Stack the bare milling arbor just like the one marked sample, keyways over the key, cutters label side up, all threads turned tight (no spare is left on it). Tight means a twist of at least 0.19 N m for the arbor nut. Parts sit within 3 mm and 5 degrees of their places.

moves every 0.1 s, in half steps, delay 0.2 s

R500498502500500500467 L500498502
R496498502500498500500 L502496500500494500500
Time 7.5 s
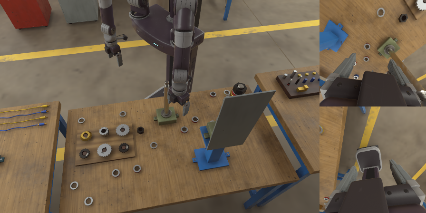C554 R424737517500600501434500575094e433612532 L514726416500600500435500576094e518610453

R490498501500496500500 L502492498500484500500
R478496502498494500500 L505484494498466500500
R466494500498488500500 L509474489498446500500
R458494499500486502500 L514468485500432500500
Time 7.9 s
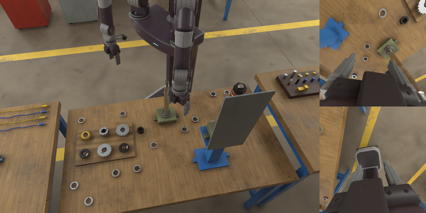C554 R423736517501600501433500574061e433612532 L515725415500600500429500570094e519610453

R456494499500486502500 L516466484500424500500
R464494498495488506500 L514468485498430502500
R476494499489492511500 L511476491494448501500
R486498500476496521500 L506480499480468502500
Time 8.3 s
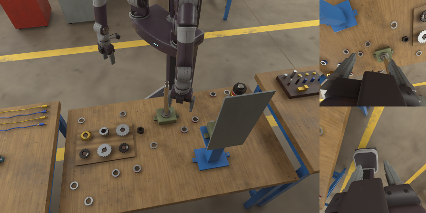C554 R414735516500600499426500567061e429612534 L518718412500600500403500525094e520607455

R496500502460498534500 L504482502459486504500
R502500504456500537500 L501484506447498502500
R503498506458500536500 L499484508441500504500
R493500513465490528500 L501488508447504502500
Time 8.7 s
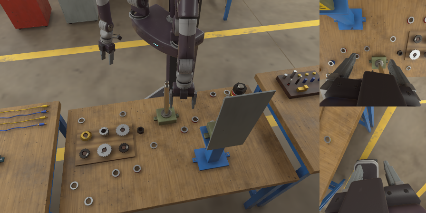C554 R411736516482596478424500565061e429612537 L519715410499598479400500505094e522603461

R477504524474478519500 L507492511460512502500
R456510537481460512500 L514500518470528503500
R436512551483440508500 L521510528477546504500
R427512564483430506500 L526516537483558504500
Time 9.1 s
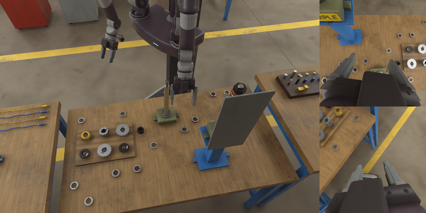C554 R408736519470584454416500555061e424618541 L520713412494584447401500511094e523600470

R426514570485430504500 L530518541485566506500
R426514570488430503500 L531520544485568508500
R426516568488428501500 L532520542487566511500
R426518570486428498500 L532520540489560511500
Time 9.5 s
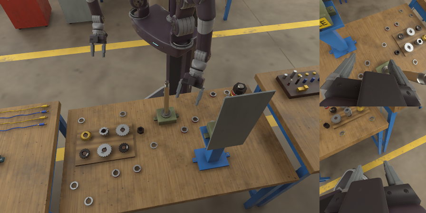C554 R392739531496575434400501507061e402625568 L525716420466576445415500553094e538604466

R439516562490438497500 L525516531493546509500
R457510546494456497500 L514510520495528506500
R476504521498476498500 L507504507498512502500
R491502505500490500500 L504500500500504500500
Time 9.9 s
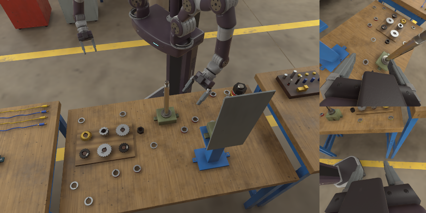C554 R377742545529569434408500460061e389638582 L531720427440568458442500582094e557612463

hold
hold
hold
hold
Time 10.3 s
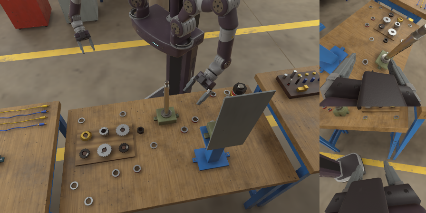C554 R375743547535568436412500453061e387643582 L531720428439568460445500584094e559614462

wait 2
B500500503
B500499510
B499498520
B499498530
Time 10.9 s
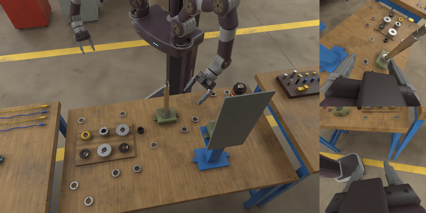C554 R375743546535568436412500452061e387642582 L532720428439568459444500583094e559614463

R502498502 B499497539
B499496547
B499495555
L500500502 B498495562
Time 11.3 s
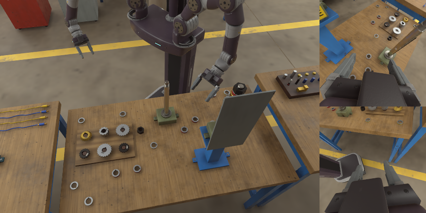C554 R376743534541568440417500444061e384642573 L544720432443568454436500577094e566614469

B498495568
B498494572
B498493576
B498493579
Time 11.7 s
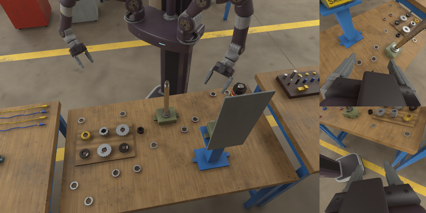C554 R380743512552568449430500429061e381642553 L565720445453568443423500563094e579614483

B498493581
B498493581
B498494580
B499494578
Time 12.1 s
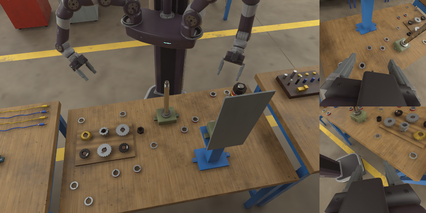C554 R391743487563568463449500414061e383642526 L586720465468568434410500543094e591614505

B499494575
B498494570
B498495564
B498495558
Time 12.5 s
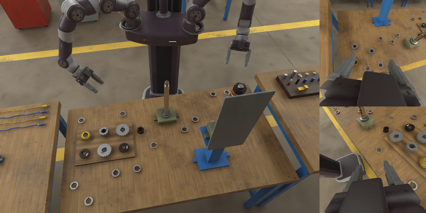C554 R408743464570568478470500405061e390642501 L603720488484568428402500521094e598614529

B499496551
B499496543
B499497534
B499498524
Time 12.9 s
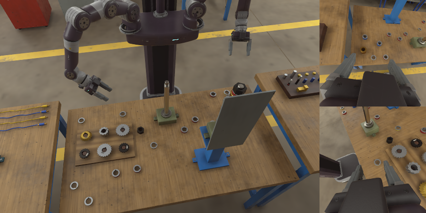C554 R423743452572568490486500401061e400642483 L611720508497568427400500504094e599614548

B500499515
hold
hold
hold
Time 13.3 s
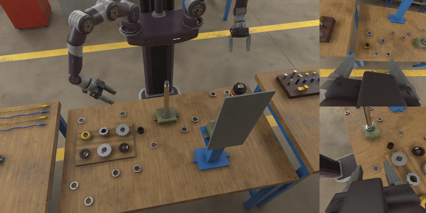C554 R429743447573568495493500400061e405642476 L613720516501568427400500498094e598614557

hold
hold
R500502502 L500504502
R500514502e500516500 L500514502e500516500
R500530500e500532500 L500530500e498530500
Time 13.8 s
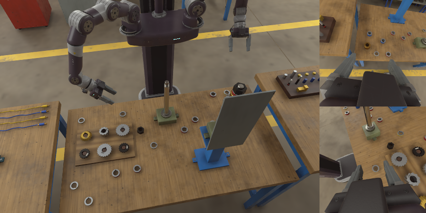C554 R429743447573568495493500400061e405642476 L613720515501568427400500498094e598614557

R500542500e500544500 L500542500e500544500
R500552500e498550498 L500552500e506552501
R500550502e498550498 L500550502e506550501
R500542502e500542500 L500542502e500542500
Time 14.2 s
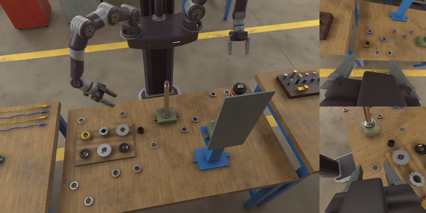C554 R429751447573568495493500400061e405649476 L613728515501568427400500498094e599620557

R500538502e500540500 L500538502e498540500
R500540500e500542500 L500540502e500540500
R500540500e502540500 L498540502e500540500
R500538502e500540500 L498540500e498540500
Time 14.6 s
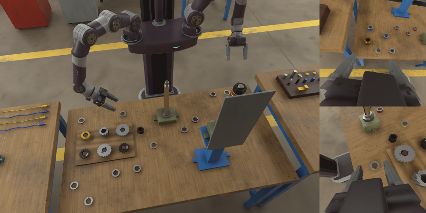C554 R429760447573568495493500400061e405659476 L613738515501568427400500498094e599630557

R500536502e500538502 L500536500e496538500
R500528500e502530502 L500526502e492530499
R500512500e502516502 L500512502e494516499
hold
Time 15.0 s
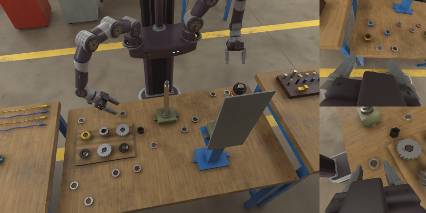C554 R429769447573568495492500400061e405668476 L613746515501568427400500498094e599639557

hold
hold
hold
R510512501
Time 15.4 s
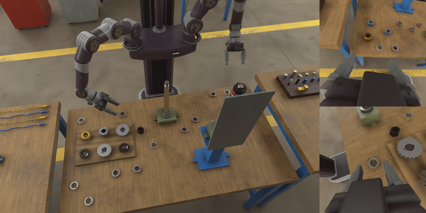C554 R429770447573568495493500400061e405669476 L613747515501568427400500498094e598641557

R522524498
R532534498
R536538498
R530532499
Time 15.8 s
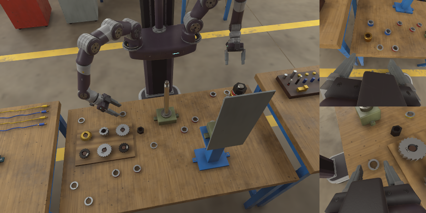C554 R432773447573568495493500400061e406671475 L613747515501568427400500498094e598641557

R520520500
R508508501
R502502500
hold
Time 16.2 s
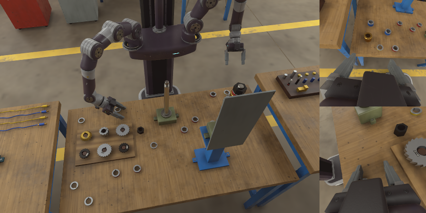C554 R438780447573568495493500400061e409676472 L613747515501568427400500498094e598641557

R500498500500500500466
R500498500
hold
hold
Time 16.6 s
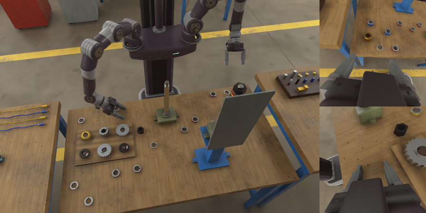C554 R438780446573568495493500400044e409677472 L613747515501568427400500498094e598641557

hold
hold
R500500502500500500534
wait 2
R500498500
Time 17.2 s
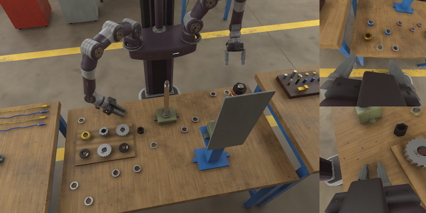C554 R438780446573568495493500400032e409677472 L613747515501568427400500498094e598641557

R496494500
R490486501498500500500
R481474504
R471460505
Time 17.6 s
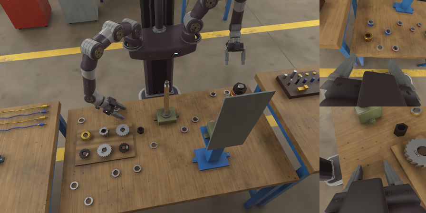C554 R437779446573568495493500400061e409676472 L613747515501568427400500498094e598641557

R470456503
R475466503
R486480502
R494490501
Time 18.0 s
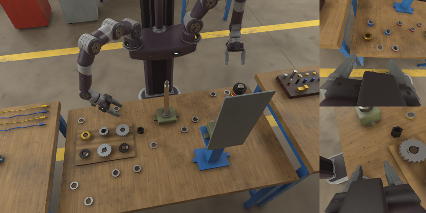C554 R432772447573568494492499400061e407671475 L613747515501568427400500498094e598641557

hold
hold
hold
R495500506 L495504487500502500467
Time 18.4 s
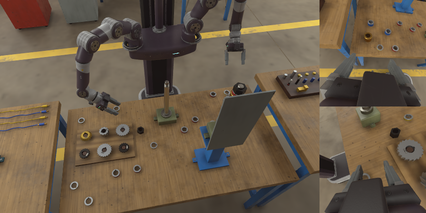C554 R430770447573568494492500400061e406669476 L613747515501568427400500498094e598641557

R489500511 L491512471
R478498522502500500500 L482522446500504500500
R466498533 L472530423500508500500
R464500536 L466536402500510500500
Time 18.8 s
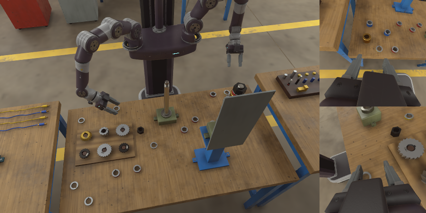C554 R429770449573568494493500400061e405669476 L612749511500568427400500499061e599642554

R466500535 L462542387500510498500
R473500527 L458544383498510498500
R484498518 L458544383498510500500
R493498509 L462542389500510500500
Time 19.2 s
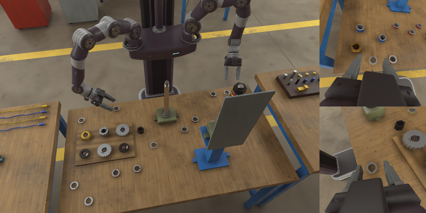C554 R421770456573568494492500400061e400669481 L604758488495569427400500507061e601649536

L465538398500508500500
L470530420498506500500
L480520445498504500500
L491510473
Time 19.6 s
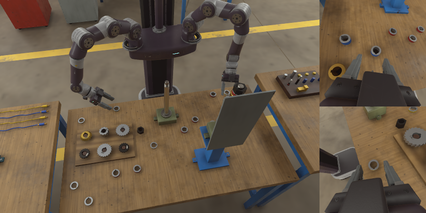C554 R420770457573568495493500400061e398669483 L596767465490569428401500514061e597658514

L497502492
hold
L500498500
hold
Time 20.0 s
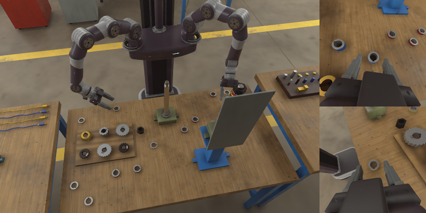C554 R420770457573568495493500400061e398669483 L594769459489568428401500515061e595662508

hold
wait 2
L502498504
R502496502
hold
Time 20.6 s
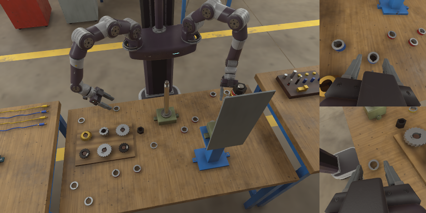C554 R420770457573568495493500400061e398669483 L594769459489568428401500515061e594662508

hold
hold
R508512501
R518526500
R528536499
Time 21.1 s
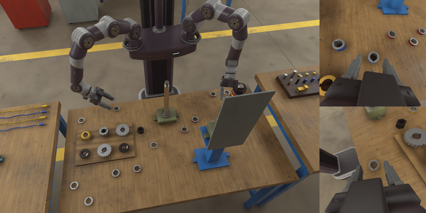C554 R420769457573568495493500400061e399668483 L594769460489568428401500515061e595662508

R530540499498500500500
R524532501 L502498502
R514518500
R508506501
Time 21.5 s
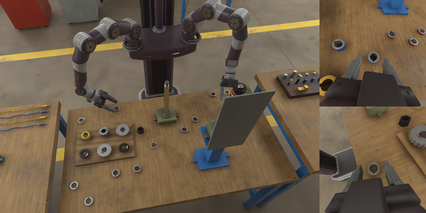C554 R425777457573568495493500400061e400674480 L594769460489568428401500515061e595662508

hold
hold
R500500502500500500466
hold
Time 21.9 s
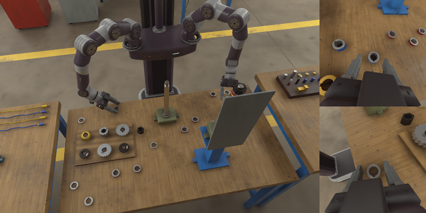C554 R427779457573568494493500400061e400676479 L595769460489568428401500515061e595662508

hold
hold
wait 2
R500482502
R502462500
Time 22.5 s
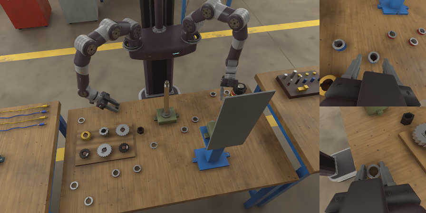C554 R427780457573568495493500400040e400676479 L595769460489568428401500515061e595662508

R512440497500506498500 L500498502
R525422493498516496500
R546408485499528494500
R566400481497538490500
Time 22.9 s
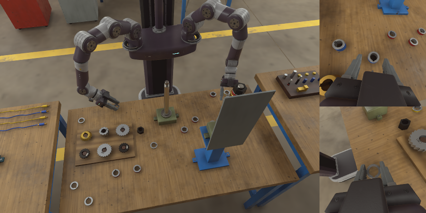C554 R428773456573568493491500400040e402669480 L594769460489568428401500515061e595662508

R577396478495546487500
R579392474495548487500
R581392475495548487500
R581392475493550487500
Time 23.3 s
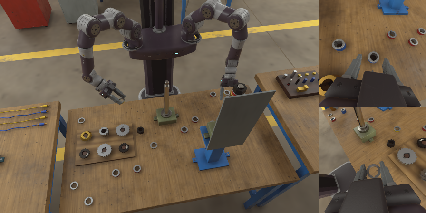C554 R441752452571564472464499407040e412649486 L594769460489568428401500515061e595662508

R581392475491550489500
R581392477491548491500
R581392477491548491500
R579394476489548491500
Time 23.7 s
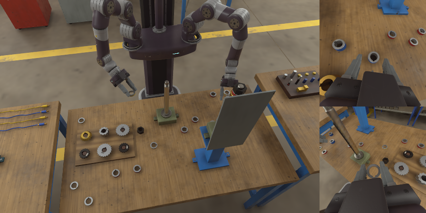C554 R458730446559558444432499427040e432630497 L595769460489568428401500515061e595662508

R570402482489544493500
R564412485490538495500
R562424487496532496500
R562440489502526498500
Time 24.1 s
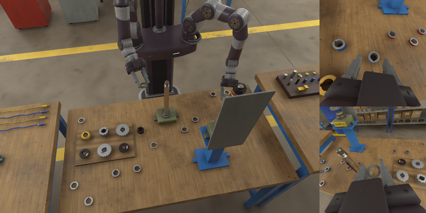C554 R474708441538551423411499455040e451618519 L595769460489568428401500515061e595662508

R561454491508520499500
R563470493516512502500
R563486495522504504500
R559496498522500504500
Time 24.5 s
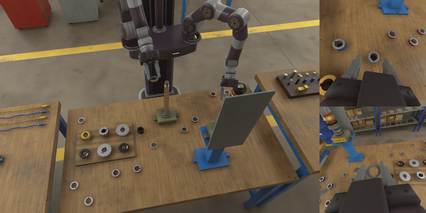C554 R487695438521552417403499475040e454615529 L595769460489568428401500515061e595662508

R548498499520498504500
R532498500516498502500
R516498502
R504498502502498500500
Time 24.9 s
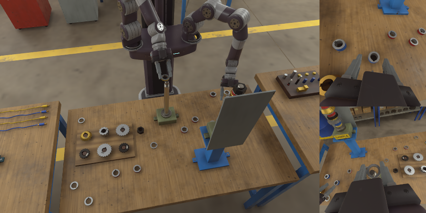C554 R500694437517565426403499476040e459614525 L595769460489568428401500515061e595662508

hold
hold
hold
hold
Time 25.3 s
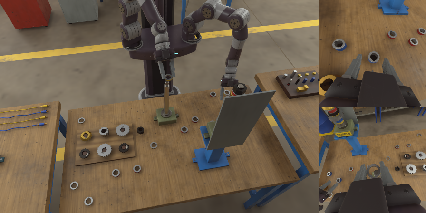C554 R503694437518568429403500475040e460614523 L595769460489568428401500515061e595662508

hold
R494498503
hold
hold
hold
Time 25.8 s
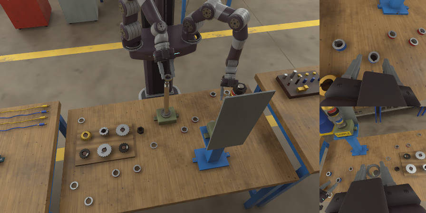C554 R503694437518568429403500475040e459614524 L595769460489568428401500515061e595662508

R494502503502502498500 L496498502
R489508505 L492500501
R491524505 L489510493
R494542503 L488520483
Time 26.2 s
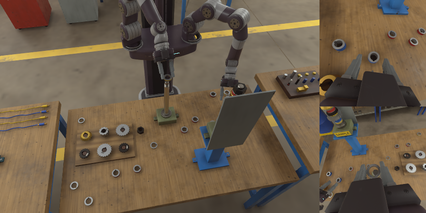C554 R502694437518569429403500476040e459614524 L594769460489568428401500515061e595662508

R498554502 L489532473
R498558502 L491536469
R498558502 L495528475500500498500
R498558504 L496518485500500498466
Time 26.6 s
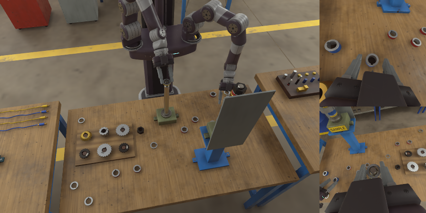C554 R501704437518569429403500476040e462615519 L592775455489568428401500515061e593666504

R498568504 L495508493
R498582504e540538446 L498500500
R498596504e547550435
R498608504e552562425
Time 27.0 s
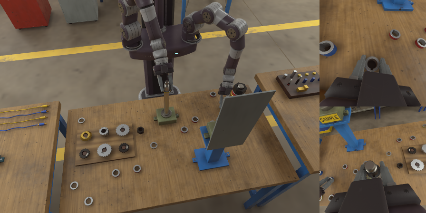C554 R501719437518568429403500476040e468621512 L592779452489568428401500515041e592671500

R498614504
R498612504
R498608504
R498600504
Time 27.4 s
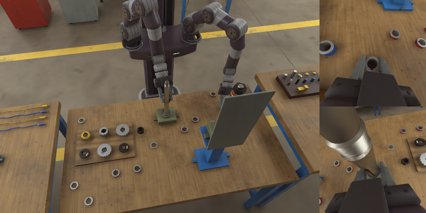C554 R501742437518568429403500476040e479634496 L592779452489568428401500515040e592671500

R498580504
R498558504
R498532504
R498512504
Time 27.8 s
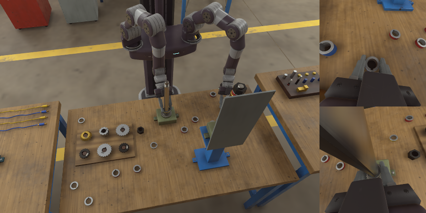C554 R501762437518568429403500476040e486652485 L592779452489568428401500515040e592671500

R498504504
hold
hold
hold
R498498502500500500500
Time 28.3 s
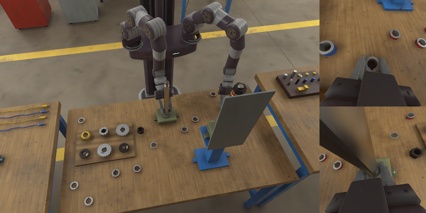C554 R501765437518568428403500476040e488657483 L592779452489568428401500515040e592671500

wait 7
R498498502500500500521 L498496500
L498482502
L498464502
L488442499498500502500
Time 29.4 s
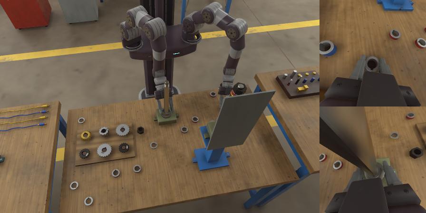C554 R501765437518568429403500476061e488657483 L592779452489568428401500515040e592671500

R498496504 L472422495496498502500
R494490517502500500500 L449408490492496501500
R486482535 L427400484488494503500
R473470547498500500500 L415396483486494502500
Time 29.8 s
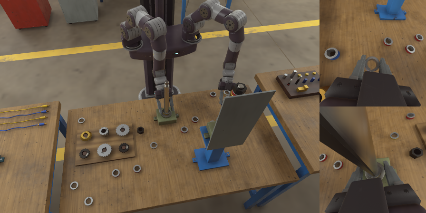C554 R501764438518568429403500476061e488657483 L588765451490567426401500513040e588660502

R458458550490500499500 L413396482486492502500
R428454534480500496500 L411396482484492502500
R400456509473502493500 L409396482484494500500
R385466485473500493500 L409394482486494500500
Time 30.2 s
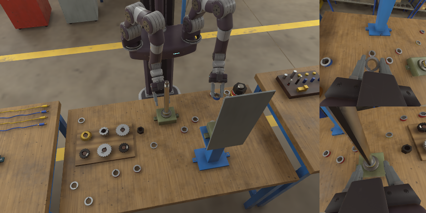C554 R494757447518565426403500475061e486651488 L571743448494560420400500507040e571643505

R383478465479496494533 L409394482486492500500
R389494444488494497500 L409394482484492500500
R395506426498492500500 L409396484484492500500
R400516417506488503500 L411400484488494501500
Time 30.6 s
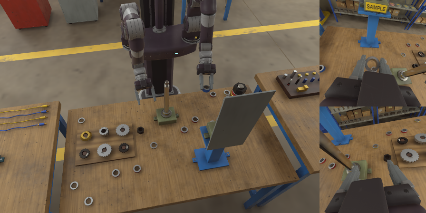C554 R471751443523551417404501474093e464654479 L552721444500551414400501500040e551629516

R403522413510486505500 L407406484492494501500
R405522411511488505500 L399426483502494502500
R405522411513488507500 L391446484514494502500
R407522411513488507500 L387468486526496503500
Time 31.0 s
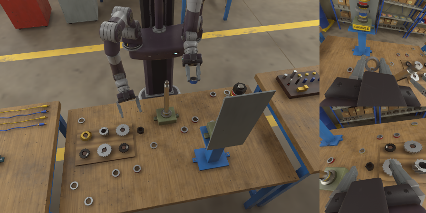C554 R450756424530555422406501465094e436655475 L532701441506545411400501494040e540620530

R409522414511488507500 L386484490532498503500
R411522414511490507500 L402492491528500505500
R413520414511490507500 L426494494522502504500
R424516423509490507500 L460496498514502502500
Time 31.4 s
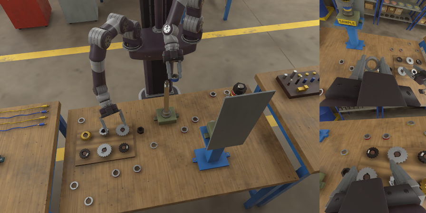C554 R430761405535563430411501455094e423661472 L509696438508561421400501491041e533617530

R440512439508494505500 L486498500506500501500
R464506462504498504500
R484500480
R497496492500500500500
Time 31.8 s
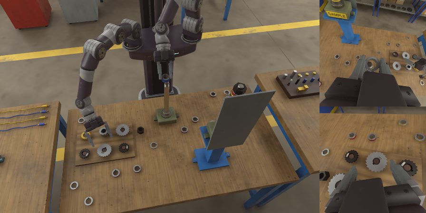C554 R414766389538569438414501449094e415674468 L500695437507568427400500491040e529617527

hold
hold
hold
hold
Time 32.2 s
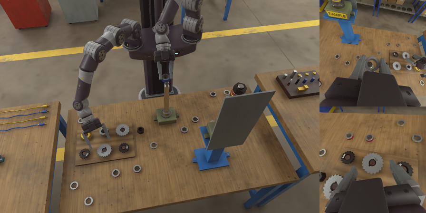C554 R413766388538569438414501448094e414677467 L500695437507568427400500491040e529617527

hold
R506496501
R508496501 L502498502
hold
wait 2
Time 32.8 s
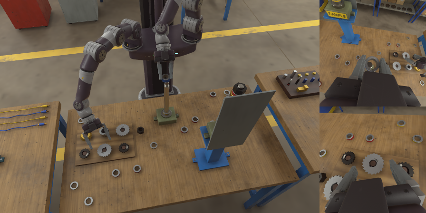C554 R414766387538569438414500449094e414676467 L500695437507568427400500491040e528617527

R507508493 L506500503
R514522483498500502500 L510506505
R519534478 L508526505
R519536474498500500500 L506542503
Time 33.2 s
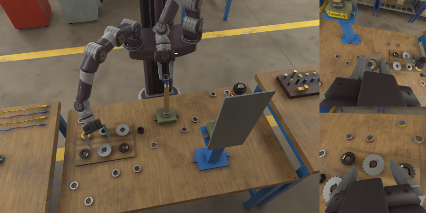C554 R415767386538569438414500448094e415677466 L501696437507568427400500491040e529617527

R515530477 L504554502
R511520487498500500472 L502556502
R507506495 L502560504
R502500500 L501566506
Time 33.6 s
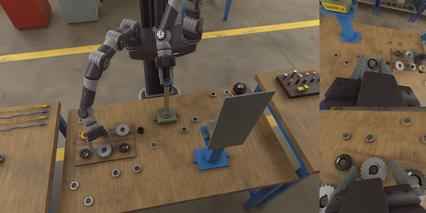C554 R418775381538569438415500448094e417687464 L502706437507568427400500491040e526620523

L502582504
L502596504
L502606504
L501612506
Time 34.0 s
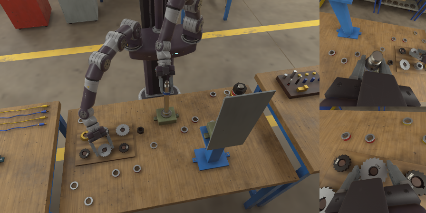C554 R418775380538568437415500448078e417689463 L502722437507568427400500491040e521626516

L501612506
L501608506
L501594506
L503576506
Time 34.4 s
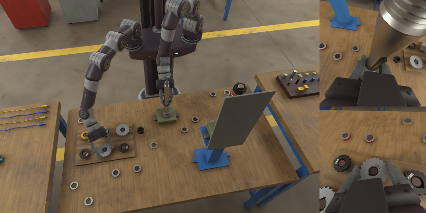C554 R418775380538568437415500448078e417689463 L502746437507568427400500491040e513641504

L501550506
L501528506
L503510506
L503502506
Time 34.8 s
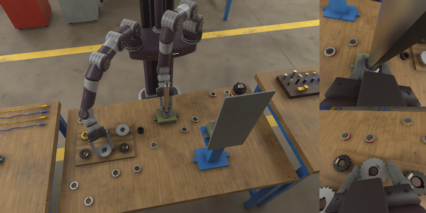C554 R418775380538568437415500448078e417689463 L502761437507568427400500491040e509655497

hold
L503502506502500500500
L502498502500500500500
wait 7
R502496502 L502498502500500500521
R502484502
R504464504
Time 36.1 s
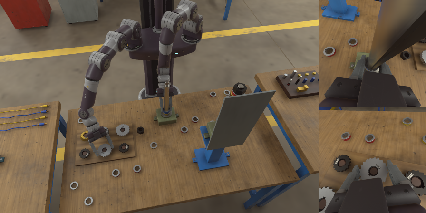C554 R418775380538568437415500448078e417689463 L502761437507567426400500491040e508657496

R513438509500498500500
R526422521498494498500 L501496506
R546410535496490498500 L500490520502500500500
R567406550496486498500 L502480538
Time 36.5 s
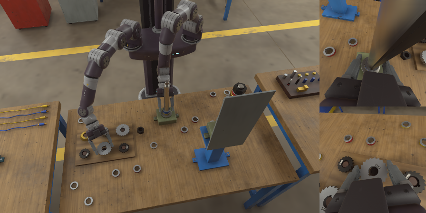C554 R419769381538568438415500448078e418682464 L502761437507568427400500491061e509656496

R580404559498482498500 L510470559500496502500
R584404563496480496500 L522468571500488500500
R584402563496480496500 L552474574500476500500
R582404561496480496500 L587488572500462500500
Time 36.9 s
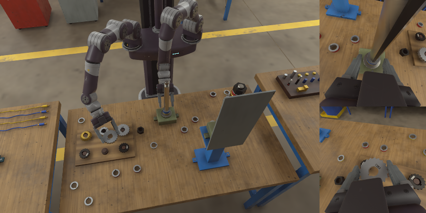C554 R432750391544566439419499441078e423660469 L502758444507568427400500490061e508652501

R584406561496480496500 L612500565500448500500
R584406561496480496500 L622508558500438498500
R584404561498480496500 L629514550500428498500
R584404561498480496500 L634520545500420500500
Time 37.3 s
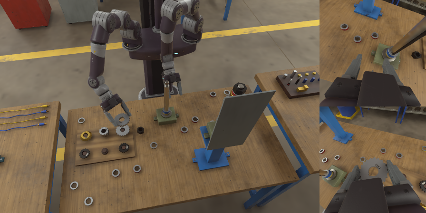C554 R449731404553563444428499431078e432641479 L519755459525568431406499465061e509647506

R584404561497480494500 L636524541500414500500
R586408562496482496500 L635526537500410498500
R588420562498482498500 L633528537502410498500
R594434563502482500500 L633526539500410500500
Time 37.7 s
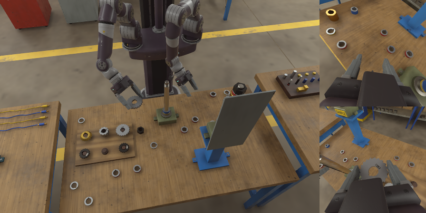C554 R466711417562561450438500422078e441627493 L547759469558569456440499420061e515651498

R602456561506484505500 L633526539500410500500
R604474558505486509500 L629526538500412500500
R595486549505488509500 L619526537500420500500
R576492541505492509500 L603522531498428500500
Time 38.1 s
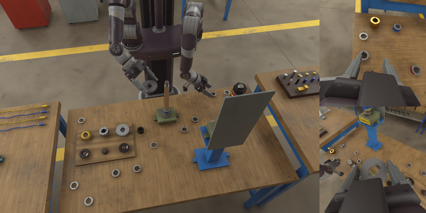C554 R486698429566562458447500415078e449618507 L575765476573569502503500400061e534657485

R547494527504494504500 L576514524498446498500
R524494517 L548508517500466498500
R507496507500498500500 L523504509500482500500
hold
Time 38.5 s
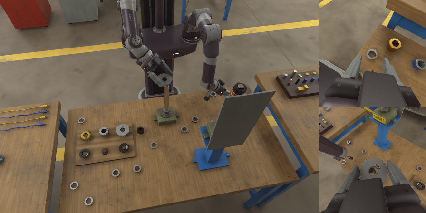C554 R502697438564568465452500412078e455616513 L597770482561569538553500415061e557664480

hold
hold
hold
hold
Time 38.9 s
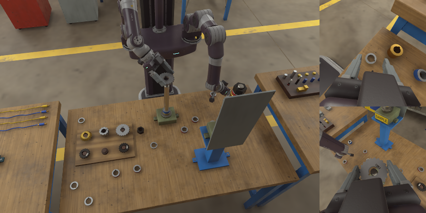C554 R503697438564568465453500412078e455616513 L600770483558569543559500419061e560666480

R496498504 L498498500
hold
R498498504
hold
hold
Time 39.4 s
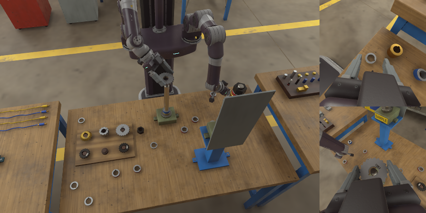C554 R503697438564568465453500412078e455616513 L600770483558569543559500419061e560666480

R502500502 L505510509500500498500
R504506502 L512522515
R504524502 L520530520
R502540504 L520534522
R500552504 L514528518
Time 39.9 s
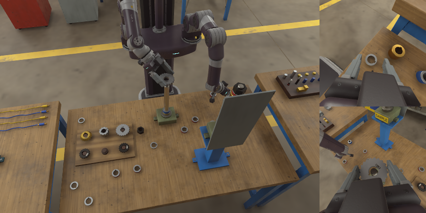C554 R503699438564568465453500412078e455617513 L601774485559568543559500419061e561668480

R500556502 L509516511500502498466
R498558502 L504506504
R498564504
R498578504 L500498502
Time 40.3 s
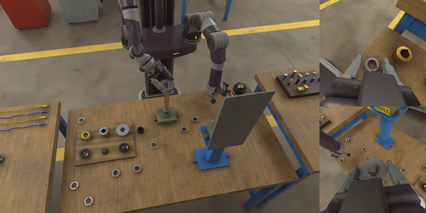C554 R504711438564568465453500412078e457620506 L605779488560568543559500419044e565673479

R498594504
R498606504
R498608504
R498606504
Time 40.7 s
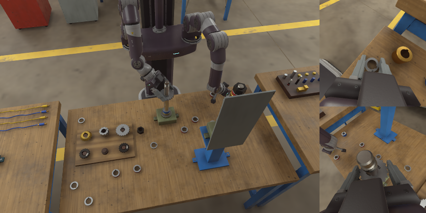C554 R504730438565568465453500412078e459628494 L605779488560568543559500419040e565673479

R498600504
R498580504
R498556504
R498530504
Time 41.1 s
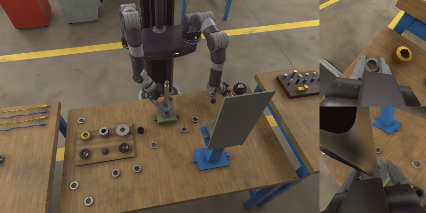C554 R504753438564568465453500412078e462645480 L605779488560568543559500419040e565673479

R498512504
R498502504
R498500504502500500500
hold
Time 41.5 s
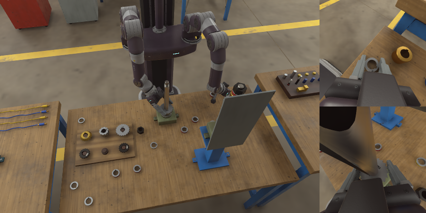C554 R504759438564568465453499412078e462652476 L605779488560568543559500419040e565673479

hold
R498498502500500500500
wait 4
L498498502
hold
hold
R498498502500500500516 L500496502
L500482502
L496466500
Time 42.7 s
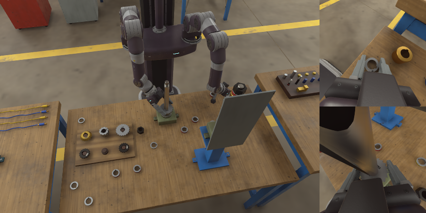C554 R504759438564568465453500412078e462652476 L605779488560568543559500419040e565673479

R500498502 L487444495500512500500
R498498504 L471426485502526498500
R483492512 L449416472502548496500
R466484520502500500500 L428414462502568496500
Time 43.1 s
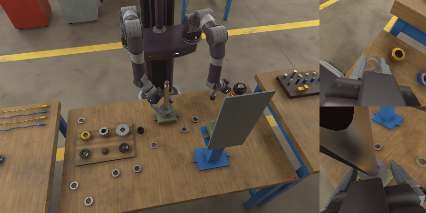C554 R504759438564568465453500412094e462652476 L603770487562568538553499415040e563666481

R445476528 L412412456502580496500
R428470528500502500500 L407412452501584494500
R415478509500508500500 L407414452501586494500
R405490484500514500500 L407414450500586496500
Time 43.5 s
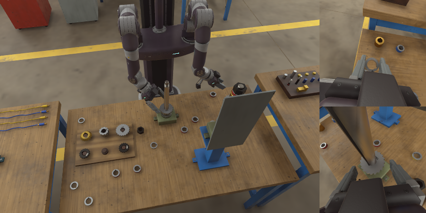C554 R495755443564568465452500412094e457649478 L587752478575566502503500400040e545649489

R398502457500522500500 L407412450498586496500
R390510438500528500484 L405412449496588496500
R385514429500530502500 L405412451496588498500
R383516429500530502500 L403412453496588498500
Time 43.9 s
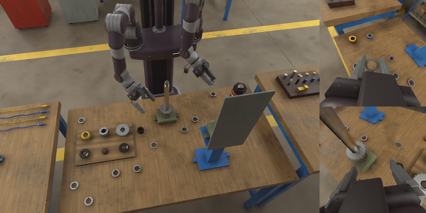C554 R474754437560568458442501419094e443647479 L566733467563563455442500418040e534632508

R383514427500530502500 L403410453496588498500
R387512429500530502500 L404412455496586500500
R404510441500528502500 L420424463496574500500
R421508453500522502500 L437438473496562500500
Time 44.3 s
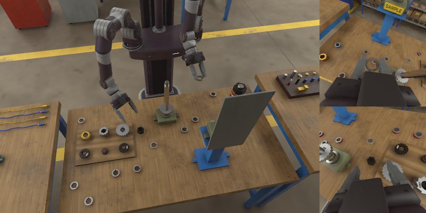C554 R449757422550568446426501433078e430652476 L545715457524561424405500470040e538620530

R430508456498520502500 L444444476496554502500e512494534
R432506456498520502500 L444448476498552500500
R428506456500520502500 L442456476500550500500
R428508456500520500500 L442462476500550500500
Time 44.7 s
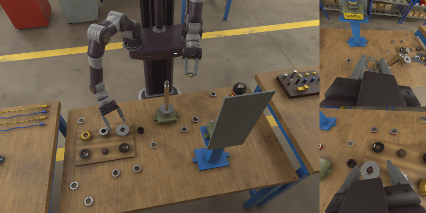C554 R432760411541568439416501445078e422657474 L530701450488558420401500515040e543617542

R419508451498522500500 L435470473504554498500
R402510441498526502500 L419482467508562497500
R391512434500528502500 L415494467511564493500
R391512432500530502500 L423504471511556491500
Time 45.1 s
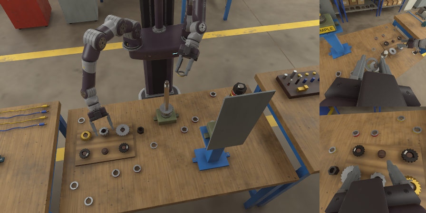C554 R415762401531568434409501458078e416663473 L516694444459560432414500552040e543614538

R404508441498528502500 L442506478509542493500
R426504458498520502500 L465504488504526496500
R451500472498514502500 L482500496500514498500
R477496485
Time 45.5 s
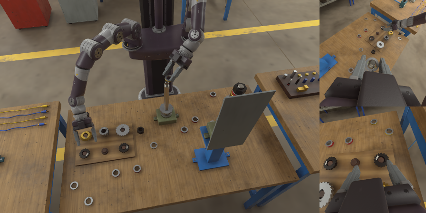C554 R394765387518569430403501476078e410675470 L501695438442568456439499579040e541617523

R492496495
hold
R500498500500502500500
hold
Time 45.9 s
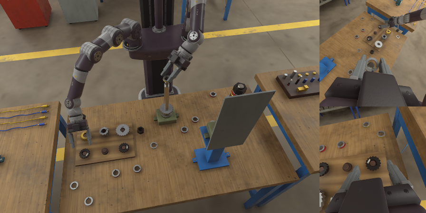C554 R389765385515568429402501480078e408680470 L499695438441568458442500581040e541618520

hold
L502498502
hold
R504496502 L504498502
R506496503
hold
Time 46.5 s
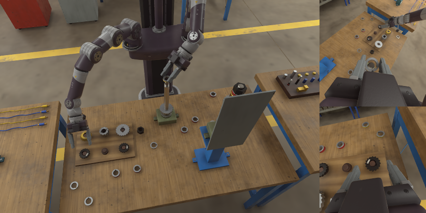C554 R389766384515569429402501481078e408680470 L499695438441568458442500581040e541618520

hold
hold
R503508492 L500510504
R506522483500500502500 L500526504
R507534473498500502500 L500542502
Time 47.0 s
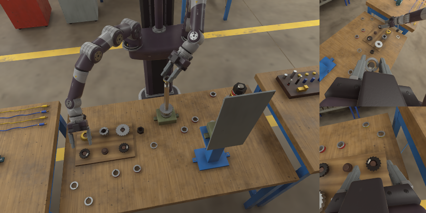C554 R389765384514569429402501481078e408679470 L500695438441568458442500581040e541618520

R508538467 L500552502
R507530473 L502558504
R506518483 L502558504
R505506492 L504566504500500500500
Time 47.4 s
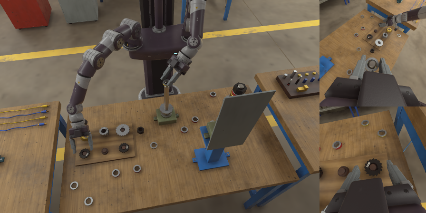C554 R390773378514568429402500480078e409690467 L499704438440568458442500581040e540620515

R502500498498502500466 L502576504
L502592504
L502606504
L502612504
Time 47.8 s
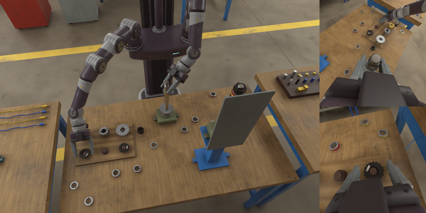C554 R391776376514568428402500481077e410696467 L499719438440568458442500582040e539626506

L502608504500500500500
L502592504
L502574504
L504550504
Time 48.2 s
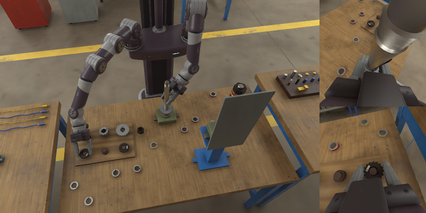C554 R391776376514568428402500481056e410696467 L499742438440568458442500582040e538641492

L502528504
L502512504
hold
hold
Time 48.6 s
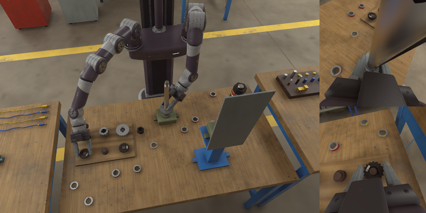C554 R391776376514568428402500481056e410695467 L499754438440568457442500581040e537650486

L502498502500500500500
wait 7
R502482502500500502500 L502498502500500500521
R504462504
R515440510500502500500
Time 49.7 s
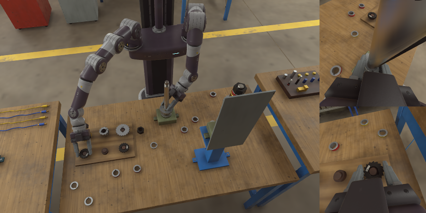C554 R391776376514568428402500481056e410696467 L499755438440568457442500581040e537650486

R532428520500506500500 L504496504
R557420532500514500500 L515490514
R580418545500520500500 L532482524502502500500
R593418554502522498500 L553476528502506500500
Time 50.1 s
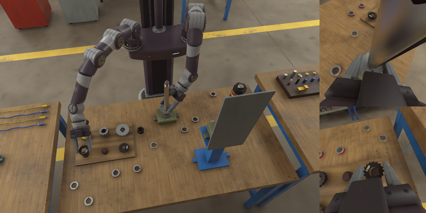C554 R393765377511568427401499484056e412681467 L499754438440568458442500581061e537650486

R598420559502522498500 L570480526500512500500
R598420559502522498500 L586504507498526500500
R594424557502522500500 L596530488500538500500
R589432550502520500500 L597544480500542498500
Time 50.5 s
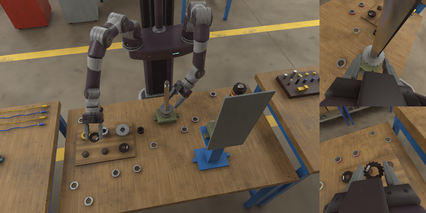C554 R411748388499567426400499501056e427656473 L509750443438568461446500584061e545646488

R582438545502518498500 L591546480500540498500
R580438545500518496500 L587546481500540498500
R583432547500520498500 L589548480500542498500
R589426552500522500500 L587548477500540498500
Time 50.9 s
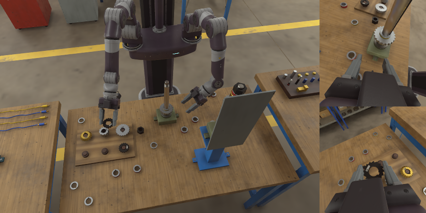C554 R429733399487568428401499517056e443642487 L529758439429568480473500596061e563658482

R593424554502524500500 L570538482500532500500
R592424556502526500500 L547526489498522500500
R592426560500526498500 L523512496498512498500
R594428561500526498500 L506502501
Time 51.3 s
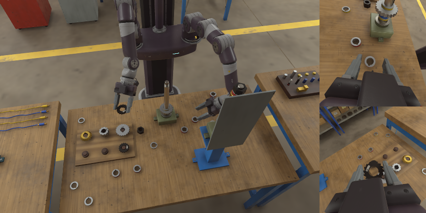C554 R448717409475568430406499533056e456627496 L548768434427568502502499600061e573678477

R598440559502526498500
R604456560502528498500
R612470559502528498500
R612482559502528500500 L498498500
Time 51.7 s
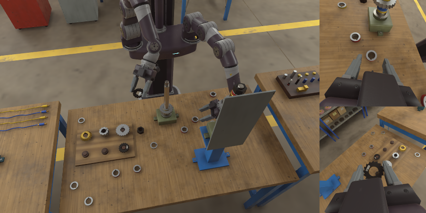C554 R468702422463568437414500551056e465620507 L551770434428569506507499600061e574683477

R601490553502528500500
R584492545500522498500
R555494530500514498500
R530496517500508500500
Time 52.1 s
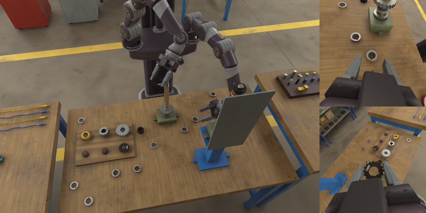C554 R491697434450568447426499568056e478623507 L551770434428569506507499600061e574683477

R511498509500504500500
hold
hold
hold
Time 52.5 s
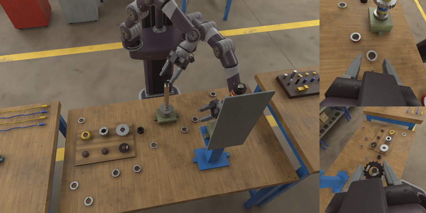C554 R500697438446568451432499573056e484626507 L551770434428569506507500600061e574683477

hold
L498498502
R494500501 L494498501
hold
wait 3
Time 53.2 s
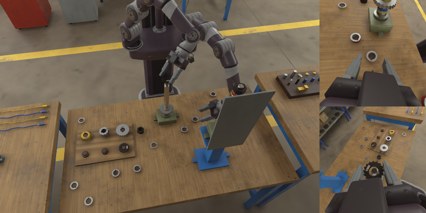C554 R499697438447569451432499573056e484626507 L550770434428569506507500600061e574683477

R496510502 L488508503
R496526502498502500500 L475520503
R496542502 L466532502498500502500
R498552502 L462534502
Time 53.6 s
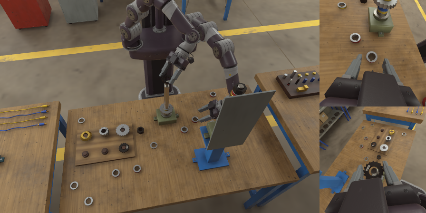C554 R499699438446568451432499573056e484626507 L549772434428569506507499600061e574683476

R498556502500498498500 L470528503
R498558502 L479516504500500500466
R500568502 L490506501
R502578504
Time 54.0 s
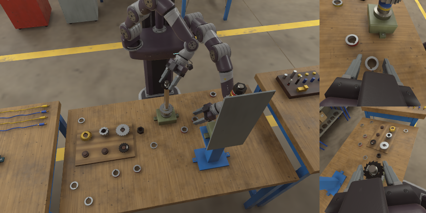C554 R499710438446568450432500573056e488629504 L542778434427568505507500600061e570688475

R502592504
R502604502
R502610502
R502606502
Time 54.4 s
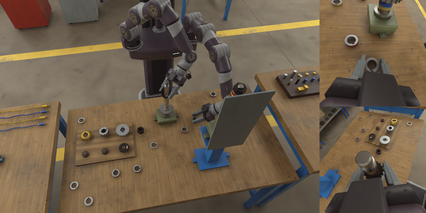C554 R499729438446568450432500573056e494637499 L541779434427568505507500600040e570688475

R502588502
R502568502
R500542502
R500522502
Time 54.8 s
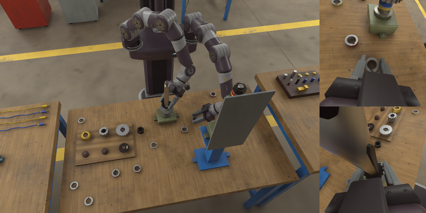C554 R499750438446568450432500573056e501651492 L542779434427568505507500600040e570688475

hold
hold
R498498502500500500500
hold
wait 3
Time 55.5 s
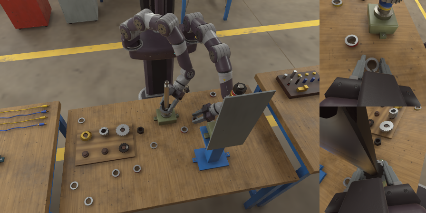C554 R499754438446568450432500573056e503656490 L542779434427568505507500600040e570688475

hold
hold
hold
R498498502500500500522
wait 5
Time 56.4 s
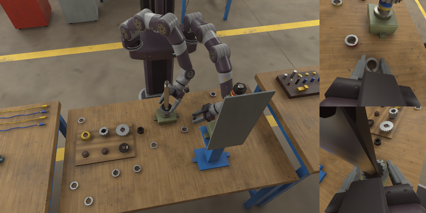C554 R498754438446568450432500573078e503656491 L542779434427568505507500600040e570688475

hold
R507494509 L498488502
R520486520500500498500 L498474502
R532474538 L496448502500492502500
R538464554 L494422503502480504500
R522458573500498500500 L485396504499462508500
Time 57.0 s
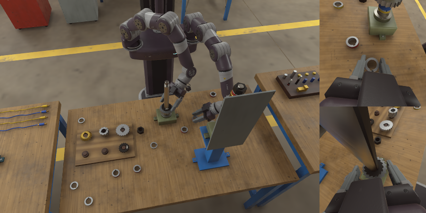C554 R502753440447568450432500573078e504655492 L541775434427568504506500600040e570686475

R494456588500494500500 L477378506498440514500
R465456595500490500500 L473370509496424518500
R448460593500488500483 L473366509494418517500
R437470562500478500500 L473366509490416515500
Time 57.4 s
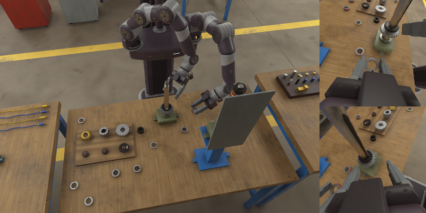C554 R504744457449568448429501570078e505646503 L538753434426562476470501595040e569662481

R434482515502462502500 L473368511488416515500
R433496469502452502500 L475374509489420513500
R437508435500444500500 L475382509487424509500
R444514421500442500500 L475394509487430505500
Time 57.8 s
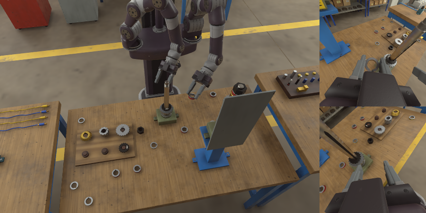C554 R491738465462568438415500552061e495635513 L533725437450552431419500559040e558634501

R454518425500446502500 L473410509492442503500
R460518427498450502500 L469424507496450502500
R468520426498452500500 L461434504500456500500
R477528419500452500500 L444452498510462501500
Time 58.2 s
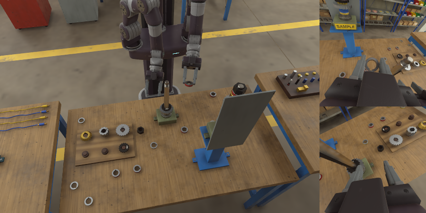C554 R480742449490569428401500514061e480634503 L528704439488545411401500514040e542620524

R483536414500454500500 L426466494520470502500
R493546403498454500500 L415480491526478505500
R504558394498454500500 L409494488532484505500
R508562388500452500500 L423500490528492505500
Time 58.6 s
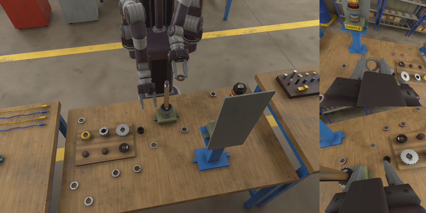C554 R477750431515569429402500479061e465641489 L516695439512553416401500487040e534616531

R508562388500454500500 L446500494520496504500
R506556404498460500500 L472498497510498503500
R506546422498466500500
R504530446498476502500
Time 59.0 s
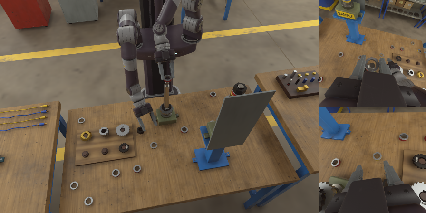C554 R479764407539569439415501447061e456658471 L502695437515568428402501480040e527618526

R501516470498488502500
R502504486498494500500
hold
hold
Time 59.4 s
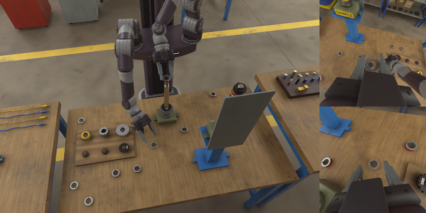C554 R480770397547569445424500435061e451669463 L502695437515568429402500480040e527618526

hold
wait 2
R504498500 L504498502
R506498501
hold
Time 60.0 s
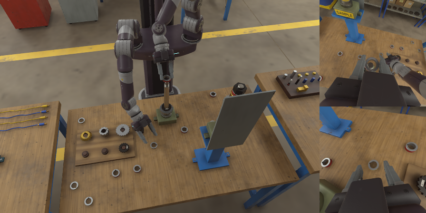C554 R480770396548569445424500434061e451670463 L502695437515568429402500480040e526618526

hold
hold
R506510497 L502510504
R513524489 L502526504500502502500
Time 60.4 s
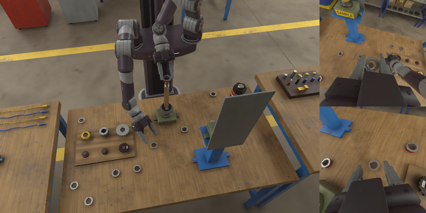C554 R480770396548569445424500435061e452670462 L502695437515568429402500480040e527618526

R518534482 L502542502
R518538480 L502552502
R514530485 L502556504
R509516491498502500466 L500558504
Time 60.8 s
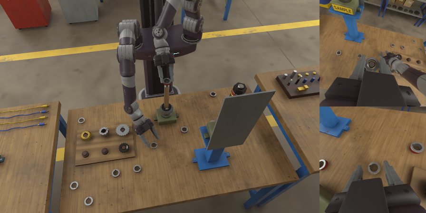C554 R483776393548569445425500434061e453676461 L502702437514568428402500481040e525619524

R504506496 L500566504
R502500500 L502576504
L502592504
L502604504
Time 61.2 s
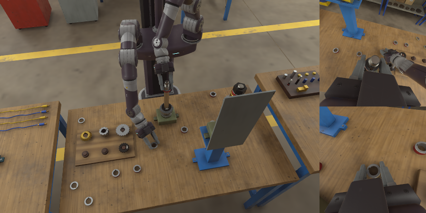C554 R485780391548568445424500435040e455681460 L502716437514568428402500481040e521624517

R502500502 L502608504
L502602504
L502582504
L502560504
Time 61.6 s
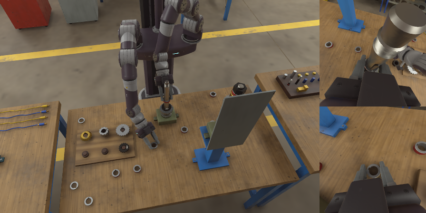C554 R485780391548568445424500435040e455681460 L502739437514568428402500480040e513636506

L502534504
L502514504
hold
hold
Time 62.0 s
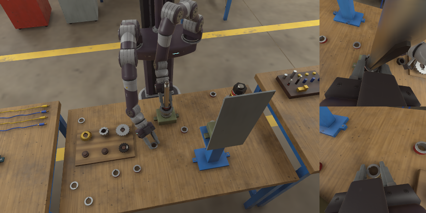C554 R485780391548568445424500435040e455681460 L502750437514568428402499481040e508647500

L502498502500500500500
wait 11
R502484502 L502498502500500500521
R502466502500498500500
R503436506498492500500
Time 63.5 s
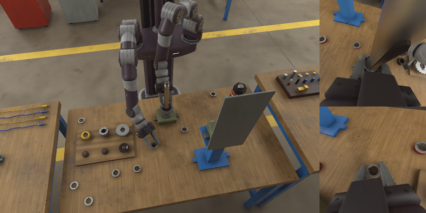C554 R484780391548568445424500435040e455681460 L502750437514568428402500481041e508647500

R506414515498484500500 L500496504
R511392525498472498500 L498490520
R514380534496460496500 L498482538500500498500
R516372542497452494500 L502476555500504498500
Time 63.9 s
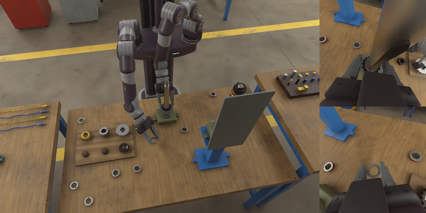C554 R485765393552567448430499429040e454671462 L502750437514568428402500481061e508647500

R517370544497450494500 L517474562500512500500
R517370544499448494500 L552492560500526500500
R517370544499448492500 L587514552500540498500
R516370542499448492500 L607530548502548500500
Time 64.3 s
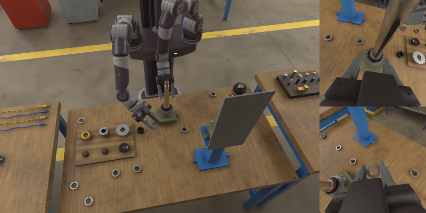C554 R489738401570563466457499410040e449653468 L504745449509568427401500488061e509641506

R517372544501448494500 L615536551502552500500
R519380550501446494500 L615536553502556500500
R520392557500444496500 L613536553502556502500
R526418573502440502500 L615536551500556502500
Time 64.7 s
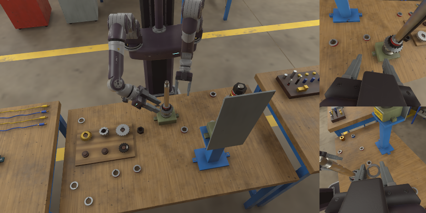C554 R492710410580560494493499400040e448643473 L527752459483569429403501524061e532643500

R533446588499436508500 L617534551498554500500
R536472598497434512500 L621536551500554498500
R534492598495438513500 L621538551500556498500
R524500577495452511500 L621538551500556498500
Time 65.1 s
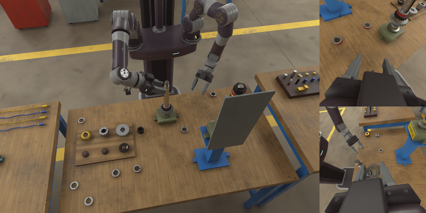C554 R498695426573562528537499407040e451640475 L551759470455568442421500561061e575650501

R514500552497466508500 L615538549500552496500
R507500529500482504500 L598534541502544496500
L575526530502534496500
R496498504500498500500 L546516517502522496500
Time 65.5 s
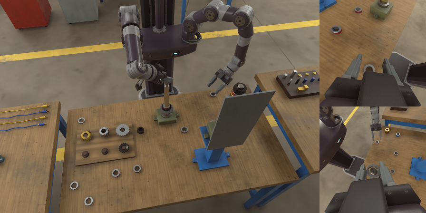C554 R503695440556568546564500423040e459637478 L576767481436567463451500587061e600660510

L523508509500512496500
L510502501
hold
hold
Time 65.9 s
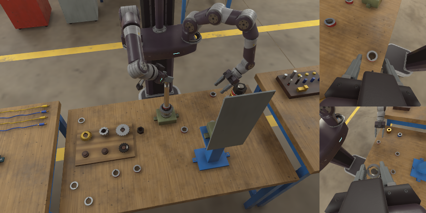C554 R503695441555568547565500424040e460637478 L585770485432568473464500593061e606666512

hold
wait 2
R496500504
R494500503 L494498499
hold
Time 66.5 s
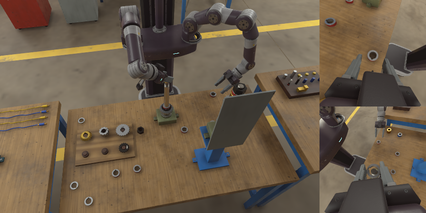C554 R503695441555568547565500424040e460637478 L585770484432568473464500593061e606666512

hold
hold
R500510504
R500526504
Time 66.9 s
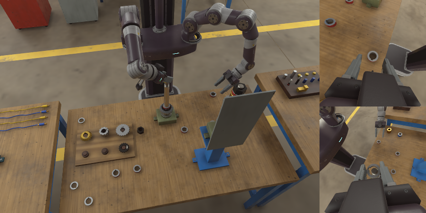C554 R503696441555568547565500424040e460637478 L585770484432568473464500593061e606665512

R500542502
R500552502
R498558502
R498560502
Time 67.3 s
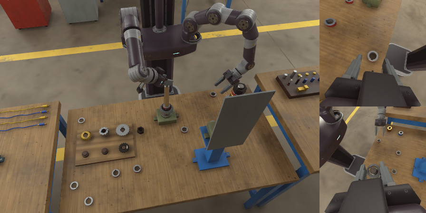C554 R503703441556568548565500424040e460639477 L585770484432568473464500593061e606665512

R498568502498502500500
R498578502
R498596502
R498606500
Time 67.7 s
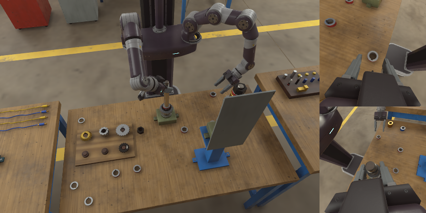C554 R503717441556568547565500424040e461643474 L585770484432568473464500593061e606665512

R498602500
R498590502
R498566502
R498544502
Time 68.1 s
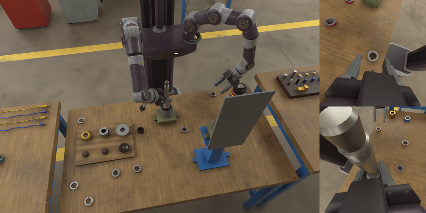C554 R503739441556568548565500424040e462655467 L585770484432568473464500593061e606665512

R498522502
hold
hold
R498498502500500500500
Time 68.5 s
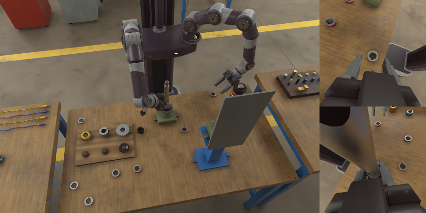C554 R503747441556568547564500423040e462661464 L585770484432568473464500593061e606665512

hold
hold
hold
R498498502500500500521
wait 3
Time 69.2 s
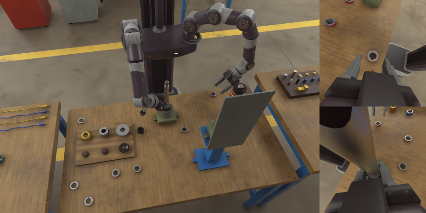C554 R503747441556568547564500423045e462661464 L585770484432568473464500593061e606665512

R494496497
R481488488
R464478476500502500500
R443472466500508500500
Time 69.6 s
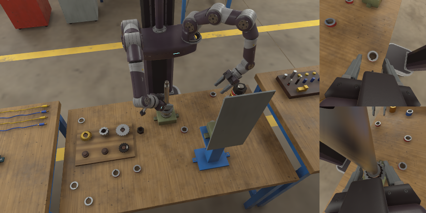C554 R503747441556568547564500423061e462661464 L585770484432568473464500593061e606665512

R422478461500518500500
R401494465500536500500
R386512471500552500500
R376522474498560500500
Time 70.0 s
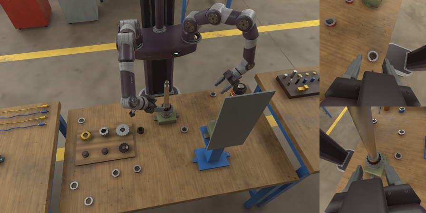C554 R489742433560568541556500417061e454661463 L585770484432568473464500593061e606665512

R372528476498562500527
R372530476500564500500
R372530474500564500500 L500498500
R370528474500564502500
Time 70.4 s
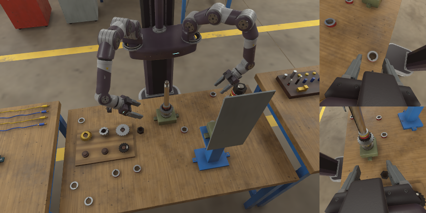C554 R462748427573568510514500401087e434659467 L585770484432568473464500593061e606665512

R368528475500566502500
R370530476500566502500
R370530476500566502500
R368530474500566502500
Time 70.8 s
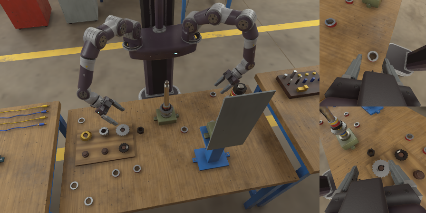C554 R434754421569568475466500406088e417661473 L585770484432568473464500593061e606665512

R368530474500566502500
R370528476498564502500
R378526479498560502500
R397522483500552502500
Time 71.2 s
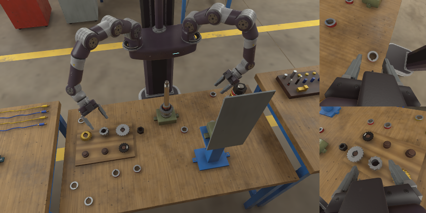C554 R406761415550568446426501433088e405666479 L585770484432568473464500593061e606666512

R423514486500540502500
R455506491500524502500
R478502496500512502500
hold
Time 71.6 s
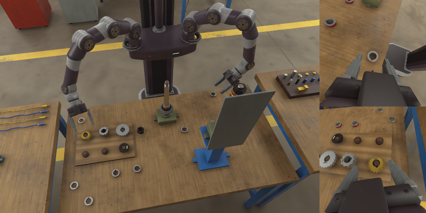C554 R386765412529568433408501461088e399671482 L585770484432568473464500593061e606666512

hold
hold
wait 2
R504498500
hold
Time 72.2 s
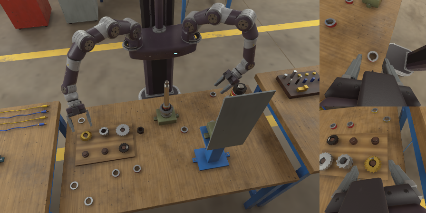C554 R384766411526569432407500464088e398672482 L585770484432568473464500593061e606666512

hold
hold
R505510492
R508524481498500500500
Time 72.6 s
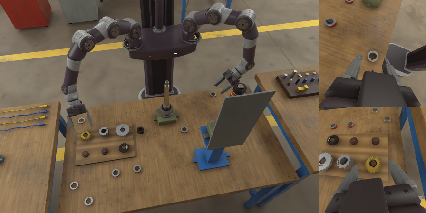C554 R385766411526569432407500464088e399671482 L585770484432568473464500593061e606666512

R511534473
R513538471
R513530477
R508520485
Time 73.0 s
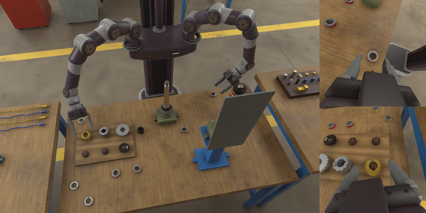C554 R386770407526568432407500464088e399677479 L585770484432568473464500593061e606666512

R503508494
hold
hold
R500498500498500500466
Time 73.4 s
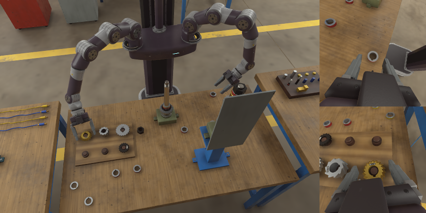C554 R388776403526568432407500464088e400682477 L585770484432568473464500593061e606665512

hold
hold
hold
hold
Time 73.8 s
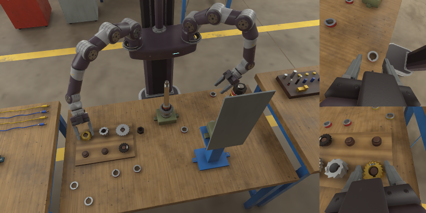C554 R388776403526568431407500464066e400683477 L585770484432568473464500593061e606665512

hold
R500482502
R502464502500500498500
R515442506500502498500
R533426512498502498500
R559416516494502497500
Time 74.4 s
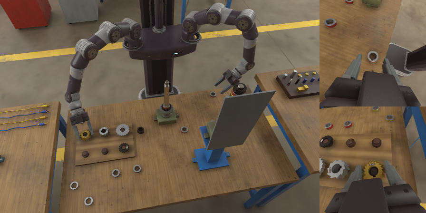C554 R388772403526568431407500464066e401680477 L585770484432568473464500593061e606665512

R582414523490502497500
R598412527489504495500
R602412527489504495500
R604414527490504495500
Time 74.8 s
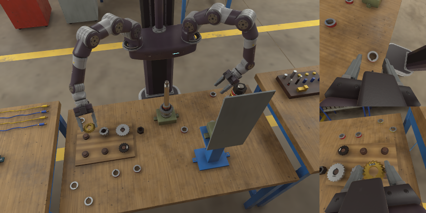C554 R400756407525565428406500467066e408661480 L585770484432568473464500593061e606665512

R603414529490504495500
R603412529489504495500
R603412529489502495500
R602414527489502495500
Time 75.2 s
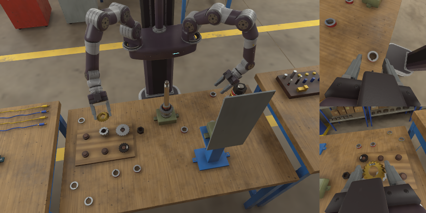C554 R421738412523558422404500472066e423643487 L585770484432568473464500593061e606665512

R602414527489504495500
R601412529488504497500
R603412529488504497500
R603412529487504495500e552456572 Le498500500
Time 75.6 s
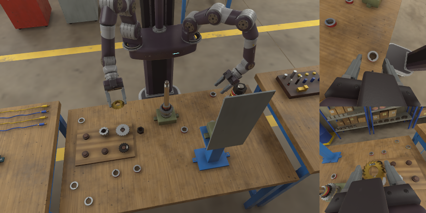C554 R443719418521551417403500476066e440629500 L585770484432568473464500593061e606666512

R603416529489504495500
R603430529496504500500
R605448532506504501500
R601470535516504502500
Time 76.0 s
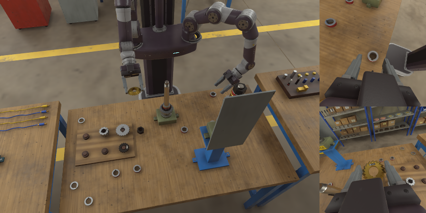C554 R465701424518543412402500481066e452620516 L585770484432568473464500593061e606666512

R597490535524506503500
R593504534528504501500
R587510532530504501500
R570510526526502501500
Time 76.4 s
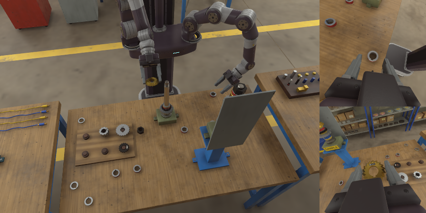C554 R486695431511553416401499486066e457616524 L585770484432568473464500593061e606666512

R544508519516500500500
R521502510508500501500
hold
hold
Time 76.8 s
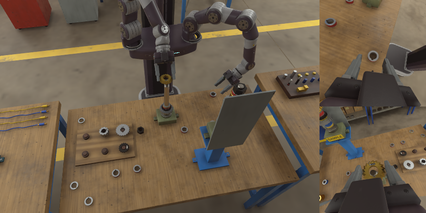C554 R501697437509567427401500489066e462614521 L585770484432568473464500593061e606666512

hold
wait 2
R496498504
hold
hold
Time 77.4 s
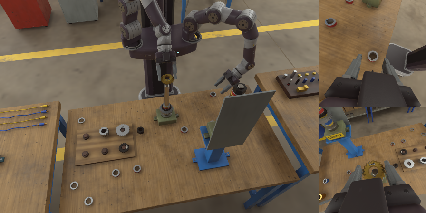C554 R502697437508568428401500489066e463614521 L585770484432568473464500593061e606666512

R496498502
hold
hold
R498510502 L486508498
R498524502500498500500 L474520495
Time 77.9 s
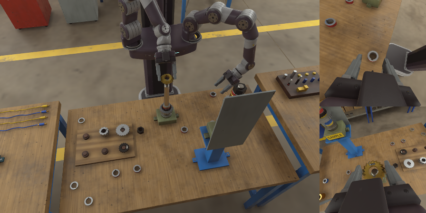C554 R501697437508568428401500489066e463614521 L585770484432568473464500593061e606666512

R496540502 L467530490
R496552502 L463534490
R498558502 L469528493
R498560504 L480516496500500500466
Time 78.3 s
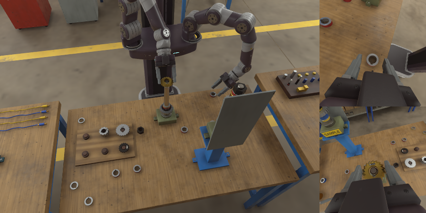C554 R501704437509568428401500488066e465615518 L580775482432568474464500593061e605669509

R498564504 L490506499
R498574504
R498590504
R498604502
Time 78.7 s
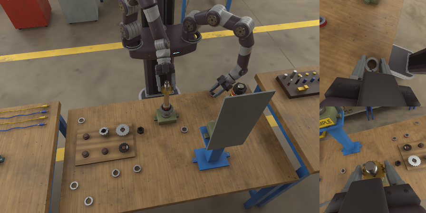C554 R501718437508568427401500488066e471621511 L576779481432568474464500593040e604672506

R498602502
R498588504
R498564504
R498542504
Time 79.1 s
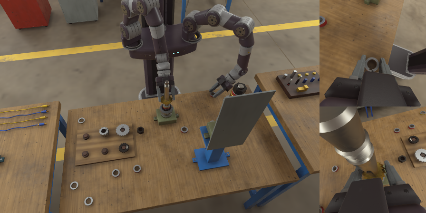C554 R501740437508568428401500488066e480634499 L576779481432568474464500593040e603672506

R498520504
R498506504
hold
hold
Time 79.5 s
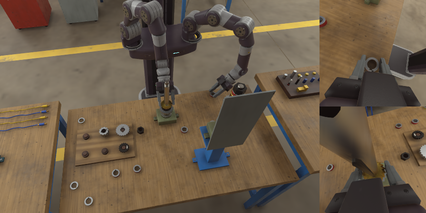C554 R501748437509568427401500488066e484642494 L576779481432568474464500593040e603672506

R498498502500500500500
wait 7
R498498502500500500523 L498484502
L496464500
L489440495498494502500
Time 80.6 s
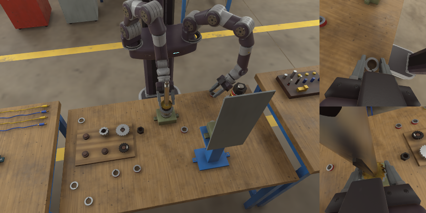C554 R501748437508568427401499488066e484642494 L576778481432568474464500593040e603672506

R498498504 L475422485498486504500
R496492520502500498500 L459408471495476508500
R492486539 L442400461495466511500
R486476557500498498500 L432394456493460513500
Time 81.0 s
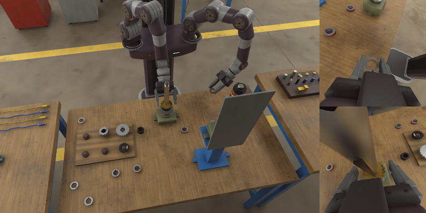C554 R501748437508568427401499488089e484642494 L573765479433567468457500590040e600661508

R475470562500494498500 L431392452491458513500
R449478539500482500500 L429392452489458513500
R421492507500468502500 L429392452487458511500
R395506481500458500500 L429392452487456511500
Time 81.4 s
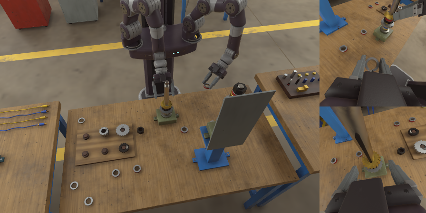C554 R497742449512568428401501484089e481636501 L559743469442560446432500573040e585643510

R381514465500456500486 L429394452487456511500
R378522458500460500500 L427394452485458508500
R378526454500466502500 L429394452485458506500
R386528455500474502500 L430402456487460505500
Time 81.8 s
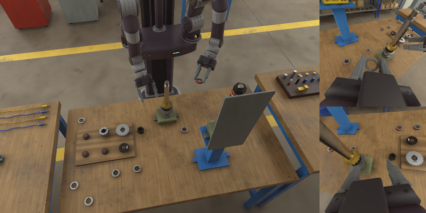C554 R475744443534568435411501455075e458636494 L544721459460551424412500547040e562626518

R394528458500478502500 L432410460492462503500
R406526462500482502500 L433430465500464502500
R417522465500484502500 L433454469508466501500
R425520466500484502500 L435468471512468501500
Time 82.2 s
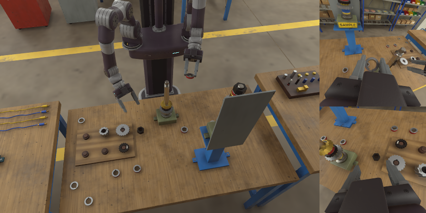C554 R451751434546568443422501438075e433643484 L529701449484545412402501518040e543617535

R425520466500486502500 L435478473518470502500
R424520463500486502500 L433488473522470502500
R420522463500484502500 L431494472524470503500
R412524460500482502500 L440498477524474505500
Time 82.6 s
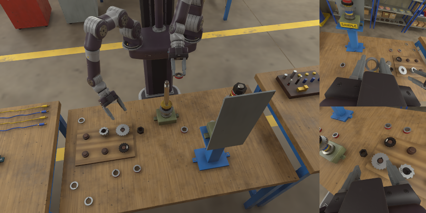C554 R434756426552568449430501429075e419652480 L515695442505555416400500494040e536615535

R406524458500480502500 L453500485519480506500
R419520465500484502500 L475498493512488503500
R440516475500490502500 L492498499
R469506487498494502500
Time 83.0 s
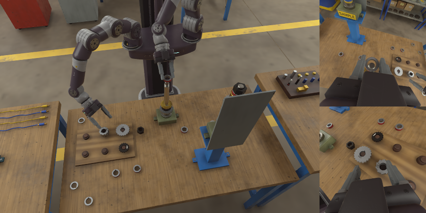C554 R414761417559569458441501419075e407665476 L502695437517567428403500477040e526617526

R490500495
R500498498
L504498502500498500500
L502498502
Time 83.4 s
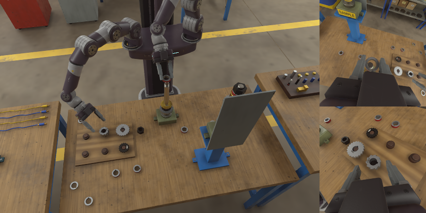C554 R408763414561569460444501417075e403674476 L502695437518568429403500476040e525618525

hold
hold
hold
R504496502 L504498504
R506496503 L506498505
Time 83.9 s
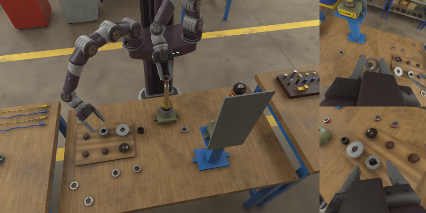C554 R408763414560569460444501417075e403674475 L502695437519568429403501475040e525618525

L506498505
R504496502
hold
hold
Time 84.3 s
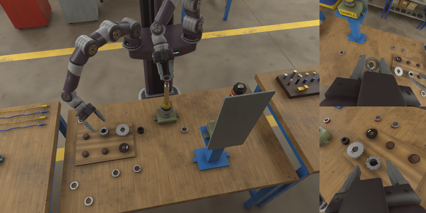C554 R408763414560569460444500417075e403674475 L502695437518568429403500475040e526618525

R509510495 L502512502
R517524490 L502526502500502502500
R526536485 L502542502
R528542483498500500500 L502552502
R524536486 L502556502
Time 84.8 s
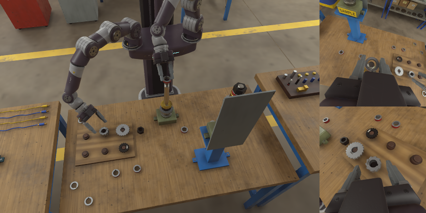C554 R410766412560569460444501417075e404676474 L502698437518568429403500476040e525618524

R517524492 L502560504
R510510497 L501566506
R506504499500500500466 L502578504
R502498500 L502592504
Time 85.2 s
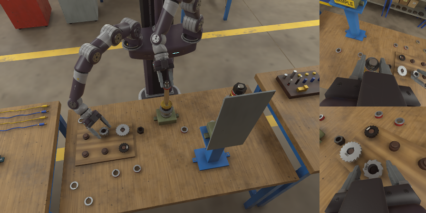C554 R415774409561568460444500417075e406683471 L502710437518568429403500476040e521622518

L502602504
L502592504
L502576504
L502552504
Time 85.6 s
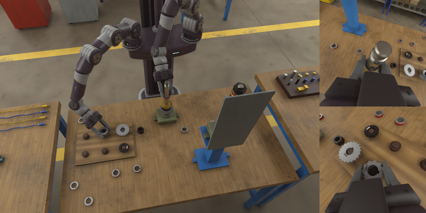C554 R415775409561568460444500417052e406684471 L502730437518568429403500476040e514632509

L502528504
L502510504
hold
hold
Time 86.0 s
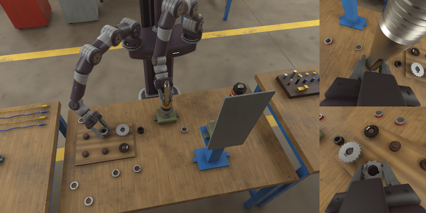C554 R415775409561568460444500417052e406684471 L502742437517568429403500476040e510641503

L502498502500500500500
hold
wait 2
R502480502 L502498502500500500521
R504462504498502500500
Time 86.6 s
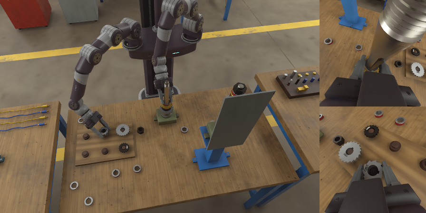C554 R415775409561568460444500417052e406684471 L502742437518568429403500476040e510641503

R513440507498510500500
R525420511498522498500 L502496504
R550406518498540496500 L498490520502500500500
R570402526496556496500 L496482538
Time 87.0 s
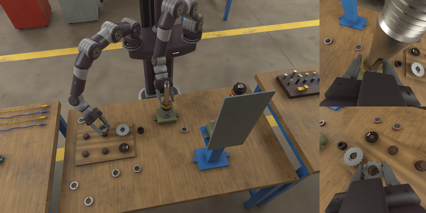C554 R417766409558568455439499421052e407676472 L502742437518568429403500476061e509641503

R581400533496564496500 L500472556500504500500
R584402537496566496500 L511470570500510500500
R579408535496564496500 L539482571500518500500
R573414530494560497500 L563498565500524500500
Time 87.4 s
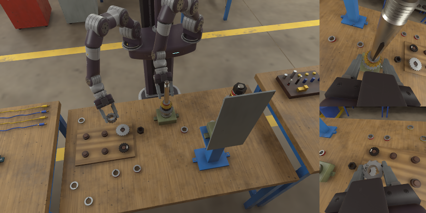C554 R431745415534565433411499454052e422648480 L502738446516568429402500478061e510637508

R568420526494556497500 L572508558500528500500
R562428525496550498500 L571512552500528500500
R558432522496546498500 L569514552502528500500
R558434520494546497500 L569512552502528498500
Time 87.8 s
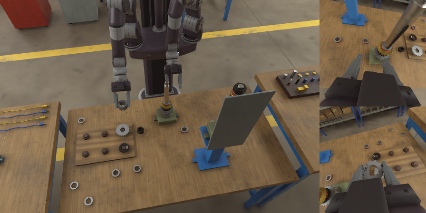C554 R446728421502563422400499497052e445631496 L515738459502568427400500497061e519631514

R558434520494546499500 L569512550500528498500e580508501
R556434520496546500500 L569514550500528500500
R558434520496546500500e527482509 L571514552500528500500e608514508
R564432523496548502500e549490509 L576514557500530500500e625514518
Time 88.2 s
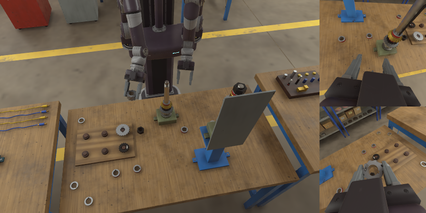C554 R457715427475561425405500532052e459623507 L529741470487569428402501518061e535632513

R570432526498550502500 L580514559500532500500
R582440525500548498500 L576512557500530500500
R594454524502544496500 L569514552502528498500
R600470521505534492500 L550510538502520498500
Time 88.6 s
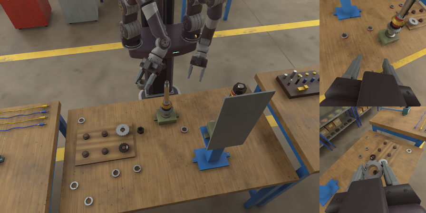C554 R471701433449560438423500563052e469620510 L545744482471568433408500540061e561635516

R599488517507522491500 L530506523502512498500
R579496511505514490500 L513502509
R556496506503510492500
R532496501
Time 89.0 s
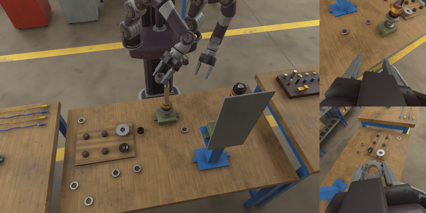C554 R493697438440566454438499579052e482624506 L555745489462569438414500552061e579637523

R514496500500502498500
hold
hold
hold
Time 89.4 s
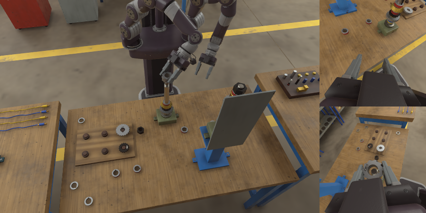C554 R499696438441568457441499581052e487627504 L555746489463569438414500552061e579637523

hold
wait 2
R494498501 L494498501
R492498501 L492498499
hold
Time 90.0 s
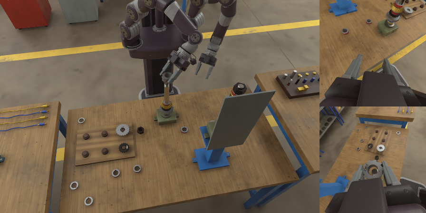C554 R499696438441568457441500581052e487627504 L555746489463569438414500552061e579637523

hold
hold
R500510504e500516502 Le491500509
R502524504498500500500
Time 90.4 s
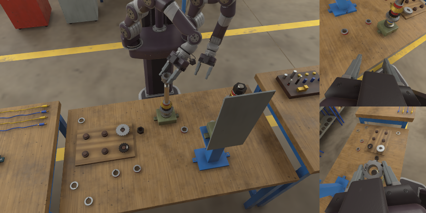C554 R498697438441568457441500581052e486627504 L554746488463569438414500552061e578637523

R502538502
R500548502
R500558502
R500558502
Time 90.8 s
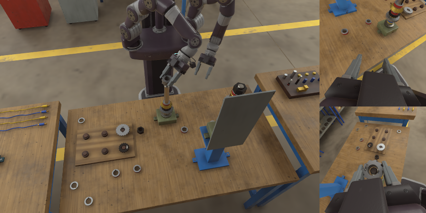C554 R499703438440568457441500581052e488631503 L554746489463569438414500552061e577637524

R500568502
R502578502
R502592502
R502596502
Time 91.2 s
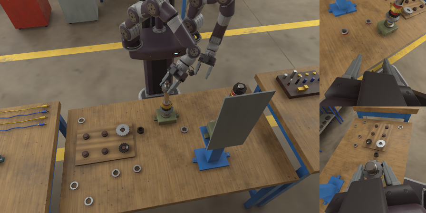C554 R498717438440568457442500581052e492636500 L554746489463569438414500552061e577637524

R502584502
R502566502
R502538502
R502518502
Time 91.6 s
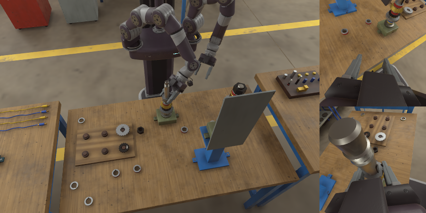C554 R498737438440567457442500581052e498646494 L554746488463569438414500552061e577637524

R502504502
hold
hold
R500498502500500500500
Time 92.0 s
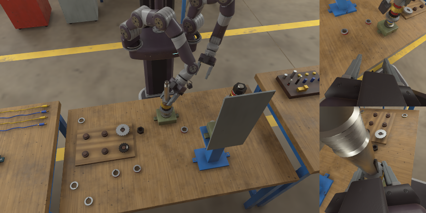C554 R498741438440567457441500581052e499650493 L554746489463569438414500552061e577637524

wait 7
R500498502500500500522
R498498502
hold
hold
hold
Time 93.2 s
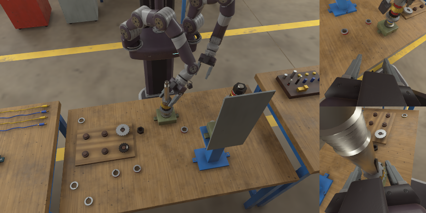C554 R498741438440567457441499581074e499650493 L554746489463569438414500552061e577637524

R507492509 L498500496498502500500
R522486519500500498500 L499502488498506500500
R537472530 L501506472500512500500
R546454541498500500500 L503510452500520500500
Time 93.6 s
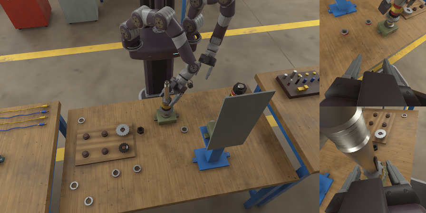C554 R500740439440567457441500581074e500650493 L554746488462569438415500553061e577637524

R537432550498504502500 L504514442498524502500
R518410554498508504500 L507516438498524502500
R502392557497510506500 L505512450498520500500
R490382557497512508487 L501506468498514500500
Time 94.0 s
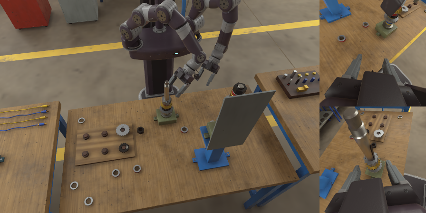C554 R508728448439567457442501582074e502645501 L555749477452568445424500565061e579640515

R479384548497514508500 L500502484500508500500
R468392533497514508500
R451412503497512506500
R433432469498510504500
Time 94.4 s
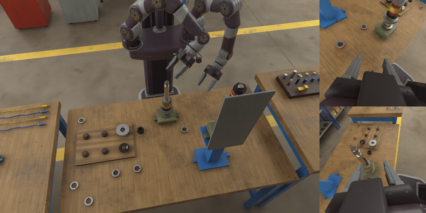C554 R506704458433563460449501586061e495633510 L556751470447568449431499572061e580643509

R416446443500508504500
R406456423500506504500
R401462415500506502500
R401464415498506502500
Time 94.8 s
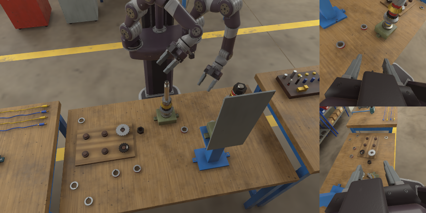C554 R492691450430561464454500589061e485626510 L556751470447568449430500572061e580644509

R399464414498504502500
R398466416498504502500
R404480419
R412504426500502500500
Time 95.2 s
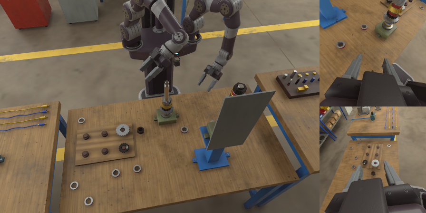C554 R471684431428561467458500591061e476625504 L556751470447568449430500572061e580644509

R423538435500500500500
R434572444498496498500
R441596453498494498500
R444608458500494496500
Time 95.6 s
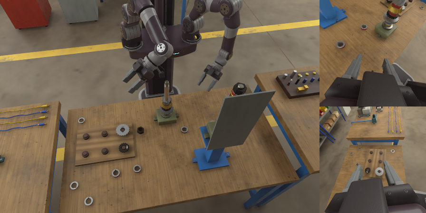C554 R454688416428562468460500591061e470627495 L556751470447568449430500572061e580643509

R446616460502492496500
R448618460500492496500
R448618460500492496500
R448616460500492496500
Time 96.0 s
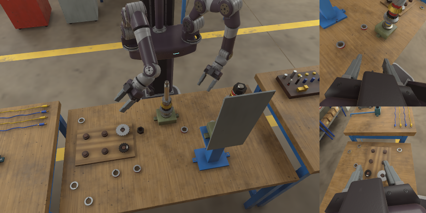C554 R442712407431564466456500590061e467636483 L556751470447568449430500572061e580643509

R446618460500492496500
R448618460500492496500
R450612462502494496500
R453602467500494496500
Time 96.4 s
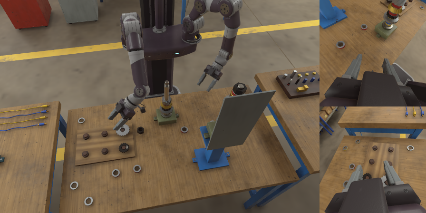C554 R431737397434566464452500588061e462651471 L556750470447568449430500572061e580643509

R463582474500494496500
R474556483
R485530490498496498500
hold
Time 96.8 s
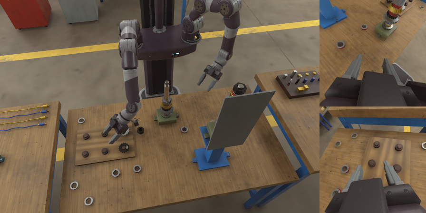C554 R423757390437569464450500586061e456668462 L556750470447568449430500572061e580643509

hold
R500500502
hold
hold
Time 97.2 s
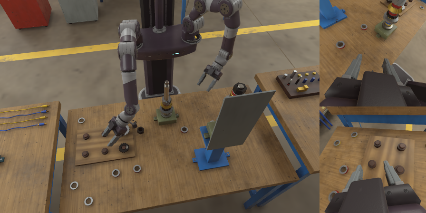C554 R421760389438569462449501586061e455672461 L556750470447568449430500572061e580643509

L502498502
hold
hold
hold
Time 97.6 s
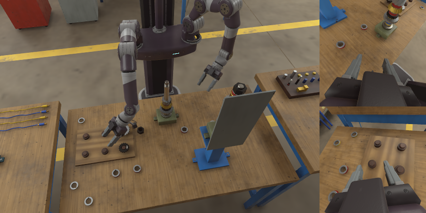C554 R421760389438569462449501586061e455672461 L556750470447568449430500572061e580643509

B503497500
B509490500
L498500498 B518481500
L494500495 B527472501
B535465501
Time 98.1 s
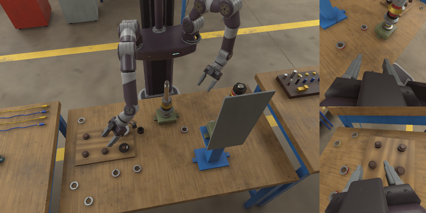C554 R420759388438568462448501586061e453672459 L555750469447568449430500572061e578643507

B540459501
B543456501
B544455501
B542457500
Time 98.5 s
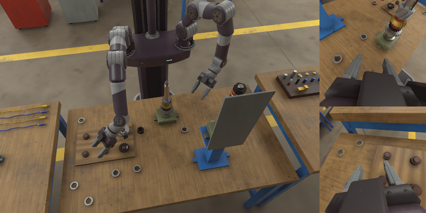C554 R408760371438569462448501586061e441672442 L543751452447568449430500572061e566644491

B538461500
B532467501
B525474501
B517482500
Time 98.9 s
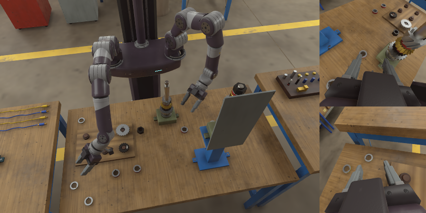C554 R392761350438569462448501586061e426672422 L527751431447568449430500572061e551644471

hold
hold
hold
hold
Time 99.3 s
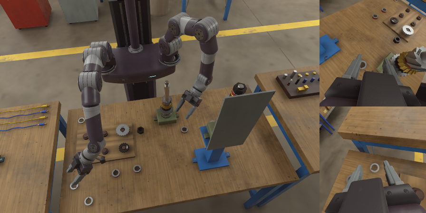C554 R386761341438569462448501585061e419671413 L520751422448568449430500571061e544643462

hold
hold
hold
hold
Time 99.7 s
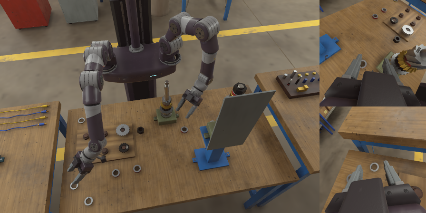C554 R386760342438569462448501585061e419672413 L521751423447568449430500571061e544644462

hold
hold
R500504502
R500508500
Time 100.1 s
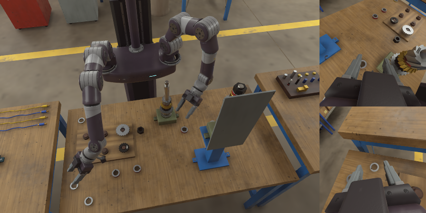C554 R386760342438569462448501585061e419672413 L521751423447568449430500571061e544644462

R502518500
R502526500500500502500
R502532500
R502530500
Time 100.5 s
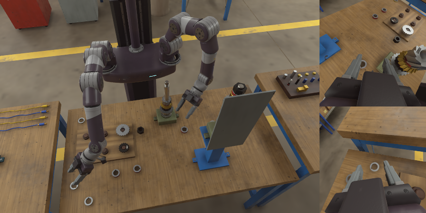C554 R387763341438569462448501585061e420674412 L521751423447568449430500571061e544644462

R502522500
R502512502500500500500
hold
R500500502
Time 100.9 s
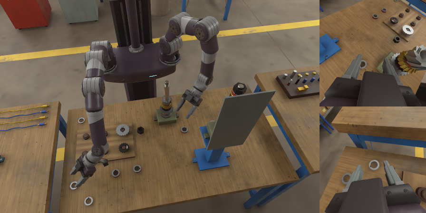C554 R387769341437568462448500586061e420680411 L521751423447568449430500571061e544644462

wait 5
R502498502
hold
hold
hold
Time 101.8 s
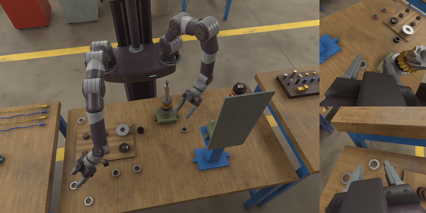C554 R387770341437568462448500586061e420680411 L521751423447568449430500571061e544644462

R490510497
R481524492
R473536487
R469540487
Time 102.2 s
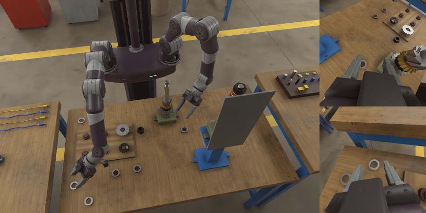C554 R386772340437568462448500586061e420682411 L521751423447568449430500571061e544644462

R475532489
R483520492
hold
R498500500
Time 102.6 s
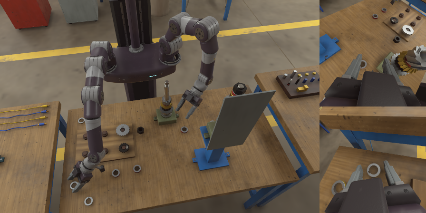C554 R381779337437568463449500586061e417691409 L521751423447568449430500571061e544644462

R500498502
R500498502500500500466
hold
hold
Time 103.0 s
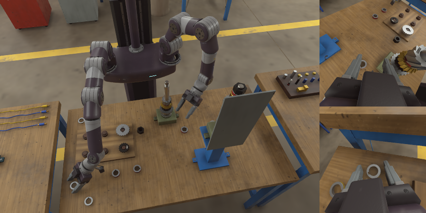C554 R380780337437568462448500586059e416693409 L521751423447568449430500571061e544644462

hold
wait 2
R498484502
R500466504
R513446511498494500500
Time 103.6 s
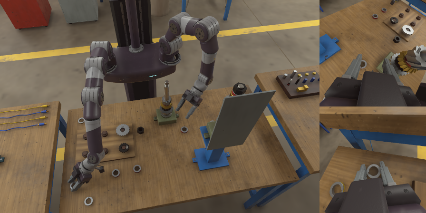C554 R380780337437568463448500586040e416693409 L521751423447568449430500571061e544644462

R528432523500484500500
R552426542500468500500
R574428560500456500500
R585432572502450500500
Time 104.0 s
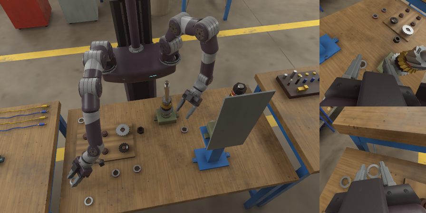C554 R384768340441568456440501580040e417680411 L521751423447568449430500572061e544644462

R588434576502446500500
R590436578502444500500
R592436576502444500500
R590434576502444500500
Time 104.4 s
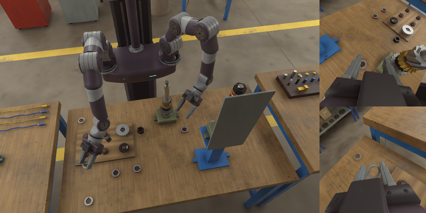C554 R403753355462567436414501552040e421656425 L521751423447568449430500572061e544644462

R592434576502444500500
R592432576500444500500
R592432576500442500500
R592432576500442500500e491444584 Le500500502
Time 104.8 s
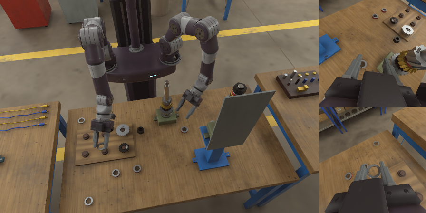C554 R423739372490567427401500513040e422640444 L521751423447568449430500572061e544644462

R590434576502442498500
R592434576502442498500
R592434580500442500500
R594432581500442500500
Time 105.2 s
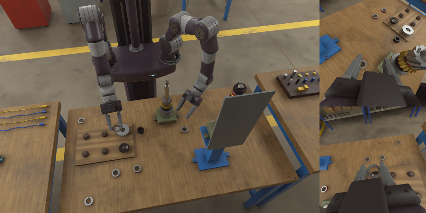C554 R442724388521567429404500471040e421628463 L521751423447568449430500572061e544644462

R594432581502442498500
R594432581502440498500
R594436581500440498500
R596444581500444498500
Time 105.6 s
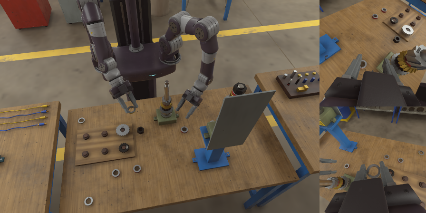C554 R462709405548568444424499435040e419618478 L521751423447568449430500572061e544644462

R598454583502448498500
R601466586502450498500
R601476586502454500500
R592484576502462500500
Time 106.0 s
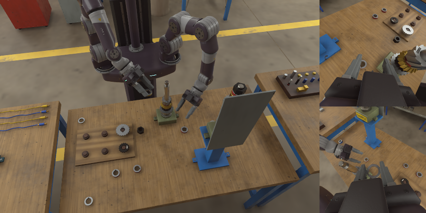C554 R483698422566568467455500411040e417613485 L521751423447568449430500571061e544644462

R577490565500468498500
R551492546500478498500
R529494527500488498500
R513496513500494498500
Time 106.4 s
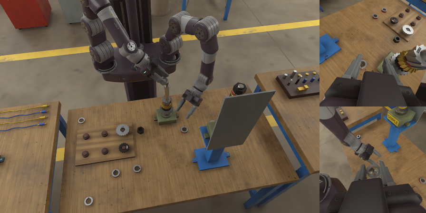C554 R501696437571568484479500402040e420612483 L521751423447568449430500571061e544644462

hold
hold
hold
R496512500
R494526499500498500500
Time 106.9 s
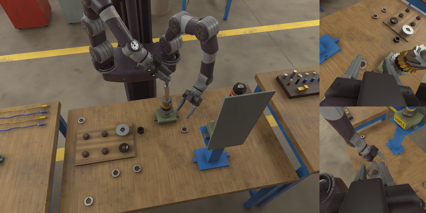C554 R504695439572568487483500402040e421613482 L521751423447568449430500571061e544644462

R496540500
R496552500
R496558502
R498560502
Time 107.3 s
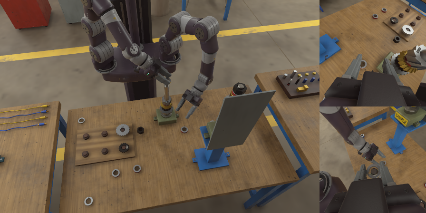C554 R503701439573568488484500401040e424614479 L521751423447568449430500571061e544644462

R498564502
R498568502
R498576502500500500500
R498578502
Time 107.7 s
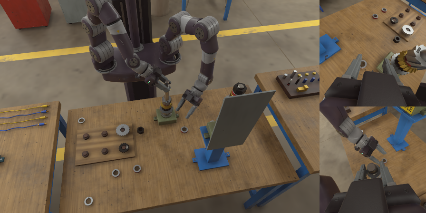C554 R503714439572568488484500401040e432618472 L521751423447568449430500571061e544644462

R498564502
R498546502
R498524502
R498508502
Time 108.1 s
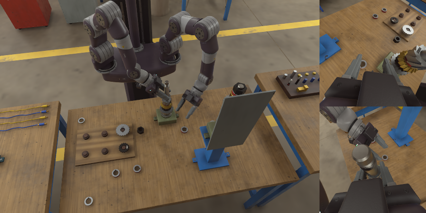C554 R503730439572568488484500401040e441627464 L521751423447568449430500571061e544644462

R498502502
hold
hold
R498498500500500500500
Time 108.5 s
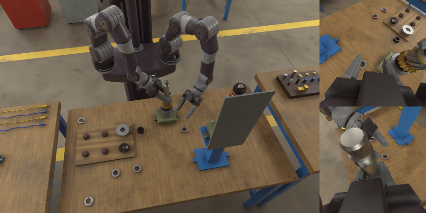C554 R503734439573568488484500401040e443630462 L521751423447568449430500571061e544644462

hold
hold
hold
R500498502500500500521 L498498502500500500517
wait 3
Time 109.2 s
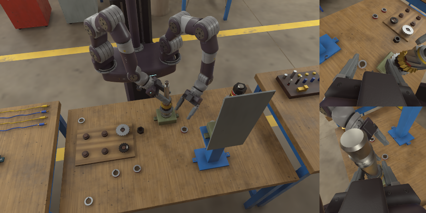C554 R503734439573568488484500401060e443630462 L521751423447568449430500571078e544644462

R490496503
R475488505502500500500
R457480503502502500500
R438474495500506500500
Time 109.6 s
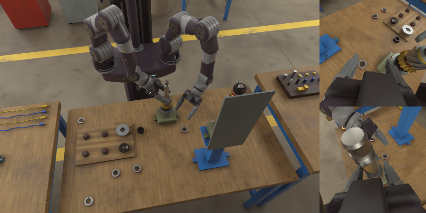C554 R502733439572568488484500401061e443629462 L521751423447568449430499571078e544644462

R426480478500514500500
R423500445500528500500
R425520415500540500500
R423532399500546502500
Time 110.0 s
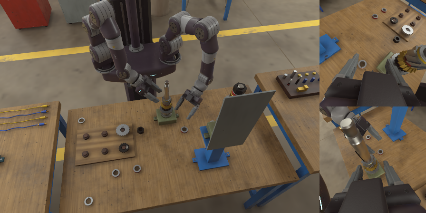C554 R489729436572568483476501403061e434625465 L521751423447568449430500572078e544644462

R421538393500550502500 L496500496
R421540393500552502500 L485498486
R421538393498552502500 L471498473500504500500
R419538393498552502500 L449498452498506500500
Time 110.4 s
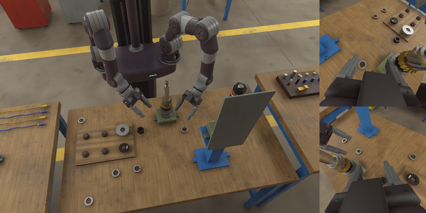C554 R473736414562568461445502416061e430629456 L521751422447568449430499571078e544644462

R419538393500554502500 L431496432498508500500
R419538393500554502500 L417496416500510498500
R419538393498552502500 L410496408500510500500
R419538395498552502500 L408494405498510500500
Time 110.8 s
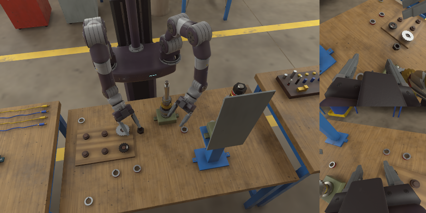C554 R456745391543569441418501443061e427638444 L509751410445568452434500575078e536644455

R421536397500552502500 L405496409498508500500
R421536397500552500500 L402502423498502502500
R421536397498552500500 L400510443498492502500
R421536397498552502500 L393518470498478500500
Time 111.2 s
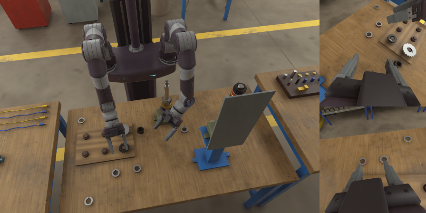C554 R440754368518569430403501476061e425647433 L488751390442569456439500579078e520647444

R423536399500552502500 L388528498498466500500
R420536401500552502500 L383538519498458502500
R424534403498550502500 L390542530498456500500
R431532412498546500500 L404538530500458500500
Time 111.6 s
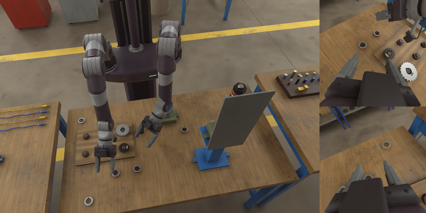C554 R422762345490569428401501514061e424660422 L465757385451568446425500567078e501652441

R444526427500540500500 L425530526500466500500
R461518448500528500500 L452518519498478500500
R479508470498516500500 L477508512498490500500
R493500489 L491502507
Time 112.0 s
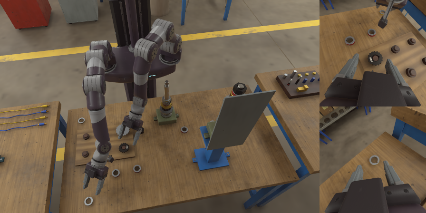C554 R408769326469569435410500544061e422676411 L446765390468569434410500543078e478659448

R500498498498502502500
L502498502500500500500
hold
hold
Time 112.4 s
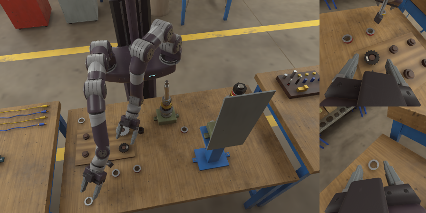C554 R406771324465569436413501549061e422681410 L444765391470568433409500541078e474661449

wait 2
R504496502
L504498502
R502496504
L502498502
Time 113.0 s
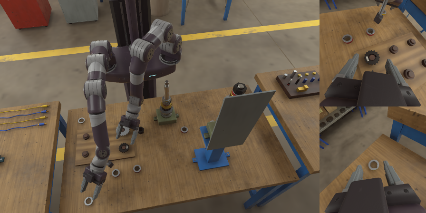C554 R407770324465569436413501548061e422682410 L444765391470568433409500541078e474661449

hold
hold
L499508494
L494520485
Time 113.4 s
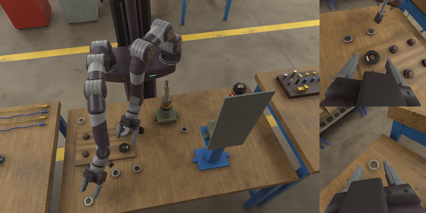C554 R407770324465569436412501548061e422681410 L444765391470568433409500541078e474661449

L488530477
L487536472502500502500
L490530477
L494518485500500500500
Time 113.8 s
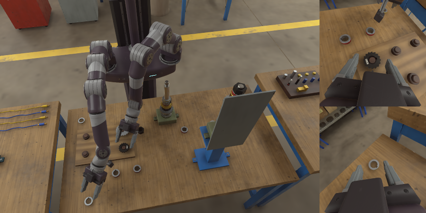C554 R407770324465569436413501548061e422681410 L442771387470568433409500541078e473666447

L496508496
hold
L502498502
L502498500500500500466
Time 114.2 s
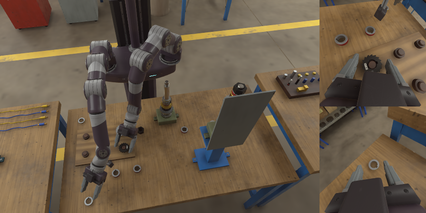C554 R407770324465569436412501548061e422681410 L441775384470569434409500541078e472671445

hold
hold
hold
hold
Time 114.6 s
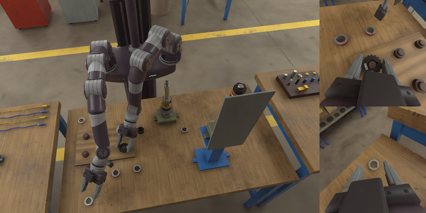C554 R407770324465569436413501548061e422681410 L441775384470569434409500541056e472671444

hold
L502482502
L502464504498502500500
R502496502 L507438509498510500500
L514418516500522500500
L527400527500542500500
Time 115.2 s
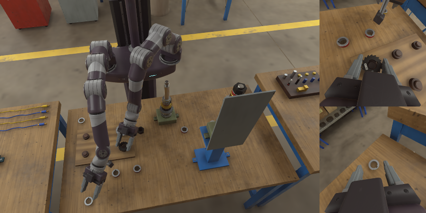C554 R407770324465569436413501548061e422681410 L441770384469568434409500542056e472668445

L538392540500560500500
L543390549500570500500
L545392551500572500500
L546390553502574500500
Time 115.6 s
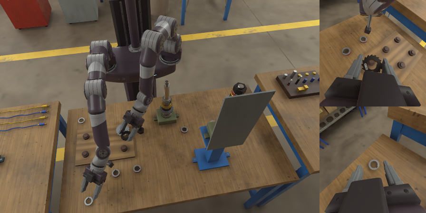C554 R407770324465569436413500548061e423681410 L447748391449568448429501571056e486650449

L548388558502576500500
L552390560502576500500
L554390560502576500500
L556392558502576498500
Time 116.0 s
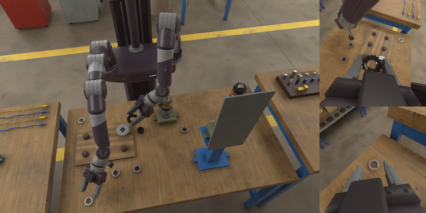C554 R407770324465569436413500548061e422681410 L457724403429568481476501597056e502632455

L558398561502570498500
L567416566502556498500
L577438571502538500500
L588466578
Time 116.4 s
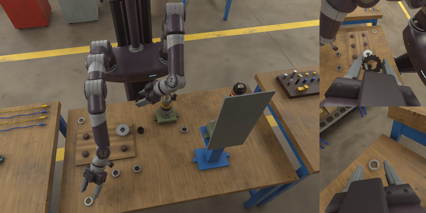C554 R407770324465569436413500548061e422681410 L469702415430568519527501596056e509625461

L598488583502504500500
L592498578502498498500
L579502569502496498500
L557502548502496498500
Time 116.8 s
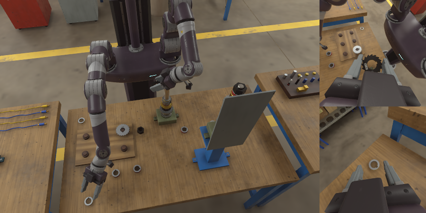C554 R407770324465569436413500548061e422681410 L488696431431568526537501593056e515620471

L535502530
L514500516
hold
L500498502
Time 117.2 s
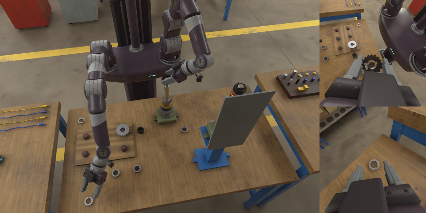C554 R407770324465569436413500548061e422681410 L499697440431568525534500594056e518618478

hold
R500500502 L502500502
R496508496 L500510502500498500500
R489520487 L496522502
R484534480 L496538502
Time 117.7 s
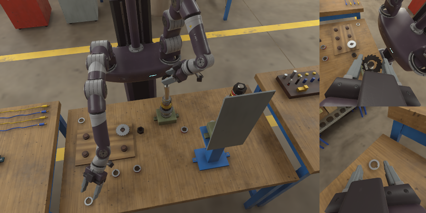C554 R407770324465569436413500548061e422682410 L499697440431568525534500594056e518618478

R484540476 L498552502
R486532480 L500558502
R491520487498500502466 L500558502
R495508493 L500562502
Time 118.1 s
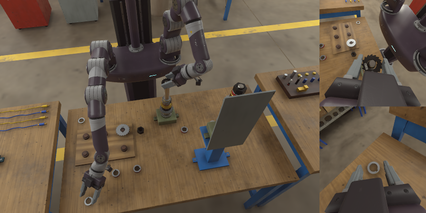C554 R404777319465569437413500549061e421692408 L498705440431568525534500594056e520620473

L502568502
R500502502 L502570502
L502570502
L502558502
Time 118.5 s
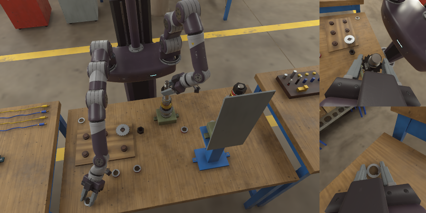C554 R403780317464568436413500549040e420697408 L498719440431568525533500594056e523626465

L502540502
L502522502
hold
L502500502
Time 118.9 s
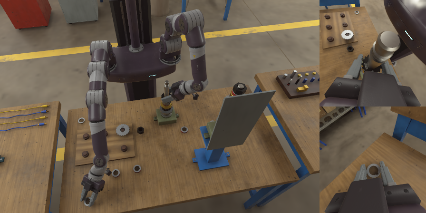C554 R403780317464568436413500549040e420697408 L498732440431568525533500594056e526633457

L502500502500500500500
hold
hold
L500498502
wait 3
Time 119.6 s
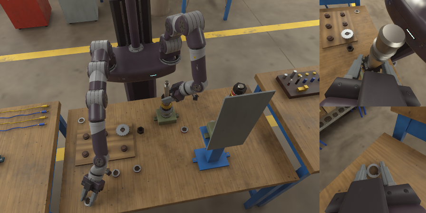C554 R403780317464568436413500549040e420697408 L498732440431568524533500594056e527633457

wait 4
L500498502500500500522
hold
hold
hold
R502498504 L502498500
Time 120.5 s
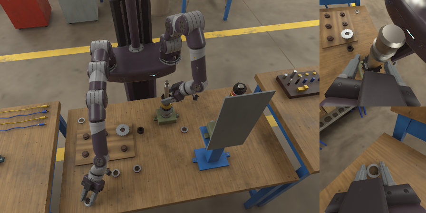C554 R403780317464568436413500549040e420697408 L498732440431568524533500594078e527633457

R500486504 L517492496
R502468504 L535484490
R508448517 L554478482500498500500
R520434534 L564482471500494500500
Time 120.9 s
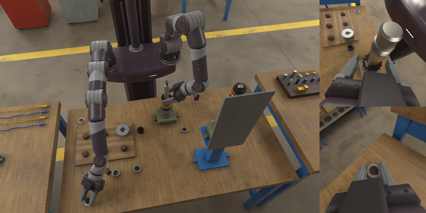C554 R403778317464568436413500549040e420696408 L501731439431568525533500594078e527633457

R535432562 L561514456500486500500
R549438588502502500500 L552550443500478500500
R557442601 L545574437500470498500
R561442603 L537582436498468498483
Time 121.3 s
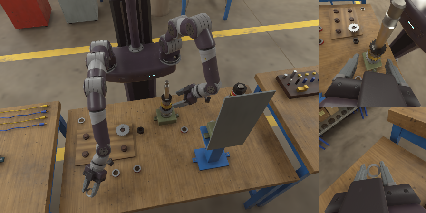C554 R409765327465567435412501548040e423678410 L513732431429568519526500597078e534636456

R561442605502504498500 L526568448498474498500
R561442607 L518548466498482498500
R559442607 L508526483498488498500
R559442605 L501510494
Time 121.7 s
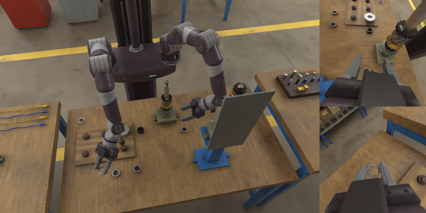C554 R422752349465568436413501549040e432657421 L521747419427568506507499600061e543649448

R559444605
R561444605502504500500
R561442603
R561442603
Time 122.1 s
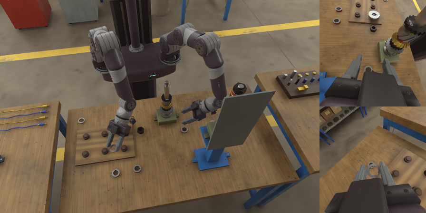C554 R436740371464568436413501549040e440641436 L522749417427568503504500600061e544652447

R561444605502502500500
R559444605
R556446599
R551450590502502500500
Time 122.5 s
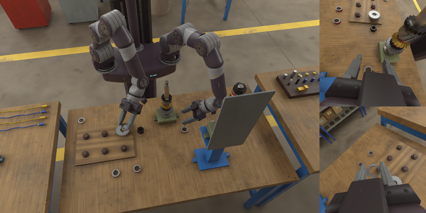C554 R449727394463568436414501550040e446629454 L522749417427568503504500600061e544652447

R539462569
R525476547
R513488526502502500500
hold
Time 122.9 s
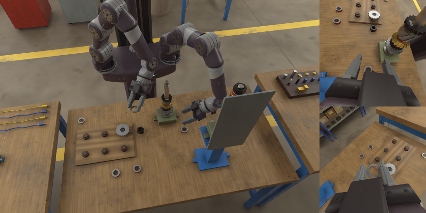C554 R459718410463568437414500551040e446623468 L522749417427568503503500600061e544652447

hold
R498498502
hold
hold
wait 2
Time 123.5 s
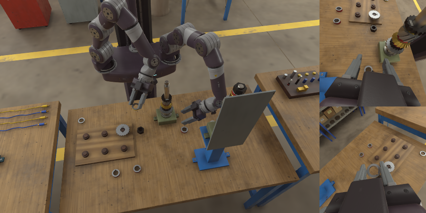C554 R460717412462568438414500551040e446622470 L522749417427568503503500600061e544652447

R496500500
L496498502
R496500502
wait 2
R498496502 L498496502
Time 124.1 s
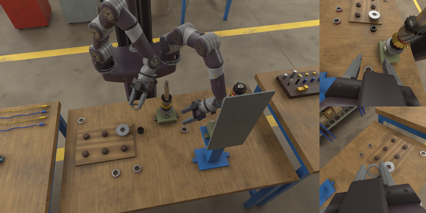C554 R460717412462568438414500551040e446622470 L522749417427568503503500600061e544652447

R498490502e500490500 L498490502e500492500
R498476502e500478500 L498476502e500478498
R498462502e500464500 L498462500e500464498
R498450502e496454502 L498450502e498456502
R498444502e494452503 L498444502e498450504
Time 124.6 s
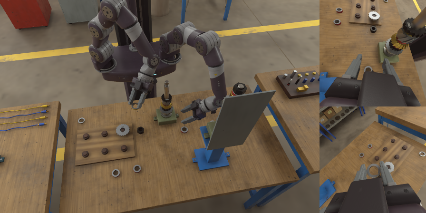C554 R460715412462568438414500551040e446620470 L522747417427568503503500600061e544650447

R498448502e496454502 L498448502e498452502
R498454502e500456500 L498454502e500458500
R498458502e502458498 L498458502e500460498
R498460502e502458498 L498458502e500460498
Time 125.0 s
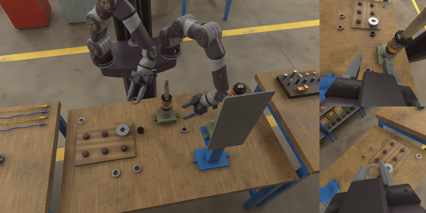C554 R460704412462569438414500551040e445610470 L521736417427568502503500600061e544639448

R498458502e500458498 L498458502e500460498
R498460502e502458498 L498460502e500462498
R498468502e507464495 L498468502e503468494
R498484502e507480495
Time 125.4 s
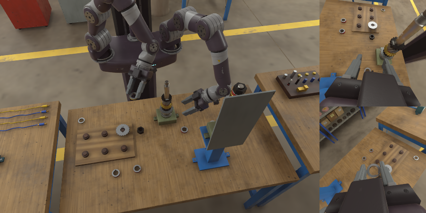C554 R460695412462569438414500551040e445601470 L521727417427568503503500600061e544630447

hold
hold
hold
hold
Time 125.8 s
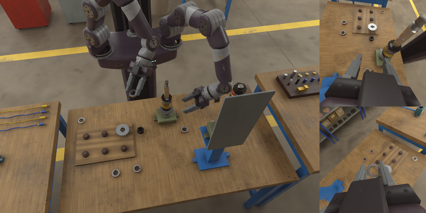C554 R460691412462569438414500551040e447596470 L522723417427568503503500600061e544626447

L498496502
B497505500
B492516500
B486530500
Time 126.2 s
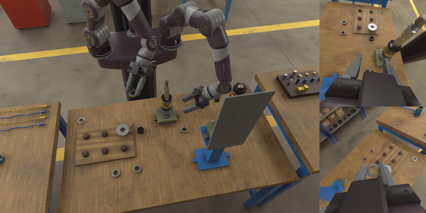C554 R460691412462569438414500551040e446596470 L521723417427568503503500600061e544626447

B481541501
B477548501
B475552501
B476552501
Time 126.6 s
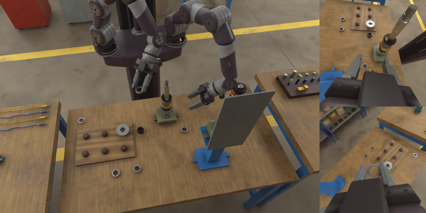C554 R470691419463569438414500551040e457596477 L531723424427569503503500600061e555626454

B478548501
B481540500
B486529500
B492516500
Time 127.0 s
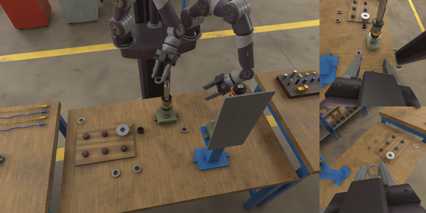C554 R492691433462568437414500551040e477596490 L553723438427568502503500600061e575626468

hold
hold
hold
hold
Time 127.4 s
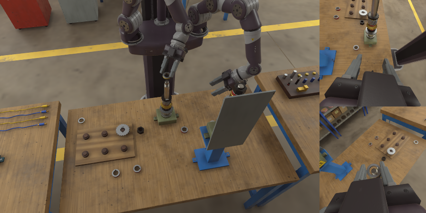C554 R499691439462568437414500551040e484596496 L560723444427568502503500600061e582626473

hold
hold
hold
hold
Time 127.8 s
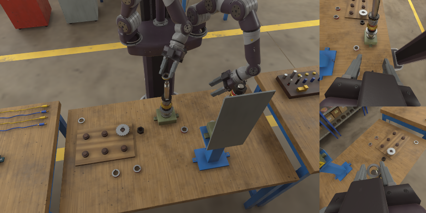C554 R499691438463568437414500551040e484596496 L560723443427568502503500600061e582626473

hold
hold
R502502500
R502508498
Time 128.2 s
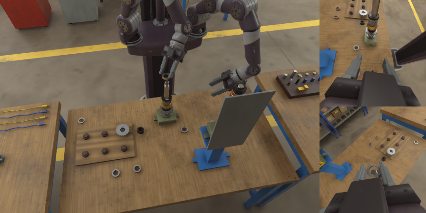C554 R498691438463569438414500551040e484596496 L560723443427568502503500600061e582626473

R500524498
R500542500
R500552502
R498558502
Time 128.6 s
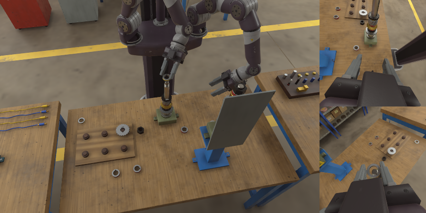C554 R499694438462568438414500551040e487598494 L560723443427568502503500600061e582626473

R498558502
R498558504
R498560504
R498562502
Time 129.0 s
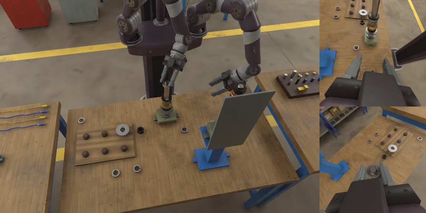C554 R499706437462568437414500551040e494605490 L560723443427568502503500600061e582626473

R498564502
R500564502
R500552502
R500538502
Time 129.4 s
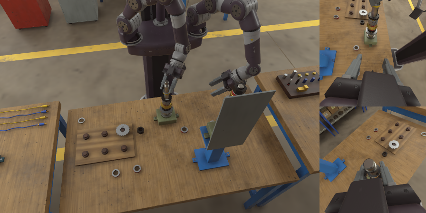C554 R499720437462568437414500551040e502615485 L560723443427568502503500600061e582626473

R500522502
R500508502
hold
hold
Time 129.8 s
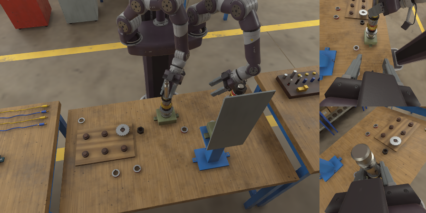C554 R499729437462568437414500551040e507622483 L560723443427568502503500600061e582626473

R498498502500500500500
hold
hold
hold
hold
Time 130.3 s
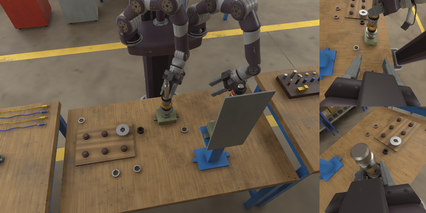C554 R499729437462568437414500551040e507622483 L560723443427568502503500600061e582626473

hold
hold
hold
R498498502500500500521
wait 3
R499498506 L498500500
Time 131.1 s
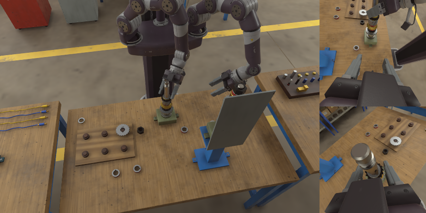C554 R499729437462568437414500551061e507622483 L560723443427568502503500600061e582626473

R508490519502500498500 L502512496
R517478532 L509528491
R528460541500504498500 L518556482500498500500
R531444544500510500500 L527580473498496500500
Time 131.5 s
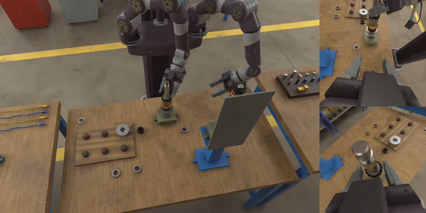C554 R500727440463569437414500551061e507621484 L560725442427568503503500600061e583627473

R527430527500516500500 L534600463498496500500
R521422508500522500500 L539612458500496498500
R513422495500522500500 L539616458500494498500
R501426488500518502500 L536610462498494498500
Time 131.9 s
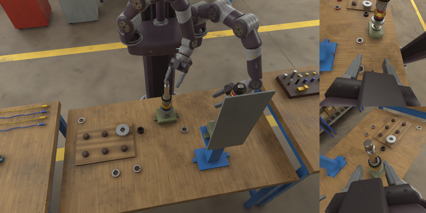C554 R507714447458569440419501558061e505613492 L567744435426567502502500600061e588644467

R488436485500508502500 L530592469
R478446483500498500500 L521570476496496498500
R469454487498490500500 L512540485
R463462492498486502500 L505518494
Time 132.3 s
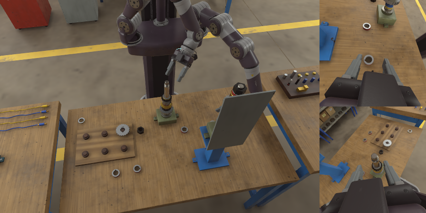C554 R507700444453569445424500565061e499605493 L575766427426567500500499600061e591672465

R456472501500482502500 L502504498
R451482507500480500500 L500500500500498498500
R443492508496478502500
R435502505494478503500
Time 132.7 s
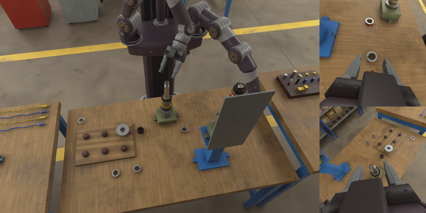C554 R499693443460569439417500555061e488598496 L576770426427568499499500600061e591681466

R427512502491476505500
R424520498489474507500
R428526492491470505500
R439526487496464502500
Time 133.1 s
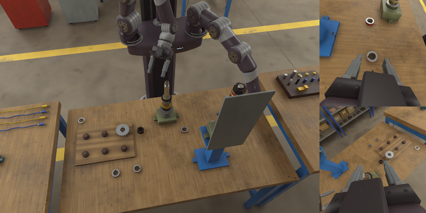C554 R484695443470564429408500539061e478594499 L576770426427568499498500600061e591681466

R456524481502454498500
R466522478508450499500 L498498502
R464518480512456501500
R460512484510464501500
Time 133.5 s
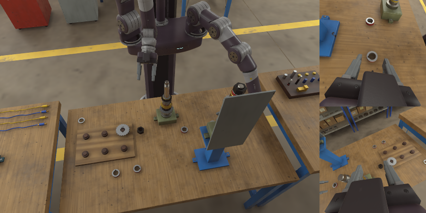C554 R474701439493564423400500509061e470596496 L576770426427568499498500600061e591681466

R451504489506474501500
R442498494502484500500
R430494498500492502500
R419492505498494502500
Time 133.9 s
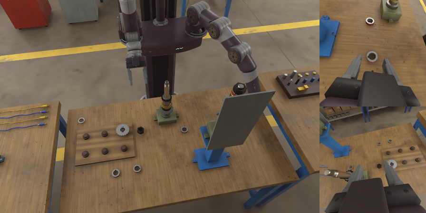C554 R465703436511569428401500485061e457597495 L576770426427568499498500600061e591681466

R410492514496496500500
R401494523496496500500
R398502533
R396514545498500502500
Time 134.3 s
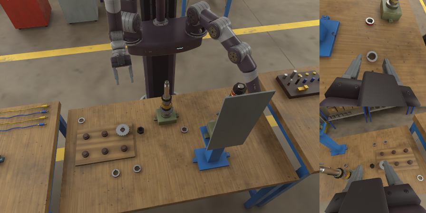C554 R448702438515567428402501480061e447596496 L576770426427568499498500600061e591681466

R399528559500502502500e418524513
R402540572502506502500e420532530 Le500500502
R405544574504506502500e422536536 Le500502504
R414544571506506503500
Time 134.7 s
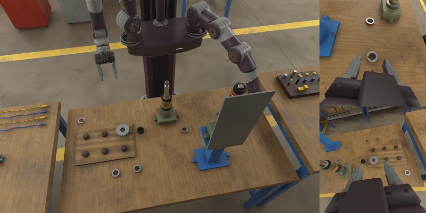C554 R426706449516567427402501479061e430599497 L576770426427568499498500600061e591681466

R431536557506506503500
R451526539
R474514519
R489506507
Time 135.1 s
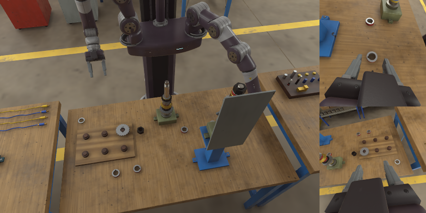C554 R410714462513568428401500483061e414606506 L576770426427568499498500600061e591681466

hold
hold
R500498502
hold
hold
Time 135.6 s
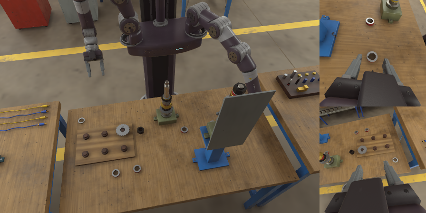C554 R408716463512569428401500484061e411608507 L576770426427568499498500600061e591681466

L502498502
R502498502
hold
hold
L498500502
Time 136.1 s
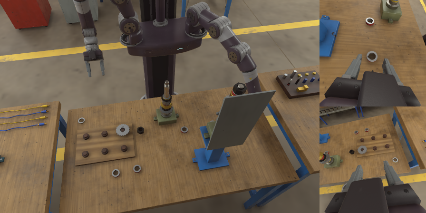C554 R408715463512569428401500484061e411607507 L576770426427568499498500600061e591681466

L488510501
L478522502
R500500502 L470532501
L464536500
L470528501
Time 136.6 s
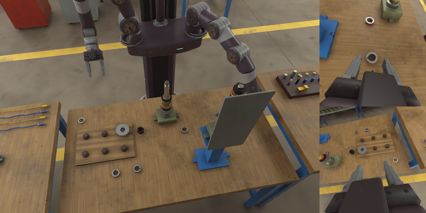C554 R408715463512569428401500484061e411607507 L574772426427568499498500600061e590683466

L480518502
L492508501
hold
hold
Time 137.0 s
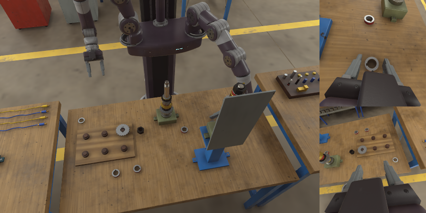C554 R408716463512569428401500484061e411608507 L567779426427568499498500600061e586687465

L500498502498500500466
hold
L500498500500500500500
hold
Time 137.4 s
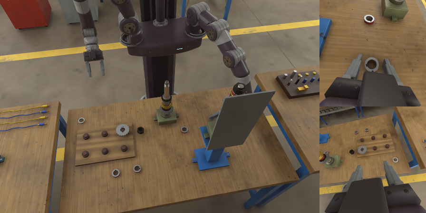C554 R408716463512569428401500484061e411608507 L567779426427568498498501600047e586688465

hold
hold
L500482502
L498464502500498500500
L492440501500488500500
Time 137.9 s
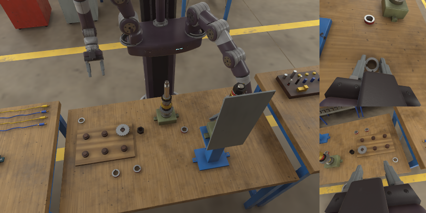C554 R408716463512569428401500484061e411608507 L567779426427568499498500600040e586688465

L481418504500472502500
Re502500500 L465396504500448502500e500348504
L449384506500428502500
R498498504 L443380510500416502500
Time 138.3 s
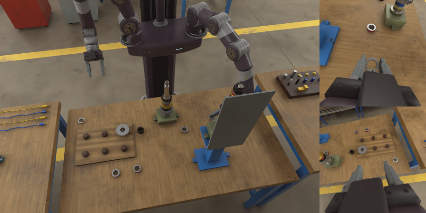C554 R408716463512569428401500484061e411608507 L565767426428568490487501599040e587671464

L438382511502412504500
L438382511502410504500
L442384512500410502500
L448392514500418500500
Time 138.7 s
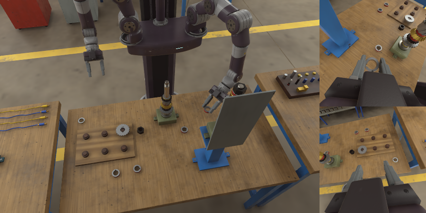C554 R408716464512569428401500484061e411608508 L553743427446568450433501574040e578636470

L452400513500424500500
L457410511500430500500
L461418510498436502500
L463424510498440502500
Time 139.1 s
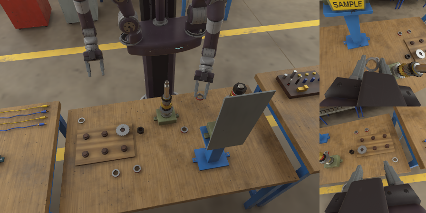C554 R408716464512569428401500484061e411608508 L542719429486568428402501520040e550613484

L461430510500442502500
L455442509500442502500
L453450511500440500500
L444458512500434500500
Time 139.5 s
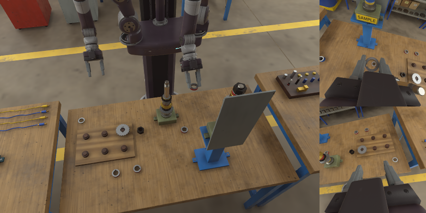C554 R408716464512569428401500484061e411608508 L534703432519568429403500475040e533600497

L428474516500420502500
L415490521500412500500
L413502523502416500500
L423508520502430502500
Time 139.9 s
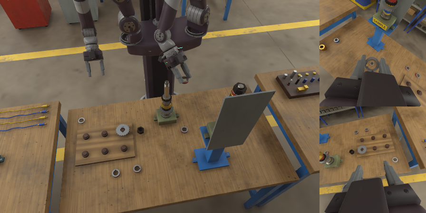C554 R408716464512569428401500484061e411608508 L522694434551567447428499430040e519600497

L446508514502450502500
L469506511500468500500
L487502507500484500500
hold
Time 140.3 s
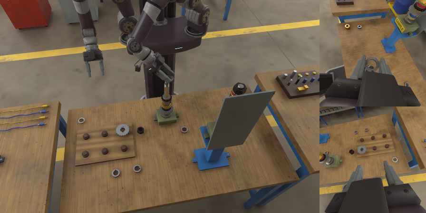C554 R408716464512569428401500484061e411607508 L506695438571568480473501404040e503613488

hold
hold
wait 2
L504498500
hold
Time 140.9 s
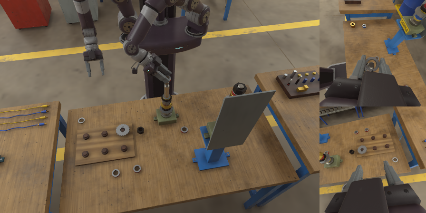C554 R408716464512569428401500484061e411607508 L504695439572568485479501402040e502615486

hold
hold
L500512502498500500500
L500526502
L502542500
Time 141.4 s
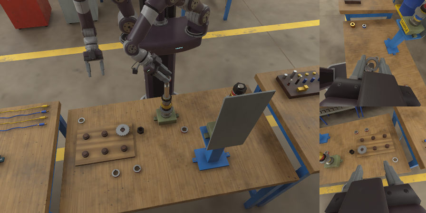C554 R408716464512569428401500484061e411607508 L504695439572568485479501402040e502615486

L502552500
L502558502
L500558502498500502500
L502560502
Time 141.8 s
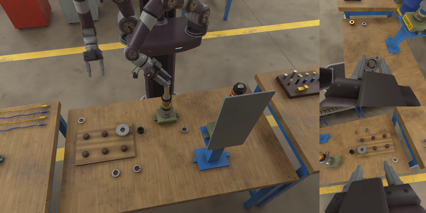C554 R408716464512569428401500484061e411607508 L504704439572567485480500402040e499620484

L502560502500500502500
L500558502
L502552502
L502542502
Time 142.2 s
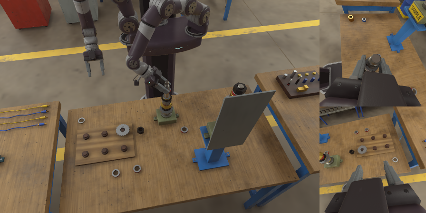C554 R408716464512569428401500484061e411607508 L504717439572568485480500402040e496628481

L502528502
L500514502
hold
L502502502
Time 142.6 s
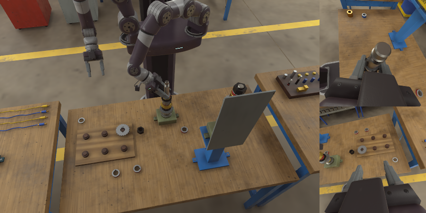C554 R408716464512569428401500484061e411607508 L504726439572568485480499402040e494635479

hold
hold
L502498500
hold
hold
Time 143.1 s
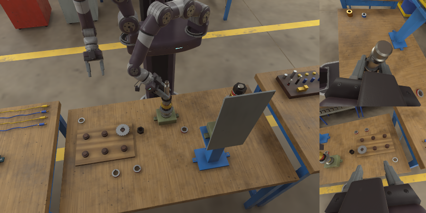C554 R408716464512569428401500484061e411608508 L504727439572568485480500402040e494635478

hold
R502498500500502500533 L502500502500500500521
hold
R502498502500500500500
hold
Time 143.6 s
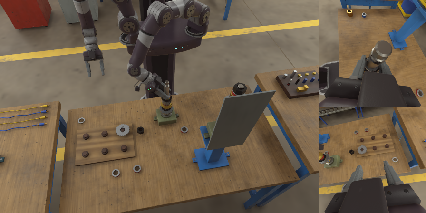C554 R408716464512569428401500484069e411607508 L504727439572568485480500402051e494635478

L496494502
L479486506
L461474508500502500500
L445456506500510498500
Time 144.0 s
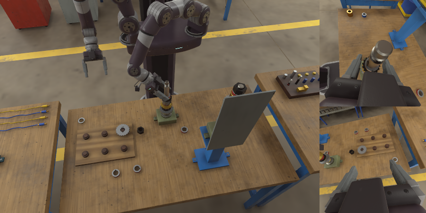C554 R408716464512569428401500484094e411607508 L503726439572568485480500402061e494635479

R504502496500502500500 L436436501500524496500
R507508487500510500500 L435414487497546494500
R515520469498520500500 L447404474495564491500
R526536447498536500500 L465406468493578489500
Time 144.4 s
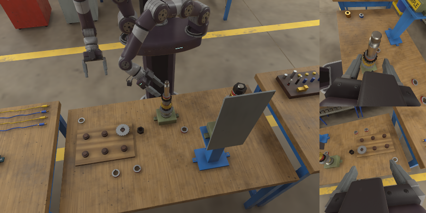C554 R408716463511569428401500485094e411608507 L492717440571567478471500404061e490632484

R532550429498550500500 L490420467491582491500
R536556426500556500500e568560391 L516444468491578493500e530452523
R538560426502556500500 L533460471492572495500e567428527
R542560430500558500500 L545468475492572497500
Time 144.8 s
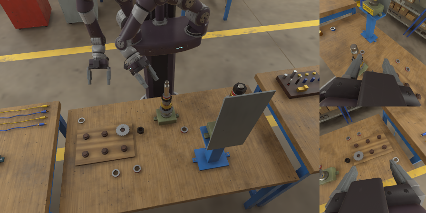C554 R412724452494568427400501510094e415615495 L484698433552561440425499434061e495616495

R547558435500560502500 L551474479492572497500
R549556441500558502500 L548478481492568497500
R550552451500554500500 L546480485492562499500
R549550459500550500500 L542482486494558501500
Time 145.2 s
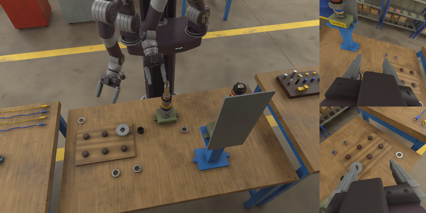C554 R419738437463569437414500551094e439629469 L492691427514555418401500483061e512602500

R548548463500548500500 L538482486494556501500
R548546463498548498500 L538482486494554501500
R546544465498546498500 L538484486494554501500
R544544467500544500500 L538484488494554501500
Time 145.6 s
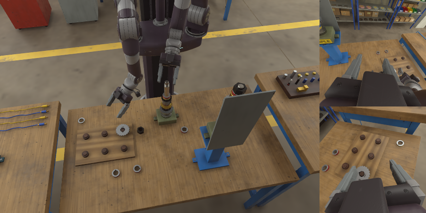C554 R429749427441568456440499580094e462641456 L501688423476551417404499527061e530597500

R542546468500544498500 L540490486494556501500
R542546466500544498500 L546506483496564502500
R537538472500538498500 L548536485498564502500
R524524484500524498500 L543572491502554498500
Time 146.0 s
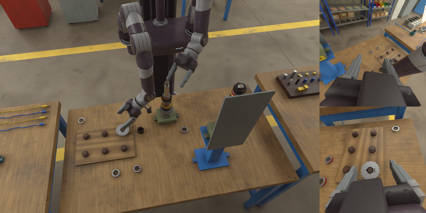C554 R438759419430568478470500596094e474653448 L510685420445548431422500563061e544598494

R508510497500510498500 L535600496503544494500
R502500502 L526618499503536490500
R500498504498500500500 L522626500503530488500
R498498502 L522630498504528486500
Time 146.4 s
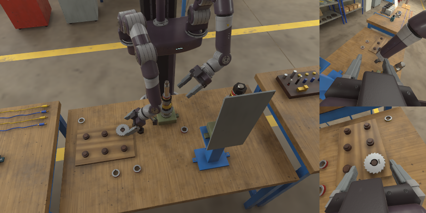C554 R444765415427568493490499599094e477662444 L519699418423549460454500589061e557611475

L525630497504528486500
L525630497502526486500
L525630497502526486500
L522630498502526486500
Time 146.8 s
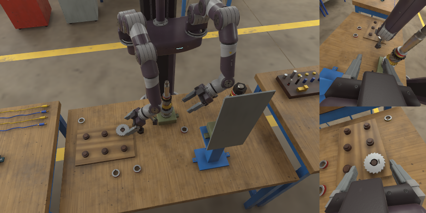C554 R444765415427568492490500599094e477662445 L525727417420557480476499597061e564634460

L520622498500526486500
L519608496497524488500
L514588498497518490500
L508558499497510492500
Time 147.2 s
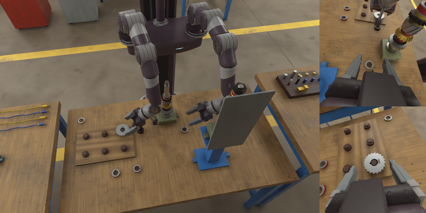C554 R444765415427568492490500599094e477662445 L530755416423564498497499600061e566660454

L502530498497504494500
L500510498
hold
L498498500500500500500
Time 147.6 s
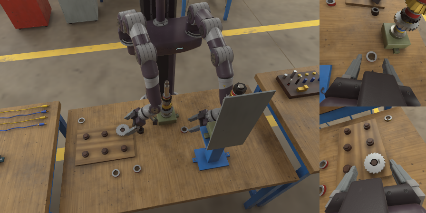C554 R444765415427568492490500599094e477662445 L533770416427568505507500600061e566675453

hold
hold
hold
hold
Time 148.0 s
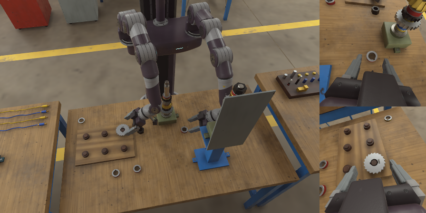C554 R444765415427568492490500599094e477662445 L533770416427568505507500600061e566676453

L498496502
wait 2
L498498502
hold
R498500502
R490508501
R480520502
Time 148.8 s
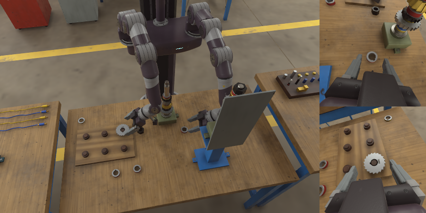C554 R444765415427568492490500599094e477662445 L533770416427568505507500600061e565675453

R468532502
R462538502
R466534502
R478524502
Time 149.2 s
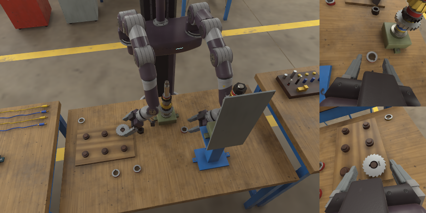C554 R440769415427568493490500600094e475666444 L533770416427568505507500600061e565675453

R488512503
hold
hold
hold
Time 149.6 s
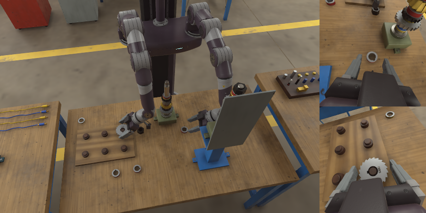C554 R434775415427568493490500600094e471671443 L533770416427568505507500600061e565675453

R500498500500500500472
hold
hold
hold
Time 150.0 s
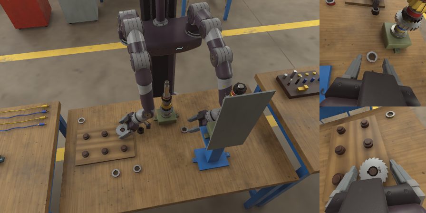C554 R434775414427568493490500599080e471671443 L533770416427568505507500600061e565675453

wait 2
R500482502
R502464504500498500500
R510440505500488500500
R521420510500472502500
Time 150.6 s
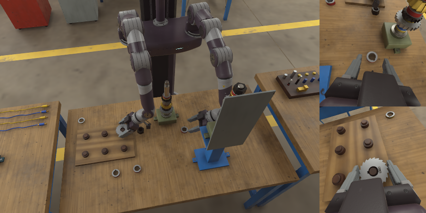C554 R434774415427568493490500599079e471670443 L533770416427568505507500600061e565675453

R538404518500448502500
R553398526500428502500
R565396531502416502500
R569396532502412502500
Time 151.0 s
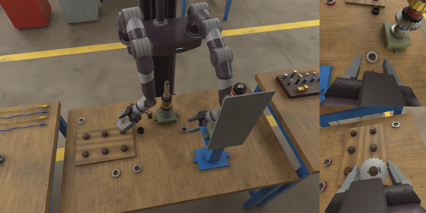C554 R439759416431568476467501595079e474652448 L532770416427568505507499600061e565675453

R569396532500410502500
R569396534500408502500
R571396534500408502500
R571396534500408500500
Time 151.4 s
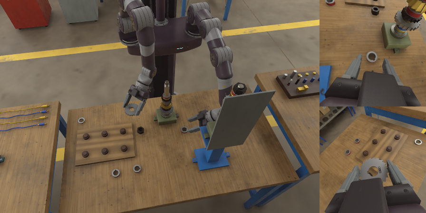C554 R454736423460568439416500554079e474628466 L533770416427568505507500600061e565676453

R571398536500408500500
R571396536498406500500
R569402536498410502500
R565412535498414502500
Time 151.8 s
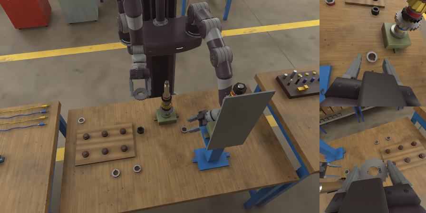C554 R470715431509569428401500489079e461607487 L533770416427568505507500600061e565676453

R565432527498412500500
R568454522500408500500
R567480513500406500500
R566502507498408500500
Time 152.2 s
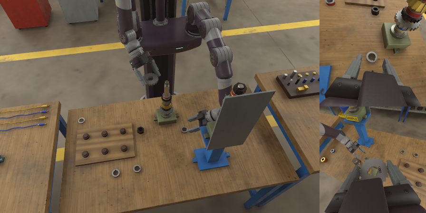C554 R485696438551568448429500430079e454594498 L533770416427568505507500600061e565676453

R556512506498420500500
R546512505500434500500
R530508503500456500500e516518441 Le500502498
R516504502498476500500
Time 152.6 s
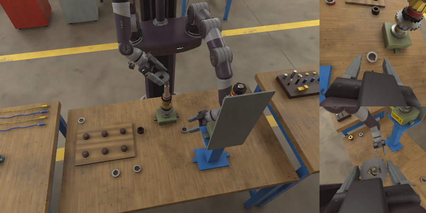C554 R499696440572569491487500401079e455596481 L532770416427568505507500600061e565675453

R506498503498490498500
R502498504
hold
hold
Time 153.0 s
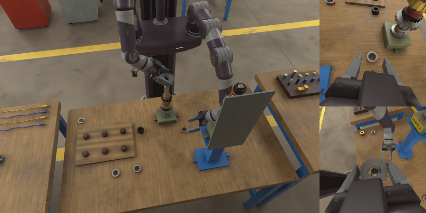C554 R504697440573568507510500401079e457599473 L533770416427568505507500600061e565675453

hold
hold
R500508500 L490508503498500500500
R502524500 L477520504
R500540502 L468532502
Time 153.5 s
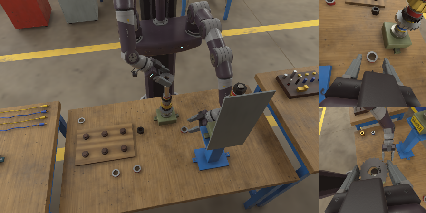C554 R504697440573568507510500400079e457599473 L532770416427568505507500600061e565675453

R500552502 L463536504
R498556502 L472528503
R498556502 L482518502500500500466
R498556500
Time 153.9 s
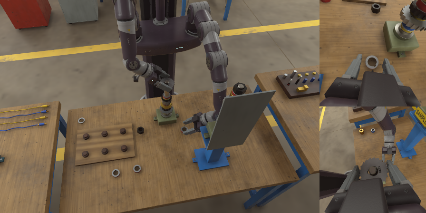C554 R504707440573568507510500401079e458604467 L526777416427568505507500600061e561681453

R498554500 L498500502
R498546502
R498538500 L500498502
R498530502
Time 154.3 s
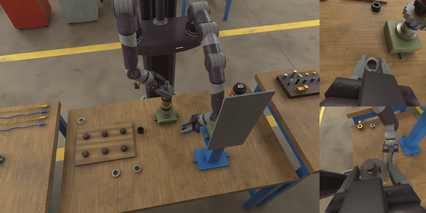C554 R504720440573568508510500401079e459614458 L524779416427568505507500600040e560684453

R498520502
R498508500
hold
R498498500
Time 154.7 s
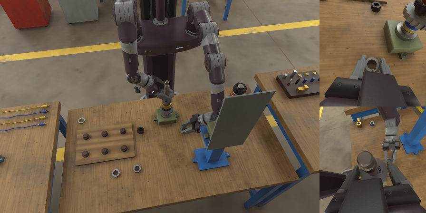C554 R504726440573568507510500400079e459620454 L524779416427568505507500600040e560684453

hold
hold
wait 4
R500498502500500500516 L500482502
L500462502
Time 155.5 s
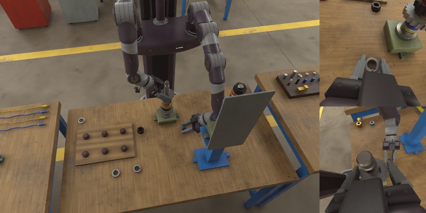C554 R504726440573568507510500401079e459620454 L524779416427568505507500600040e560684453

L498438502500496500500
R496498502 L496414504500490500500
R480492502 L491390507500480500500
R462484500 L487374509500474500500
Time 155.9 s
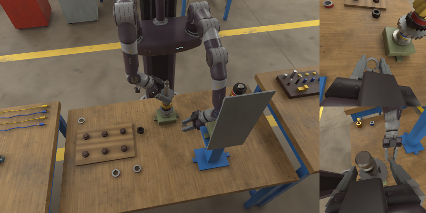C554 R504726440573568508510500401094e459620454 L524769416427568502504501600040e560675452

R440474497500504500500 L485366510502470502500
R420472493500508500500 L485364510502468502500
R406488494500524502500 L485364510502468502500
R396512495500544502500 L485364510502468502500
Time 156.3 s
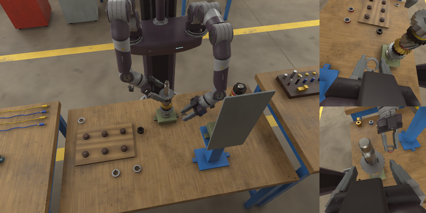C554 R494722439573568506508500400094e453617455 L522743418429569486482501598040e559645455

R388534496500566500500 L485364510500466502500
R381550499500580500467 L485368512500466502500
R375556498500588502500 L476382517502464500500
R373558498500590502500 L467400527502462500500
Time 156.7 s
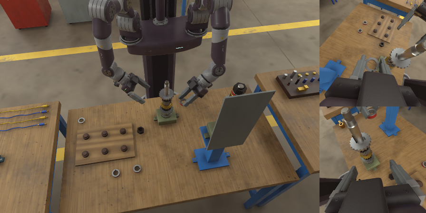C554 R472726437571567478470500405094e436618459 L519714420434568468457501590040e554617469

R373558498500590502500 L451430543500458502500
R373558500502590502500 L442458556500454502500
R373558502502590502500 L441480560500458502500
R371558502502590502500 L448494557500464502500
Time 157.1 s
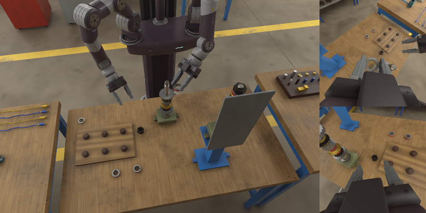C554 R445739436543567440418501443061e417629466 L510696426447568450432501573040e545599489

R371558502502592504500 L463500540502474500500
R373558504502592504500 L481500524502486500500
R375556504502592502500 L493500509502494502500
R375556504502592502500 L500500502
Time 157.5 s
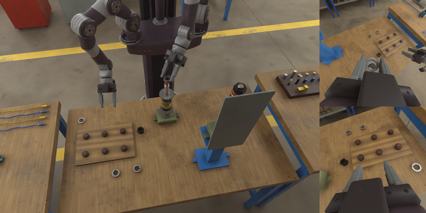C554 R417752437497568427400501505061e409643470 L500695437461569439416501555040e537596504

R379554507502588502500
R386550510502584502500
R409538508500570502500
R437526507500552502500
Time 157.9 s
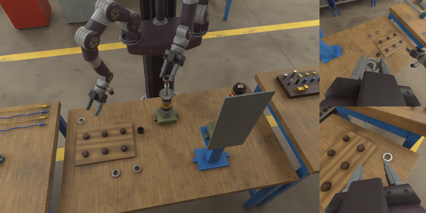C554 R390764437453569444424501564061e411655465 L500695437461569439416500554040e536596505

R465514504502530500500
R486504502502514500500
hold
R500498502
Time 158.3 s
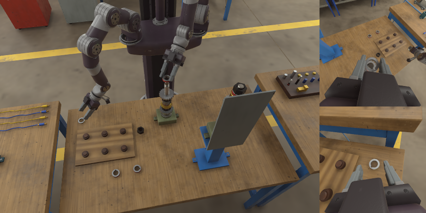C554 R377770438438569462448500585061e413661460 L500695437461569439416500554040e536596505

hold
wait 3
R504498502 L504498504
hold
L504498502
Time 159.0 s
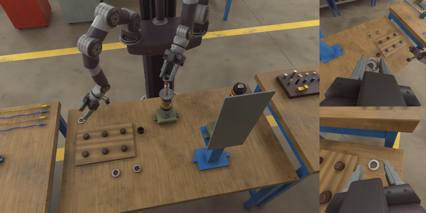C554 R377770438437569463449500586061e413661459 L500695437461569439416500554040e536596505

R502496500
hold
hold
R492510497 L502512502498498500500
R483524492 L502526502
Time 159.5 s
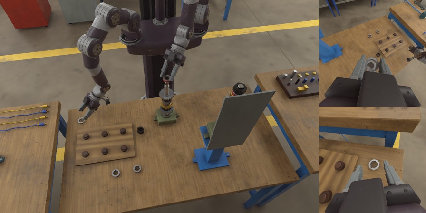C554 R377770438437569463449500586061e413661459 L500695437461569439416500554040e536596505

R477536487 L500542502
R475536487 L502552502
R481530492 L502556502
R489516495498500502466 L504558504
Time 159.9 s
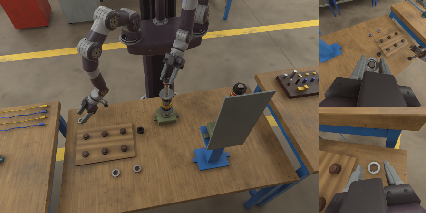C554 R373776436437568463449500586061e411666459 L500702437462568438415501553040e534599501

R496506498 L504558504
L504558504502500500500
L502546504
L502536504
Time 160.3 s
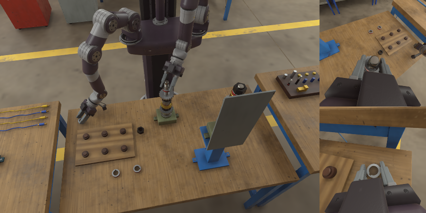C554 R371780435437568462449500586040e410672460 L500715437462568438415501553040e530608491

L502520504
hold
L502502504
hold
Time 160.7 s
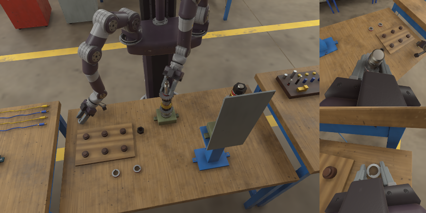C554 R371780434437568462449500586040e410672460 L500721437462568438415501553040e528615486

hold
L502498502500500500500
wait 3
R500484502 L502498502500500500521
R504466502
R516444502500492500500
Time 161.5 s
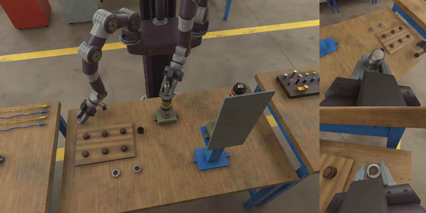C554 R371779435437568462449500586040e410672460 L500721437462568437415501553043e528615486

R534428502500482500500 L504496504
R562420501500468500500 L512490517502500502500
R588418502500456500500 L523480533502498502500
R604418501500448502500 L537468544502492500500
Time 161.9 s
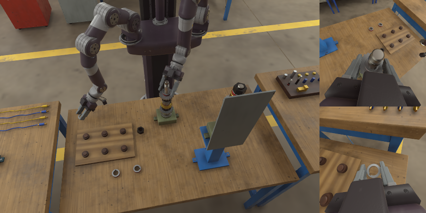C554 R376767435441568457441500581040e411660461 L500721438462568438415501553061e528615486

R608418502500444502500 L555458548500482500500
R610420502498444500500 L576456541500462500500
R612420502498444498500 L595462529500440500500
R612418502498442498500 L608482520500424500500
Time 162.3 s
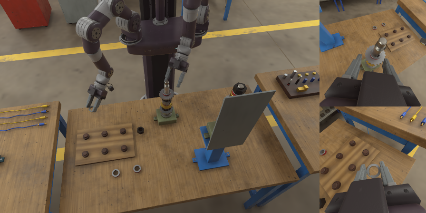C554 R398749435461568439415499553040e416643464 L510714447468568435410499544061e532608494

R614418502500442500500 L617502517500416500507
R614418502500442500500 L621528519500410498500
R614418502498442498500 L622548521500406498500
R614420504498442498500 L622560523500404498500
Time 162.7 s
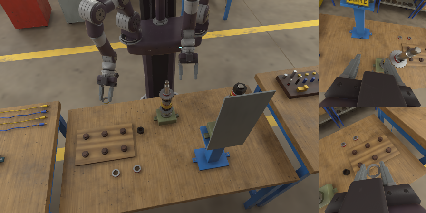C554 R422732436488569428401499515040e423626470 L533711451507569428401498489068e534603501

R614420504500442498500 L622566527500404498500
R614418504500442498500 L620568529500406498500
R616418507500442498500 L620570529500406498500
R620426507498442500500e559444553 L620570529500406498500
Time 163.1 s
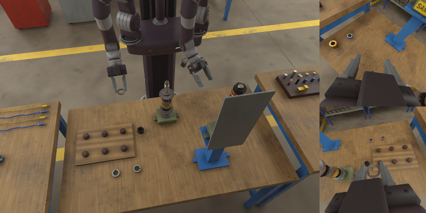C554 R446715436519569430404500474040e435608479 L559725455552569449431499428068e529614488

R624438506498446500500e553462546 L615568531500406500500
R628454506500450498500 L613568530500406500500
R632466506500454498500 L611568530500406500500
R628478504500458498500 L609570530500406500500
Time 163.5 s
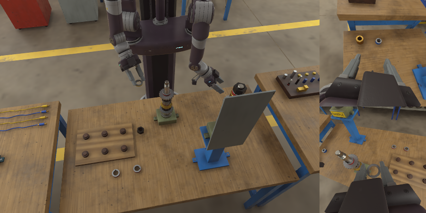C554 R471700437544569442421499439040e448595491 L584740461572569495493500400068e540629470

R618484505500462498500 L607568530500408498500
R592486506500470498500 L602564527498412498500
R564488507498480498500 L592558524498420500500
R534494506498490498500 L572546520498438500500
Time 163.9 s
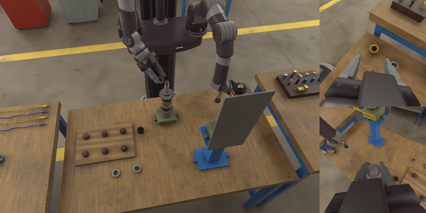C554 R497697438558570458442499419040e457593491 L608754467559568544559500419068e564647460

R510496503500496498500 L549532515498458500500
L523516509498478500500
hold
L500500500
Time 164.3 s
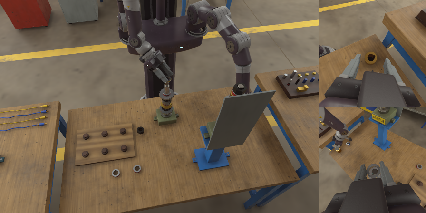C554 R503695439561569462447500415040e459593490 L622764470536569563587500451068e583663462

hold
L500498502
hold
hold
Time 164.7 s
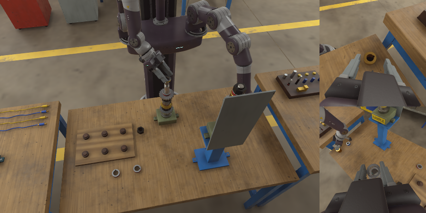C554 R503695438562569462447500415040e459593489 L622764470535569563587500451068e585664462

hold
L496498500
R496500502
hold
L498498502
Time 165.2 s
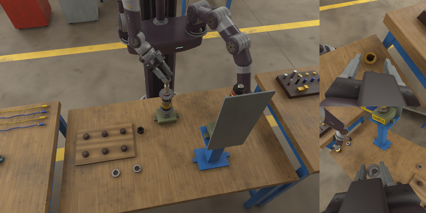C554 R503695438562569462447500415040e459593489 L622764470536569563587500451068e584664462

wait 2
R498510502e500514498 L501512508
R500526502 L502528516
R500542502500500498500 L505542525
R500552502 L509550529500498498500
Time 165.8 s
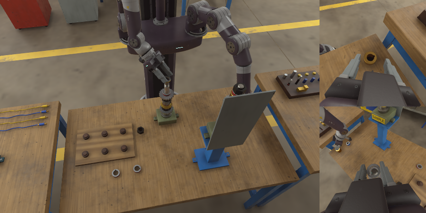C554 R503697438562569462447500415040e459594489 L622765471536569563587500451068e585665462

R498558502 L507550529502500498500
R498556504 L506538521
R496552504 L503520512
R498548504 L499508506498500500466
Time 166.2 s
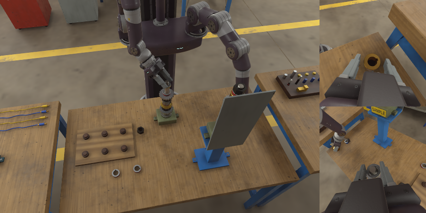C554 R503708438562568462448500415040e462602480 L624775476535568564588500452068e587675464

R498536504 L498502504
R498520504 L498498502500500500500
R498508504 L498498502
hold
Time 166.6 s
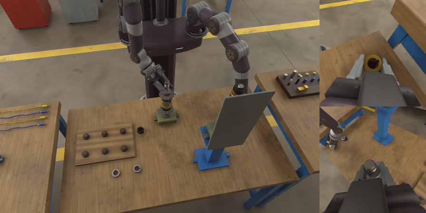C554 R503718438562568462447500415040e464610471 L624779477536568564587500452048e587677465

hold
hold
hold
R498500502500500502521 L500484502
L498466502500502498500
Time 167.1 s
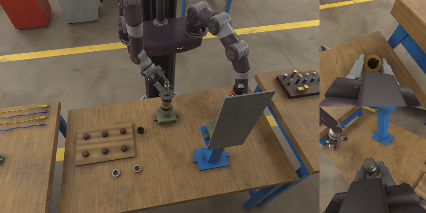C554 R503719438562568461447500415040e464611471 L624779477535568564587500452048e587677465

L488442497500512498500
R496500504 L473426489500528500500
R483490512 L450422478500552500500
R466480518 L431424472502572498500
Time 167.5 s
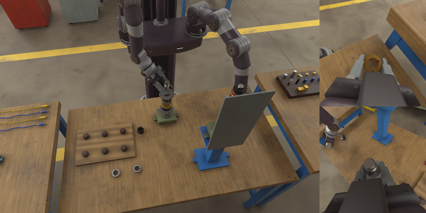C554 R503719438562569461447500415040e464611471 L623770477541568561584499445048e586670464

R448474516 L419424471502584498500
R437480507 L413426468502590500500
R432504474500502500500 L413428468502590500500
R432532438502506500500 L413428466502590498500
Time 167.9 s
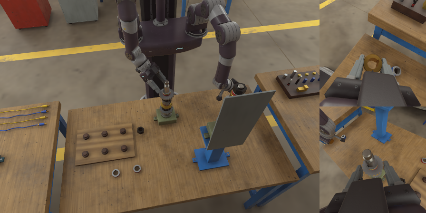C554 R495715441562568461447500415061e459607474 L608754471567568529541499409048e569649462

R433550412502508500500 L414428462502590498500
R434558402500510500500 L412430462500592498500
R440564401498516502500 L411428466500592500500
R448568402498520502500 L411428468500592500500
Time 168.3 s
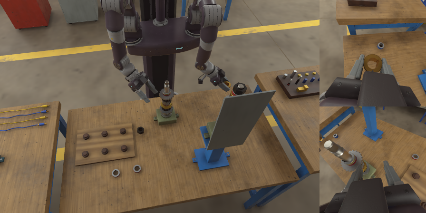C554 R481722427561568460444501417061e448613465 L589739463571568480474500404048e549633470

R459570399500526502500 L411428466500592498500
R465574396500532502500 L411428464498592498500
R469576394498534502500 L409428464498592500500
R471578396498536502500 L407426466498592502500
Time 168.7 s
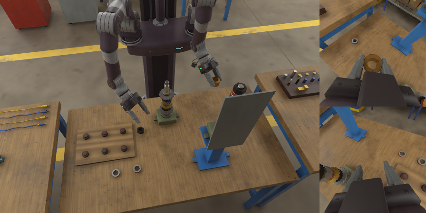C554 R471738405554569452433501426061e442629452 L568724456542568440418500443048e543618484

R471576396498536502500 L407424468498594502500
R471576398498536502500 L409424470496594500500
R472572402498534502500 L409424470496594500500
R475564413500530502500 L411424472498594500500
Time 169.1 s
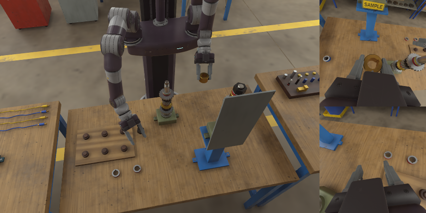C554 R465755382541569440417501445061e443648443 L547709449493568427400499508048e550603499

R479548433500524502500 L412428474496594500500
R487530456498516502500 L414438477496594500500
R494512477498510502500 L416456481498594500500
R499502492 L417474485498594500500
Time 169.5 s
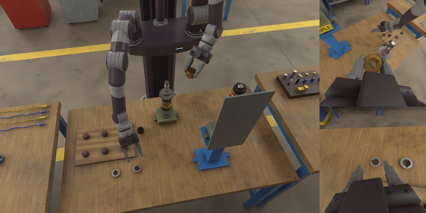C554 R460768365529569434408501461061e445667438 L527694444448567448429499571048e552594505

L421494489498592502500
L426510492500590502500
L434516493500580500500
L446514494498566500500
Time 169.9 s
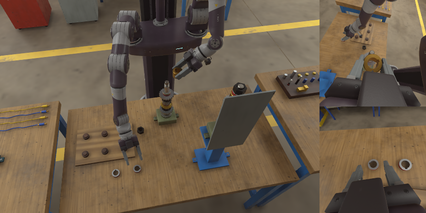C554 R459770363526569432407500464061e446670438 L509691442427568495492499600048e550597491

L464508498498544502500
L480502500498524502500
L492498501498512502500
L500498502
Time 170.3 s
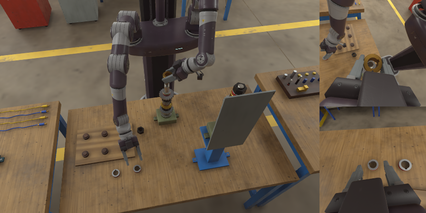C554 R459770363526569432407500464061e447670438 L499694440432568526534499594048e543607476

hold
hold
hold
hold
hold
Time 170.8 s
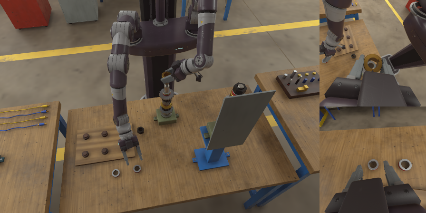C554 R459770363526569432407500464061e446670438 L498694440432568528538500593048e542608474

R504496502 L504496504
hold
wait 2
R505510494 L502510502
R507524487 L504524500
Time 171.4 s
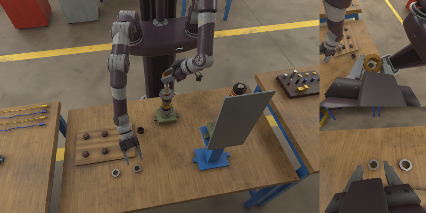C554 R459769363526569432407500464061e447670438 L499694441432568528538500593048e542608475

R511534477498500500500 L504540500
R513538473 L504552500500498500500
R510532481 L502556502
R507518489498500500466 L502554504
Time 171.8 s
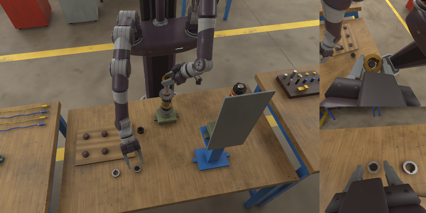C554 R461776359526569432407500464061e448677438 L499701440432568528537500593048e542611472

R505506494 L504550502
L504540502
L504524502
L504512502
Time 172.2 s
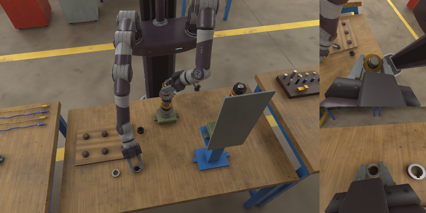C554 R462780356527568432407500464040e449685438 L499713440432568527537500593048e542618466

hold
hold
hold
L502498502
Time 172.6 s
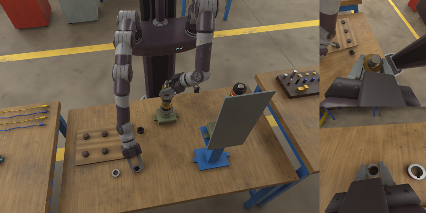C554 R462780356527568432407500464040e449685438 L499716440432568527537500593048e542620465

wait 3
R502484502 L502498502500500500520
R504464504
R509440513498494498500 L502498502
R515420526496484498500 L504496502
R529408547494470497500 L518490498
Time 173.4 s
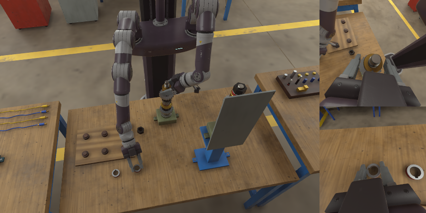C554 R462777357526568432407500464040e449681438 L499716440432568527537500593068e542620465

R541402567492458495500 L535480492
R548398576491452491500 L555474492
R550398580491448489500 L568476501500498500500
R549398582491446489500 L573496532500492500500
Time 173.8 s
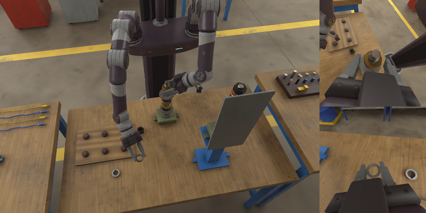C554 R468758366540564435415499447040e447661438 L502714439432568527537500593068e544620465

R549398584491446489500 L573518564500488500500
R549398584493446487500 L573534586500484500500
R547396584493446487500 L572540596500484500493
R545396583495446487500 L563538589500486498500
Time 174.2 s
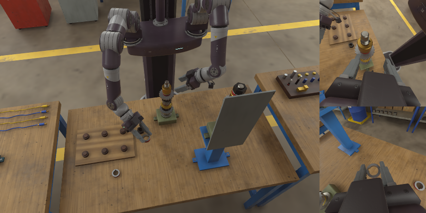C554 R478736383566557451440499420040e443642442 L518713445430568523531500595068e554616469

R547398584498446486500 L550530574500488498500
R545402583500446486500 L533520550
R543406585499444490500 L517512528502498498500
R542420591500442500500 L507506513
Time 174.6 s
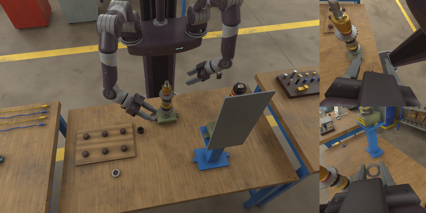C554 R488714400585548478475500403040e443627448 L531721463428568514520501598061e566616474

R541440599501442512500
R539462607495440524500
R533478606491442531500
R526488591491452529500
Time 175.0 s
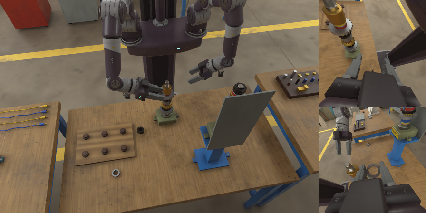C554 R497698420586549513515500401040e449616455 L533722466428568514519500598061e569617474

R517492568491464523500
R508496539495478513500
R502498516497490506500
R501498506
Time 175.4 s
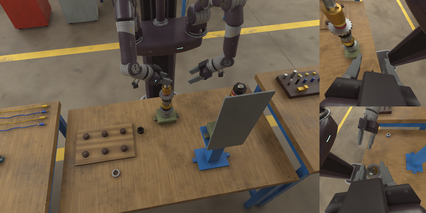C554 R503695439566566536548500412040e459606464 L534722466428568514519500598061e569617474

hold
hold
hold
hold
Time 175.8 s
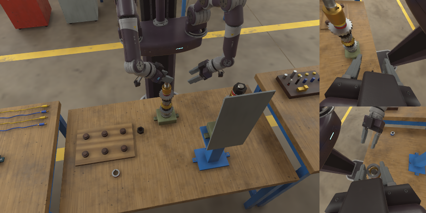C554 R504695441563568538552500414040e460605465 L533722466428568514519500598061e569617474

R498498502
R496500502
hold
hold
hold
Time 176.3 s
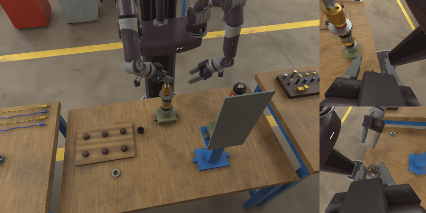C554 R503695441563568538552500414040e460606465 L533722466428568514519500598061e569617474

R502510504500498500500
R502524504
R500540504
R500548502498500500500
R500544502
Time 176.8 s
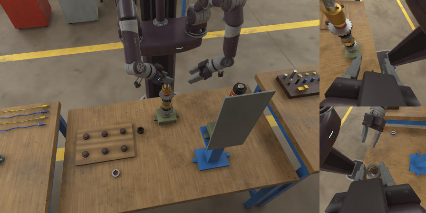C554 R504698441562568539553500415040e460607464 L533722466428568514519500598061e569617474

R498532502
R498516504
R500506502
hold
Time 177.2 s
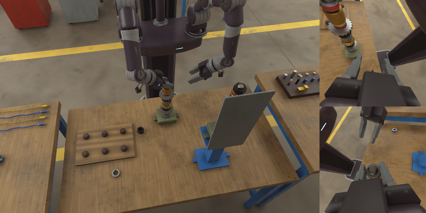C554 R503707441562568539553500415040e461612459 L533722466428568514519500598061e569617474

hold
R500498502
hold
hold
hold
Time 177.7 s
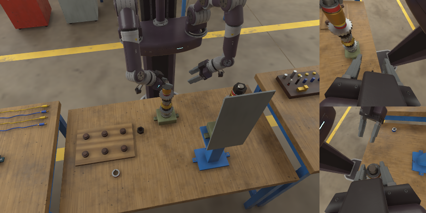C554 R503708441562568538553500415040e461613459 L533722466428568514519500598061e569617474

R500498502500500500521
hold
hold
hold
R498498502
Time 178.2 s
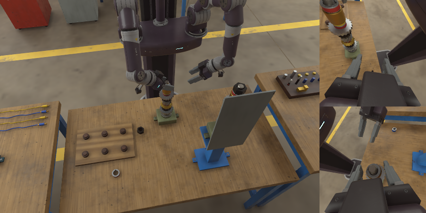C554 R504708441562568539553500415061e461613459 L533722466428568514519500598061e569617474

R487492495
R473482487
R460476480500506502500
R449472472500516502500
R450486474498538504500
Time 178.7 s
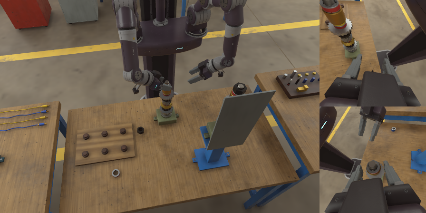C554 R500705439562568538552500415061e459612459 L533722466428568514519500598061e569617474

R462504484497562508500
R469518489497580510500
R469524489499588512496
R469528489501590512500
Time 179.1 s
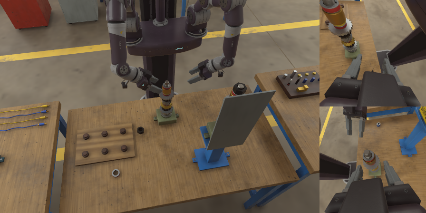C554 R490704433569571514519500402061e452607464 L533722466428568514519500598061e569617474

R469530491503592512500
R465530490505592513500
R463528492507592511500 L500498502
R464528494509588509500
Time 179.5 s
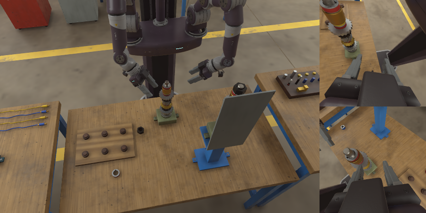C554 R484711431556577470452501412057e451603474 L533722466428568514519500598061e569617474

R466526494509584507500e532516538 Le500500498
R472526495509570507500e531514515
R480528498513550505500e527510489
R490546495525530509500
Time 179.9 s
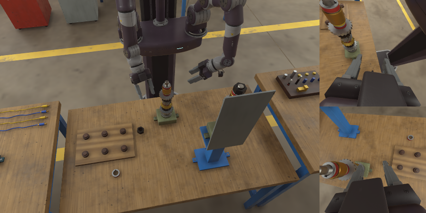C554 R476718429524583449409501458057e457605483 L533722466428568514519500598061e569617474

R497570492539514512500
R501588492551504514500
R501594492557500514500
R499586492549494513500
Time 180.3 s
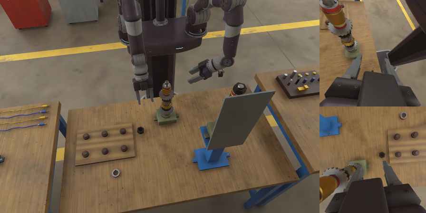C554 R474730427508594467403500477057e462610475 L533722466428568514519500598061e569617474

R493572491535488510500
R482568484519468506500
R471574475506444503500
R463580468500430502500
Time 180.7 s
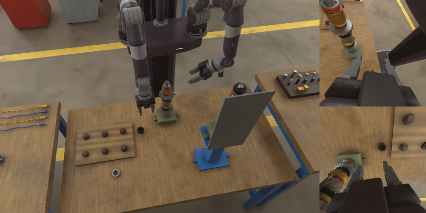C554 R473748425500600500405500470057e466626456 L533722466428568514519500598061e569617474

R461582468498426500500
R469566474496440500500
R478544483496458502500
R489520491496478502500
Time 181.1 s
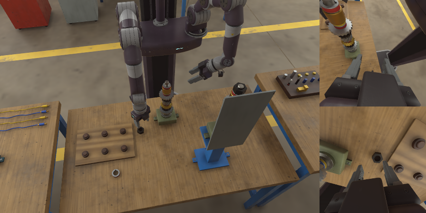C554 R466766418500600502431502428057e462643446 L533722466428568514519500598061e569616474

R496504498
R498498500498498500500
hold
hold
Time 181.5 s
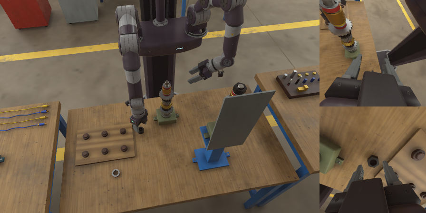C554 R464771416500600501442500419057e461649444 L533722466428568514519500598061e569616474

R500512502
R498528502
R498542502498502500500
R498546502
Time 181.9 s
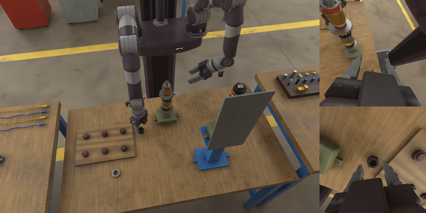C554 R464773416500600501442500419057e461650444 L533722466428568514519500598061e569617474

R498536502
R498522502
R500508502
hold
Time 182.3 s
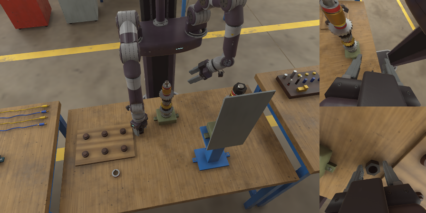C554 R463781416500600500441500419057e461659443 L533722466428568514519500598061e569616474

hold
R500498502500500500466
hold
hold
hold
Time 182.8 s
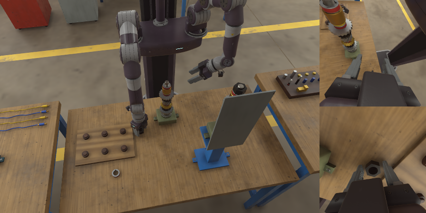C554 R463782417500600500441500419045e461660442 L533722466428568514519500598061e569617474

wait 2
R500482500
R500464502498498500500
R506438505500488500500
R511414507502476500500
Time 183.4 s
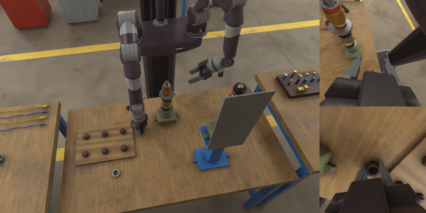C554 R463781416500600500441500419037e461659443 L533722466428568514519500598061e569617474

R523392511502456500500
R532380518502438500500
R536374520502426500500
R536370522502422500500
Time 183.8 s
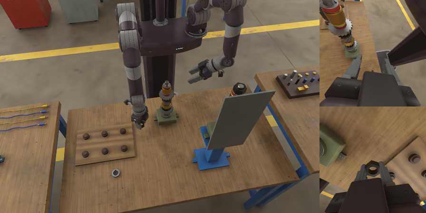C554 R466764418500600499458499409037e462643447 L533722466428568514519500598061e569617474

R534370522502422500500
R534370522502422500500
R534370522502420500500
R532370522502420500500
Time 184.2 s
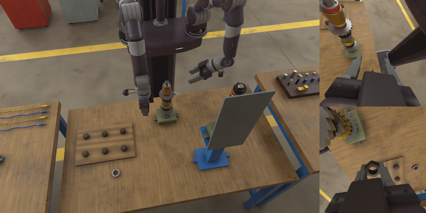C554 R474736422500600499513499401037e465620459 L533722466428568514519500598061e569617474

R538378524502420500500
R545390531504418500500
R556408540504414500500
R565424545502412500500
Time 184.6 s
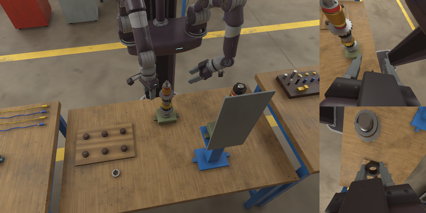C554 R481709426500600499566499425037e465604475 L533722466428568514519500598061e569617474

R567442546502418500500
R562456543502430498500
R545468531502448498500
R526480519502468498500
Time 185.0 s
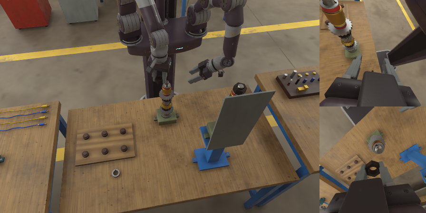C554 R494693435499600500598501478037e468597486 L533722466428568514519500598061e569617474

R513490509500486498500
R504496504500496500500
hold
hold
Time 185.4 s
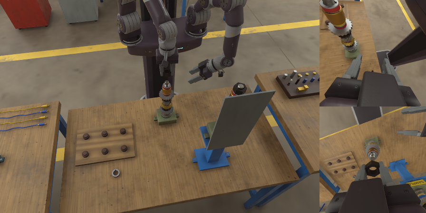C554 R501688439500600501600500505037e469596489 L533722466428568514519500598061e569617474

R500506504
R499516506
R499534506
R500550504
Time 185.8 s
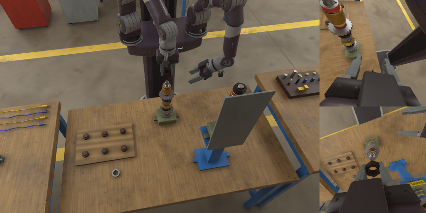C554 R501689439500600501600500505037e469596489 L533722466428568514519500598061e569617474

R498556502
R498550502
R498536502
R500522502
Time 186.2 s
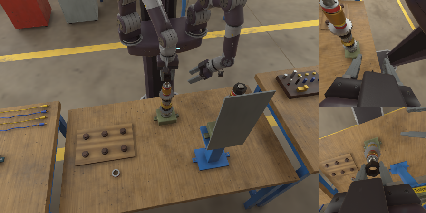C554 R501699440500600501600500505037e472599485 L533722466428568514519500598061e569617474

R498510504
R498502504
hold
R500498500500500498500
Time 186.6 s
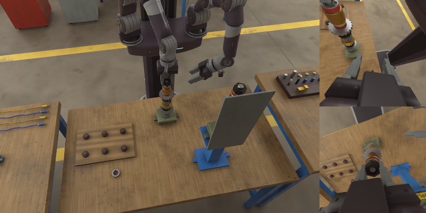C554 R501705440500600501600500505037e473601483 L533722466428568514519500598061e569617474

hold
hold
hold
R498500502
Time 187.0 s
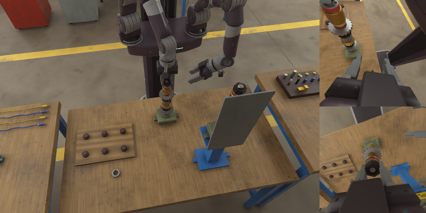C554 R501705440500600501600499505037e473601483 L533722466428568514519500598061e569617474

R498504502500500502500
R502508502
R500498502500500500500
hold
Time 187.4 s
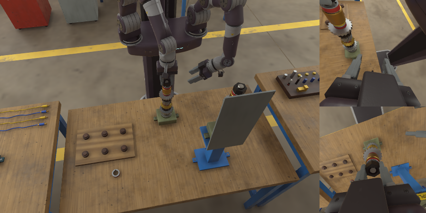C554 R501706440500600501600500505037e473601482 L533722466428568514519500598061e569617474

hold
hold
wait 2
R500498502500546500500
R502498502500592500500
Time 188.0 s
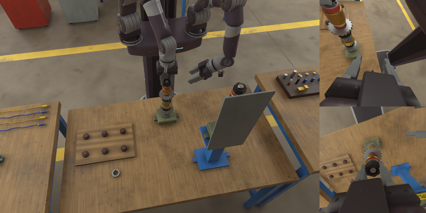C554 R501706440500600501600500505037e473601482 L533722466428568514519500598061e569617474

R500498502500610500500
R500498502500610500500
R500498502500610500500
R500498502500612500500
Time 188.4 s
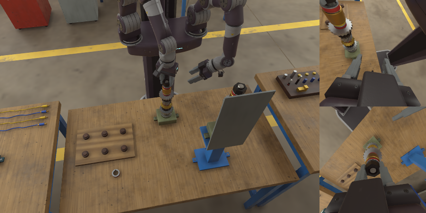C554 R501706440500600501588500452037e473601482 L533722466428568514519500598061e569617474

R500498502500612498500
R500498504500610498500
R500498504500610498500
R500498504500612498500
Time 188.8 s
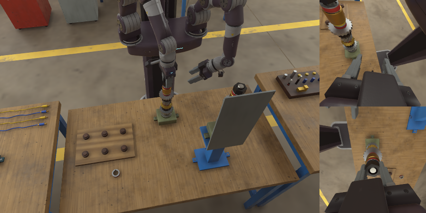C554 R501706440500600501523500403037e473601482 L533722466428568514519500598061e569617474

R500498504500612498500
R500498504498610498500
R499498506498610498500
R499498506500612498500
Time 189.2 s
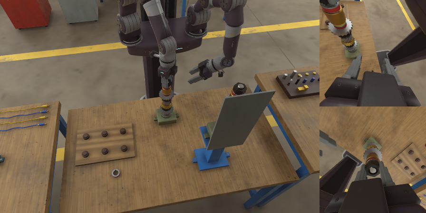C554 R501706439500600500443500418037e473601482 L533722466428568514519500598061e569617474

R499498506500612498500
R499498506500610498500
R499498506500610498500
R501498506500612498500
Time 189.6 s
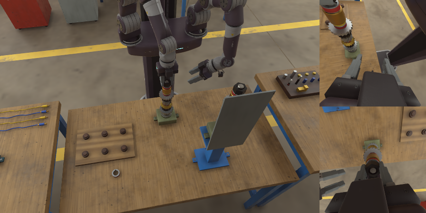C554 R501706439500600499401500488037e473601483 L533722466428568514519500598061e569617474

R501498506500612498500
R501498506498610498500
R501498506498610498500
R501498506498612498500
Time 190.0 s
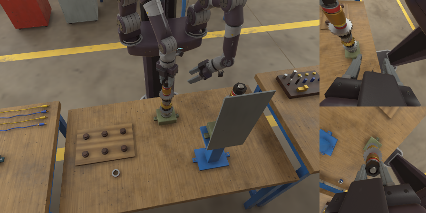C554 R501706439499600500424499565037e474601482 L533722466428568514519500598061e569616474

R502498504498612498500
R504498504498612498500
R504498504498612498500
R504498504498604498500
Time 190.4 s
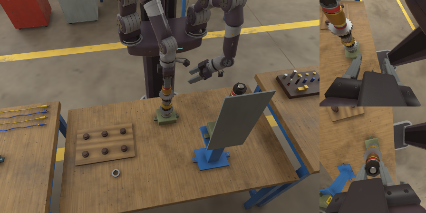C554 R501706440498600500498500600037e474601482 L533722466428568514519500598061e569617474

R502498504498564498500
R502498502498522498500
hold
hold
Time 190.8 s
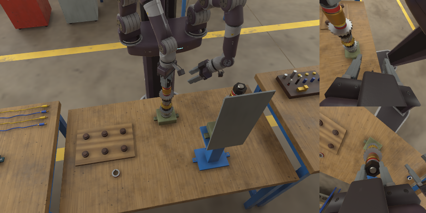C554 R501706440499600501562500578037e474602482 L533722466428568514519500598061e569617474

R500498502500500500500
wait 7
R500498502500500500513
hold
hold
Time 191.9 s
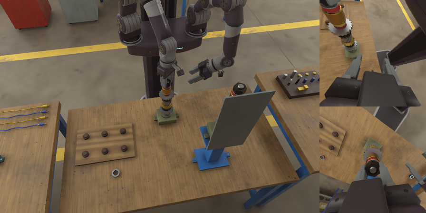C554 R501706440499600501564500577037e474602482 L533722466428568514519500598061e569617474

hold
R498500502498488500500
R500498502498446498500
R500498502500404500500
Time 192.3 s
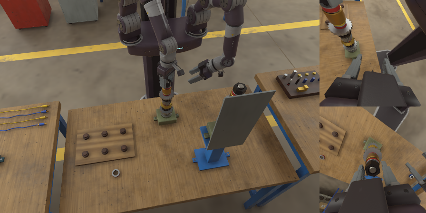C554 R501706440499600501564500577050e474602482 L534722466428568514519500598061e569617474

R500498502500388500500
R500498502500384500500
R498498502500384500500
R498498502500384500500
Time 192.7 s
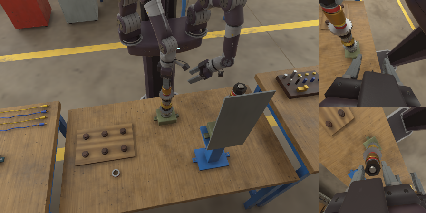C554 R501706440499600500509500600050e474601482 L533722466428568514519500598061e569617474

R498498502500386500500
R498500502500386500500
R498500502500384500500
R500498502500384502500
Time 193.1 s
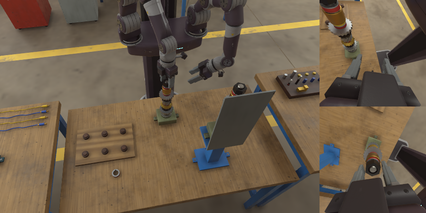C554 R501706440500600500429500571050e473601483 L533722466428568514519500598061e569617474

R500498502500384502500
R500498502500384500500
R498498502500386500500
R498498502500386500500
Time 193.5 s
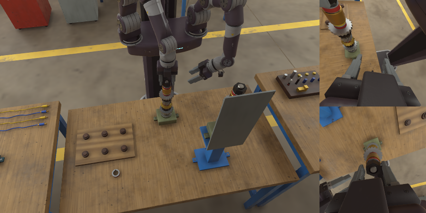C554 R501706440500600499400500491050e473601482 L533722466428568514519500598061e569617474

R498500502500386500500
R500500502500384500500
R500498502498384502500
R498498502498384502500
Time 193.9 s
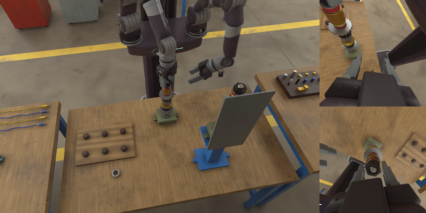C554 R501706440501600500442501418050e473601482 L533722466428568514519500598061e569617474

R498498504500384500500
R498498502500386500500
R498498502500386500500
R500498502500384500500
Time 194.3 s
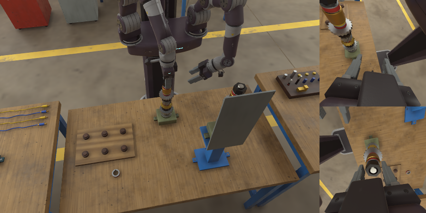C554 R501706440501600501526500403050e473601482 L533722466428568514519500598061e569617474

R500498502498384500500
R498498502498396500500
R498500504500438502500
R498500502500480500500
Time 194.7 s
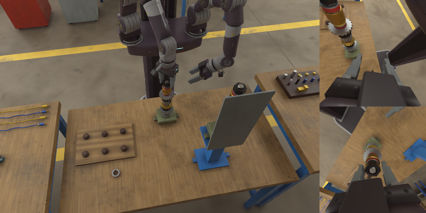C554 R501706440500600501591500458050e473601482 L533722466428568514519500598061e569617474

hold
hold
R498498502500500500473
hold
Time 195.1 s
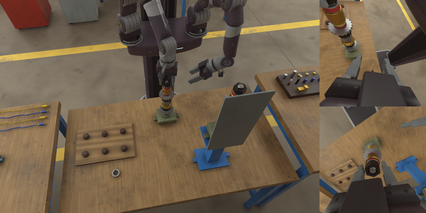C554 R501706440500600501599500484050e474601482 L533722466428568514519500598061e569617474

hold
R500498502
R500498502500512500500
R500498502500554500500
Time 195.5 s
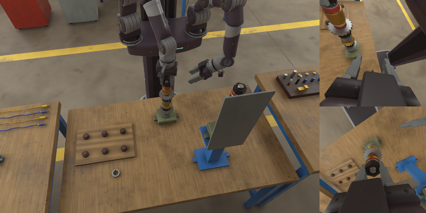C554 R501706440500600501599500484037e473601482 L533722466428568514519500598061e569617474

R500498502500594500500
R500498502500612500500
R500498502500616500500
R500498502500616500500
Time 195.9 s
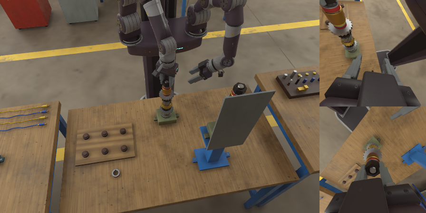C554 R501706440500600501586500449037e473601482 L533722466428568514519500598061e569617474

R500498504500616498500
R500498504500616498500
R500498504500614498500
R500498504500616498500
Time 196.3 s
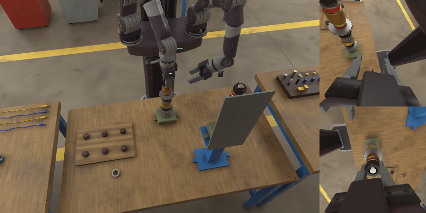C554 R501706440500600501516500401037e473601482 L533722466428568514519500598061e569617474

R500498504500616498500
R500498504500616498500
R500498504500616498500
R499498506500616498500
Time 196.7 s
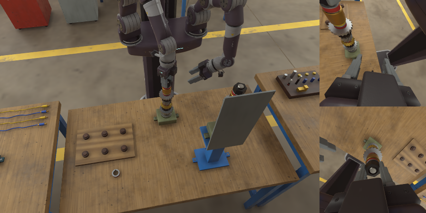C554 R501706439500600500434500424037e473601482 L533722466428568514519500598061e569617474

R499498506498616498500
R499498506500616498500
R499498506500614498500
R501498506500616498500
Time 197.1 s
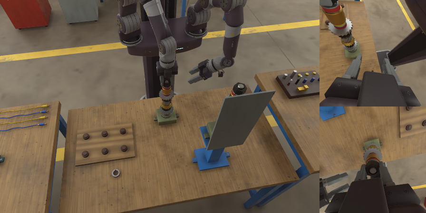C554 R501706439500600499400500502037e473601482 L533722466428568514519500598061e569617474

R501498506500616498500
R501498506500616498500
R502498504500616498500
R502498504498616498500
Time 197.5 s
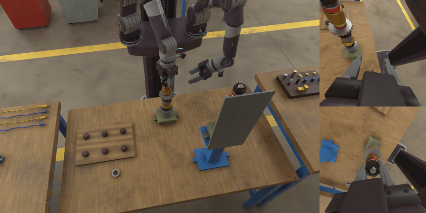C554 R501707439499600500437500578037e474601482 L533722466428568514519500598061e569617474

R502498504498616498500
R502498504498616498500
R502498504498604498500
R502498504498562498500
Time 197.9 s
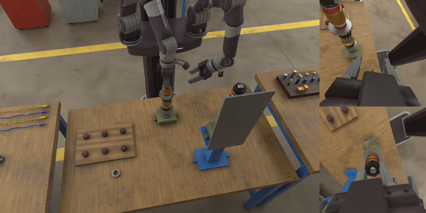C554 R501707440498600501520500598037e474601482 L533722466428568514519500598061e569617474

hold
hold
R500498502500500500500
hold
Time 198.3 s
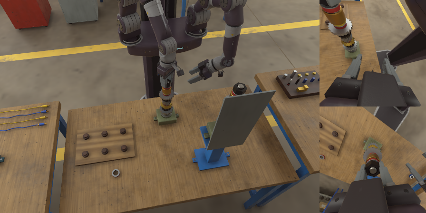C554 R501707440499600501564500577037e474601482 L533722466428568514519500598061e569617474

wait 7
R500498502500500500513
hold
hold
hold
hold
hold
hold
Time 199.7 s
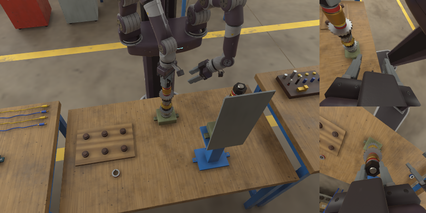C554 R501707440499600501564500577037e474601482 L533722466428568514519500598061e569617474

hold
R498500502498486500500
R500498502498442500500
R500496502500402500500
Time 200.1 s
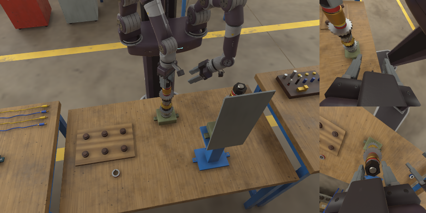C554 R501707440499600501564500577050e474601482 L534722466428568514519500598061e569617474

R500498502500386500500
R500498502500384500500
R498498502500384500500
R498498502500386500500
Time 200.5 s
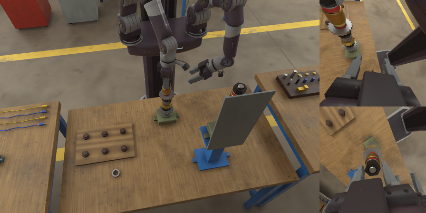C554 R501707440499600500507500600050e474601482 L533722466428568514519500598061e569617474

R498498502500386500500
R500498502500384500500
R500498502500384502500
R498500502500384502500
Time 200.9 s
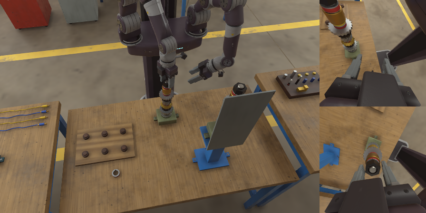C554 R501706440500600499429500570050e474601482 L533722466428568514519500598061e569617474

R498500502500386500500
R498498502500386500500
R500498502500384502500
R500498502500384502500
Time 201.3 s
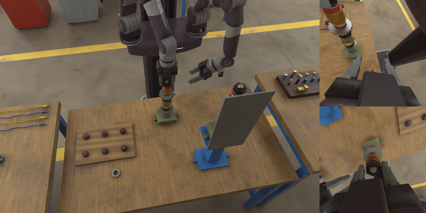C554 R501707440500600499400500490050e473601482 L534722466428568514519500598061e569617474

R498498502500384500500
R498498502500384500500
R498500502500384502500
R500500502500386502500
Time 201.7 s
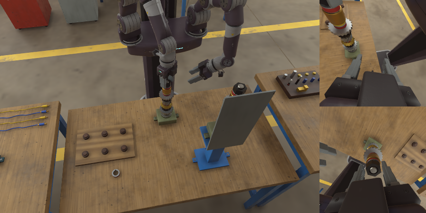C554 R501706440501600500444500417050e473601482 L534722466428568514519500598061e569617474

R500498502500386500500
R498498502500384500500
R498498502498384500500
R498498502498386500500
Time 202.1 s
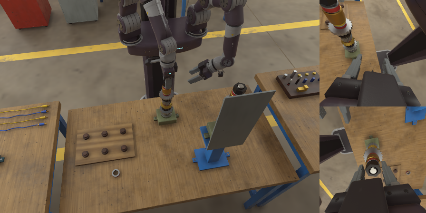C554 R501707440500600501527501404050e474601482 L533722466428568514519500598061e569617474

R498498504500386500500
R500498502500398500500
R500500502500442500500
R498500502500482500500
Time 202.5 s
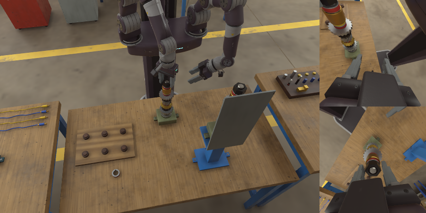C554 R501706440500600501591500459050e474601482 L533722466428568514519500598061e569617474

hold
hold
R498498502498502500473
hold
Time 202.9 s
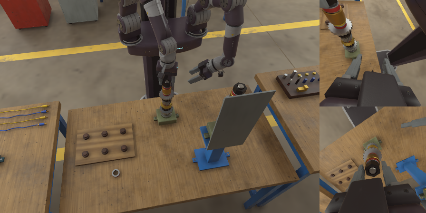C554 R501707440500600501599500484050e474601482 L533722466428568514519500598061e569617474

R500498502500500500500
hold
R500498502500514500500
R500498502500558500500
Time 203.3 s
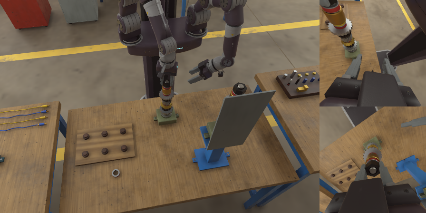C554 R501707440500600501599500483037e474601482 L533722466428568514519500598061e569617474

R500498502500598500500
R500498502500614498500
R500498502500616498500
R500498502500616498500
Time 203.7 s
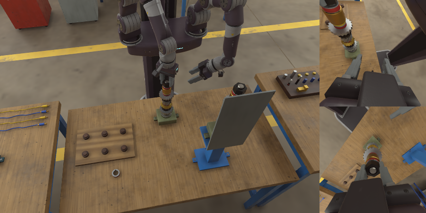C554 R501707440500600501584500446037e474601482 L533722466428568514519500598061e569617474

R500498502500614498500
R500498504500614498500
R500498504498616498500
R500498504498616498500
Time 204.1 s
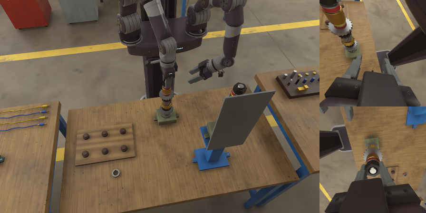C554 R501707440500600501513501401037e474601482 L533722466428568514519500598061e569617474

R500498504498616498500
R500498504500616498500
R499498506500616498500
R499498506498616498500
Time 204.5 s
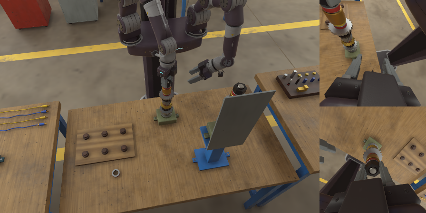C554 R501707439500600500433500426037e474601482 L533722466428568514519500598061e569617474

R499498506498616498500
R499498506500616498500
R501498506500616498500
R501498506500614498500
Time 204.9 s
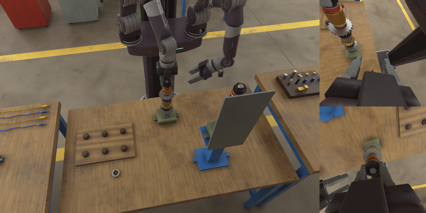C554 R501707439500600499400500505037e474601482 L533722466428568514519500598061e569617474

R501498506500614498500
R501498506500616498500
R501498506498616498500
R502498504498616498500
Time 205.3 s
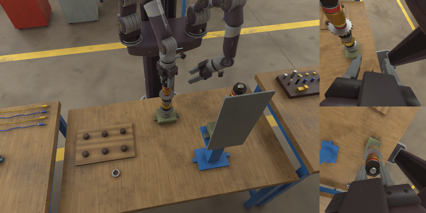C554 R501707439499600500439499579037e474601482 L533722466428568514519500598061e569617474

R502498504498616498500
R504498504498616498500
R502498504498602498500
R502498502498558498500
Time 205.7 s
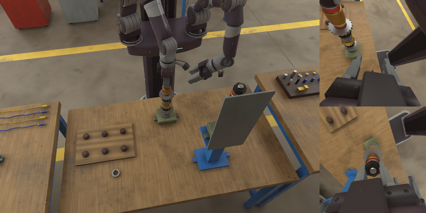C554 R501707440498600501522500598037e474601481 L533722466428568514519500598061e569617474

hold
hold
R500498502500500500500
hold
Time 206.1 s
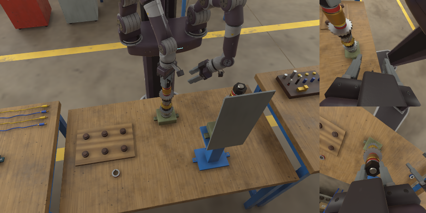C554 R501707440499600501564500577037e474601481 L533722466428568514519500598061e569617474

hold
hold
hold
R500498502500500500513
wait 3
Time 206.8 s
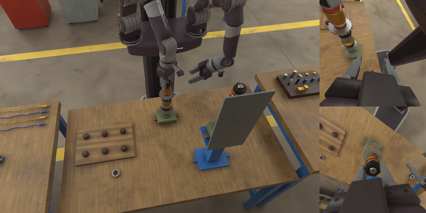C554 R501707440499600501564500577050e474602481 L533722466428568514519500598061e569617474

R498498502498474500500
R500498502498428500500
R500498502500394500500
R500498502500384500500
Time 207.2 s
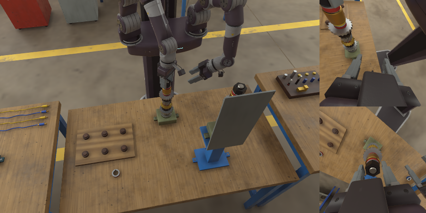C554 R501707440499600500552500585050e474601481 L533722466428568514519500598061e569617474

R500498502500384500500
R500498502500386500500
R498498502500386500500
R498498502500384500500
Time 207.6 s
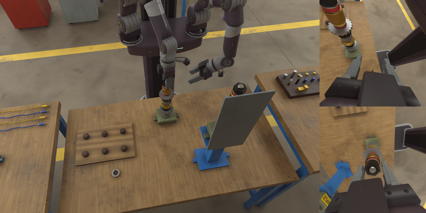C554 R501707440499600500469500595050e474601482 L533722466428568514519500598061e569617474

R498500502500384500500
R498500502500384500500
R498498502500384502500
R500498502500386502500
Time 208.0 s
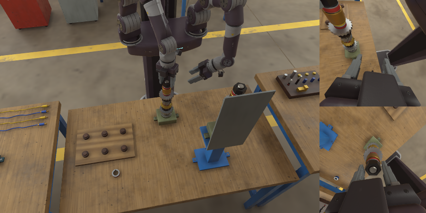C554 R501707440500600499407500537050e474601482 L533722466428568514519500598061e569617474

R500498502500386500500
R498498502500384500500
R498498502500384502500
R500498502500384502500
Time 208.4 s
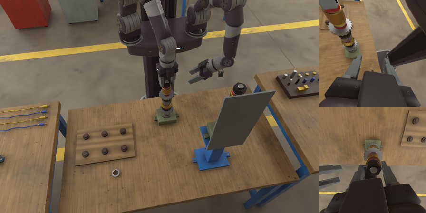C554 R501707440501600500412501453050e474601482 L534722466428568514519500598061e569617474

R500500502500384500500
R498500504500386500500
R498498504500386500500
R498498502500384500500
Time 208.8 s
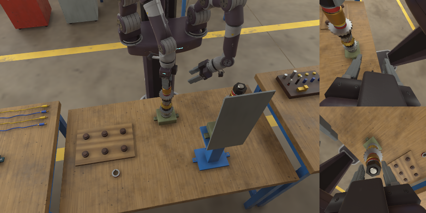C554 R501707440501600500479501402050e474601482 L534722466428568514519500598061e569617474

R498498502498384502500
R498498502498386502500
R500498502500386500500
R500500502500384500500
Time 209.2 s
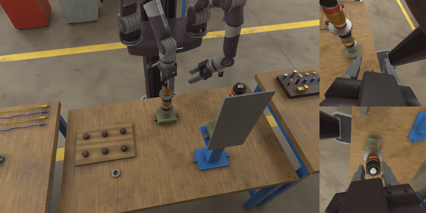C554 R501707440500600501562500421050e474601482 L533722466428568514519500598061e569617474

R498500502500410500500
R498498502500458500500
hold
hold
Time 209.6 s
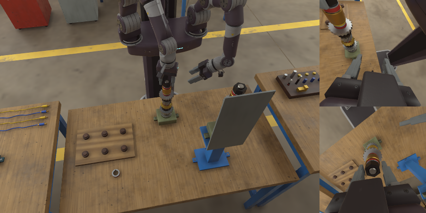C554 R501707440500600501598501482050e474601481 L533722466428568514519500598061e569617474

hold
R498498502500500500473
hold
hold
hold
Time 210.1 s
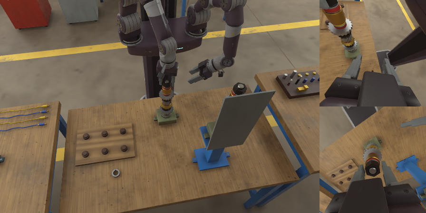C554 R501707440500600501599501483048e474601481 L533722466428568514519500598061e569617474

R500500502498526500500
R500500502498572498500
R500500502500604498500
R500500502500614498500
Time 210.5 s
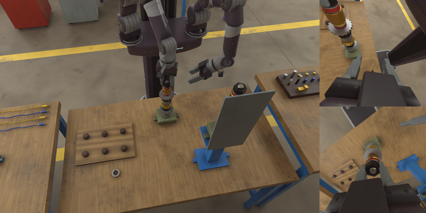C554 R501707440500600501597501476037e474601482 L533722466428568514519500598061e569617474

R500500502500616498500
R500500502500616498500
R498500502500614498500
R498500504500616498500
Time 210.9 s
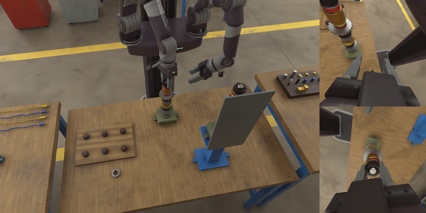C554 R501707440500600501548501412037e474601482 L534722466428568514519500598061e569617474

R498500504498616498500
R498500504498614498500
R498500504500616498500
R499500506500616498500
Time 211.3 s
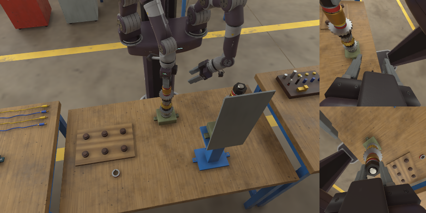C554 R501707439500600500464500407037e474601482 L534722466428568514519500598061e569617474

R499500506500616498500
R499500506500614498500
R499498506500614498500
R499498506500616498500
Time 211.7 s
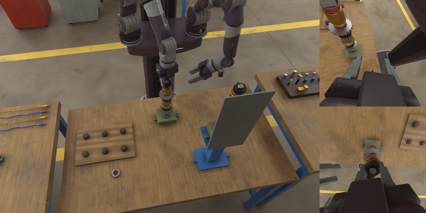C554 R501707439500600499405500468037e474601482 L533722466428568514519500598061e569617474

R501498506500616498500
R501498506498616498500
R501498506498616498500
R501498506498614498500
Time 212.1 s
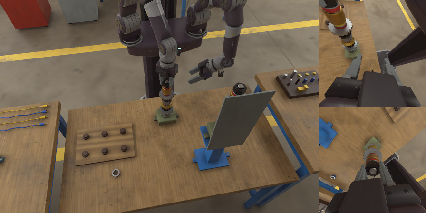C554 R501707439499600500414499551037e474601482 L533722466428568514519500598061e569617474

R503498506498614498500
R504498504498616498500
R504498504498616498500
R504498504498614498500
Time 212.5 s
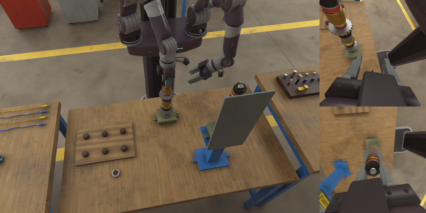C554 R501707440498600500484499599037e474601482 L533722466428568514519500598061e569616474

R504498502498588498500
R504498502498544498500
hold
hold
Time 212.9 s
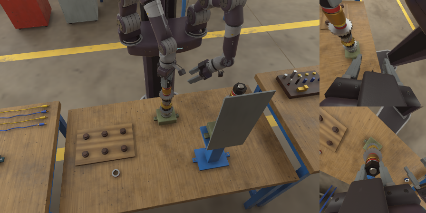C554 R501707440499600501559500581037e474601481 L533722466428568514519500598061e569617474

R500498502500500500500
hold
hold
hold
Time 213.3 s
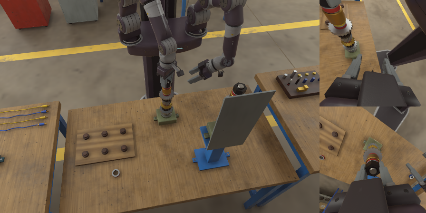C554 R501707440499600501564500577037e474601481 L533722466428568514519500598061e569617474

R500498502500500500513
hold
hold
hold
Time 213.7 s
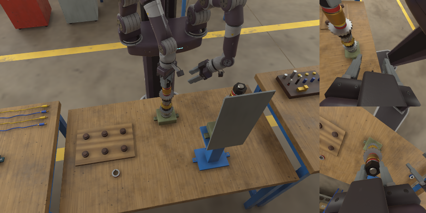C554 R501707440499600501564500577049e474601481 L533722466428568514519500598061e569617474

R500498502500496500500
R500498502498460500500
R500500502498418498500
R500500502498396500500
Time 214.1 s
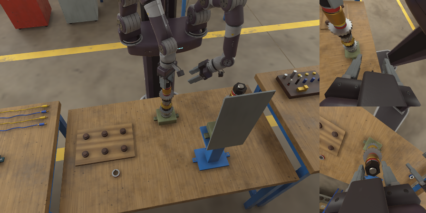C554 R501707440499600502563500578050e474602481 L533722466428568514519500598061e569617474

R500498502500390500500
R498498502500388500500
R498498502500388500500
R498498502500390500500
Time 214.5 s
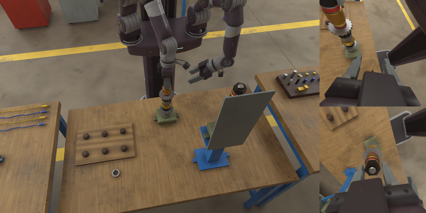C554 R501707440499600500497500600050e474601482 L533722466428568514519500598061e569617474

R498498502500390500500
R498500502500390502500
R500500502500388502500
R500498502500388500500
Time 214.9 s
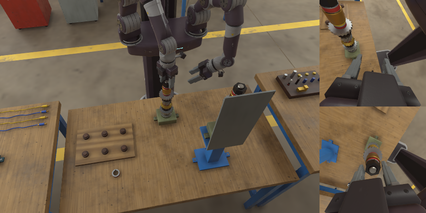C554 R501707440500600499424500565050e474601482 L533722466428568514519500598061e569617474

R498498502500390500500
R498498502500390500500
R500498502500390500500
R500498502500390502500
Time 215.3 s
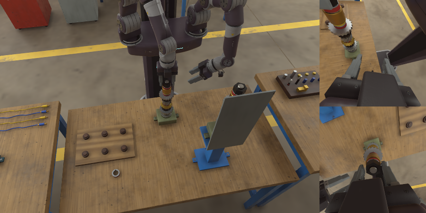C554 R501707440500600499401500486050e474601482 L533722466428568514519500598061e569617474

R498498502500390502500
R498500502500390500500
R498500502500388500500
R498498502498388500500
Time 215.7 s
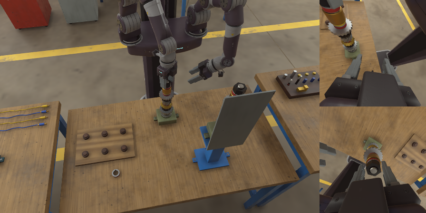C554 R501707440500600500444500417050e474601482 L533722466428568514519500598061e569617474

R500498502498392500500
R500498502500428502500
R498498502500472502500
R498498502500494500500
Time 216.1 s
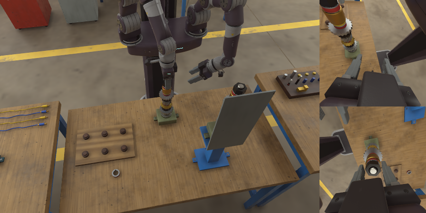C554 R501707440501600500523500403050e474601482 L533722466428568514519500598061e569617474

hold
hold
R498500502500502500473
hold
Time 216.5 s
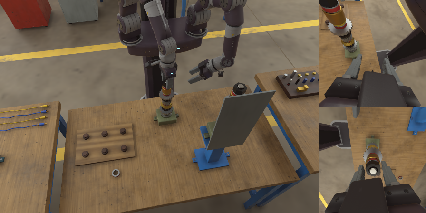C554 R501707440500600501536500407050e474601481 L533722466428568514519500598061e569617474

hold
R500498504
R500498504500502500500
R500498504500538500500
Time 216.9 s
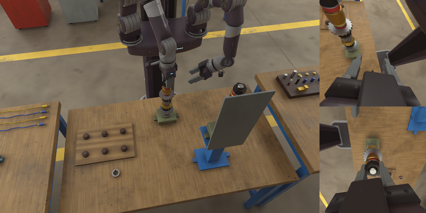C554 R501707440500600501535500406037e474601481 L534722466428568514519500598061e569617474

R500498504500584498500
R500498504500608498500
R500498504500614498500
R500498504500614498500
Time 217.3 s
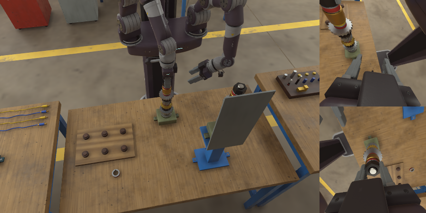C554 R501707440500600500495500400037e474601481 L533722466428568514519500598061e569617474

R500498504500614498500
R500498504500614498500
R499498506498614498500
R499498506498614498500
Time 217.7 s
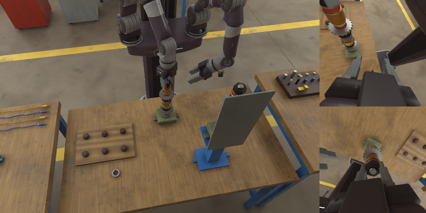C554 R501707439500600500422500437037e474601482 L533722466428568514519500598061e569617474

R499498506500614498500
R499498506500616498500
R501498506500614498500
R501498506500614498500
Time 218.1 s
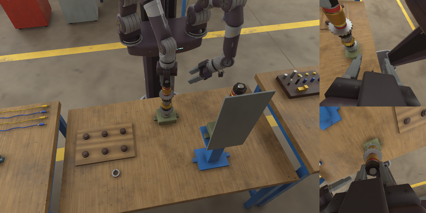C554 R501707439500600499402500518037e474601482 L533722466428568514519500598061e569617474

R501498506500614498500
R501498506500614498500
R502498504498614498500
R502498504498596498500
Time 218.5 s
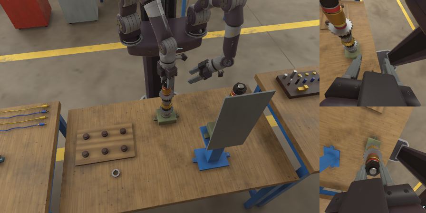C554 R501707439498600500449499586037e474601482 L533722466428568514519500598061e569616474

R502498504498570498500
R504498504498552498500
R504498504498544498500
R502498504498536498500
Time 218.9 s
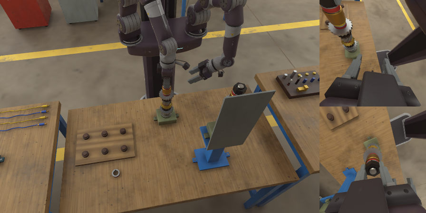C554 R501707440498600501510500600037e474601481 L533722466428568514519500598061e569617474

R502498504498528498500
R502498504498518498500
hold
hold
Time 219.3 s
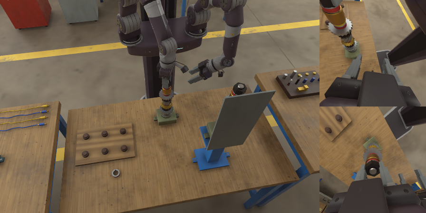C554 R501707440499600501532500595037e474601481 L533722466428568514519500598061e569617474

R500498502500500500500
hold
hold
hold
hold
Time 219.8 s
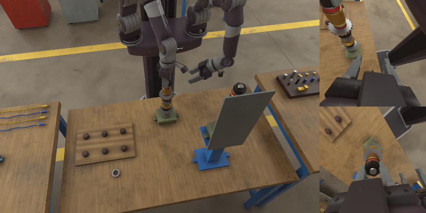C554 R501707440499600500533500594037e474601481 L533722466428568514519500598061e569617474

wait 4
R500498502500500500533
hold
hold
hold
R498490502
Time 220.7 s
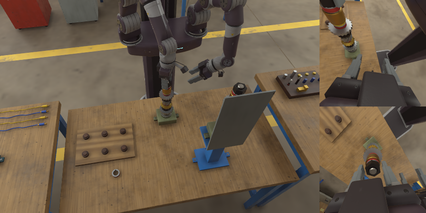C554 R501707440499600501533500594067e474601481 L533722466428568514519500598061e569617474

R500472502498502498500
R498454504
R489442507500502500500
R470446513
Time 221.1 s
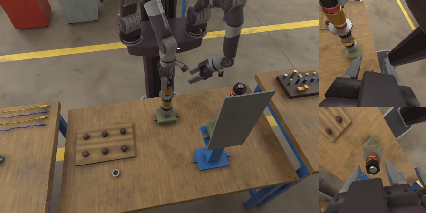C554 R501705440499600500534500594070e473600483 L534722466428568514519500598061e569617474

R443464520
R418480529
R395488537
R393490537
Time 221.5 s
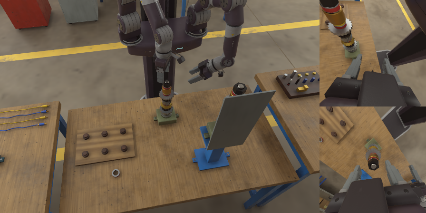C554 R495695442500600500534500594070e467595490 L534722466428568514519500598061e569617474

R408492532
R435496525
R464498514
R485498506
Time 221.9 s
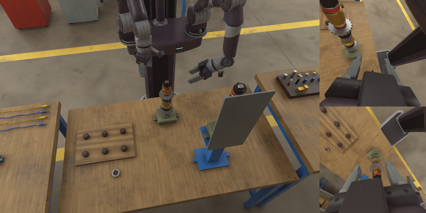C554 R474692449501600500534500594070e457591501 L533722466428568514519500598061e569617474

hold
R498500504
hold
hold
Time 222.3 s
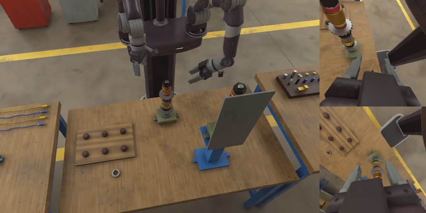C554 R469692451500600500534500594070e456591503 L533722466428568514519500598061e569617474

hold
hold
hold
hold
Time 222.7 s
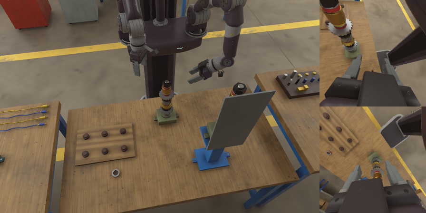C554 R469692451500600500534500594070e456591503 L533722466428568514519500598061e569617474

hold
hold
hold
hold
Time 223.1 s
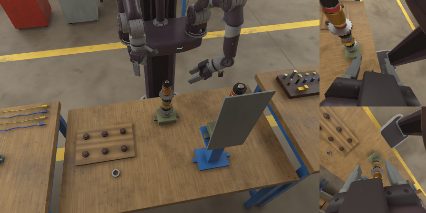C554 R469692451499600500534500594070e456591503 L533722466428568514519500598061e569617474

done
